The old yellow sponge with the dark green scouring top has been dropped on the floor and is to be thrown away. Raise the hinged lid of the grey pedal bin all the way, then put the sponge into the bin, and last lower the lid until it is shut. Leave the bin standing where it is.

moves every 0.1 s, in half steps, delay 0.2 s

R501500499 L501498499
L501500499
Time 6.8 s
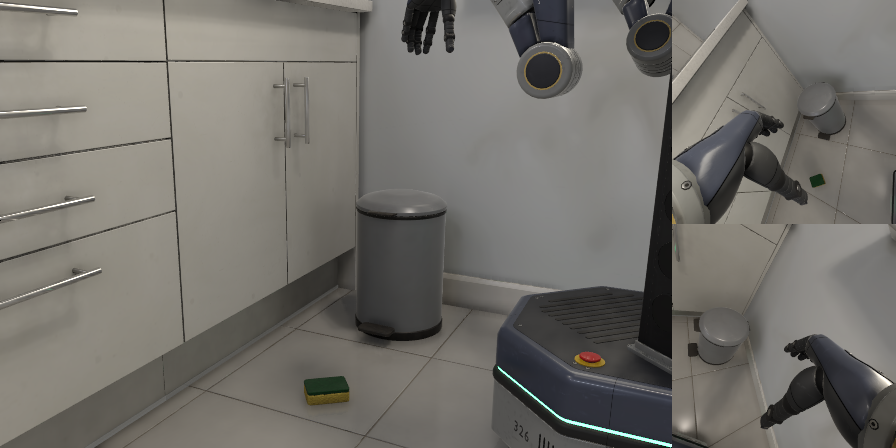C514 R617486629500600500469500595096t515488623i521606624m504606625r487607622l472604602e649490557 L550490578500600500530500405096t515512623i521394624m504394625r487393622l472396602e591500528

R501506499e500506500 L501506499e500508500
R501514499e500516500 L501514499e500516500
R501520499e499522501 L501520499e499524501
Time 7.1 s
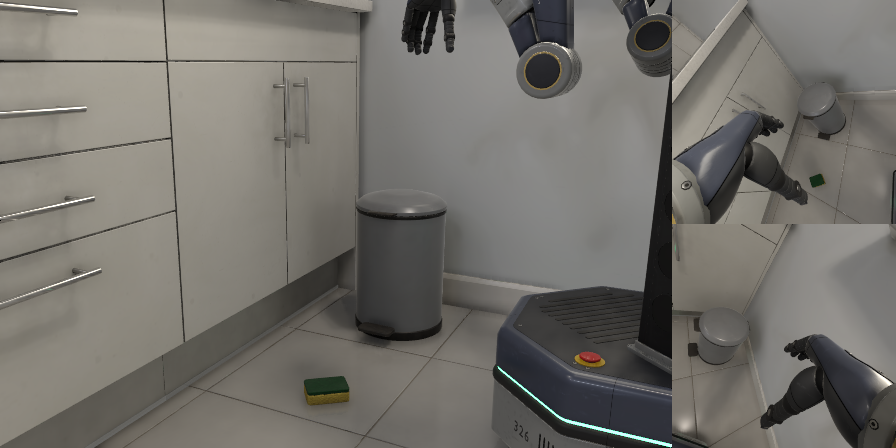C514 R617486629500600500469500595096t515488623i521606624m504606625r487607622l472604602e649490557 L550490578500600500530500405096t515512623i521394624m504394625r487393622l472396602e591500528

R501526499e499528501 L503526500e500530503
R503534500e497534500 L501534499e500536503
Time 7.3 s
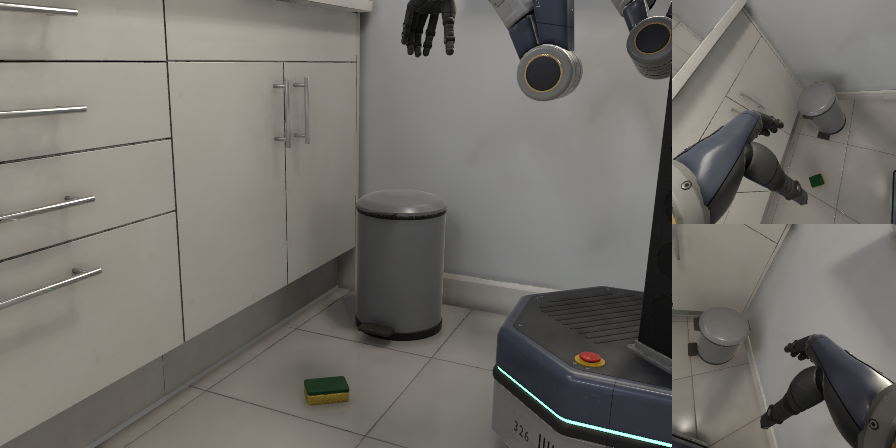C514 R617488629500600500469500595096t515488623i521606624m504606625r487607622l472604602e649493557 L550492578500600500530500405096t515512623i521394624m504394625r487393622l472396602e591503527

R503540500e500540500 L501540499e501540499
R501544499e504544499 L501544499e503540489
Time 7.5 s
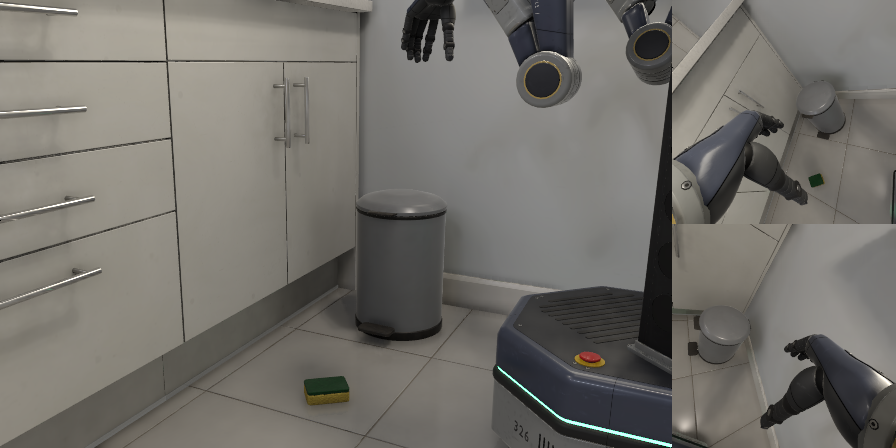C514 R617492629500600500469500595096t515488623i521606624m504606625r487607622l472604602e649497557 L550496578500600500530500405096t515512623i521394624m504394625r487393622l472396602e591507527

R501548499e509544498 L503548500e505538482
R501546499e507544499 L501546499e505540488
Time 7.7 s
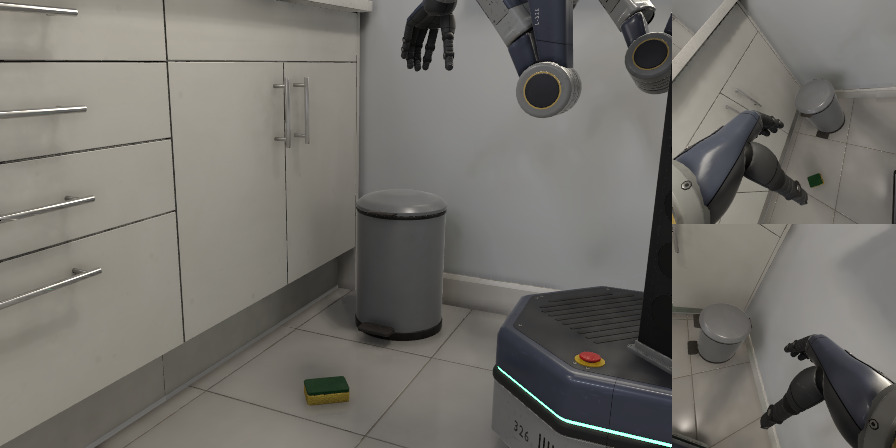C514 R617496629500600500469500595096t515488623i521606624m504606625r487607622l472604602e649501556 L550501578500600500530500405096t515512623i521394624m504394625r487393622l472396602e591512526

R501542499e503542500 L501542499e503540495
R501540499e500540500 L501540499e500540497
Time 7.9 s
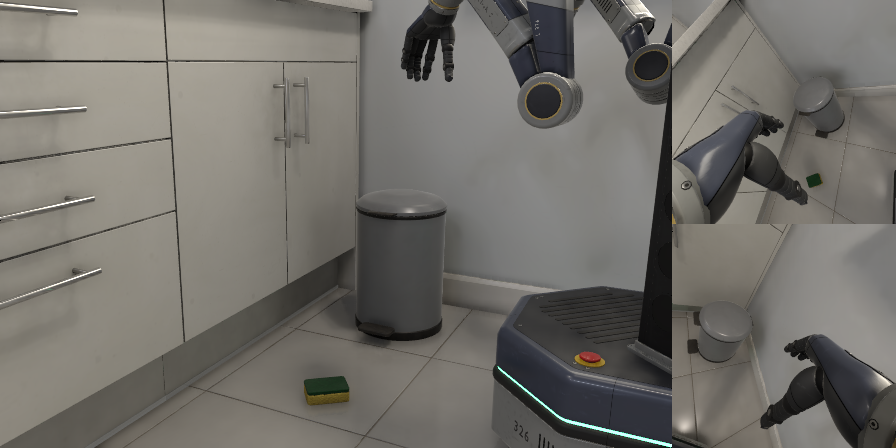C514 R617502629500600500469500595096t515488623i521606624m504606625r487607622l472604602e650506556 L550506578500600500530500405096t515512623i521394624m504394625r487393622l472396602e592516524

R501540499e500540500 L501538499e500540500
R501536499e499538501 L501536499e498540504
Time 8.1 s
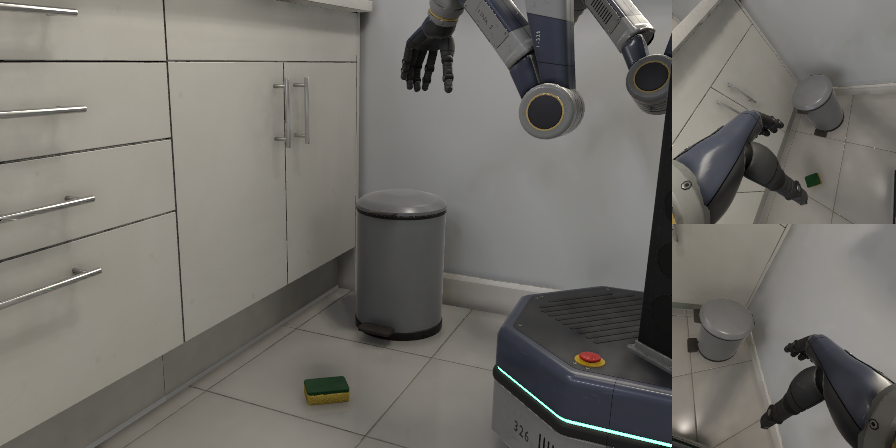C514 R617505629500600500469500595096t515488623i521606624m504606625r487607622l472604602e650509556 L550510578500600500530500405096t515512623i521394624m504394625r487393622l472396602e592518524

R501538499e499540501 L501538499e499540501
R501540499e500542500 L501540499e501542499
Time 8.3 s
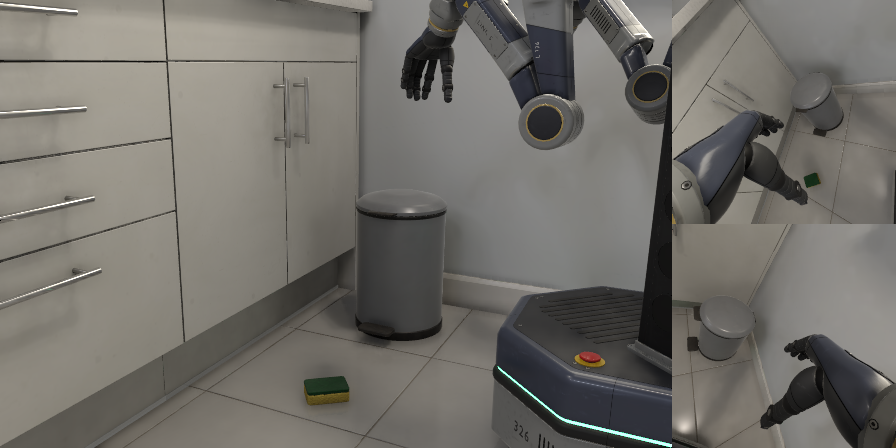C514 R617511629500600500469500595096t515488623i521606624m504606625r487607622l472604602e650515556 L550515578500600500530500405096t515512623i521394624m504394625r487393622l472396602e592525524

R501540499e500540500 L501538499e500542503
R501536499e497538500 L501536499e497540505
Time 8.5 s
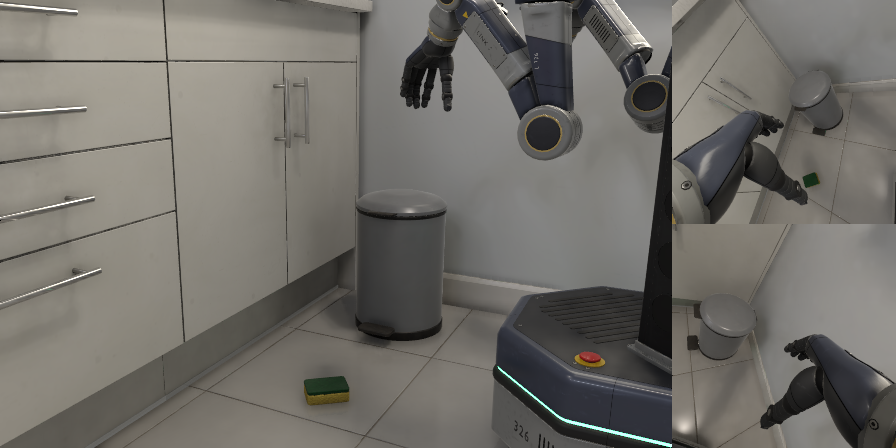C514 R617514629500600500469500595096t515488623i521606624m504606625r487607622l472604602e650517556 L550518578500600500530500405096t515512623i521394624m504394625r487393622l472396602e592527524

R500538500e500540500 L501540499e500540500
R500540500e500540500 L500540500e501540499
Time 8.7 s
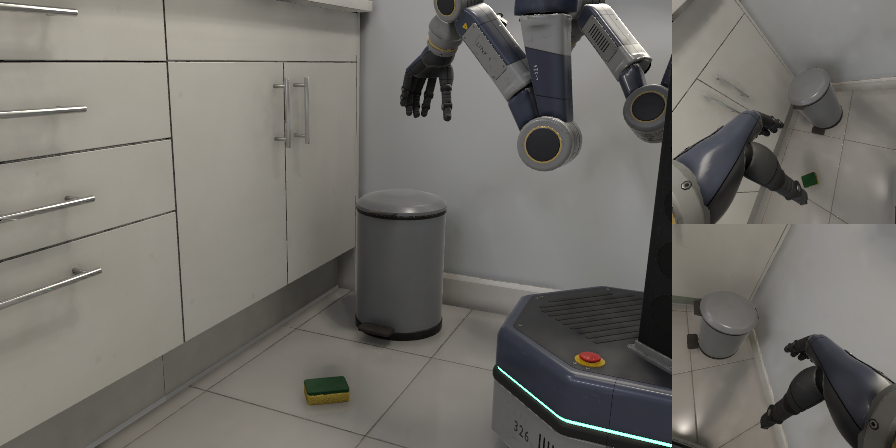C514 R617520629500600500469500595096t515488623i521606624m504606625r487607622l472604602e650524556 L550524578500600500530500405096t515512623i521394624m504394625r487393622l472396602e592534524

R501540499e500540500 L500538500e500540500
R501538499e500540500 L503536500e499540501
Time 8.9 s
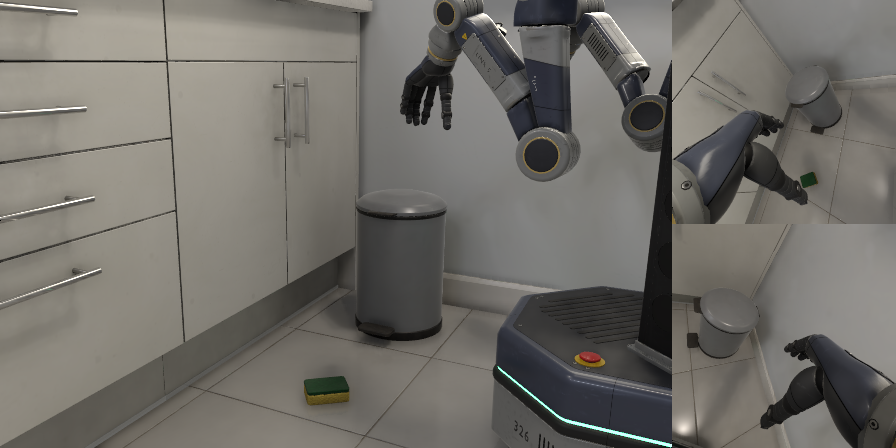C514 R617523629500600500469500595096t515488623i521606624m504606625r487607622l472604602e650526556 L550527578500600500530500405096t515512623i521394624m504394625r487393622l472396602e592536524

R501536499e499540501 L501536499e500540503
R501536499e497538500 L501538499e500540503
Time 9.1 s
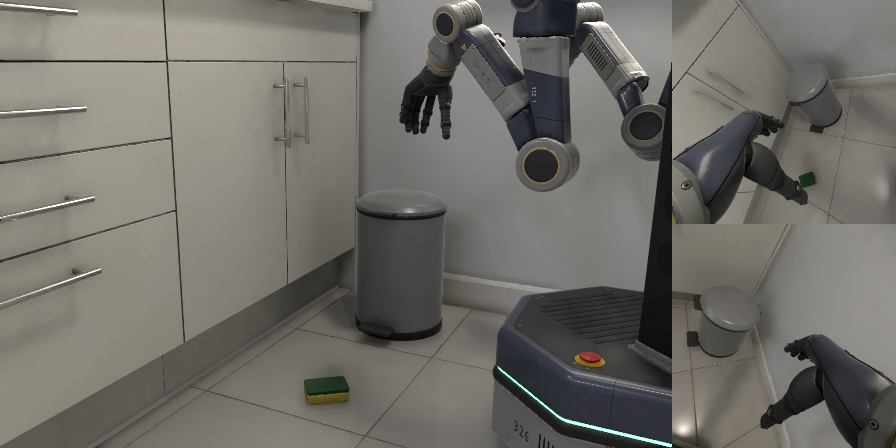C514 R617529629500600500469500595096t515488623i521606624m504606625r487607622l472604602e650533556 L550533578500600500530500405096t515512623i521394624m504394625r487393622l472396602e592542524

R503540500e500540500 L501542499e500540497
R503540500e500542500 L501540499e500542500
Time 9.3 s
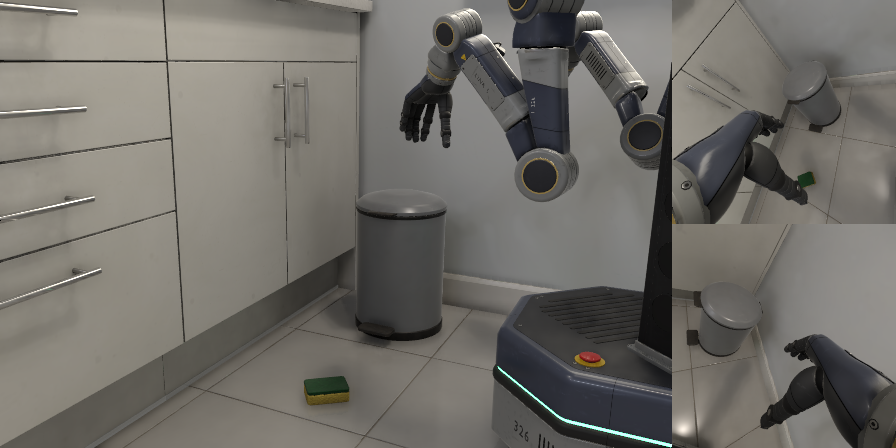C514 R617533629500600500469500595096t515488623i521606624m504606625r487607622l472604602e650537556 L550537578500600500530500405096t515512623i521394624m504394625r487393622l472396602e592547524

R501542499e501542499 L501540499e500542500
R500540500e500540500 L500538500e499542501
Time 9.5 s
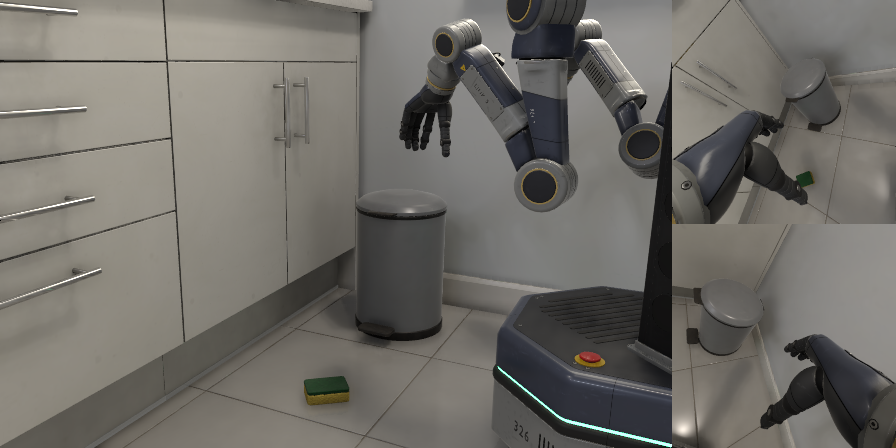C514 R617536629500600500469500595096t515488623i521606624m504606625r487607622l472604602e650540556 L550541578500600500530500405096t515512623i521394624m504394625r487393622l472396602e592549524

R500538500e499540501 L500536500e498540504
R501538499e500540500 L501538499e500540500
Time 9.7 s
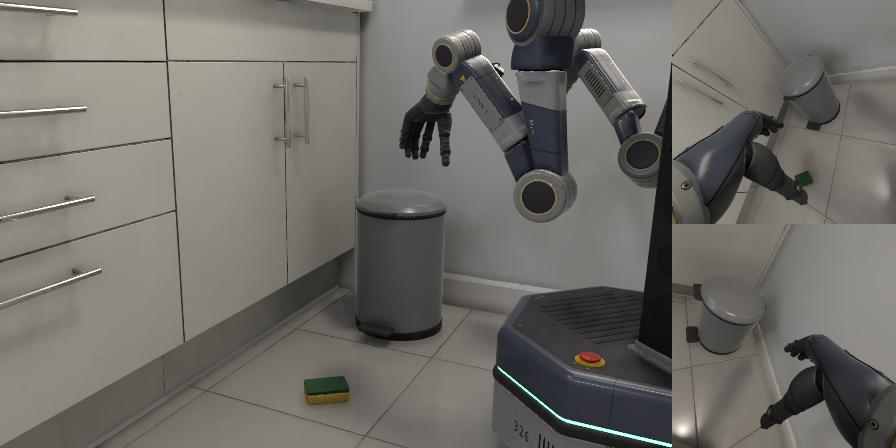C514 R617541629500600500469500595096t515488623i521606624m504606625r487607622l472604602e650544556 L550545578500600500530500405096t515512623i521394624m504394625r487393622l472396602e592554524

R501540499e501542499 L501542499e502540496
R501538499e497540500 L501538499e500542503
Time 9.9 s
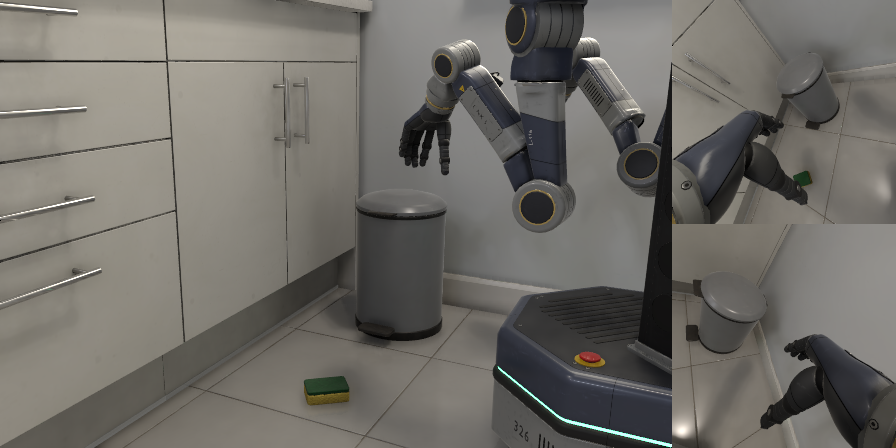C514 R617545629500600500469500595096t515488623i521606624m504606625r487607622l472604602e650549556 L550549578500600500530500405096t515512623i521394624m504394625r487393622l472396602e592558525

R501540499e500540500 L501540499e500542503
R501540499e500542500 L500540500e500542503
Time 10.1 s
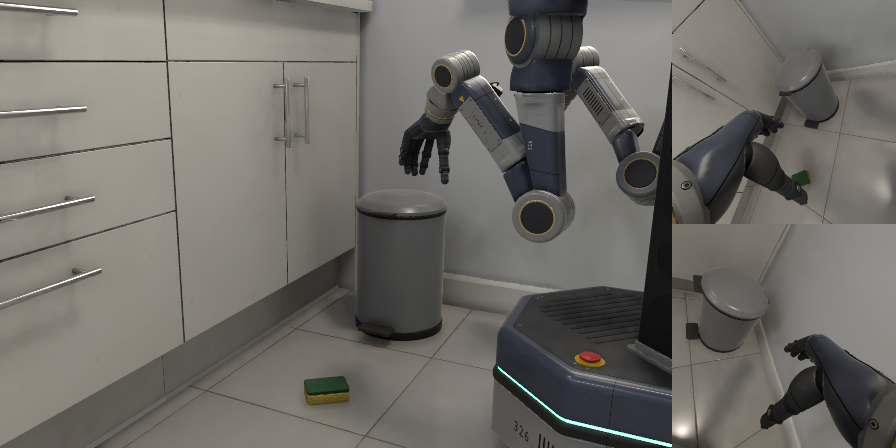C514 R617550629500600500469500595096t515488623i521606624m504606625r487607622l472604602e650553556 L550554578500600500530500405096t515512623i521394624m504394625r487393622l472396602e592563524

R500540500e500542500 L500540500e500542500
R500540500e500540500 L503538500e500540500
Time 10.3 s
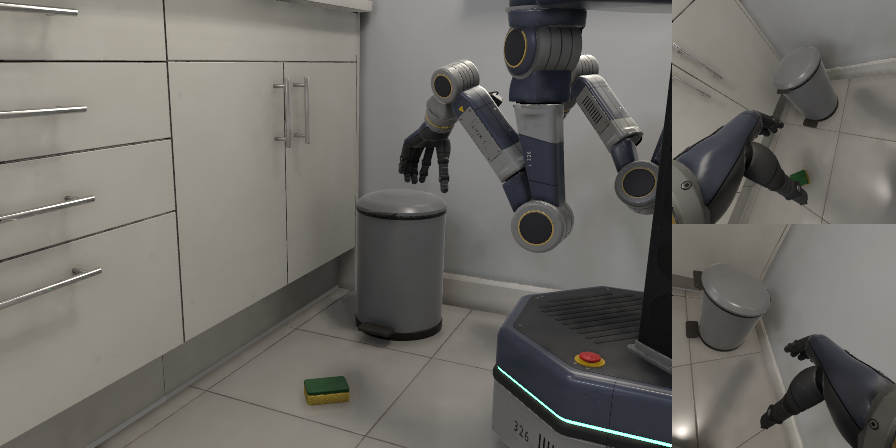C514 R617554629500600500469500595096t515488623i521606624m504606625r487607622l472604602e650558556 L550559578500600500530500405096t515512623i521394624m504394625r487393622l472396602e592567524

R501538499e500540500 L501538499e500540500
R501538499e500540500 L500538497e499540501
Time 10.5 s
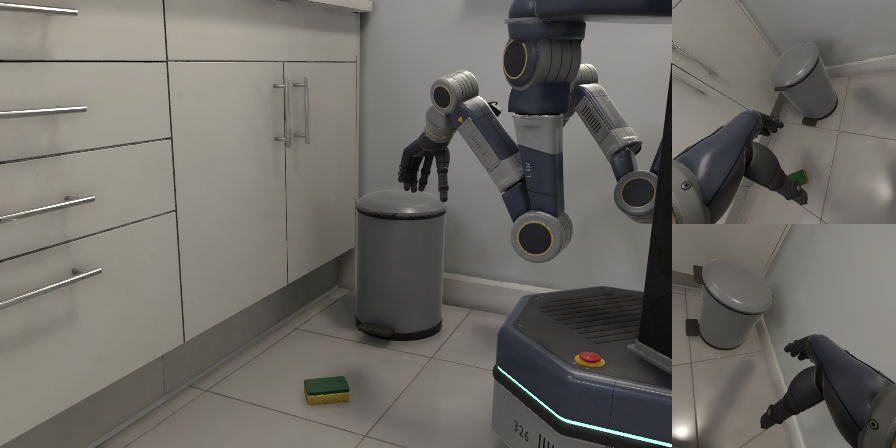C514 R617559629500600500469500595096t515488623i521606624m504606625r487607622l472604602e650562556 L550563578500600500530500405096t515512623i521394624m504394625r487393622l472396602e592572525

R500538500e500540500 L500538500e499540501
R500538500e500540500 L500538500e500540500
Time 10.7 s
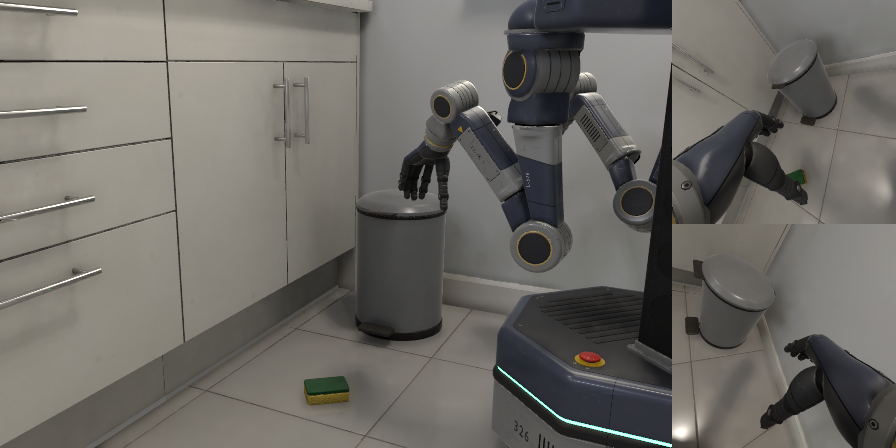C514 R617563629500600500469500595096t515488623i521606624m504606625r487607622l472604602e650567556 L550567578500600500530500405096t515512623i521394624m504394625r487393622l472396602e592576524

R501536499e497538500 L501536499e498540504
R501530499e490536501 L501530499e495542518
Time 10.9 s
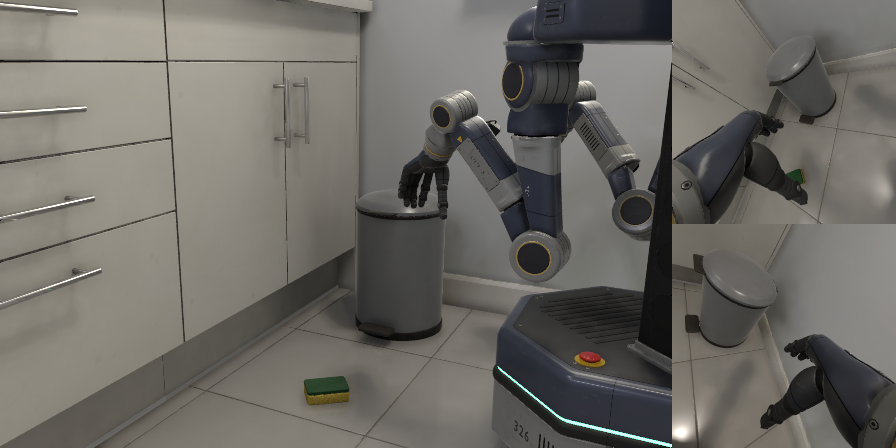C514 R617569629500600500469500595096t515488623i521606624m504606625r487607622l472604602e650573556 L550573578500600500530500405096t515512623i521394624m504394625r487393622l472396602e592583525

R501522499e489528502 L500522500e492536524
R501514501e496518501 L500514500e495522512
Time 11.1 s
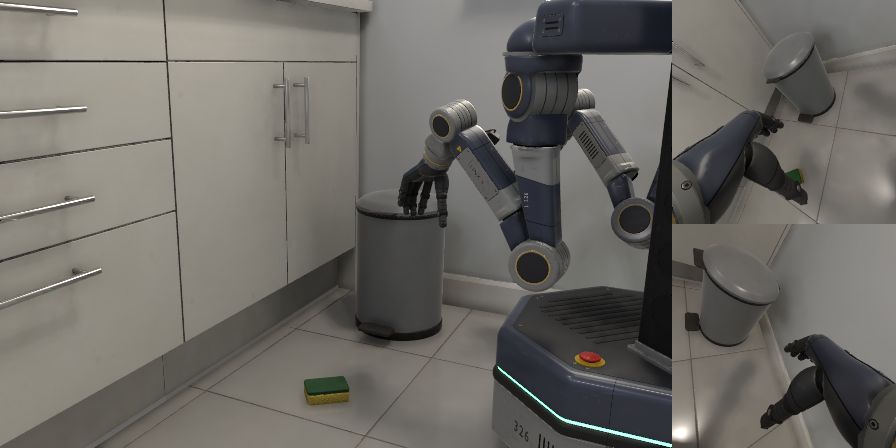C514 R617573629500600500469500595096t515488623i521606624m504606625r487607622l472604602e649577556 L550577577500600500530500405096t515512623i521394624m504394625r487393622l472396602e591587526

R501508501e500510500 L501508499e500510500
R501504499
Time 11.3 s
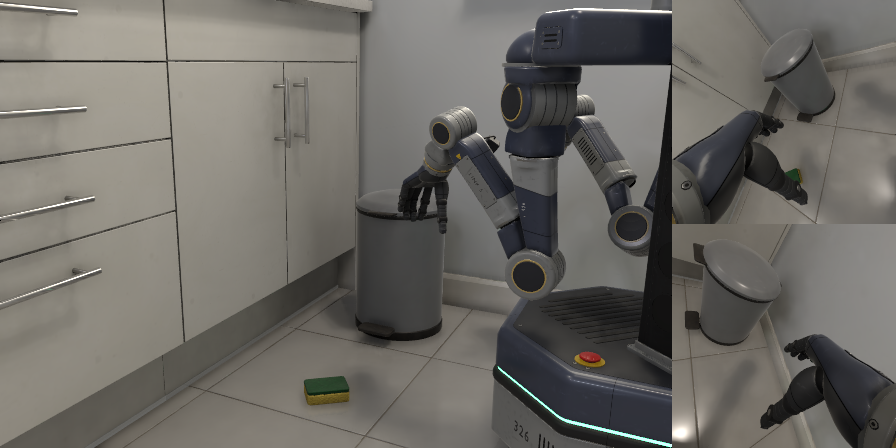C514 R617575629500600500469500595096t515488623i521606624m504606625r487607622l472604602e648579557 L550579578500600500530500405096t515512623i521394624m504394625r487393622l472396602e591590528

hold
hold
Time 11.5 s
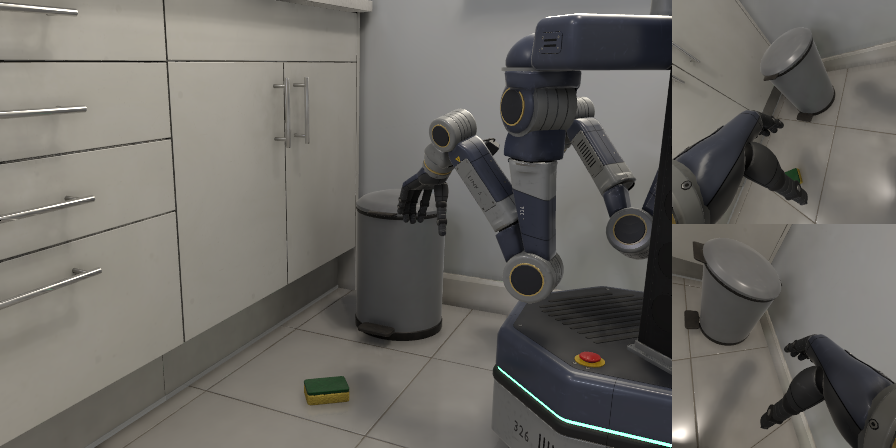C514 R617576629500600500469500595096t515488623i521606624m504606625r487607622l472604602e648580557 L550580577500600500530500405096t515512623i521394624m504394625r487393622l472396602e591591528

R476506500508500503500t500503501i500497501m500497500r500497500l500498501 L480526502500502500500t500498501i500503501m500503500r500503500l500502501
R452512500517498504500t500511501i500489501m500488500r500488500l500491504 L459556502497504500500t500493502i500504501m500502500
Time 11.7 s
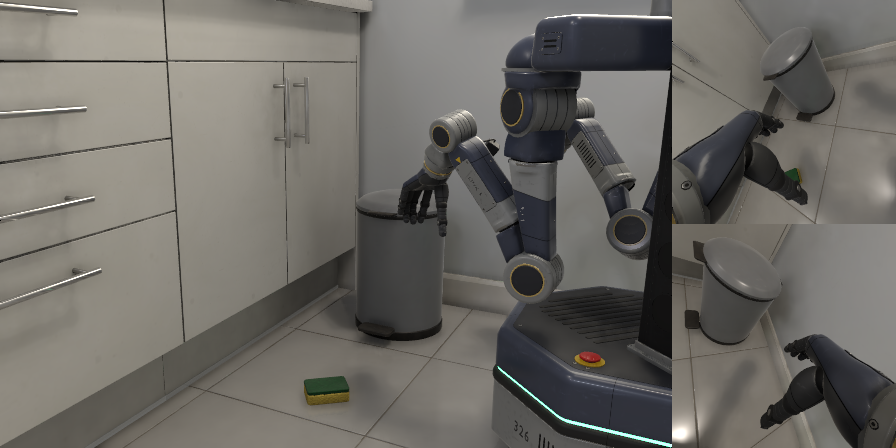C514 R617576629500600500469500595096t515488623i521606624m504606625r487607622l472604602e649580557 L550580577500600500530500405096t515512623i521394624m504394625r487393622l472396602e591590528

R436514501522498504500t500512501i500489501m500488500r500488500 L445576498t500498501i500502501m500502500
R430516503525498507500t500512500i500489500m500488500r500489500 L439582501497504500500
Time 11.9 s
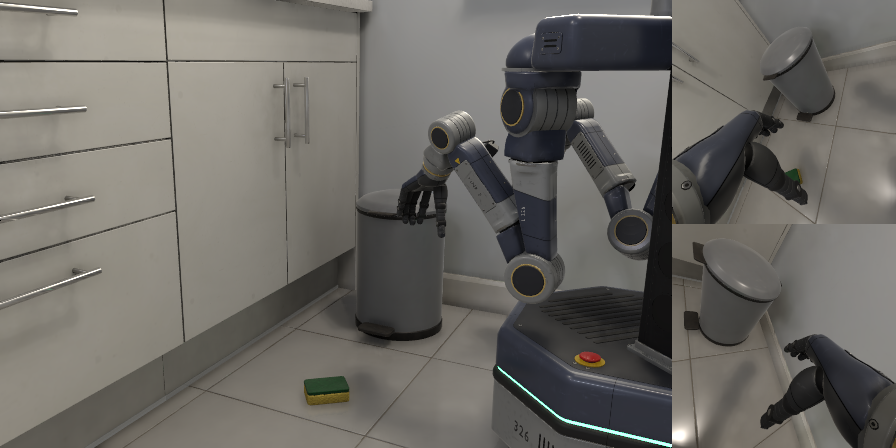C514 R614577630499600504469496595096t515490624i521604625m504604625r487604622l472603603e651581555 L547584578500600499529499404096t515511623i521396625m504395625r487395622l472397603e592590524

R423518501528498507500t500511500i500489500m500488500r500488500l501492503 L436586501
R419522503529496509500t500512500i500489500m500488500r500488500l501485503 L438584502499504501500
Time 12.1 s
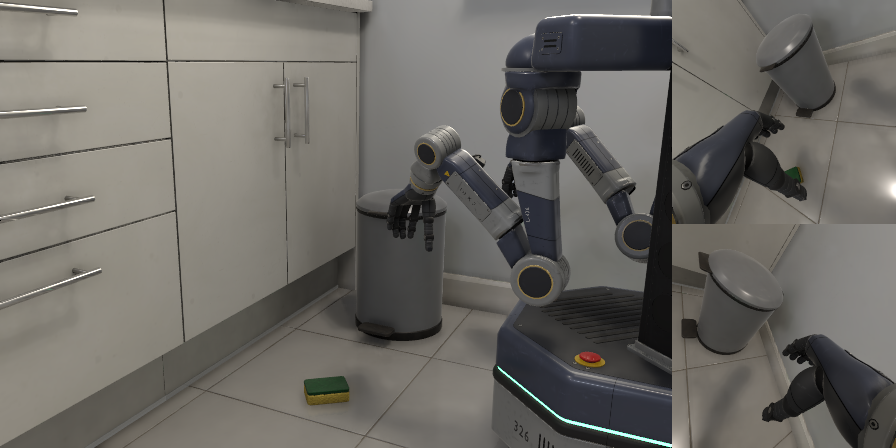C514 R606578630497599513469487594080t515499624i521594626m504595625r488595622l472596606e654582554 L541593578501600498528498404096t515508624i521397625m504396625r488396622l472398603e593590522

R416522502529496509500t500513500i500489500m500488500r500488500l500481502 L443576500499504501500
R416520502529496509500t500511500i500489500m500488500r500488500l500486501 L451566499499502501500
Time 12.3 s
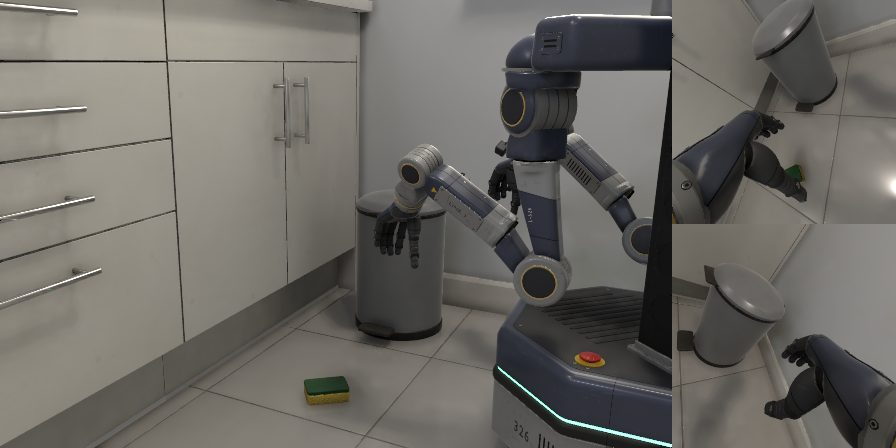C514 R597580631495597523468476592066t515506624i521587626m504587625r488587622l472592608e656583554 L534602578501600497527497404096t515509624i521397625m504396625r487396622l472398603e593590523

R416518502531496510500t500510500i500488500m500488500r500488500l500494500e496498496 L459556499
R418520504531496510500t500509500i500494500m500495500r500495500l500495500e489494497 L467548500500502503500
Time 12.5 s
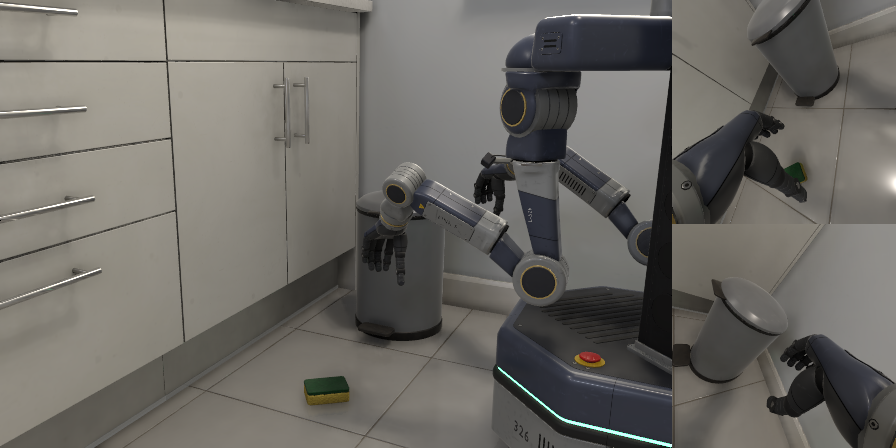C514 R588583632492594534468466588051t515514625i521580626m504580625r488580622l472578609e657584554 L528610578502600496525496403096t515509624i521397625m504396625r487396622l472398603e592590526

R416520505529494509500t500503500i500494500m500495500r500495500l500496500 L472542498
R416520505529492509500t500503500 L476538497
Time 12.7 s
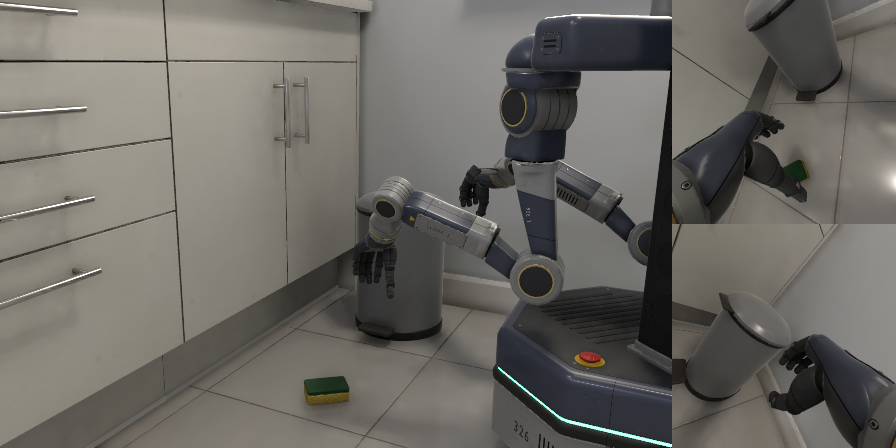C514 R578585633488589544468455583038t515520625i521573626m504572625r488572622l472575609e655583553 L523616578501600496525496403096t515509624i521397625m504396625r487396622l472398603e592590527

R417518507529490509500t500503499i500496499 L477538499500500503500
R419518511529490509500t501513497i500493498m500496499 L476544497501500504500
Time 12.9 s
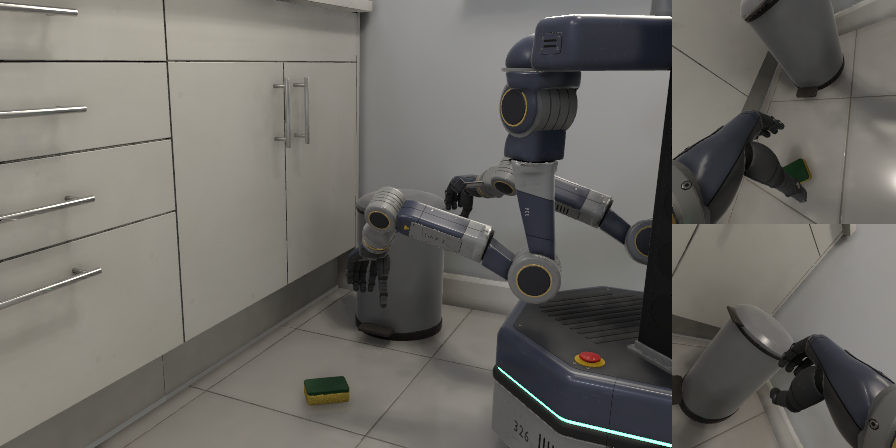C514 R569587634485583553467445577033t515523625i521570626m504570625r488571622l472572609e653582554 L520621578501600496524496403096t515509624i521397625m504396625r487396622l472398603e591590529

R418514514526486509500t500503499i500498499m500499499 L470552497
R420510518525482507500t500507498i500497499m500498499 L466560498501502504500
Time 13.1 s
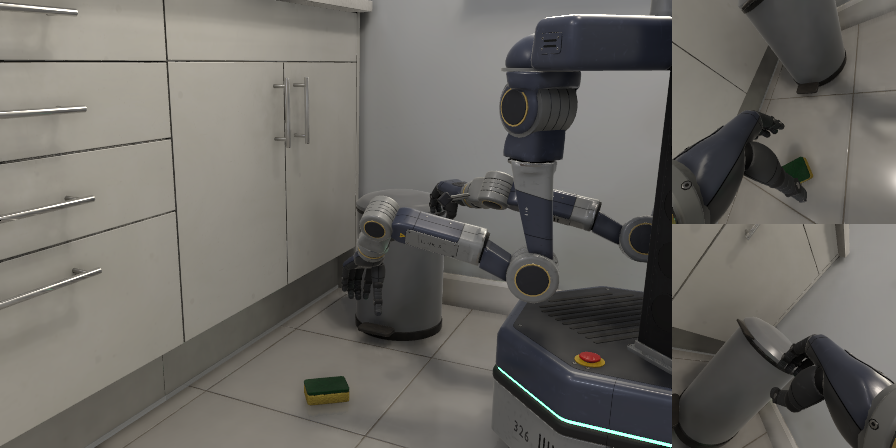C514 R559589635481577561466436569028t515525624i521567625m504569625r488569622l472571609e650580557 L518626578500600496524496403096t515509624i521397625m504396625r487396622l472398603e591590530

R421506522522480507500t499495501i500504501m500502500 L460570498503502506500
R422504524521480505500t500495502m500501501 L455578497501502504500
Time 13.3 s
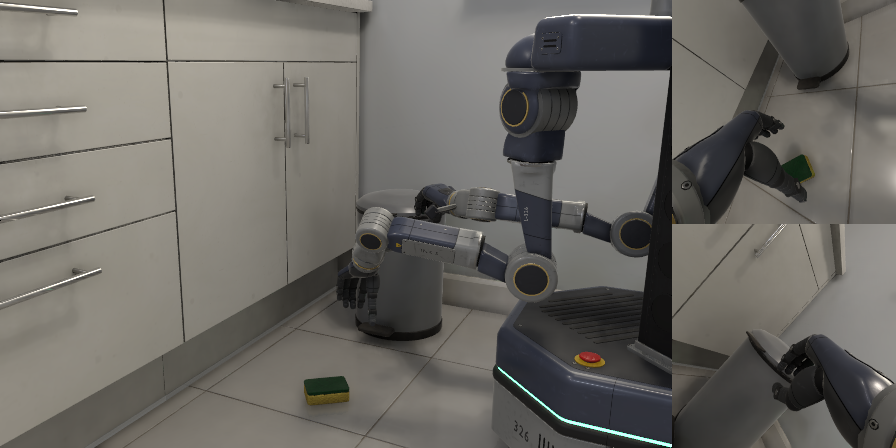C514 R550590637475570567463429560021t515530623i521565624m504567625r488569622l472571609e646578561 L514632578499600496524497403096t515509624i521397625m504396625r487396622l472398603e589590532

R431500524518482505500 L451582499501502504500
R441498524517484504500 L451580499501502504500
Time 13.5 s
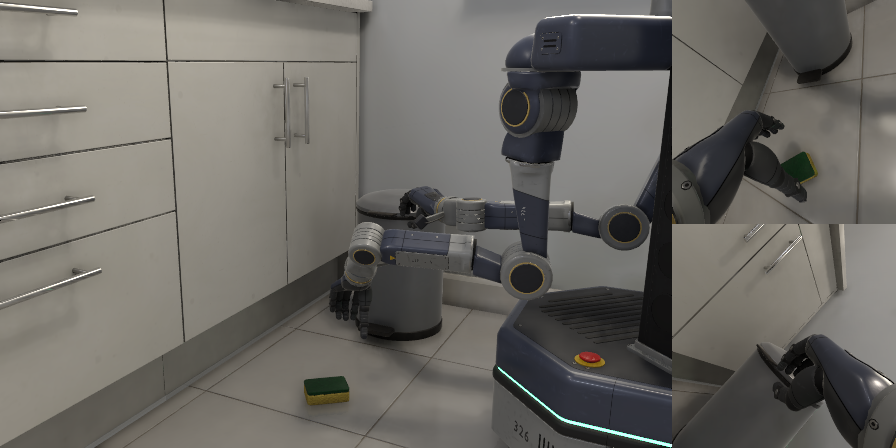C514 R543591638470565570461425554020t515531623i521565624m504567624r488569622l472571609e644576564 L511638578498600497523498403096t515509624i521397625m504396625r487396622l472398603e588590534

R452498521513486502500 L455572497500502506500
R466496517508488500500 L462560499
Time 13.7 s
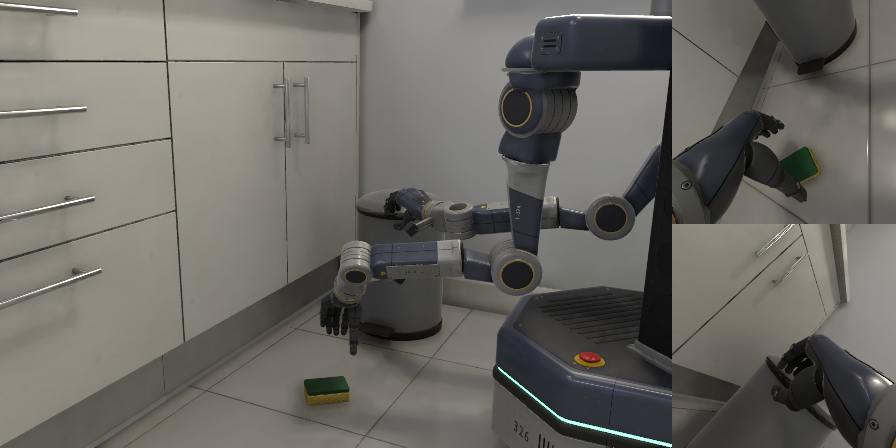C514 R534592641464560572459421545028t515526624i521568625m504568625r488569622l472571609e639572570 L505648578497600497522498403096t515509624i521397625m504396625r487396622l472398603e584590540

R484496509504494502500 L479534500
hold
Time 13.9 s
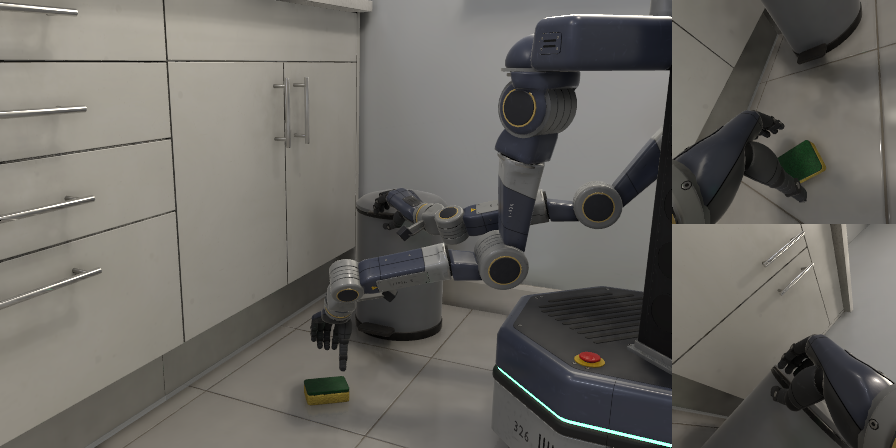C514 R528592644459556573456418538028t515525625i521568625m504568625r488569622l472571609e633565577 L499658577495600497522498402096t515509624i521397625m504396625r487396622l472398603e576587546

R501496501
L500498500501500501500
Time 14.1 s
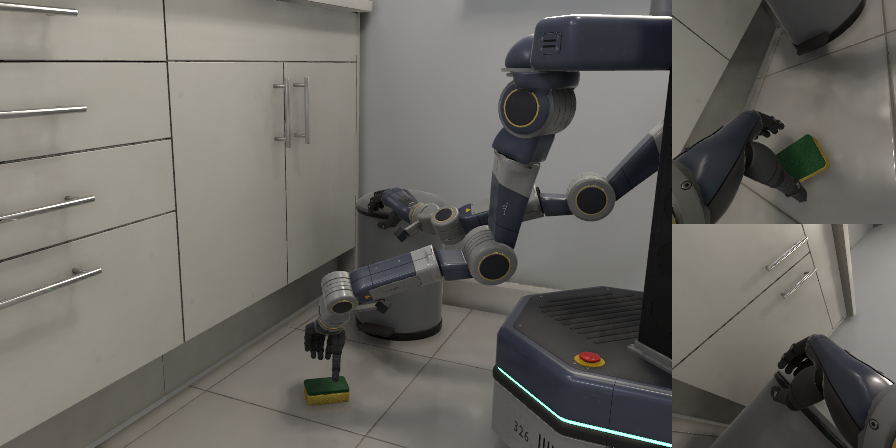C514 R526592644458555573456418536028t515525625i521568625m504568625r488569622l472571609e633564577 L497661577495600497522498402096t515509624i521397625m504396625r487396622l472398603e574587547

L500498500
hold
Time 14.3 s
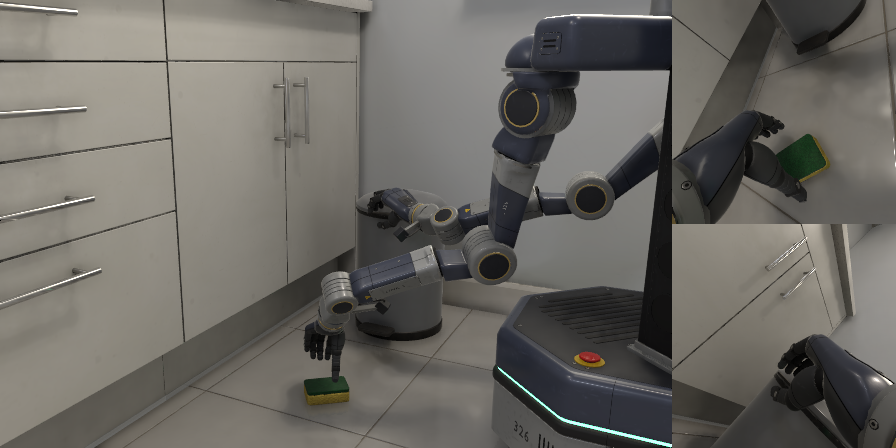C514 R526591645458555573456418536028t515525625i521568625m504568625r488569622l472571609e633564578 L497661577494600497522499402096t515509624i521397625m504396625r487396622l472398603e575587547

hold
hold
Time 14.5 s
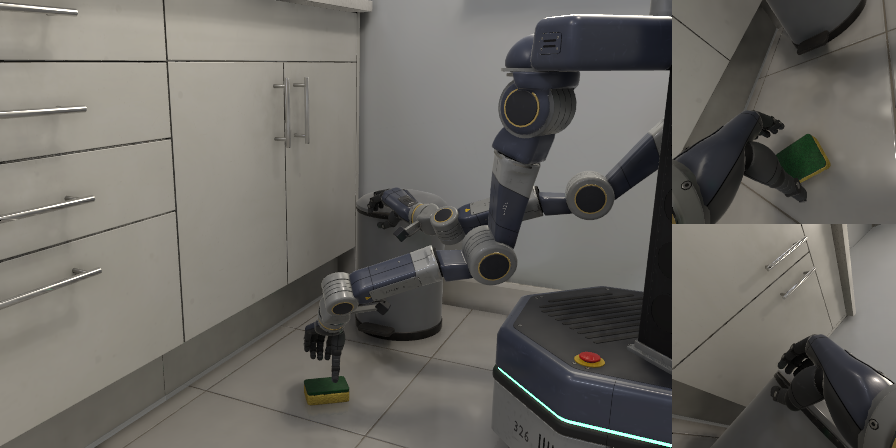C514 R526591645458555573456418536028t515525625i521568625m504568625r488569622l472571609e632564578 L497661577494600498522499402096t515509624i521397625m504396625r487396622l472398603e575587547

R501496499
R503496497
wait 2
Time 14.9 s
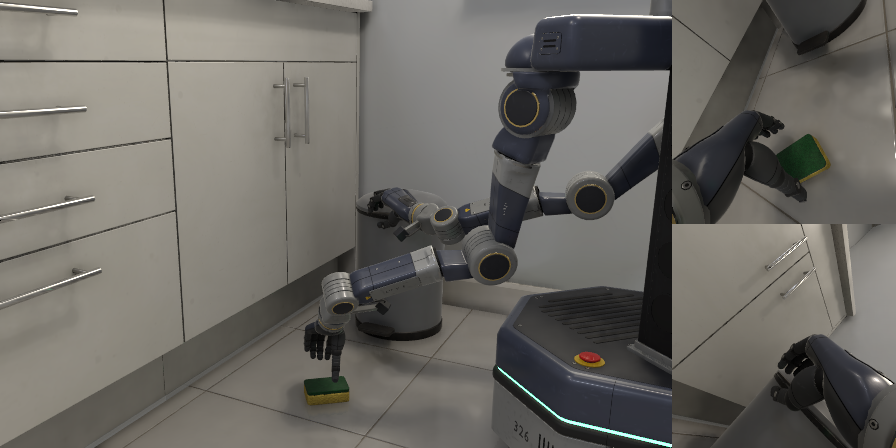C514 R526591645458555573456418536028t515525625i521568625m504568625r488569622l472571609e633564578 L497661577494600498522499402096t515509624i521397625m504396625r487396622l472398603e575587547

hold
R508496512
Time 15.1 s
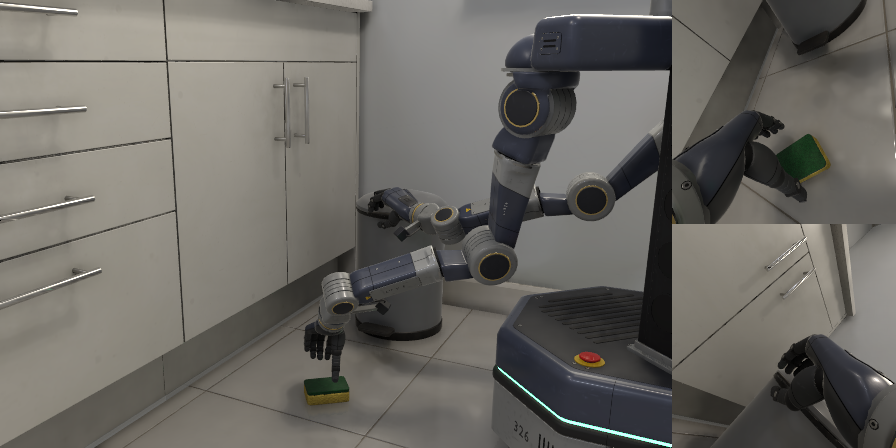C514 R527591644458555573456418536028t515525625i521568625m504568625r488569622l472571609e633565577 L497661577494600498522499402096t515509624i521397625m504396625r487396622l472398603e575587547

R513496523
R517498528
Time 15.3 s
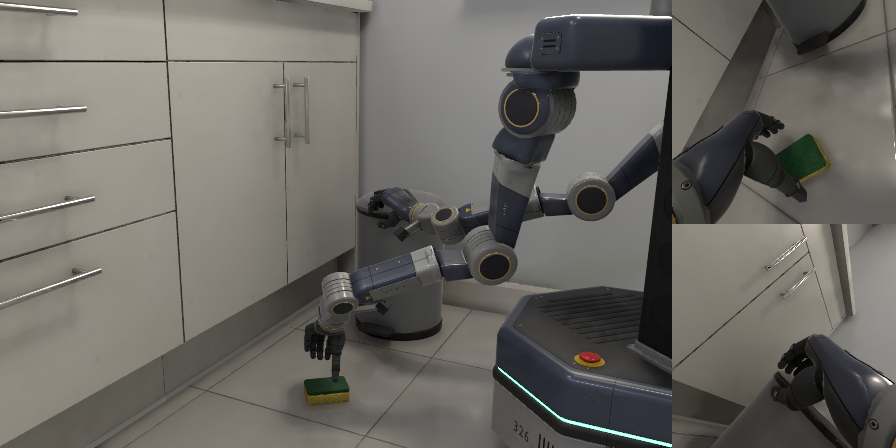C514 R527591645458554573456418536028t515525625i521568625m504568625r488569622l472571609e633565578 L497661577494600498522499402096t515509624i521397625m504396625r487396622l472398603e575587547

R516498524
R512498519
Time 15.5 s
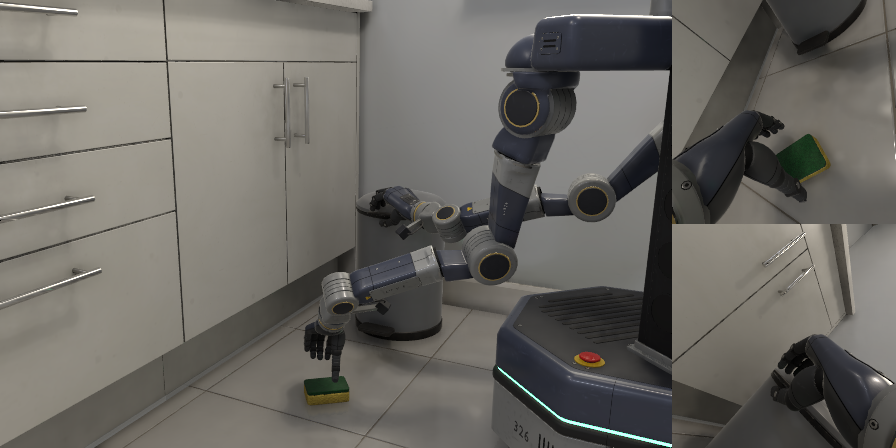C514 R529591648458555573456418536028t515525625i521568625m504568625r488569622l472571609e635566579 L497661577494600498522499402096t515509624i521397625m504396625r487396622l472398603e575587547

R509496513
R505488506497500503500
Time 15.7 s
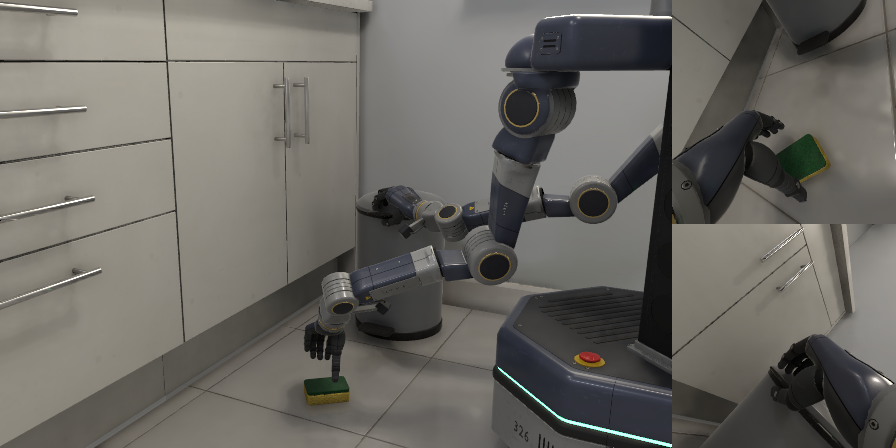C514 R530591651458555573456418536028t515525625i521568625m504568625r488569622l472571609e636566580 L497661577494600498522499402096t515509624i521397625m504396625r487396622l472398603e575587547

R503480503494500505500
R503466503492500509500
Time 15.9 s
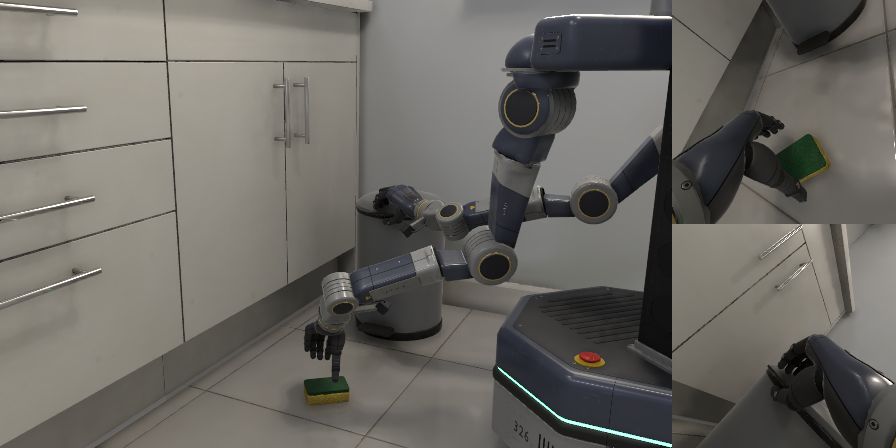C514 R530590652458555572457418537028t515525625i521568625m504568625r488569622l472571609e636567580 L497661577494600498522499402096t515509624i521397625m504396625r487396622l472398603e575587547

R505452506491502514500e504508483
R508438509489502518500
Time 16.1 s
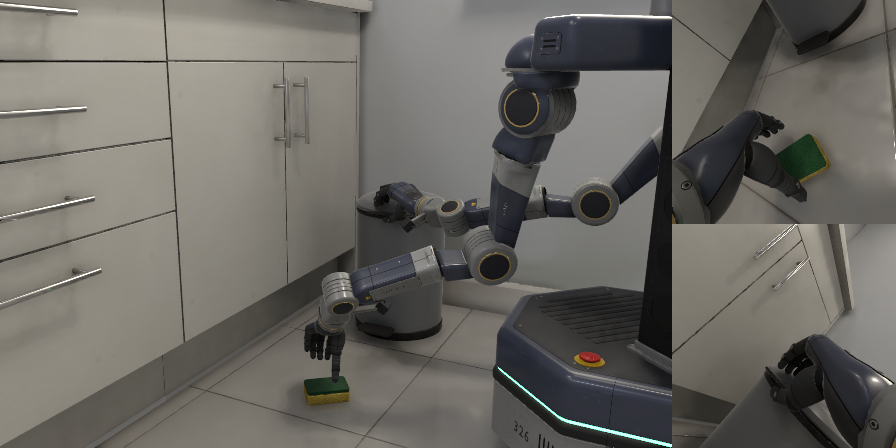C514 R531587652456556570459418540029t516524625i521568625m504568625r488569622l472571609e637568579 L497661577494600498522499402096t515509624i521397625m504396625r487396622l472398603e575587547

R512428513487504522500t499502499
R514416522483506526500
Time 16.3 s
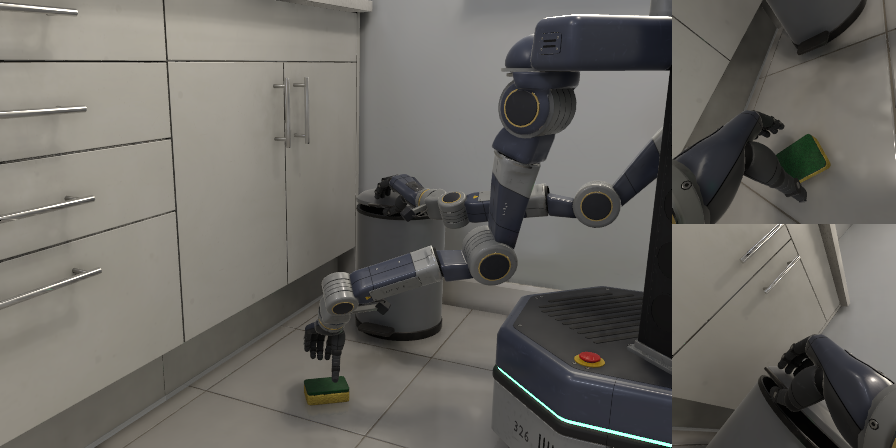C514 R531581653453556568465417543029t516524625i521568625m504568625r488569622l472571609e637569577 L497661577494600498522499402096t515509624i521397625m504396625r487396622l472398603e575587547

R517410528481508527500
R524406535480510529500t498502499
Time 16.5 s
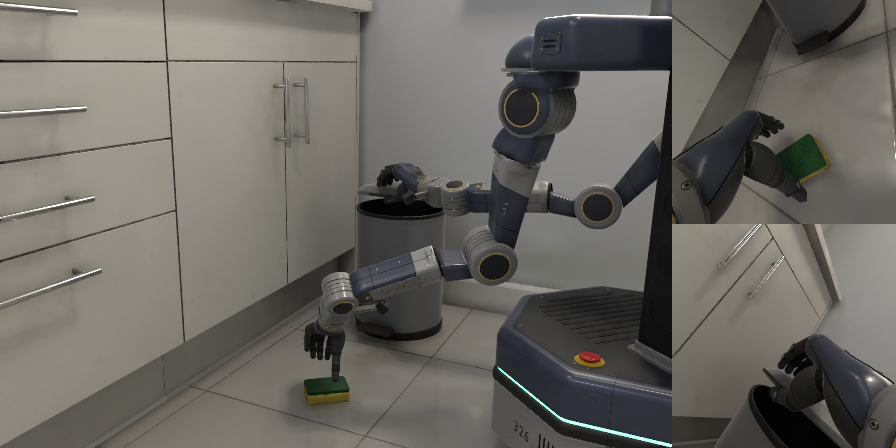C514 R532572655449555566474417549029t516524624i521568625m504568625r488569622l472571609e637569576 L497661577494600498522499402096t515509624i521397625m504396625r487396622l472398603e575587547

R527408543478512530500t499503500e475478490
R530412548478512530500e469470493
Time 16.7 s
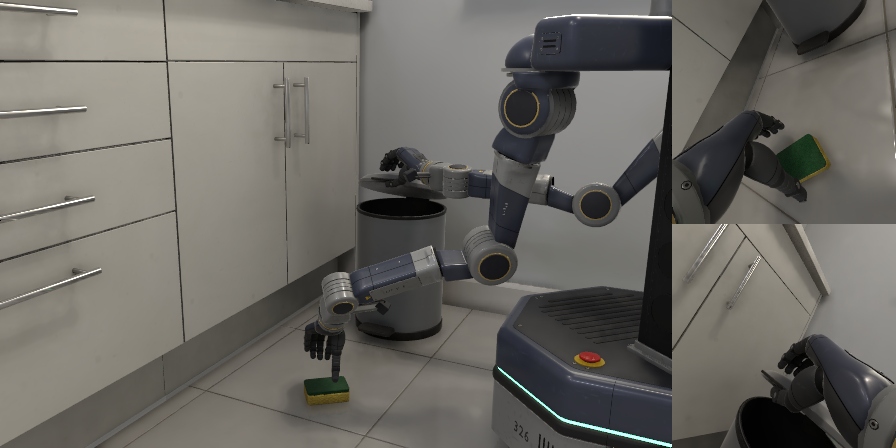C514 R534564657446554564482418554029t515524624i521568625m504568625r488569622l472571609e636569575 L497661577494600498522499402096t515509624i521397625m504396625r487396622l472398603e575587547

R532416554479512527500t499503500
R536422562477514526500
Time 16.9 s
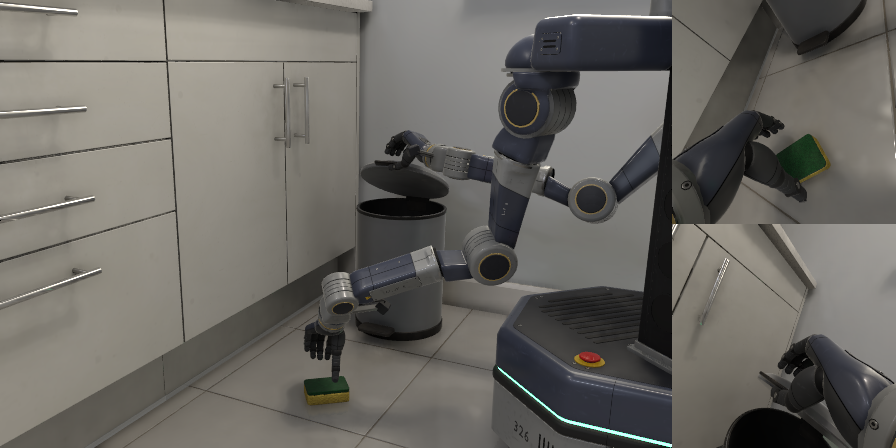C514 R537552664442553562497423563029t515524624i521568625m504568625r488569622l472571609e632565574 L497661577494600498522499402096t515509624i521397625m504396625r487396622l472398603e575587547

R539428567477516526500
R541434573477518523500
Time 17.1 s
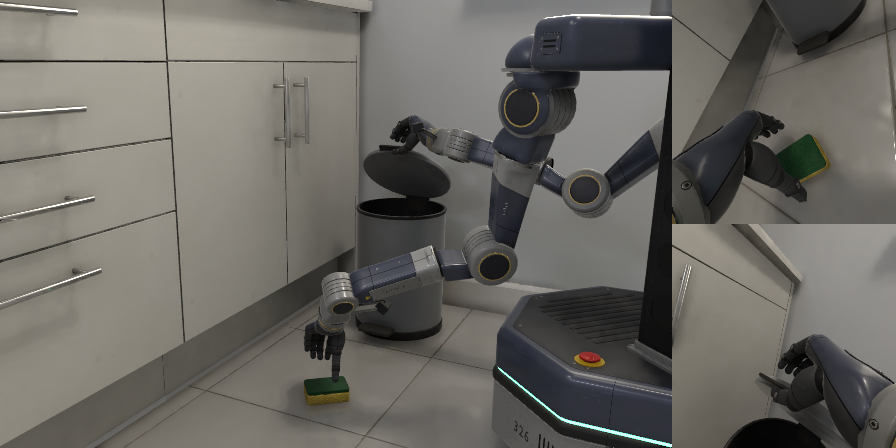C514 R540546668440552561505427568029t514525624i521568625m504568625r488569622l472571609e630563574 L497661577494600498522499402096t515509624i521397625m504396625r487396622l472398603e575587547

R544440576476518521500
R548448581475518520500t501503500
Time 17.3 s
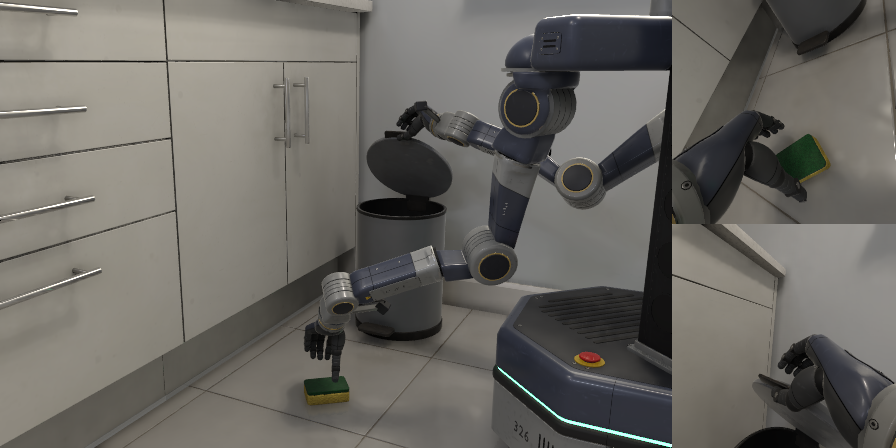C514 R544538676439552560516434574028t514525624i521568625m504568625r488569622l472571609e627558576 L497661577494600498522499402096t515509624i521397625m504396625r487396622l472398603e575587547

R549458585473518518500
R549466585473520518500e487428552
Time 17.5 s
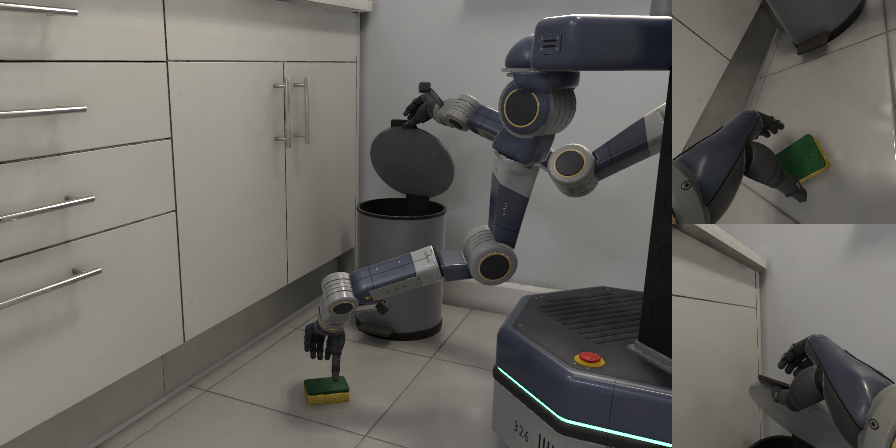C514 R550531687439553559529446579028t514525624i521568625m504568625r488569622l472571609e623548582 L497661577494600498522499402096t515509624i521397625m504396625r487396622l472398603e575587547

R546474582475518517500
R541482573477516513500t501501499
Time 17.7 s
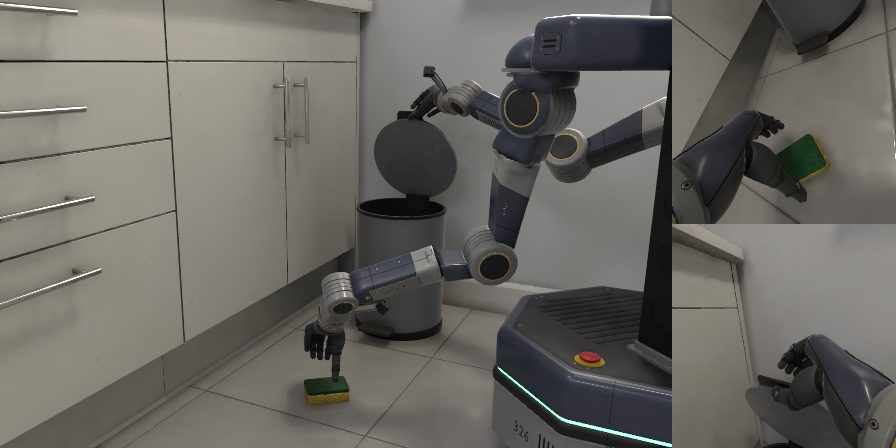C514 R556528697439555558538456582027t514527625i521568625m504568625r488569622l472571609e622540588 L497661577494600498522499402096t515509624i521397625m504396625r487396622l472398603e575587547

R539490564480514510500
R531494553484510506500t501500499
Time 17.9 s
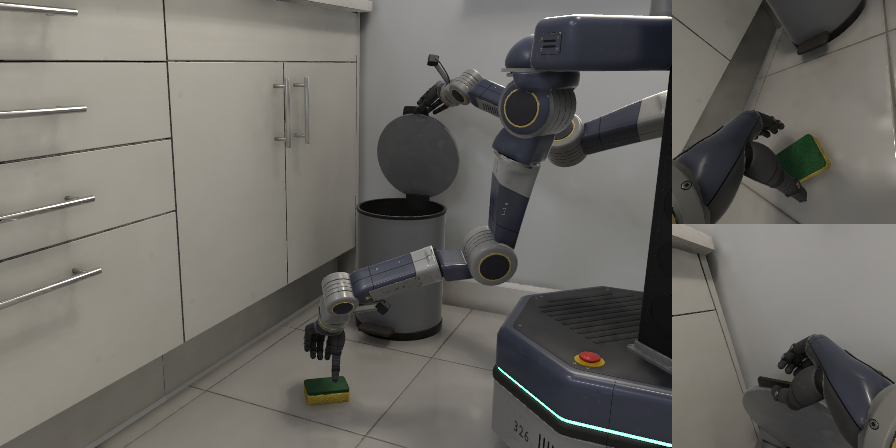C514 R559526703440556557544464582026t514527624i521568625m504568625r488569622l472571609e622537591 L497661577494600498522499402096t515509624i521397625m504396625r487396622l472398603e575587547

R526498541487508506500
R520498528490504504500t500499501
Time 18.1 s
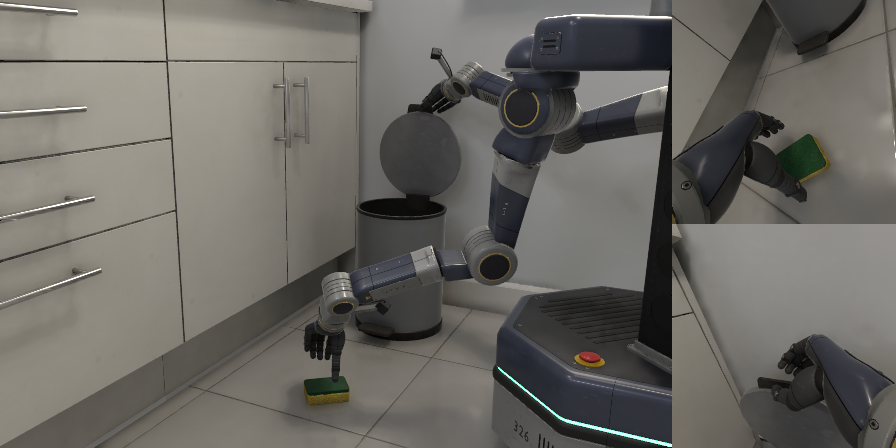C514 R564525711441559555549473583026t515527624i521568625m504568625r488569622l472571609e624528600 L497661577494600498522499402096t515509624i521397625m504396625r487396622l472398603e575587547

R512500516494502503500t500498501
R505498506497500503500
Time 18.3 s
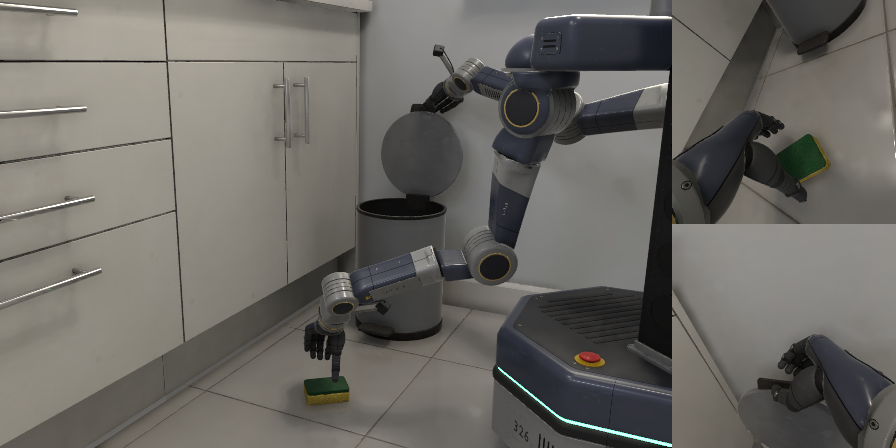C514 R566525714440559554551476582026t515527623i521568625m504568625r488569622l472571609e625526602 L497661577494600498522499402096t515509624i521397625m504396625r487396622l472398603e575587547

R503500500
hold
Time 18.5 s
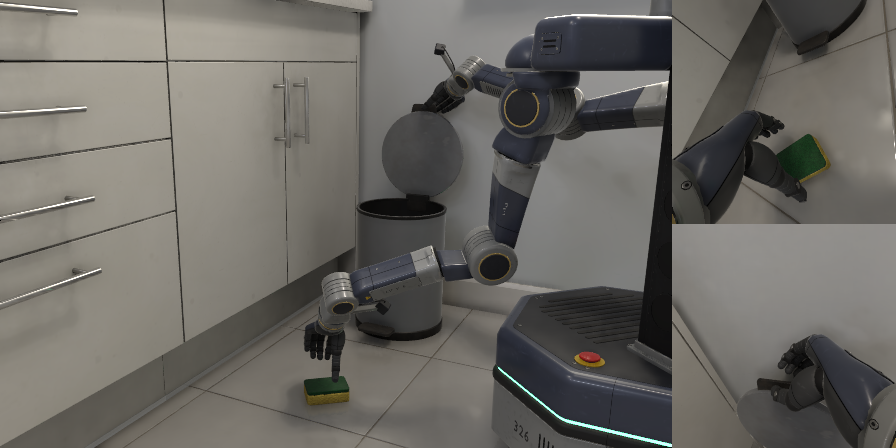C514 R566526716440560553552479583028t515525624i521568625m504568625r488569622l472571609e627524604 L497661577494600498522499402096t515509624i521397625m504396625r487396622l472398603e575587547

hold
R501498499
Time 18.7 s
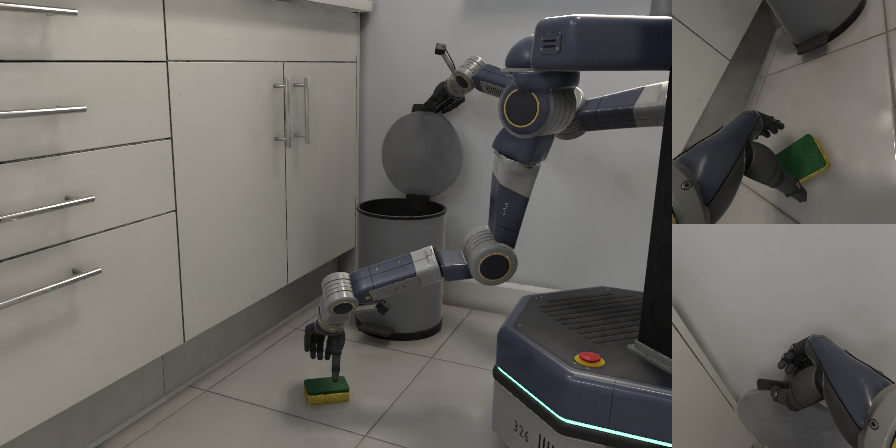C514 R566526716440560553552479583028t515525624i521568625m504568625r488569622l472571609e627524604 L497661577494600498522499402096t515509624i521397625m504396625r487396622l472398603e575587547

L500502500t500495500i500505500m500504500r500504500l500501501
L499524499t500487500i500513500m500512500r500512500l500507503
L499546499500498500500i500512500m500512500r500512500
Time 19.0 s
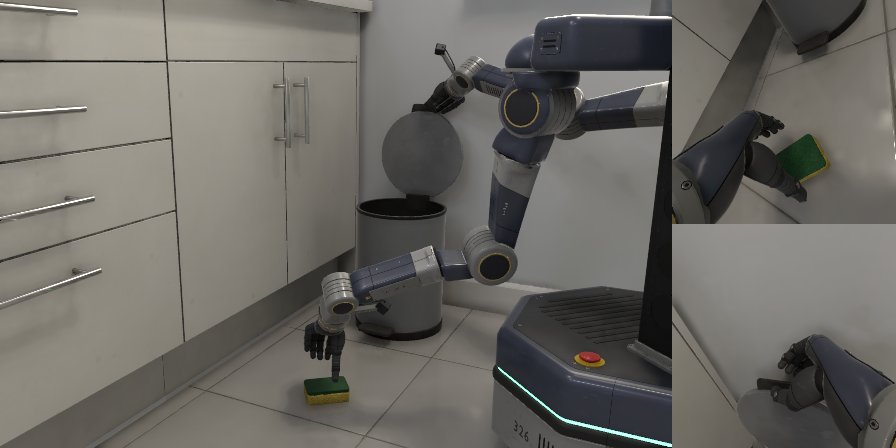C514 R566526716440560553552479583028t515525624i521568625m504568625r488569622l472571609e627524605 L497661577494600498522499402096t515509624i521399626m504397625r488397622l472398603e575587547

L500554497t500493499i500511500m500512500r500512500l501506503
L501552499t500494499i500512500m500512500r500512500l501508503
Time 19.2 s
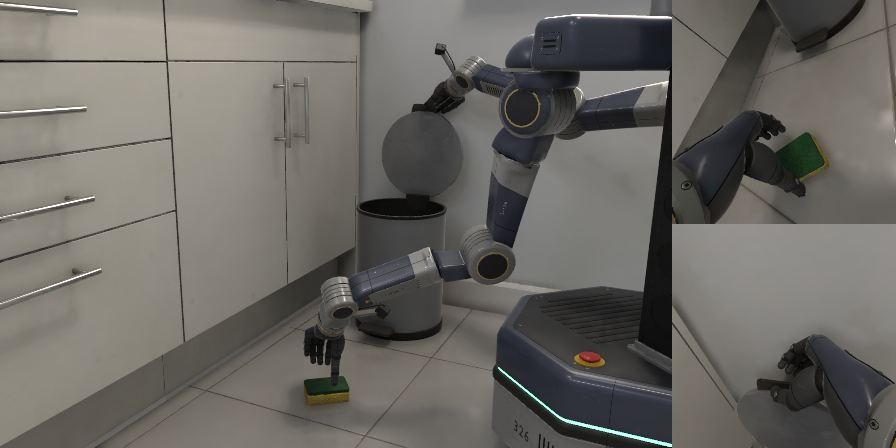C514 R566526716440560553552479583028t515525624i521568625m504568625r488569622l472571609e627524605 L497666577495600498522499402075t515498625i521409625m504407625r488407622l472404606e572587547

L500540500t500488500i500511500m500512500r500512500l501513503
L500526500t500488500i500505500m500511500r500510500l500515502
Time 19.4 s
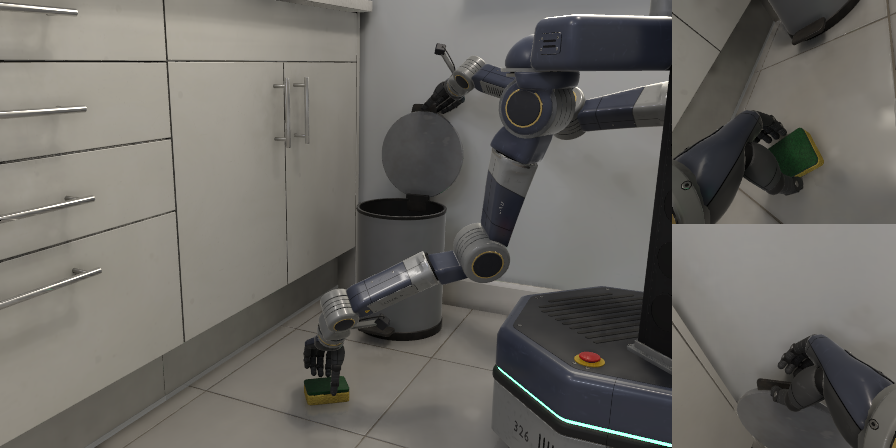C514 R566526716440560553552479583028t515525624i521568625m504568625r488569622l472571609e627524605 L497671577495600498522499403069t515496624i521413626m504411625r488412622l472405607e571586548

L502516496499500501500t500490500i500505500m500505500r500505500l500505500
Lt500497500i500505500m500505500r500504500l500503500
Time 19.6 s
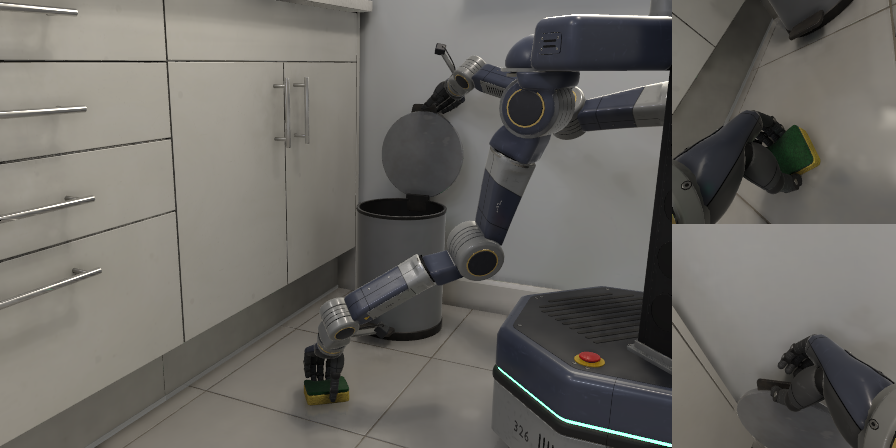C514 R566525716440560553552479583028t515525624i521568625m504568625r488569622l472571609e627524605 L496674578494600498522500403057t515490625i521419625m504418625r488418622l473415609e568585548

L504506496t500498500i500503500m500501500r500505500l500505500
Lt500492499i500505499m500503499r500506500
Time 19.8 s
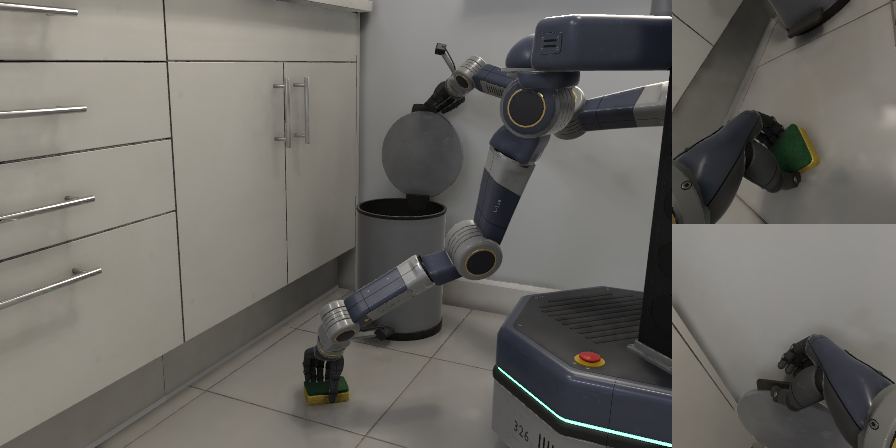C514 R566526716440560553552479583028t515525624i521568625m504568625r488569622l472571609e627524605 L496675578494600498522500403053t515489625i521421626m504421625r488422622l473420609e567585548

Lt500485498i500508499m500505499
Lt500485498i500508499r500504500l500503500
Lt501486498i500508499m500506499r500505500l500503500
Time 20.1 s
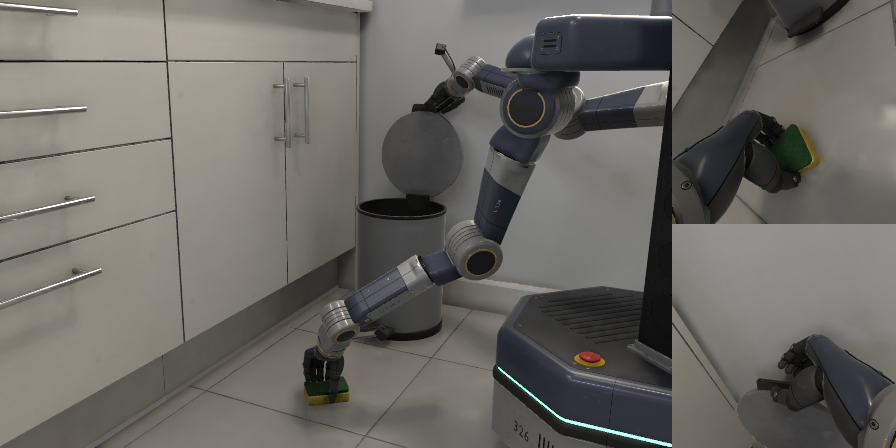C514 R566526716440560553552479583028t515525624i521568625m504568625r488569622l472571609e627524605 L496675578494600498522500403049t515486624i521422625m504422625r487424622l473423609e567585548

Lt501487499i500508500r500506500l500504500
Li500508500m500506500l500504500
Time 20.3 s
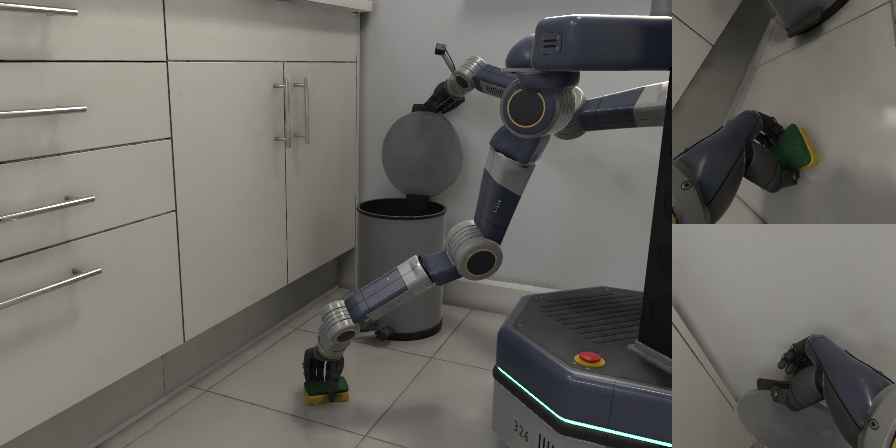C514 R566526716440560553552479583028t515525624i521568625m504568625r488569622l472571609e627524605 L496675578494600498522499403045t515483624i521424625m504423625r487424622l473424609e567585548

Lr500505500l500504500
Lt500491499r500502499l500504500
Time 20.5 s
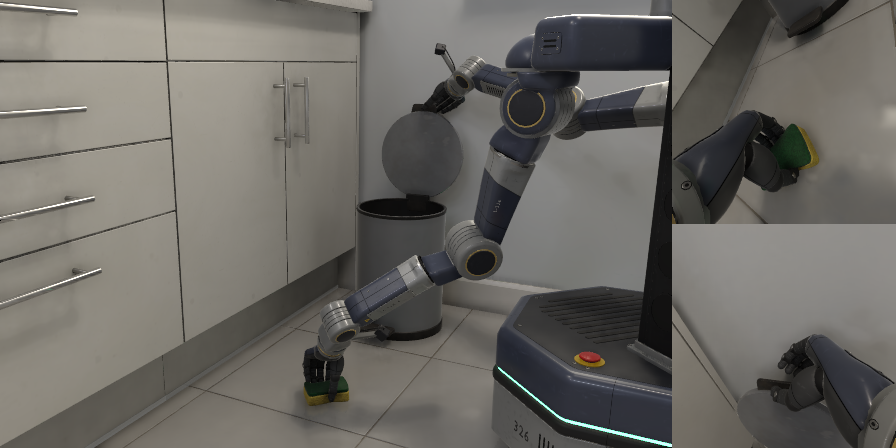C514 R566526716440560553552479583028t515525624i521568625m504568625r488569622l472571609e627524605 L496675577493600498522499403041t516481624i521425625m504425624r487426622l473426609e567585548

Lt500494499l500504500
L503500497t500496500i500504500
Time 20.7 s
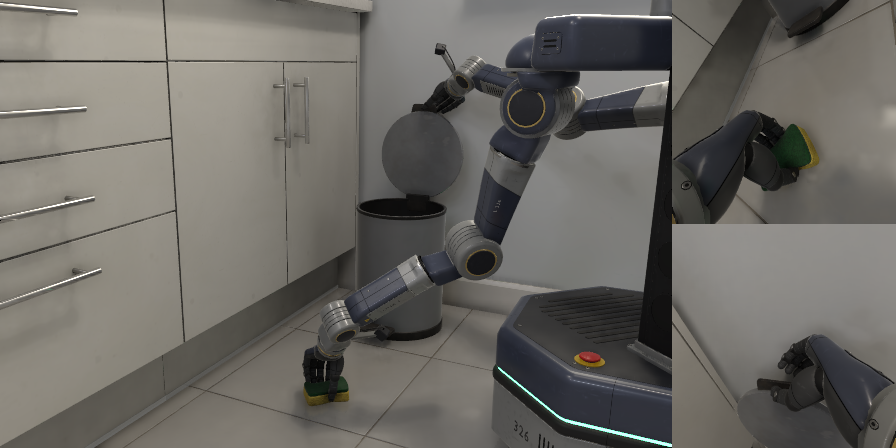C514 R566526716440560553552479583028t515525624i521568625m504568625r488569622l472571609e627524605 L496675578493600498522500403040t516481624i521426625m504426625r487427622l472428609e567585548

L503476506499500499500t500497500i500503500r501500500e512500508
L503448516499502499500t499497500m500503500
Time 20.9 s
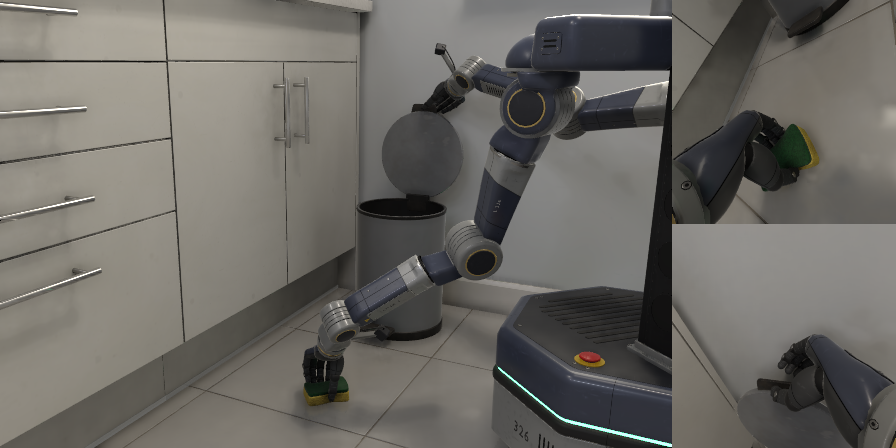C514 R566526716440560553552479583028t515525624i521568625m504568625r488569622l472571609e627524605 L496675578494600498522499403041t516482624i521426626m504427625r487427621l472429610e567585548

L505424533500504497500m500502500
L510412542499508496500t499496500r499500500
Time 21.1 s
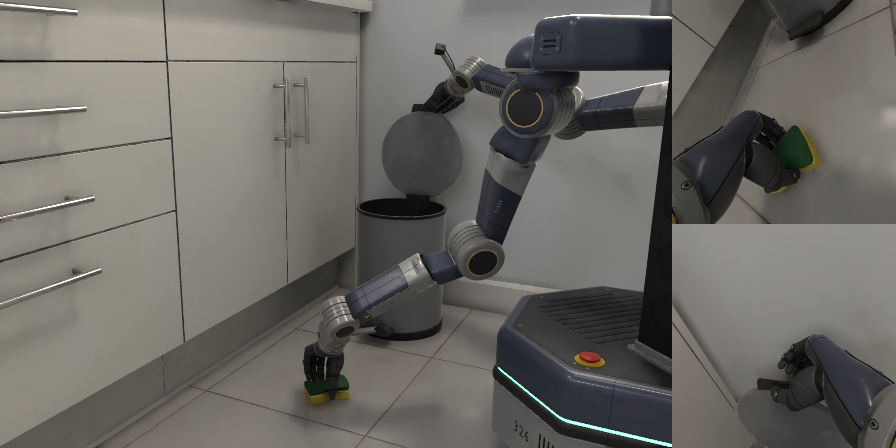C514 R566526716440560553552479583028t515525624i521568625m504568625r488569622l472571609e627524605 L496672579494600498522499402043t516484625i521426626m504427625r488426621l473430609e568585549

L514406549499508496500i500502499
L518406553500508494500
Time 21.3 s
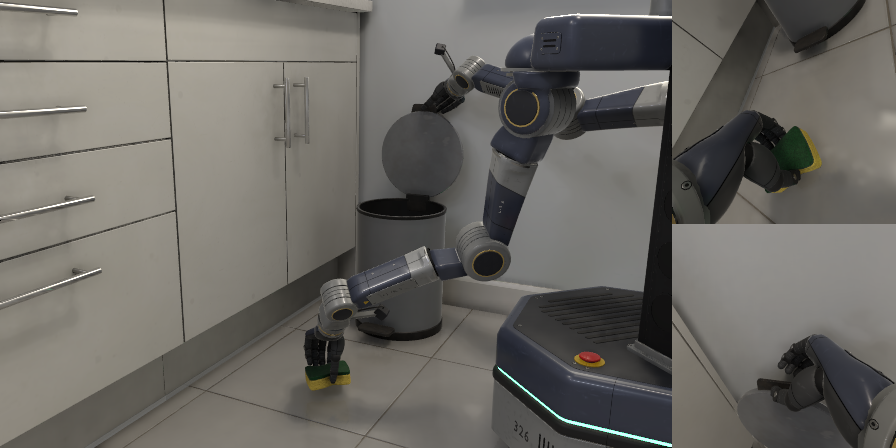C514 R566526716440560553552479583028t515525624i521568625m504568625r488569622l472571609e627523605 L498661584495600497519498402045t516486625i521426626m504427626r488425621l473431609e573586549

L521408556500510494500
L521408556499510496500r501500500
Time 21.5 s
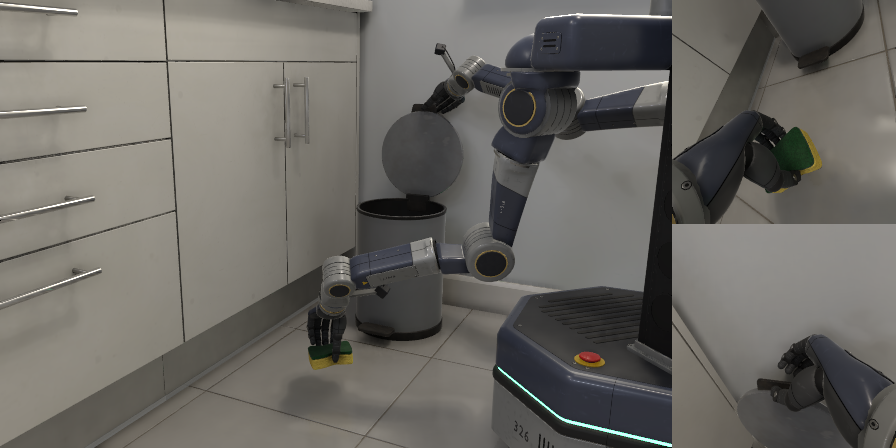C514 R566526716440560553552479583028t515525624i521568625m504568625r488569622l472571609e627524605 L500650590497600497516498401046t516487625i521425625m504427626r487425621l473431609e576586550

L522410558499510496500t499494499
L522412558500510494500
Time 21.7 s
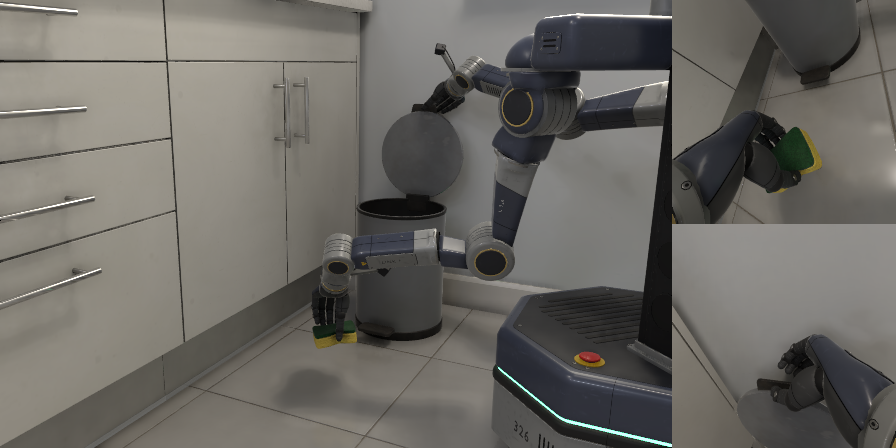C514 R566526716440560553552479583028t515525624i521568625m504568625r488569622l472571609e627524605 L502640596498600497512497401046t516487625i521425625m504427626r487425622l473431609e576586551

L524412559500510494500e488484540
L526412560500512494500i500503500e488480546
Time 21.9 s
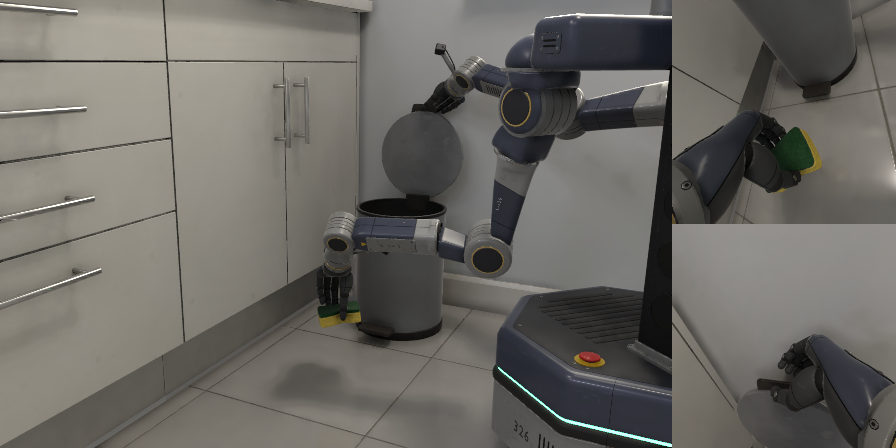C514 R566526716440560553552479583028t515525624i521568625m504568625r488569622l472571609e627524605 L504633601499600497509497400047t515487625i521425625m504427626r488424622l473431609e576586553

L526412560499512496500t500491499i500504500
L525412561499510496500t500490499i500505500m500503499
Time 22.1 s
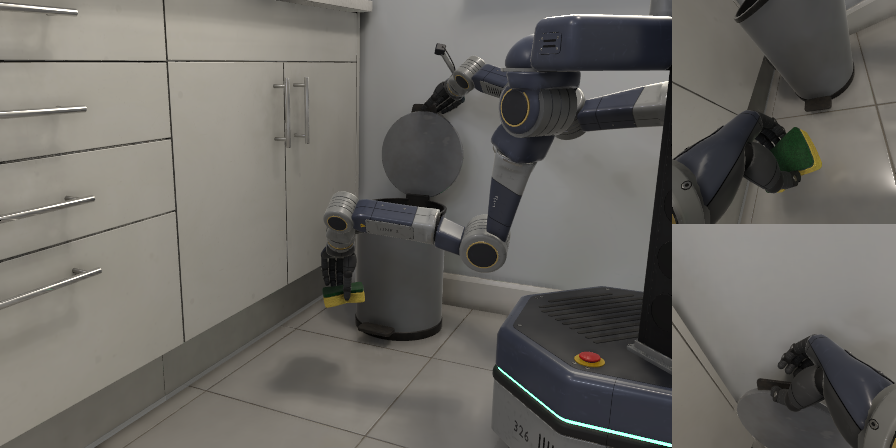C514 R566526716440560553552479583028t515525624i521568625m504568625r488569622l472571609e627524605 L507624607501600497505497400047t515488625i521425625m504427626r488424622l473431609e575584557

L526414562499510496500
L530418564499512496500t500493499i500503499
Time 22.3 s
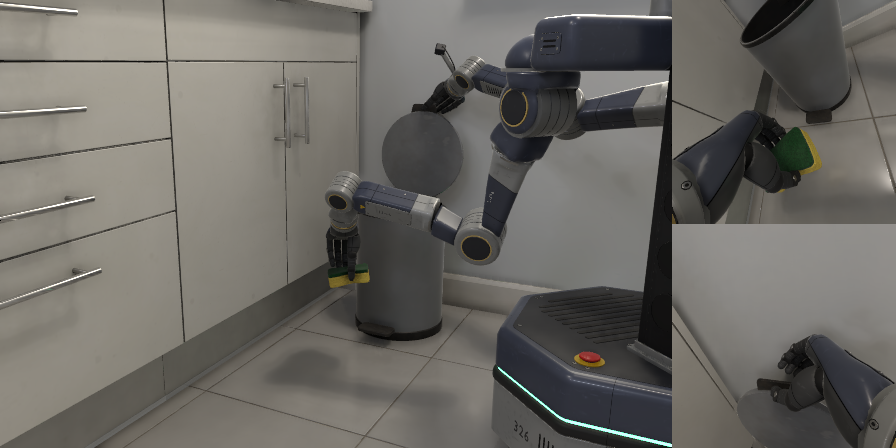C514 R566526716440560553552479583028t515525624i521568625m504568625r488569622l472571609e627524605 L511612616503600496500496400045t515486624i521426626m504427626r488424622l473431609e573580564

L533420567499512499500t500494500m500502500
L534422568499510501500
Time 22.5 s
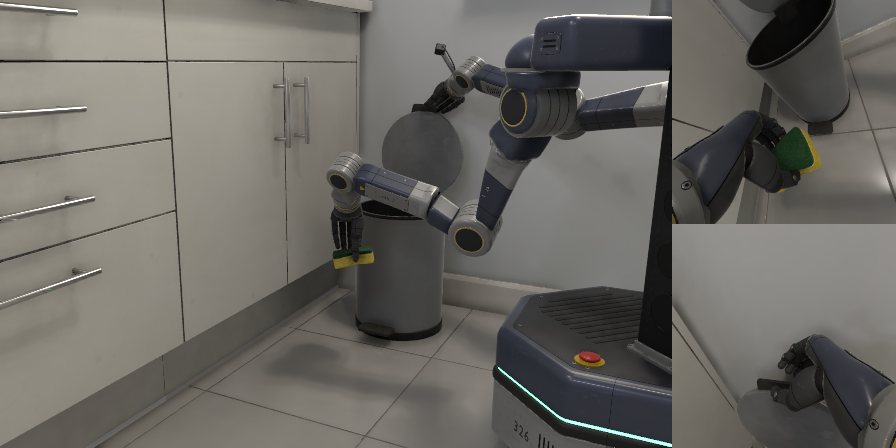C514 R566526716440560553552479583028t515525624i521568625m504568625r488569622l472571609e627524604 L514603623504600495495495400044t516486624i521426626m504427625r488424622l473431609e571577569

L539428570499510501500
L541432573500512503500t499494499i500502500
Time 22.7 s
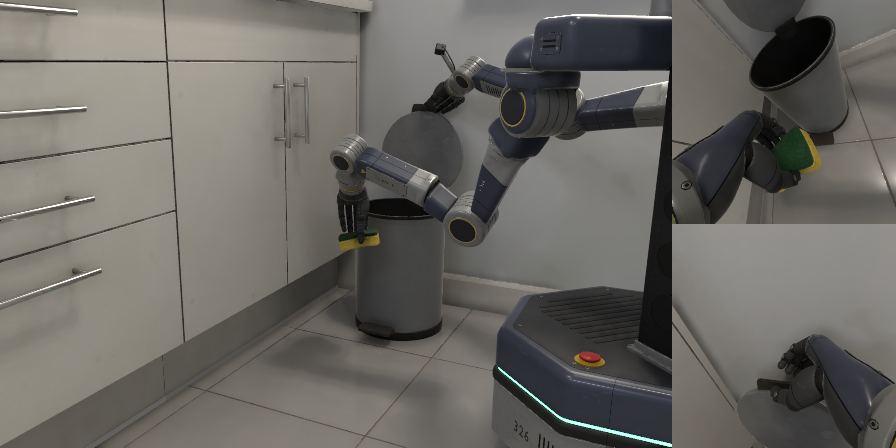C514 R566526716440560553552479583028t515525624i521568625m504568625r488569622l472571609e627524604 L517596628504600495492495400046t516487624i521426625m504427626r488424622l473431609e570575571

L545440578498512507500
L549448582499510511500
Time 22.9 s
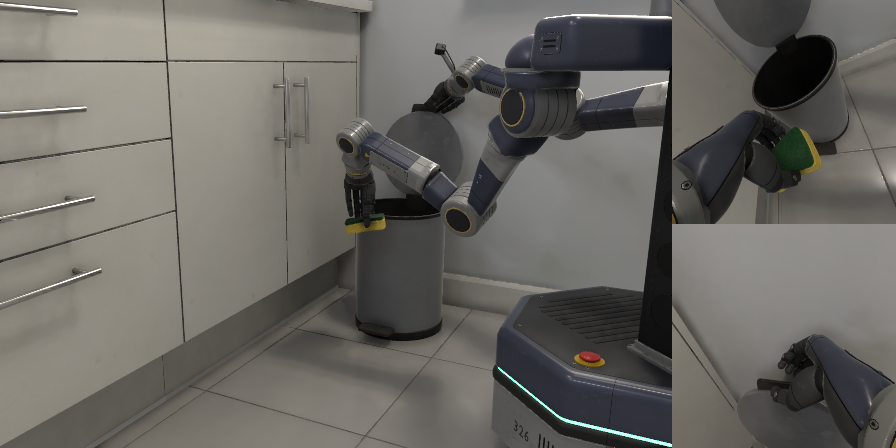C514 R566526716440560553552479583028t515525624i521568625m504568625r488569622l472571609e627524604 L522587638503600494487494401046t516487625i521425625m504427626r488424622l473431609e570569579

L556466587499510514500t500494500
L559482587499508517500i500503500e529474530
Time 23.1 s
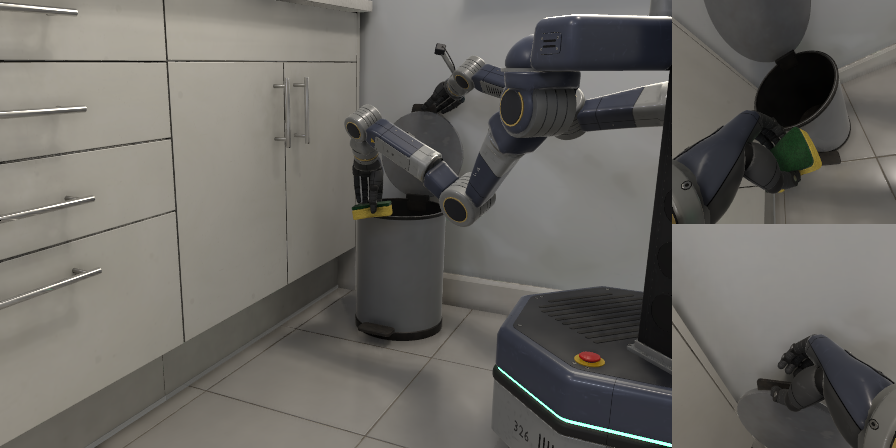C514 R566526716440560553552479583028t515525624i521568625m504568625r488569622l472571609e627524604 L527582647498600493483492402047t515487624i521425625m504427626r488424622l473431609e571565583

L558504583499504517500
L555522577499500514500t500492500i500504500
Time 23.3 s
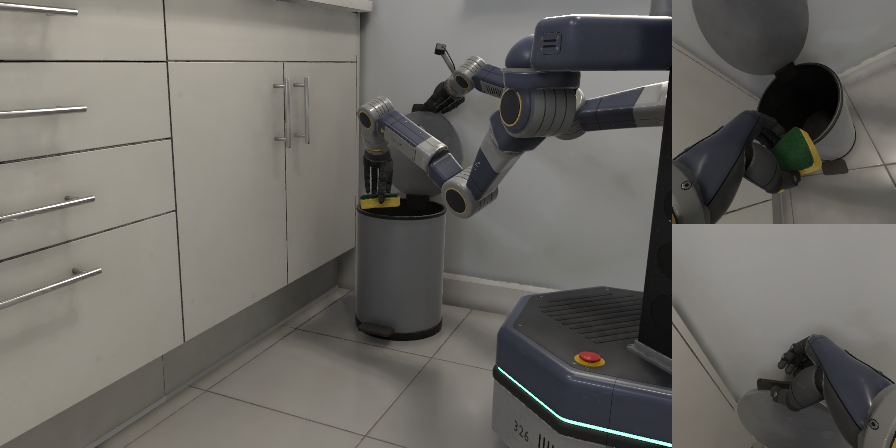C514 R566526716440560553552479583028t515525624i521568625m504568625r488569622l472571609e627524604 L533580657492599492480490402047t515488625i521425626m504427626r488424622l473431609e574562586

L546542566500496508500
L538560557500490503500t500493499
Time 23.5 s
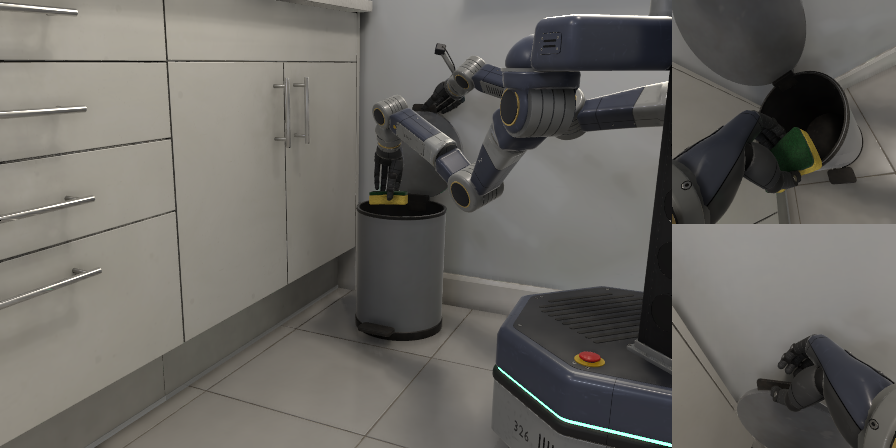C514 R566526716440560553552479583028t515525624i521568625m504568625r488569622l472571609e627524604 L539582665487599491481488403047t516487625i521425626m504427626r488424622l473431609e577560588

L527580545500486497500i500503499
L521594535502482493500t499494499
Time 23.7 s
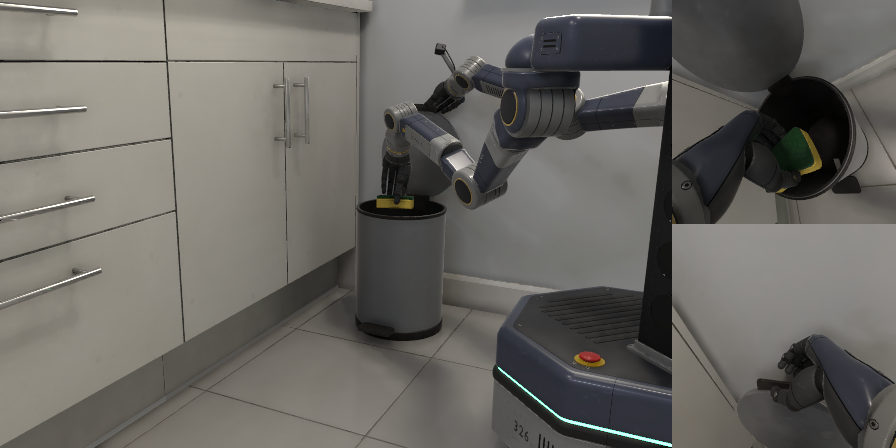C514 R566526716440560553552479583028t515525624i521568625m504568625r488569622l472571609e627524604 L544588672486598490484488402046t516487625i521425626m504427626r488424622l473431609e578560589

L514602528502478490500
L510604523502478490500
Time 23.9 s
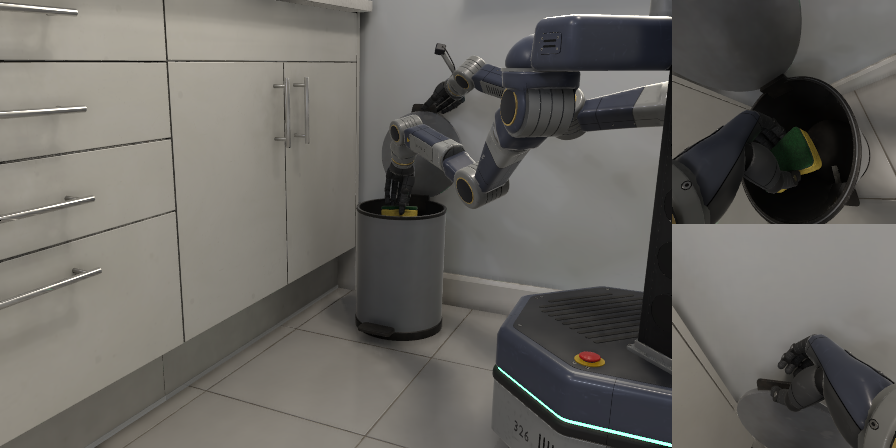C514 R566526716440560553552479583028t515525624i521568625m504568625r488569622l472571609e627524604 L546596675488599489488487401046t516487624i521425626m504427626r488424622l473431609e579560589

L503598516502482490500t500494500m500502499
L501590510503486492500
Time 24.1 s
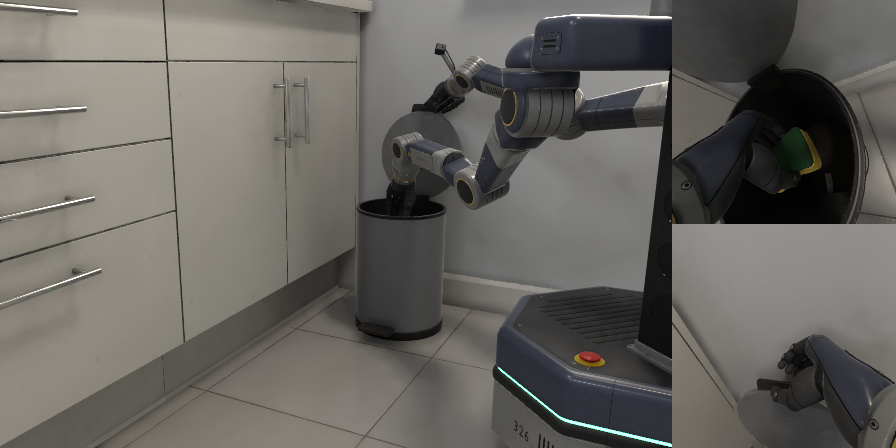C514 R566526716440560553552479583028t515525624i521568625m504568625r488569622l472571609e627524604 L548610679494599488498488401046t515487624i521425625m504427626r488424622l473431609e578560589

L497572505503490495500
L494554500t500491500i500504500
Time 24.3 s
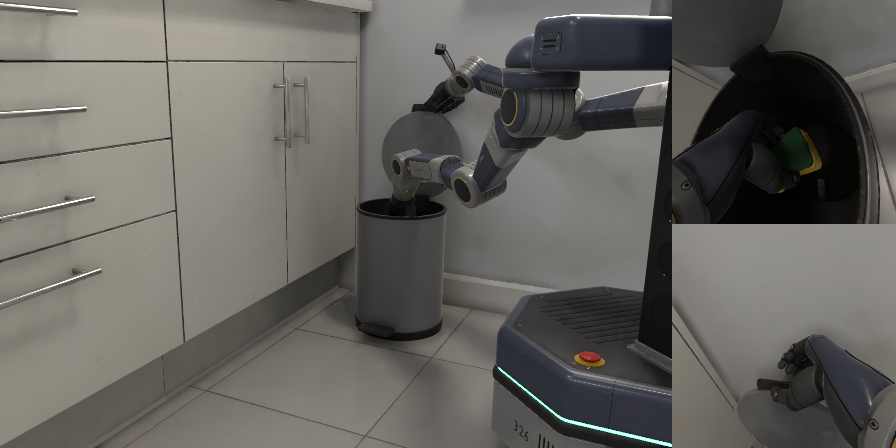C514 R566526716440560553552479583028t515525624i521568625m504568625r488569622l472571609e627524604 L548620680498599488502488401047t516488625i521425625m504427626r488424622l473431609e576559589

L496528498501496499500t500489499m500503499
Li500505499
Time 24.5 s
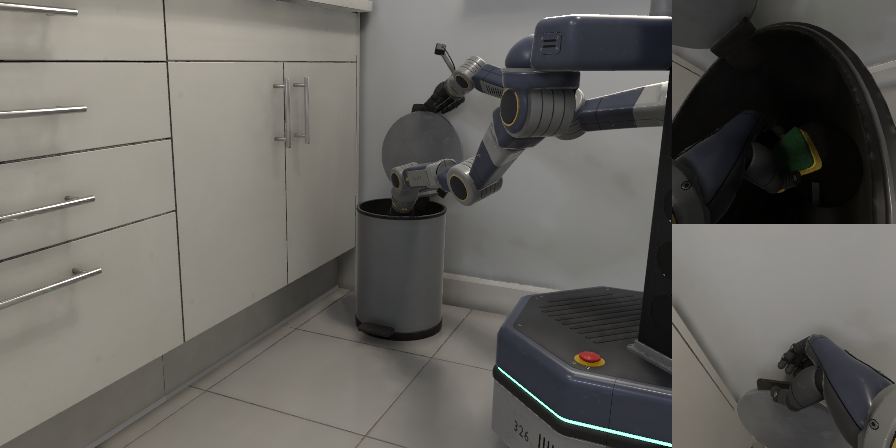C514 R566526716440560553552479583028t515525624i521568625m504568625r488569622l472571609e627524604 L548625681499599488504488401047t516488625i521425625m504426626r488424622l473431609e575558590

Lt499492499i500504499
Lt499494500
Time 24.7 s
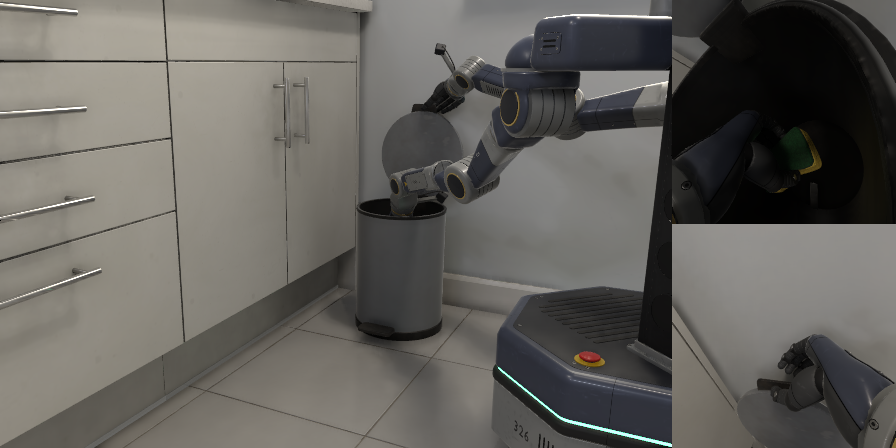C514 R566526716440560553552479583028t515525624i521568625m504568625r488569622l472571609e627524604 L547627681500599488505489401044t516485625i521426626m504427625r488424622l473431609e573557590

Li500502500m500502500
Lt499495500
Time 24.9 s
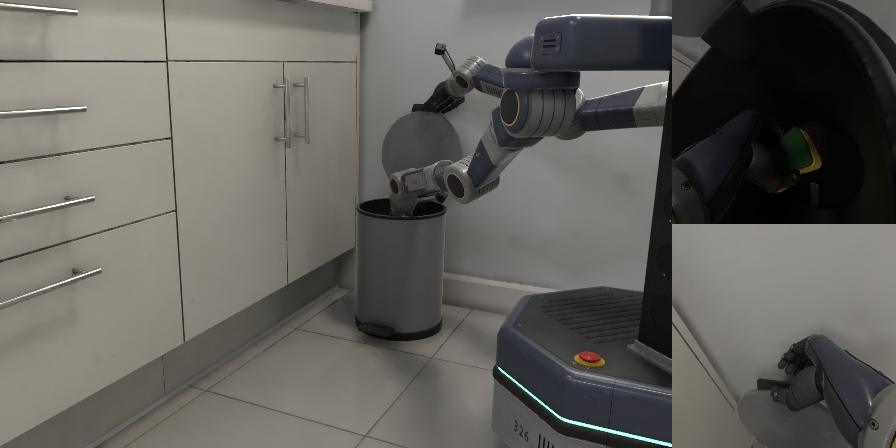C514 R566526716440560553552479583028t515525624i521568625m504568625r488569622l472571609e627524604 L547627681500599489505489401044t516486625i521426625m504427625r488424622l473431609e574557590

hold
L500496497
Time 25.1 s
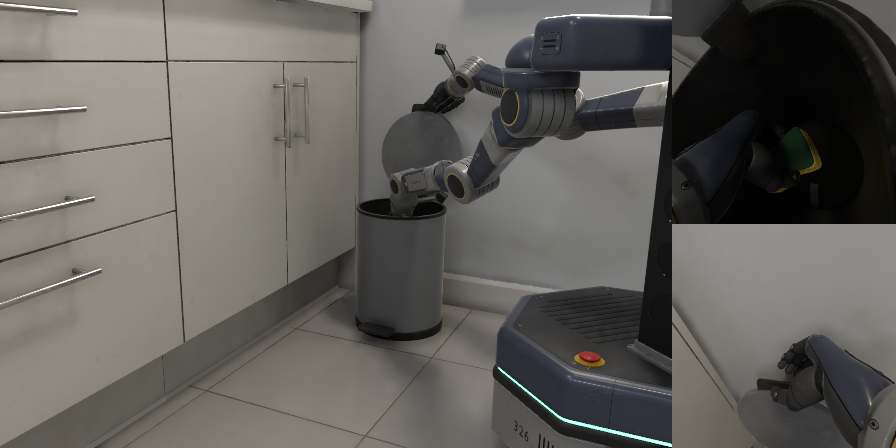C514 R566526716440560553552479583028t515525624i521568625m504568625r488569622l472571609e627524604 L547627681500599489505489401046t515487625i521425626m504426626r488424622l473431609e574557590

Lt500494499
hold
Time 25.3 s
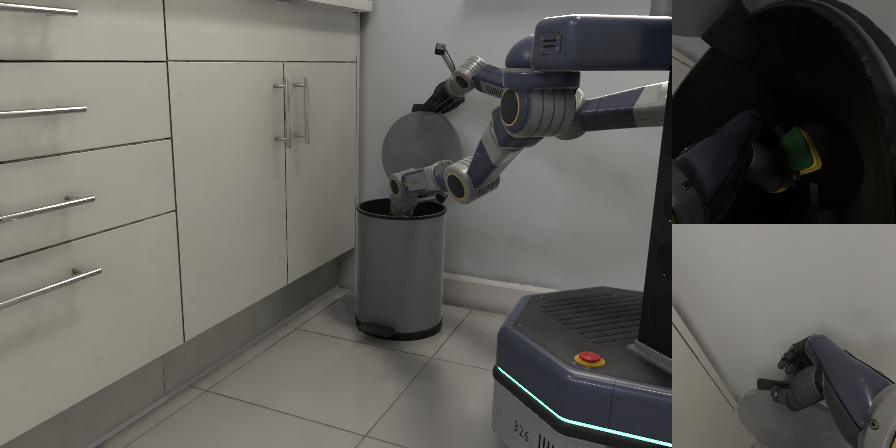C514 R566526716440560553552479583028t515525624i521568625m504568625r488569622l472571609e627524604 L547627681500599489505489401046t515487625i521425626m504426626r488424622l473431609e574557590

Lt500495499
hold
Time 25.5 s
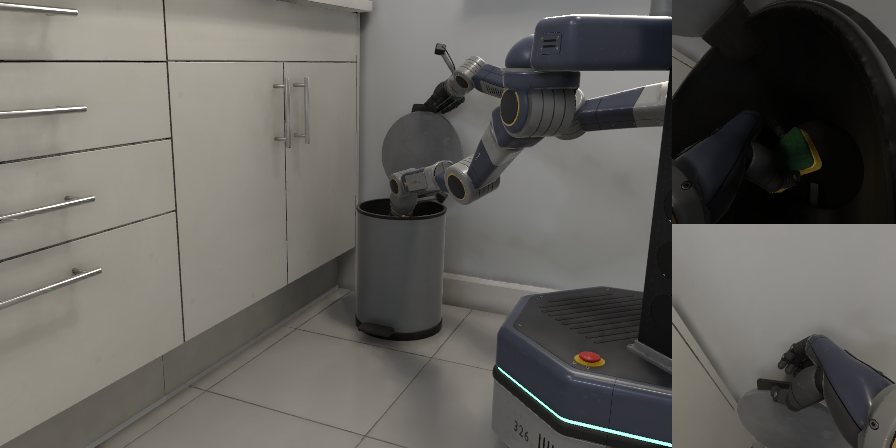C514 R566526716440560553552479583028t515525624i521568625m504568625r488569622l472571609e627524604 L547627681500599489505489401046t515487625i521425626m504426626r488424622l473431609e574557590

Lt499496500i500501500m500501500r500499500l500498500
Lt499501500i500494500m500493500r500493500l500493501
Lt500507500i500486500m500485500r500487500l499480500
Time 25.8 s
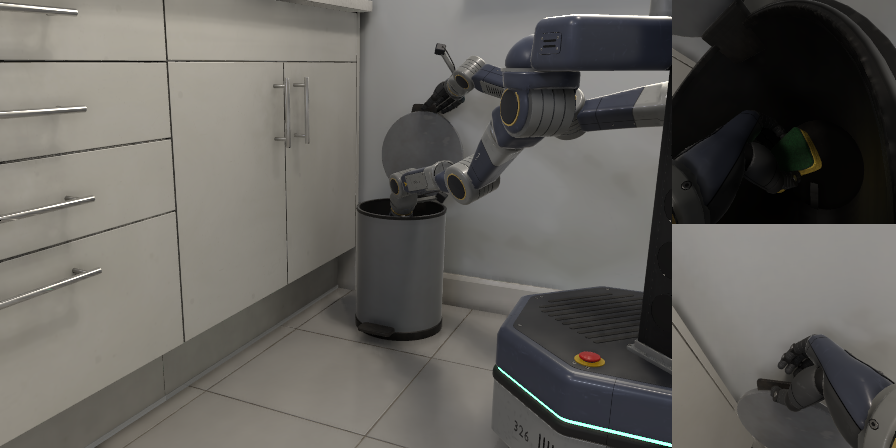C514 R566526716440560553552479583028t515525624i521568625m504568625r488569622l472571609e627524604 L547627681500599489505489401047t516488624i521425626m504426626r488424622l473431609e574557590

Lt500509500i500486500m500485500r500487500l500479498
Lt500508500i500489499m500488499r500491500
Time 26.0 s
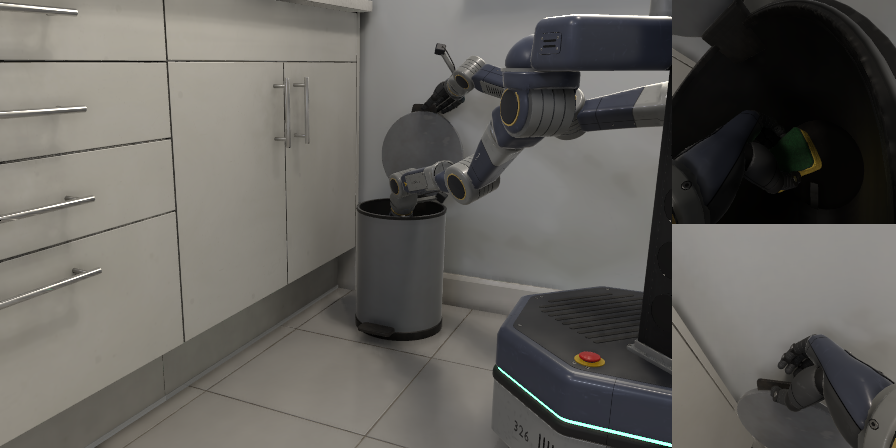C514 R566526716440560553552479583028t515525624i521568625m504568625r488569622l472571609e627524604 L547627681500599489505489401054t515490625i521421626m504421626r488419622l472425610e574557590

Lt500504499i500496499m500495499
Lt500501500i500499500
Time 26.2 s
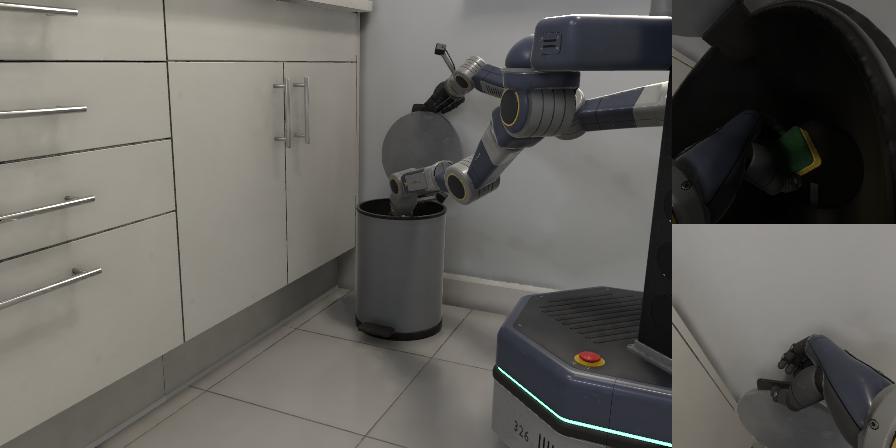C514 R566526716440560553552479583028t515525624i521568625m504568625r488569622l472571609e627524604 L547627681500599489505489401070t515496625i521411626m504411626r488410622l472409609e574557590

Lm500501500
hold
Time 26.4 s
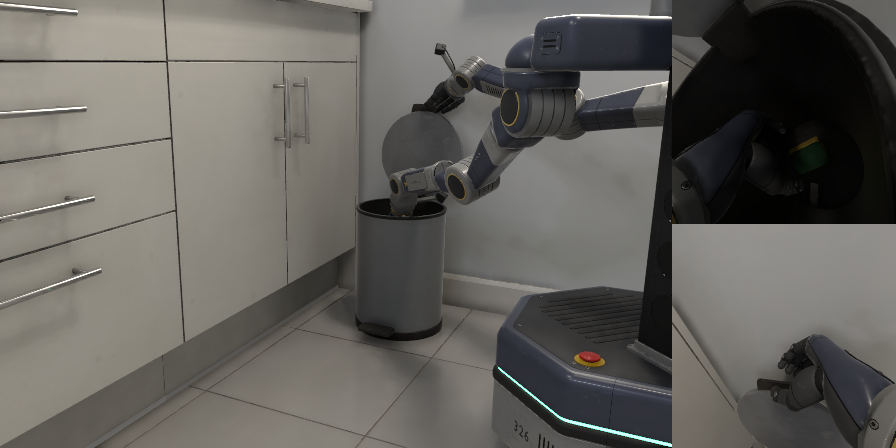C514 R566526716440560553552479583028t515525624i521568625m504568625r488569622l472571609e627524604 L547627681500599489505489401075t515498624i521408625m504408625r488408622l473407608e574557590

hold
hold
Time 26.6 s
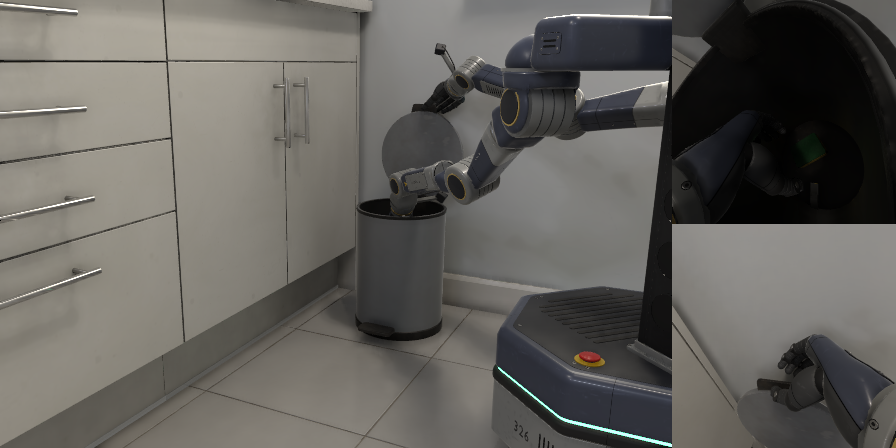C514 R566526716440560553552479583028t515525624i521568625m504568625r488569622l472571609e627524604 L547627681500599489505489401075t515498625i521408626m504408625r488408622l473407608e574557590

L496468498500500503500
L489436497
L482414489
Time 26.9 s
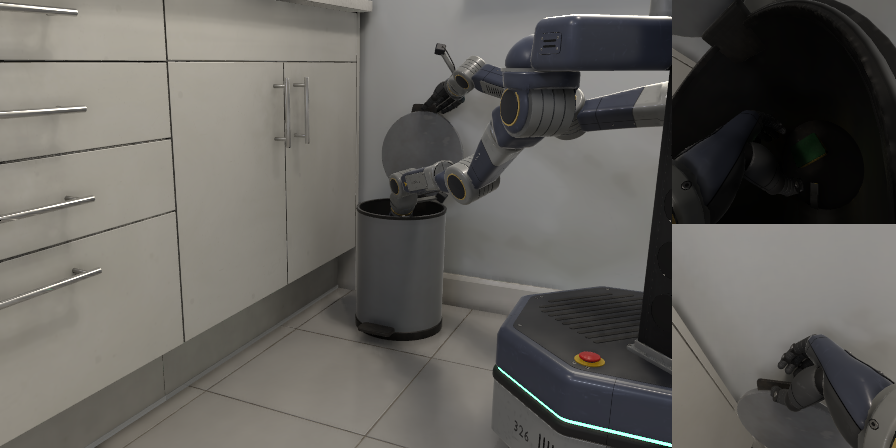C514 R566526716440560553552479583028t515525624i521568625m504568625r488569622l472571609e627524604 L547626680500599488505488401075t515498625i521408626m504409625r488408622l473407608e574558589

L474404480500498503500
L469400474e507500502
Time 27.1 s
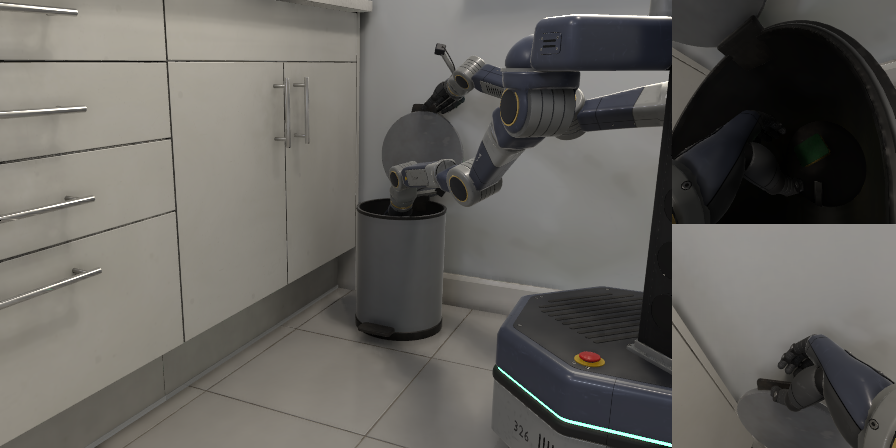C514 R566526716440560553552479583028t515525624i521568625m504568625r488569622l472571609e627524604 L546620681498599489505489401075t515498625i521408626m504409625r488408622l473407608e575559589

L466402468498498504500e504494504
L465408461500496506500
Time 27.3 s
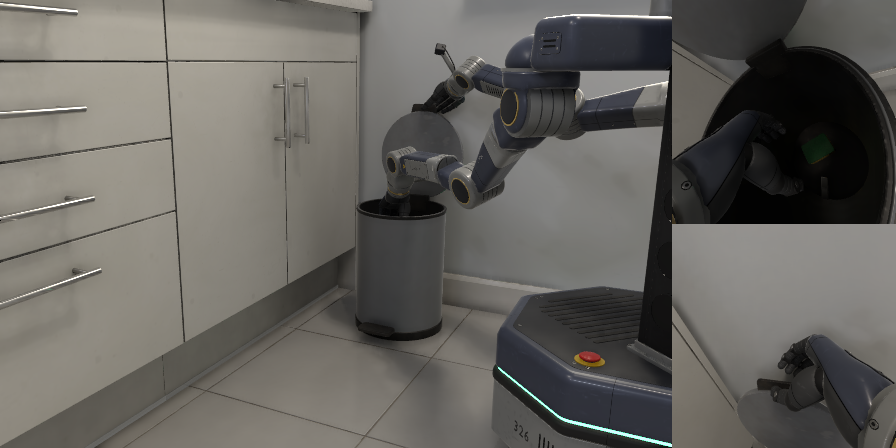C514 R566526716440560553552479583028t515525624i521568625m504568625r488569622l472571609e627524604 L542607678497599489506489401075t515498625i521408626m504409625r488408622l473407608e577560588

L463420453501496507500
L457438437502494509500
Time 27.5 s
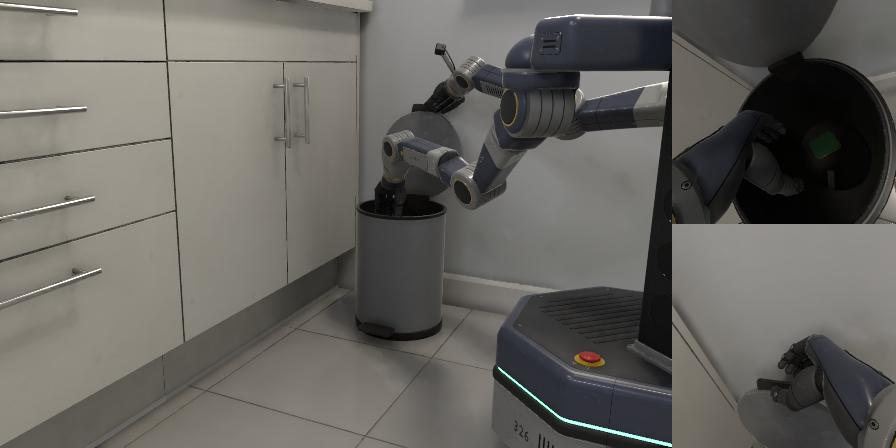C514 R566526716440560553552479583028t515525624i521568625m504568625r488569622l472571609e627524604 L538597674496599489507490401075t515498625i521408626m504409625r488408622l473407608e577560588

L452452422502492511500
L451466412504490513500
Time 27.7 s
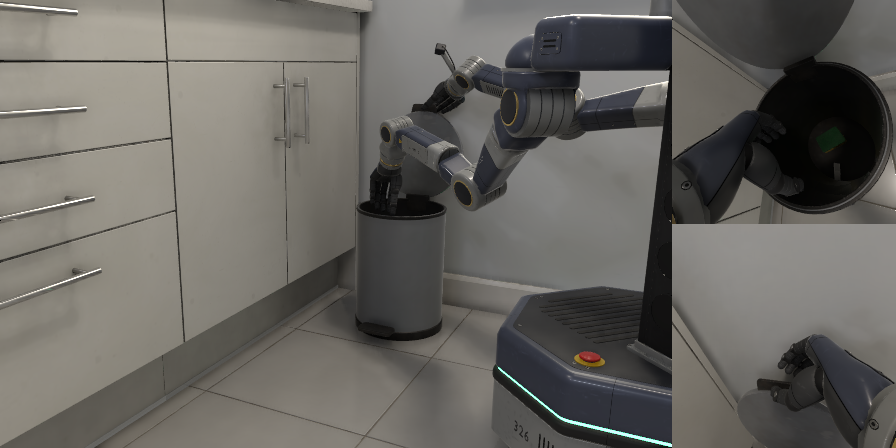C514 R566526716440560553552479583028t515525624i521568625m504568625r488569622l472571609e627524604 L534589669493599491509491401075t515498625i521408626m504409625r488408622l473407608e577562587

L450478405503490516500
L450490402505490517500
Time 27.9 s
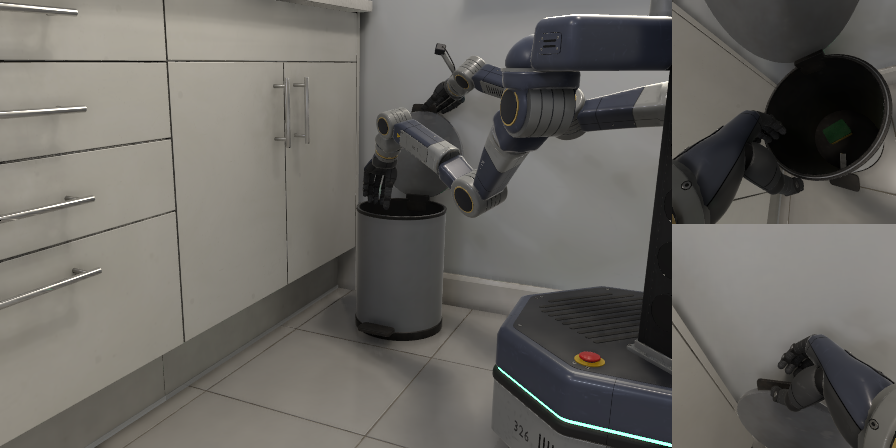C514 R566526716440560553552479583028t515525624i521568625m504568625r488569622l472571609e627524604 L529584660489599492513494401075t515498625i521408626m504409625r488408622l473407608e577567583

L452498401506490516500
L452504398506488516500
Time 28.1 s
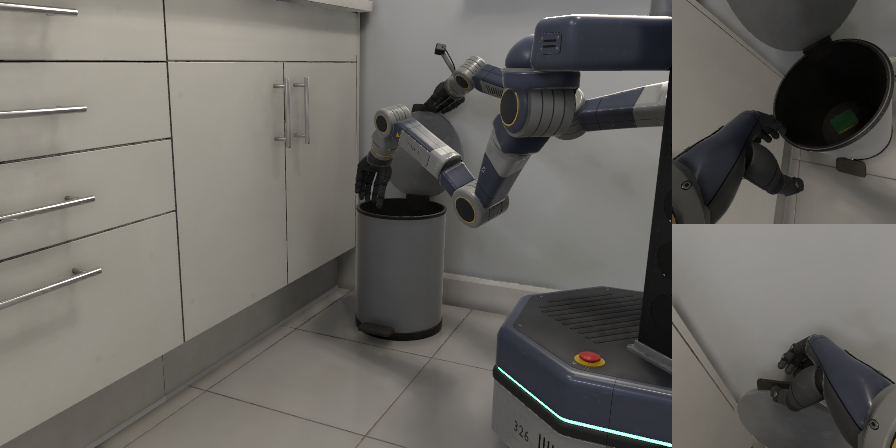C514 R566526716440560553552479583028t515525624i521568625m504568625r488569622l472571609e627524604 L523582650483598494517497402075t515498625i521408626m504409625r488408622l473407608e577572577

L453508400505488517500
L455512401505488517500
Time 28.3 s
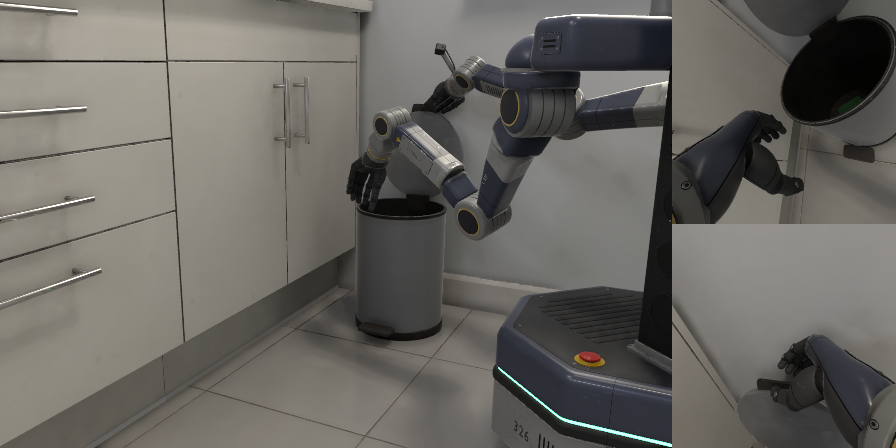C514 R566526716440560553552479583028t515525624i521568625m504568625r488569622l472571609e627524604 L519582642479598496520500402075t515498625i521408626m504409625r488408622l473407608e577575574

L456516403506490516500
L455518401506490516500
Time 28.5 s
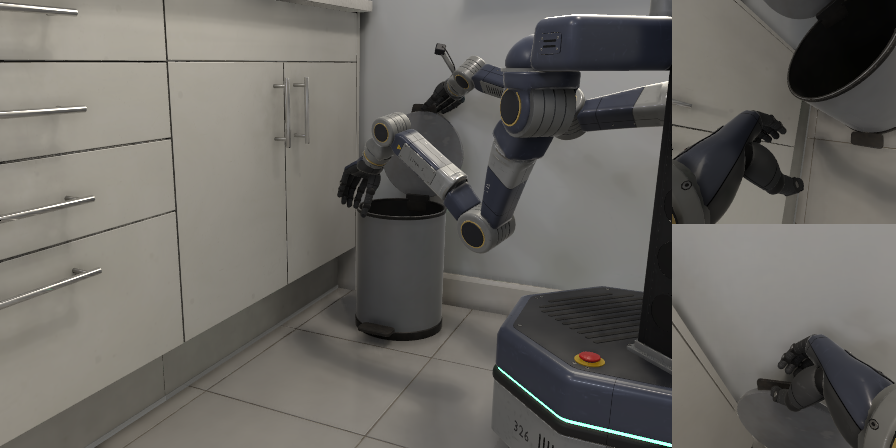C514 R566526716440560553552479583028t515525624i521568625m504568625r488569622l472571609e627524604 L513583631472596497525504403075t515498625i521408626m504409625r488408622l473407608e578579567

L459518406506490516500
L465516419505490514500
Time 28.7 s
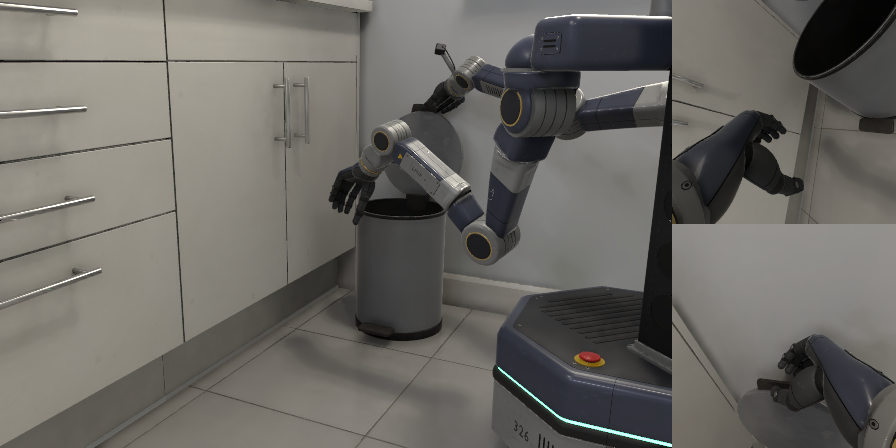C514 R566526716440560553552479583028t515525624i521568625m504568625r488569622l472571609e627524604 L506585617465594499529509405075t515498625i521408626m504409625r488408622l473407608e580585556

L471514432504492513500
L474514438505492512500
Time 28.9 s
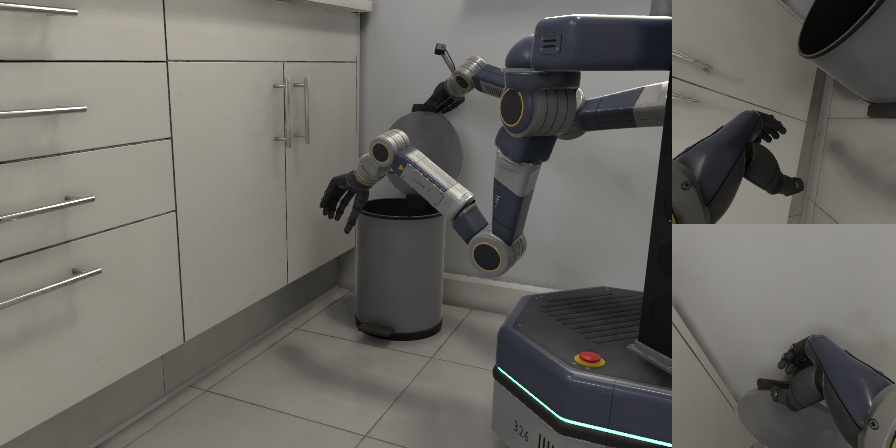C514 R566526716440560553552479583028t515525624i521568625m504568625r488569622l472571609e627524605 L502587607460592500532513406075t515498625i521408626m504409625r488408622l473407608e582588549

L476514443504494510500
L485506465503496506500
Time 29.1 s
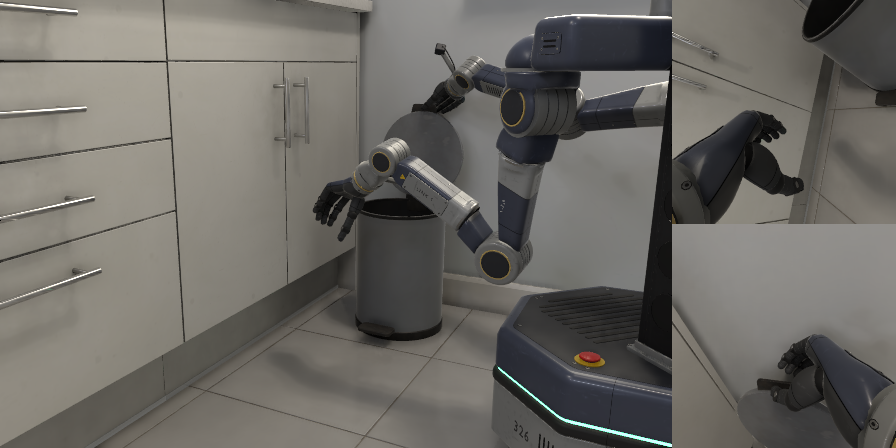C514 R566526716440560553552479583028t515525624i521568625m504568625r488569622l472571609e627524605 L499589602457590500533516407075t515498625i521408626m504409625r488408622l473407608e582588546

hold
L501500499
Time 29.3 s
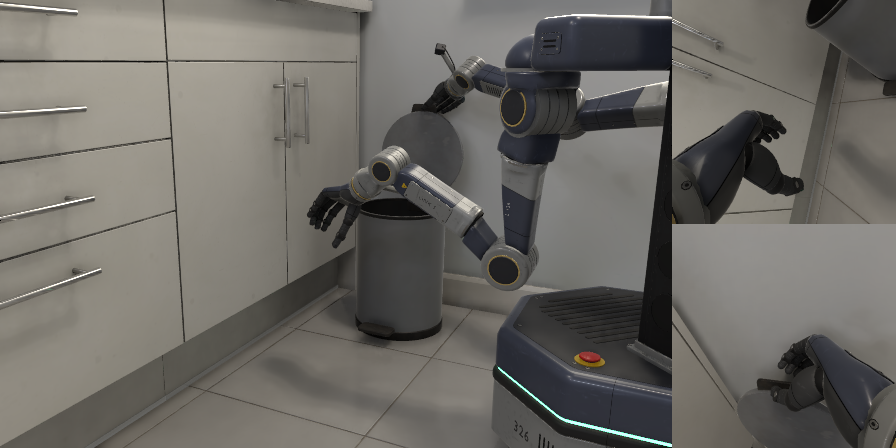C514 R566526716440560553552479583028t515525624i521568625m504568625r488569622l472571609e627524605 L496590595453588500535519408075t515498625i521408626m504409625r488408622l473407608e584590541

hold
R502498496
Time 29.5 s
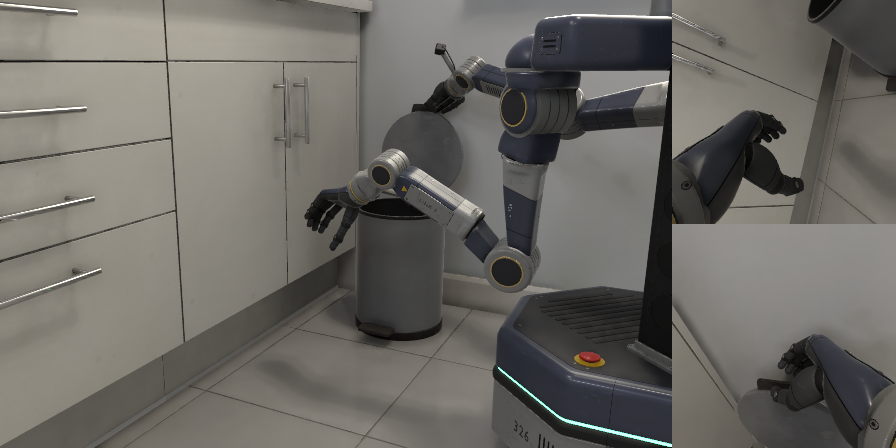C514 R566526716440560553552479583028t515525624i521568625m504568625r488569622l472571609e627524605 L495590594453588500535519409075t515498625i521408626m504409625r488408622l473407608e585590541

R496498487504500499500
R490498477507498496500
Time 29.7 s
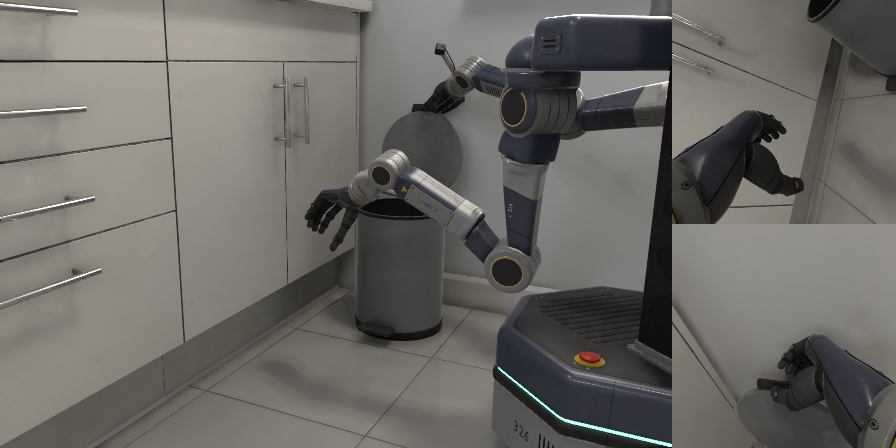C514 R566526716440560553552479583028t515525624i521568625m504568625r488569622l472571609e627524604 L496591594453588500535519409075t515498625i521408626m504409625r488408622l473407608e585590541

R483500466512496495500
R480498456517494495500
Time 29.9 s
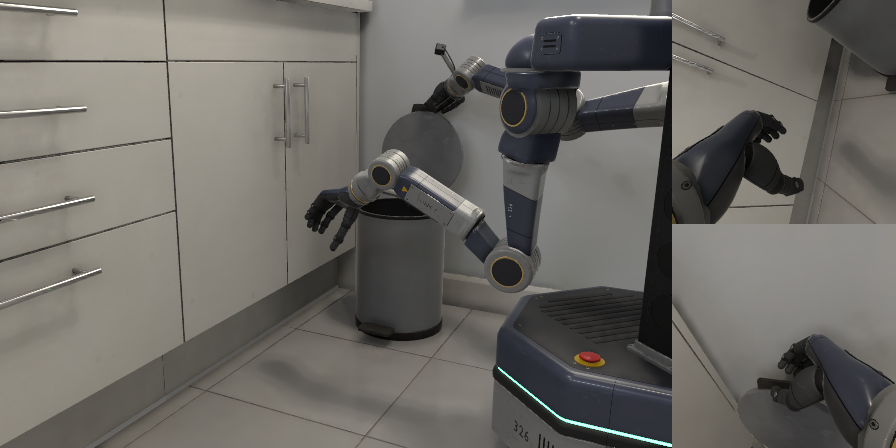C514 R566526715440560553552478583028t515525624i521568625m504568625r488569622l472571609e626525603 L496591594453588500535519408075t515498625i521408626m504409625r488408622l473407608e585590541

R473502443519492494500
R468506434520490493500
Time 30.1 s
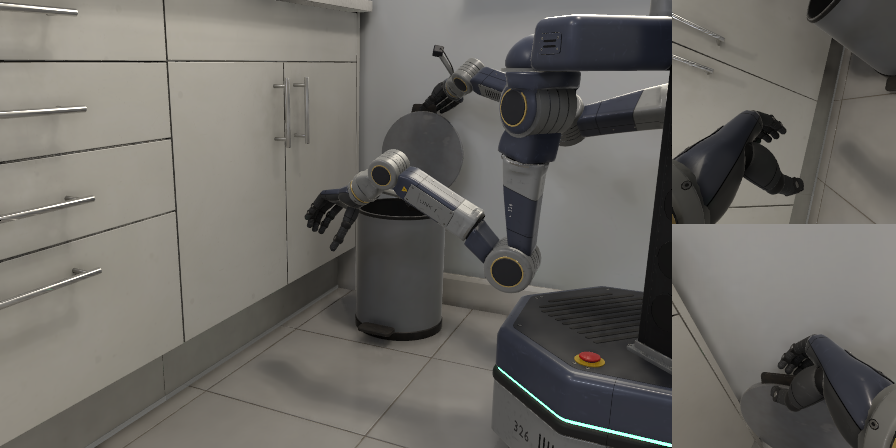C514 R563526710441558556549472582028t515525624i521568625m504568625r488569622l472571609e624531598 L496591594453588500535519408075t515498625i521408626m504409625r488408622l473407608e585590541

R463512429525488491500e496560445
R460520423528486489500e502564445
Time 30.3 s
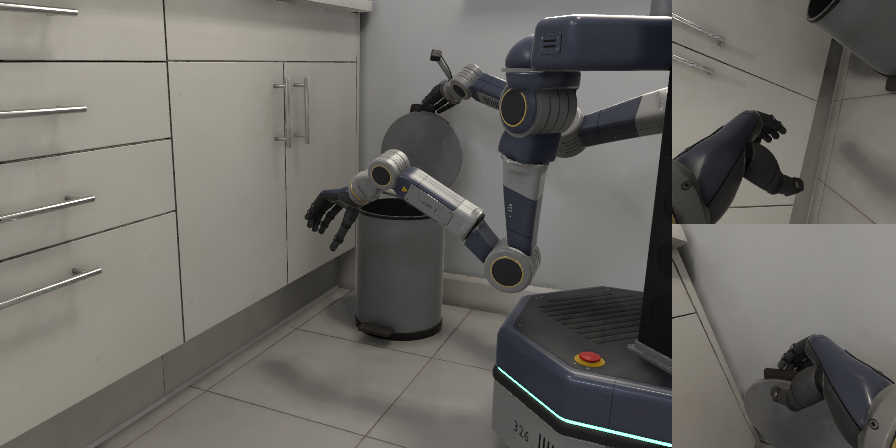C514 R560526704440555558545464582029t515525624i521569625m504568626r488569622l472571609e622537592 L496591594453588500535519408075t515498625i521408626m504409625r488408622l473407608e585590541

R458530420529484487500i500499500e513568451
R456540418528484486500
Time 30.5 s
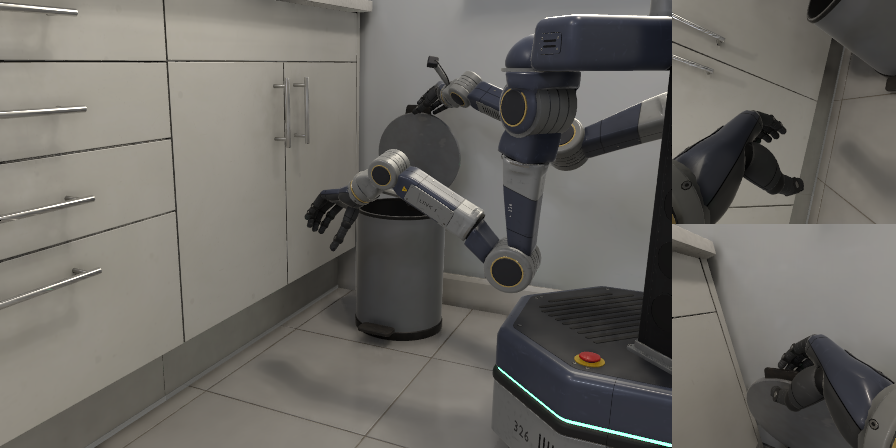C514 R556527696439552560540455580029t515525624i521569625m504568626r488569622l472571609e622544585 L496591594453588500535519408075t515498625i521408626m504409625r488408622l473407608e585590541

R458548420528484483500
R460552423528484483500i500499500
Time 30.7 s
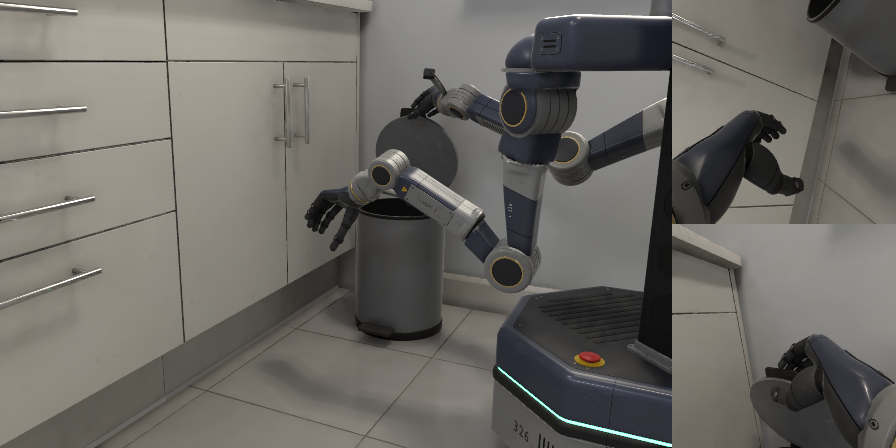C514 R551531687438549562532444576029t515525624i521569625m504568626r488569622l472571609e625552581 L496591594453588500535519408075t515498625i521408626m504409625r488408622l473407608e585589541

R463558429528484483500
R464564433528484480500
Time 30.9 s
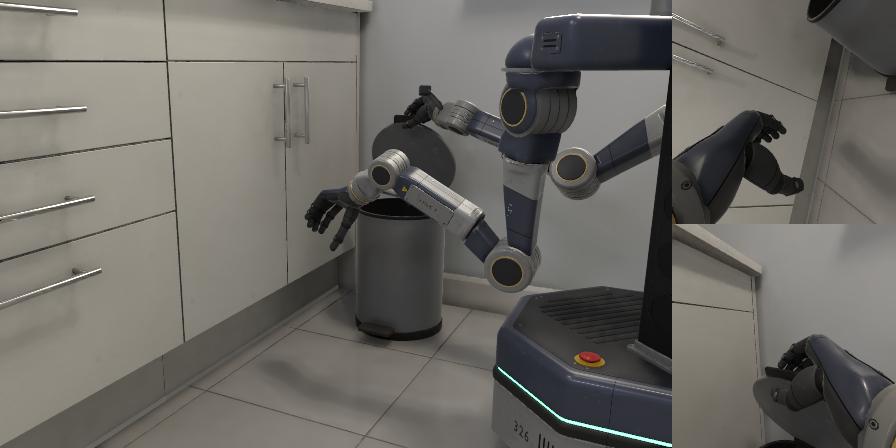C514 R547535680438547563526437573028t515525624i521568625m504568626r488569622l472571609e626555579 L496591594453588500535519408075t515498625i521408626m504409625r488408622l473407608e585589541

R467570439525484477500
R471574443525484477500
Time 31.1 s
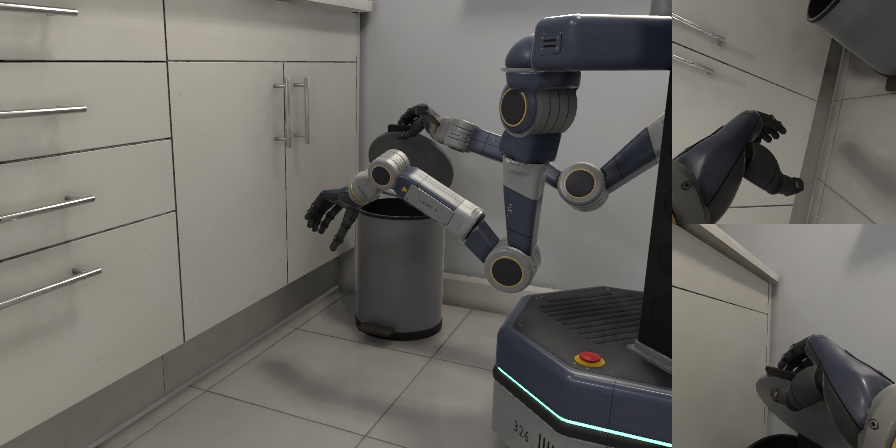C514 R542543671437544564515426565028t515525624i521568625m504568626r488569622l472571609e633564577 L496591594453588500535519408075t515498625i521408626m504409625r488408622l473407608e585589541

R474578450525486477500
R478582458524488476500
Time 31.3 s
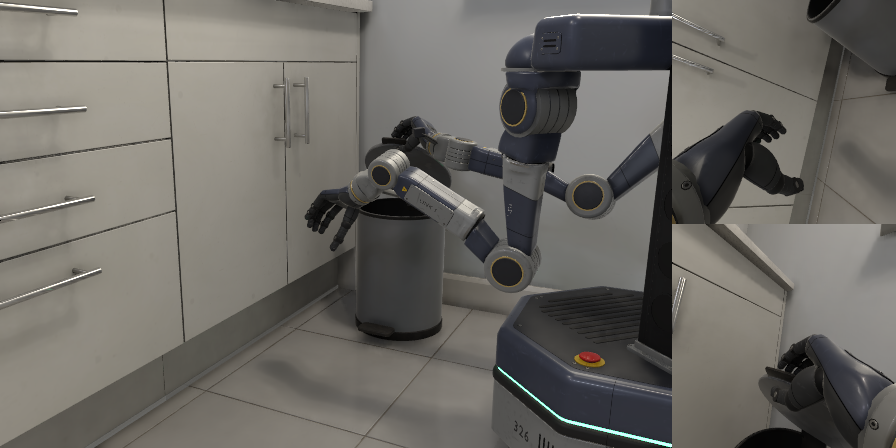C514 R539549666438544565507420560028t515525624i521568625m504568626r488569622l472571609e634566577 L496591594453588500535519408075t515498625i521408626m504409625r488408622l473407608e585589541

R482582465521488476500e518512508
R485580471521488476500e511508509
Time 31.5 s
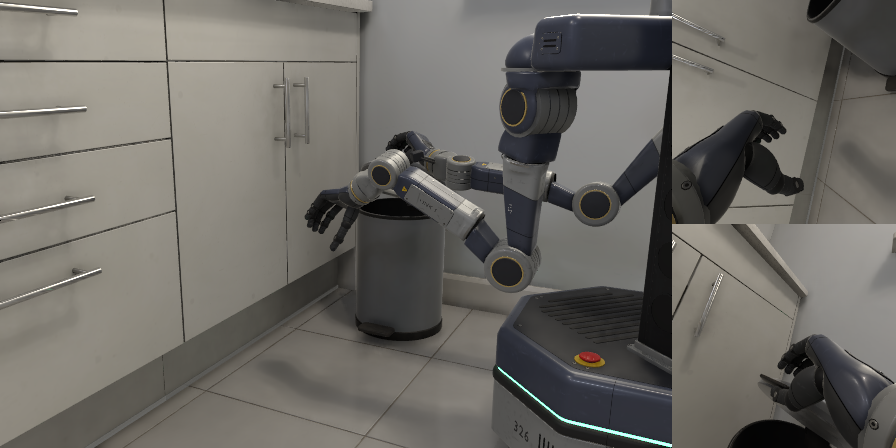C514 R536558660438543566496415552028t515525625i521568625m504568626r488569622l472571609e638569579 L496591594453588500535519408075t515498625i521408626m504409625r488408622l473407608e585589541

R487574477520490477500
R490566482517494480500t499501500
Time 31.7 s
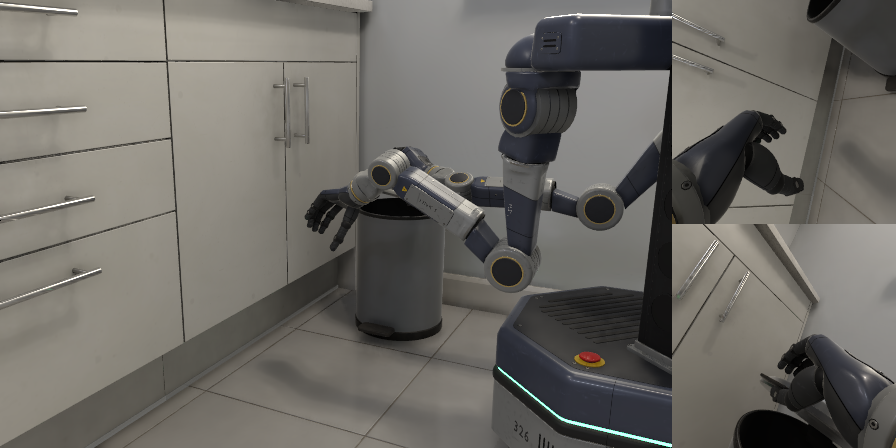C514 R533569655440544567483411543028t515525625i521568625m504568626r488569622l472571609e641571580 L496591594453588500535519408075t515498625i521408626m504409625r488408622l473407608e585589541

R494556487514494482500
R496548490512496484500
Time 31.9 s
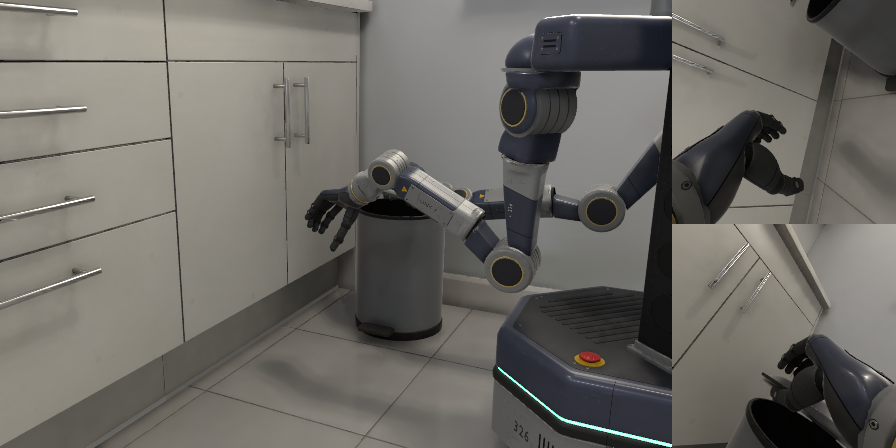C514 R532578653441544568474410535028t515525625i521568625m504568626r488569622l472571609e641571582 L496591594453588500535519408075t515498625i521408626m504409625r488408622l473407608e585590541

R497540494511498488500
R499530496508498491500
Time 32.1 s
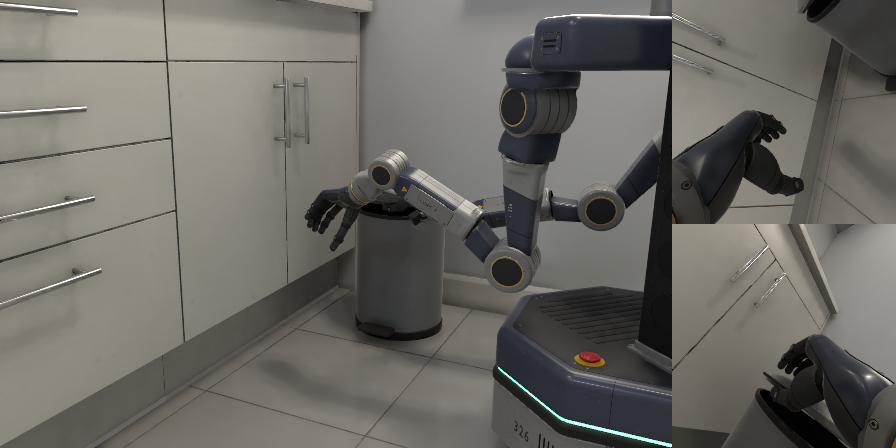C514 R531583652442544569469410531028t515525625i521568625m504568626r488569622l472571609e641571582 L496591594453588500535519408075t515498625i521408626m504409625r488408622l473407608e585590541

R499520499506498495500
R499514499506500497500
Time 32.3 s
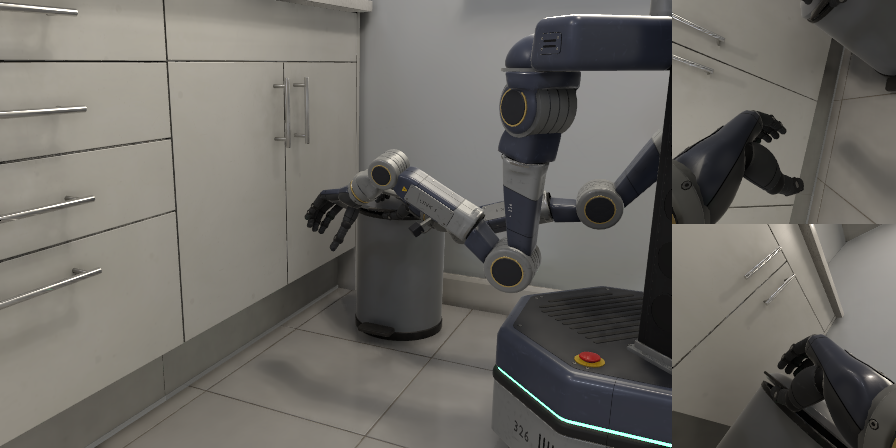C514 R531588651444544570464411527028t515525625i521568625m504568626r488569622l472571609e640569583 L496591594453588500535519408075t515498625i521408626m504409625r488408622l473407608e585590541

R501508499503500497500
hold
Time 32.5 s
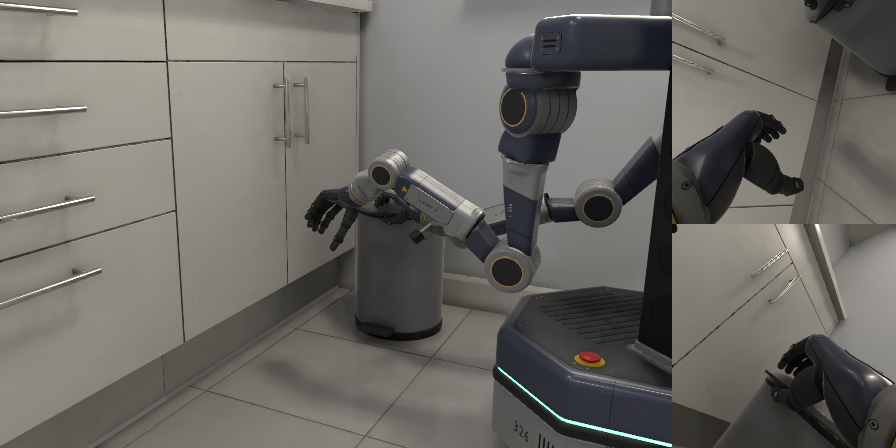C514 R530590651445543571462411524028t515525625i521568625m504568626r488569622l472571609e639568584 L496591594453588500535519408075t515498625i521408626m504409625r488408622l473407608e585590541

hold
hold
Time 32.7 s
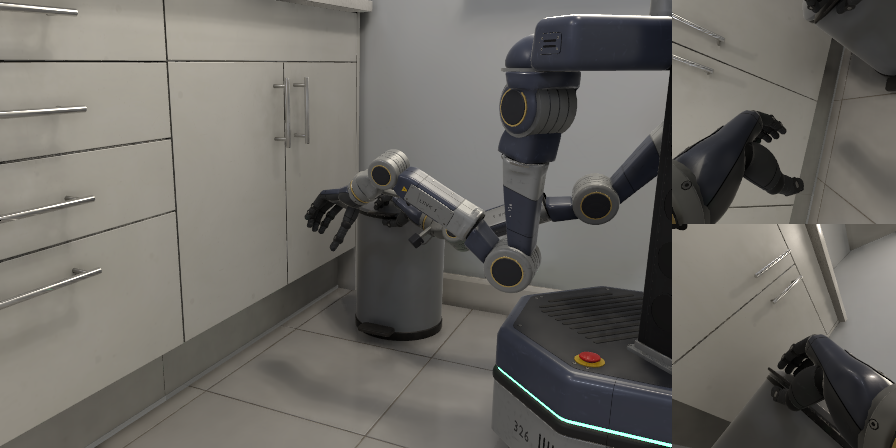C514 R530591651445543572461411523028t515525625i521568625m504568626r488569622l472571609e639568584 L496591594453588500535519408075t515498625i521408626m504409625r488408622l473407608e585590541

R492494473501500501500t500492500i500508500m500508500r500508500l500508500
R485488444t500484500i500517500m500515500r500515500l500516500
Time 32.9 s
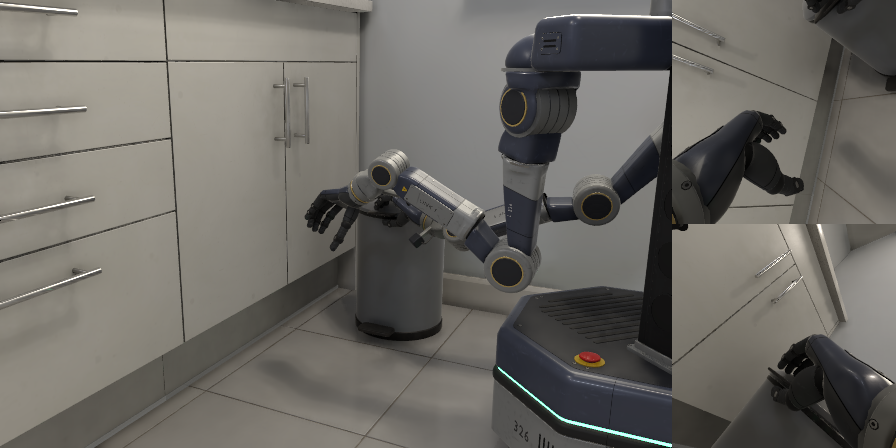C514 R530591651445543572461411524028t515525625i521568625m504568626r488569622l472571609e639568584 L496591594453588500535519408075t515498625i521408626m504409625r488408622l473407608e585590541

R490478423503500503500t501477500i500523500m500518501r500522500l500519499
R499468415503500506500t501475500i500525500m500521501r500521501l500519496
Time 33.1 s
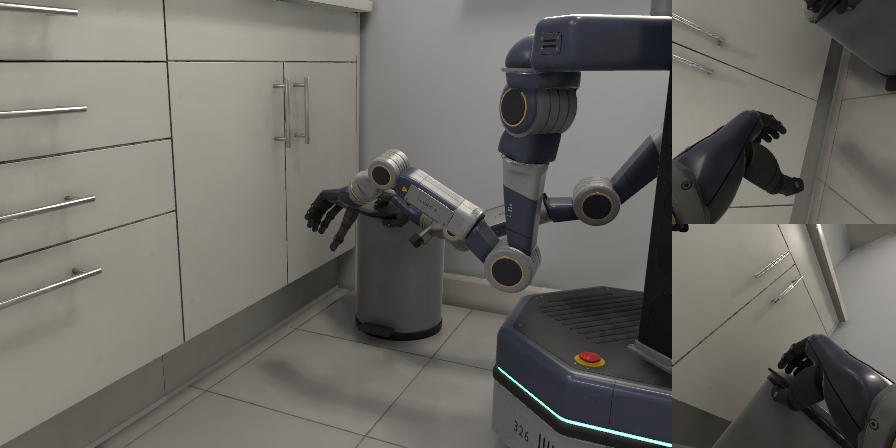C514 R529591647445542572461411523036t514521625i521572625m504573626r487573622l472576610e639569582 L496591594453588500535519408075t515498625i521408626m504409625r488408622l473407608e585590541

R508462415504500507500t501480499i500519499m500523500r500523499l501514495e525534450
R513460427505500506500t500486498m500518499r500515499l500512494e525528453
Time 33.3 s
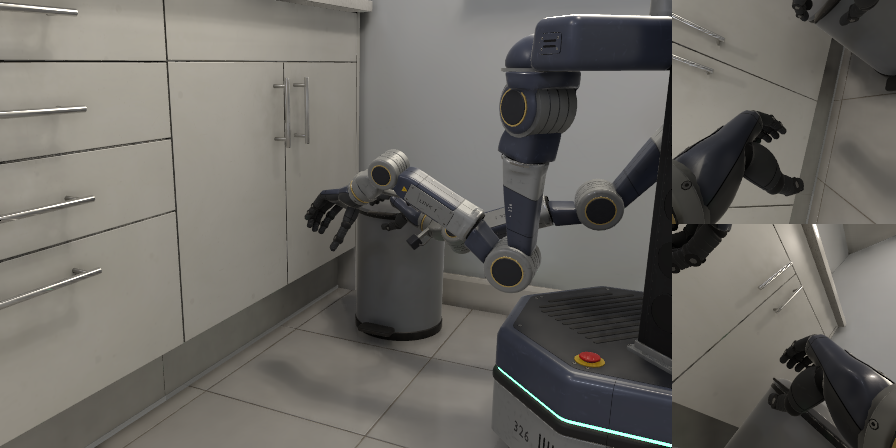C514 R528589641444542572462410523058t515511625i521584626m504582626r487584622l472587609e640571579 L496591594453588500535519408075t515498625i521408626m504409625r488408622l473407608e585590541

R514466444504500504500i500506498
R514472458503500506500i500503499m500503499
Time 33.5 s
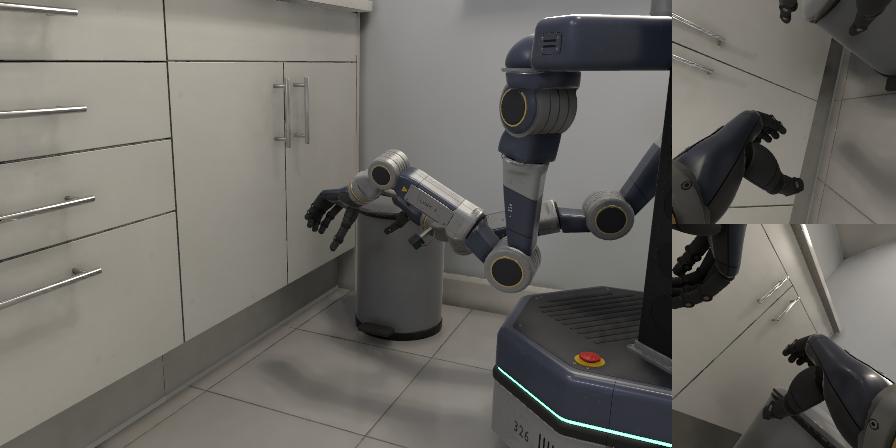C514 R529584629443539573465409521094t515492624i521602625m504601627r487602622l473599605e644576571 L496591594453588500535519408075t515498625i521408626m504409625r488408622l473407608e585589541

R508484476
hold
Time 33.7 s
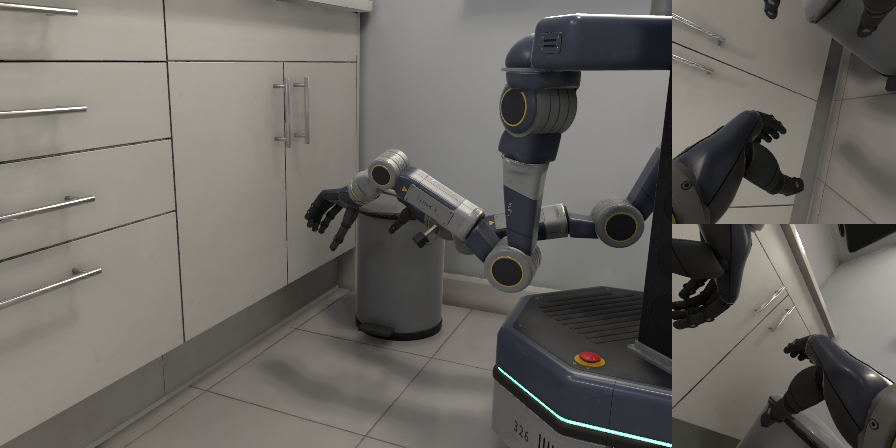C514 R530580624442537573466408520096t515488623i521605624m504606626r487606622l472604602e646578569 L496591594453588500535519408075t515498625i521408626m504409625r488408622l473407608e585589541

hold
hold
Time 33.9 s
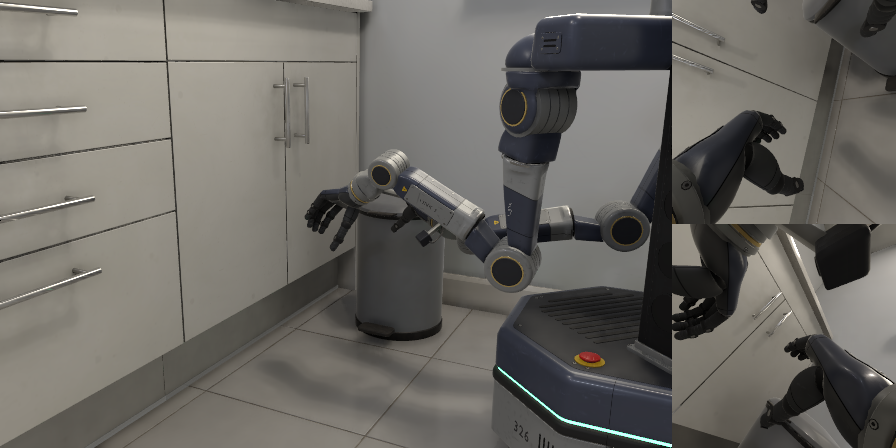C514 R531579622442536573467408520096t515488623i521606624m504606625r487607622l472605602e647578568 L496591594453588500535519408075t515498625i521408626m504409625r488408622l473407608e585589541

hold
hold
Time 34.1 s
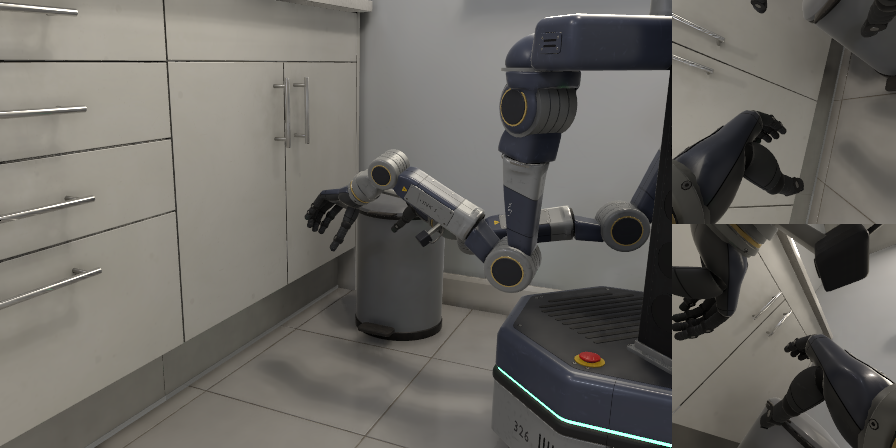C514 R531579622442536573467408520096t515488623i521606624m504606625r487607622l472605602e647578568 L496591594453588500535519408075t515498625i521408626m504409625r488408622l473407608e585589541

hold
hold
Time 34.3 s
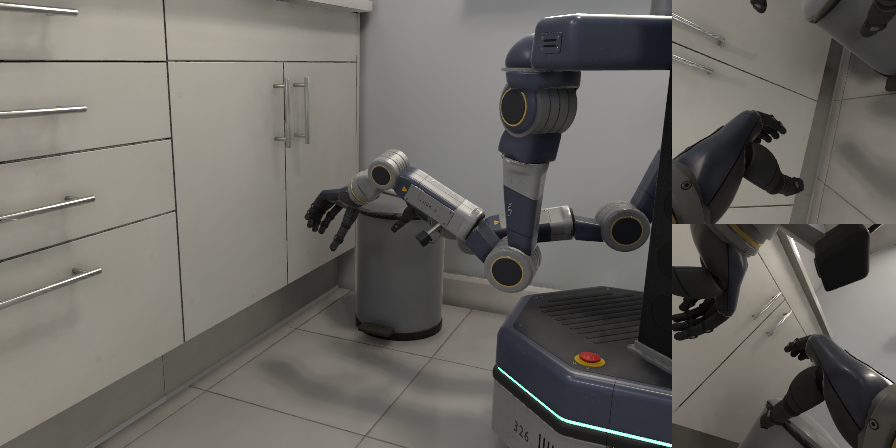C514 R531579622442536573467408519096t515488623i521606624m504606625r487607622l472605602e647578568 L496591594453588500535519408075t515498625i521408626m504409625r488408622l473407608e585589541

hold
hold
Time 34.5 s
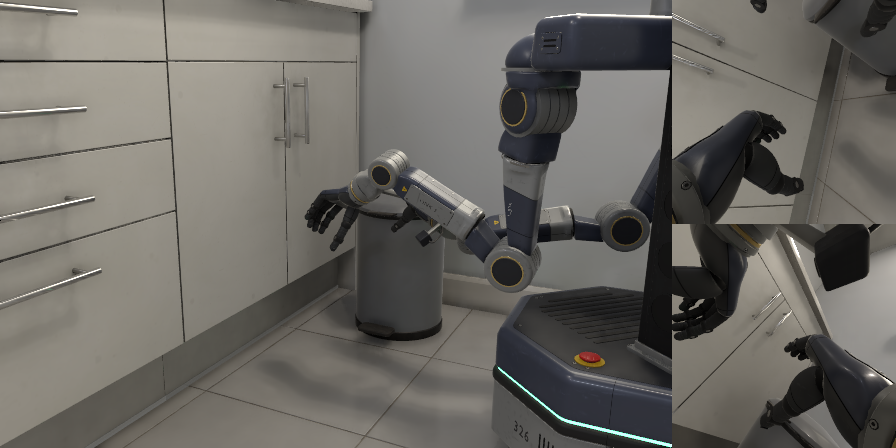C514 R531579622442536573467408519096t515488623i521606624m504606625r487607622l472605602e647578568 L496591594453588500535519408075t515498625i521408626m504409625r488408622l473407608e585589541

hold
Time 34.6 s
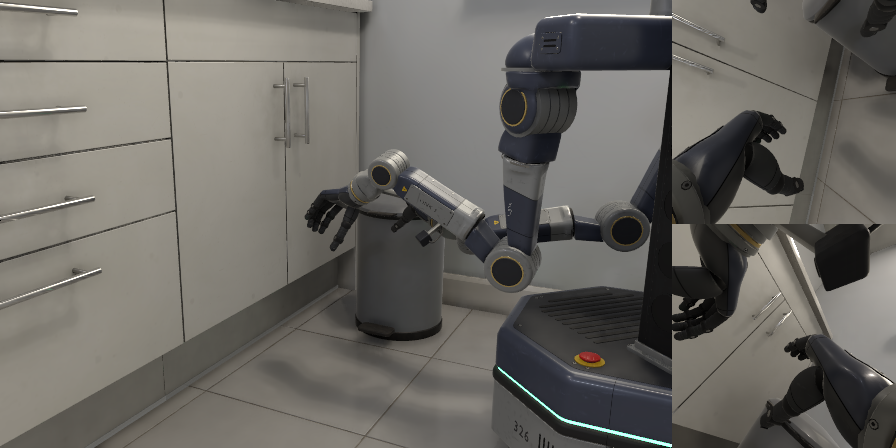C514 R531579622442536573467408519096t515488623i521606624m504606625r487607622l472605602e647578568 L496591594453588500535519408075t515498625i521408626m504409625r488408622l473407608e585589541

hold
hold
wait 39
done
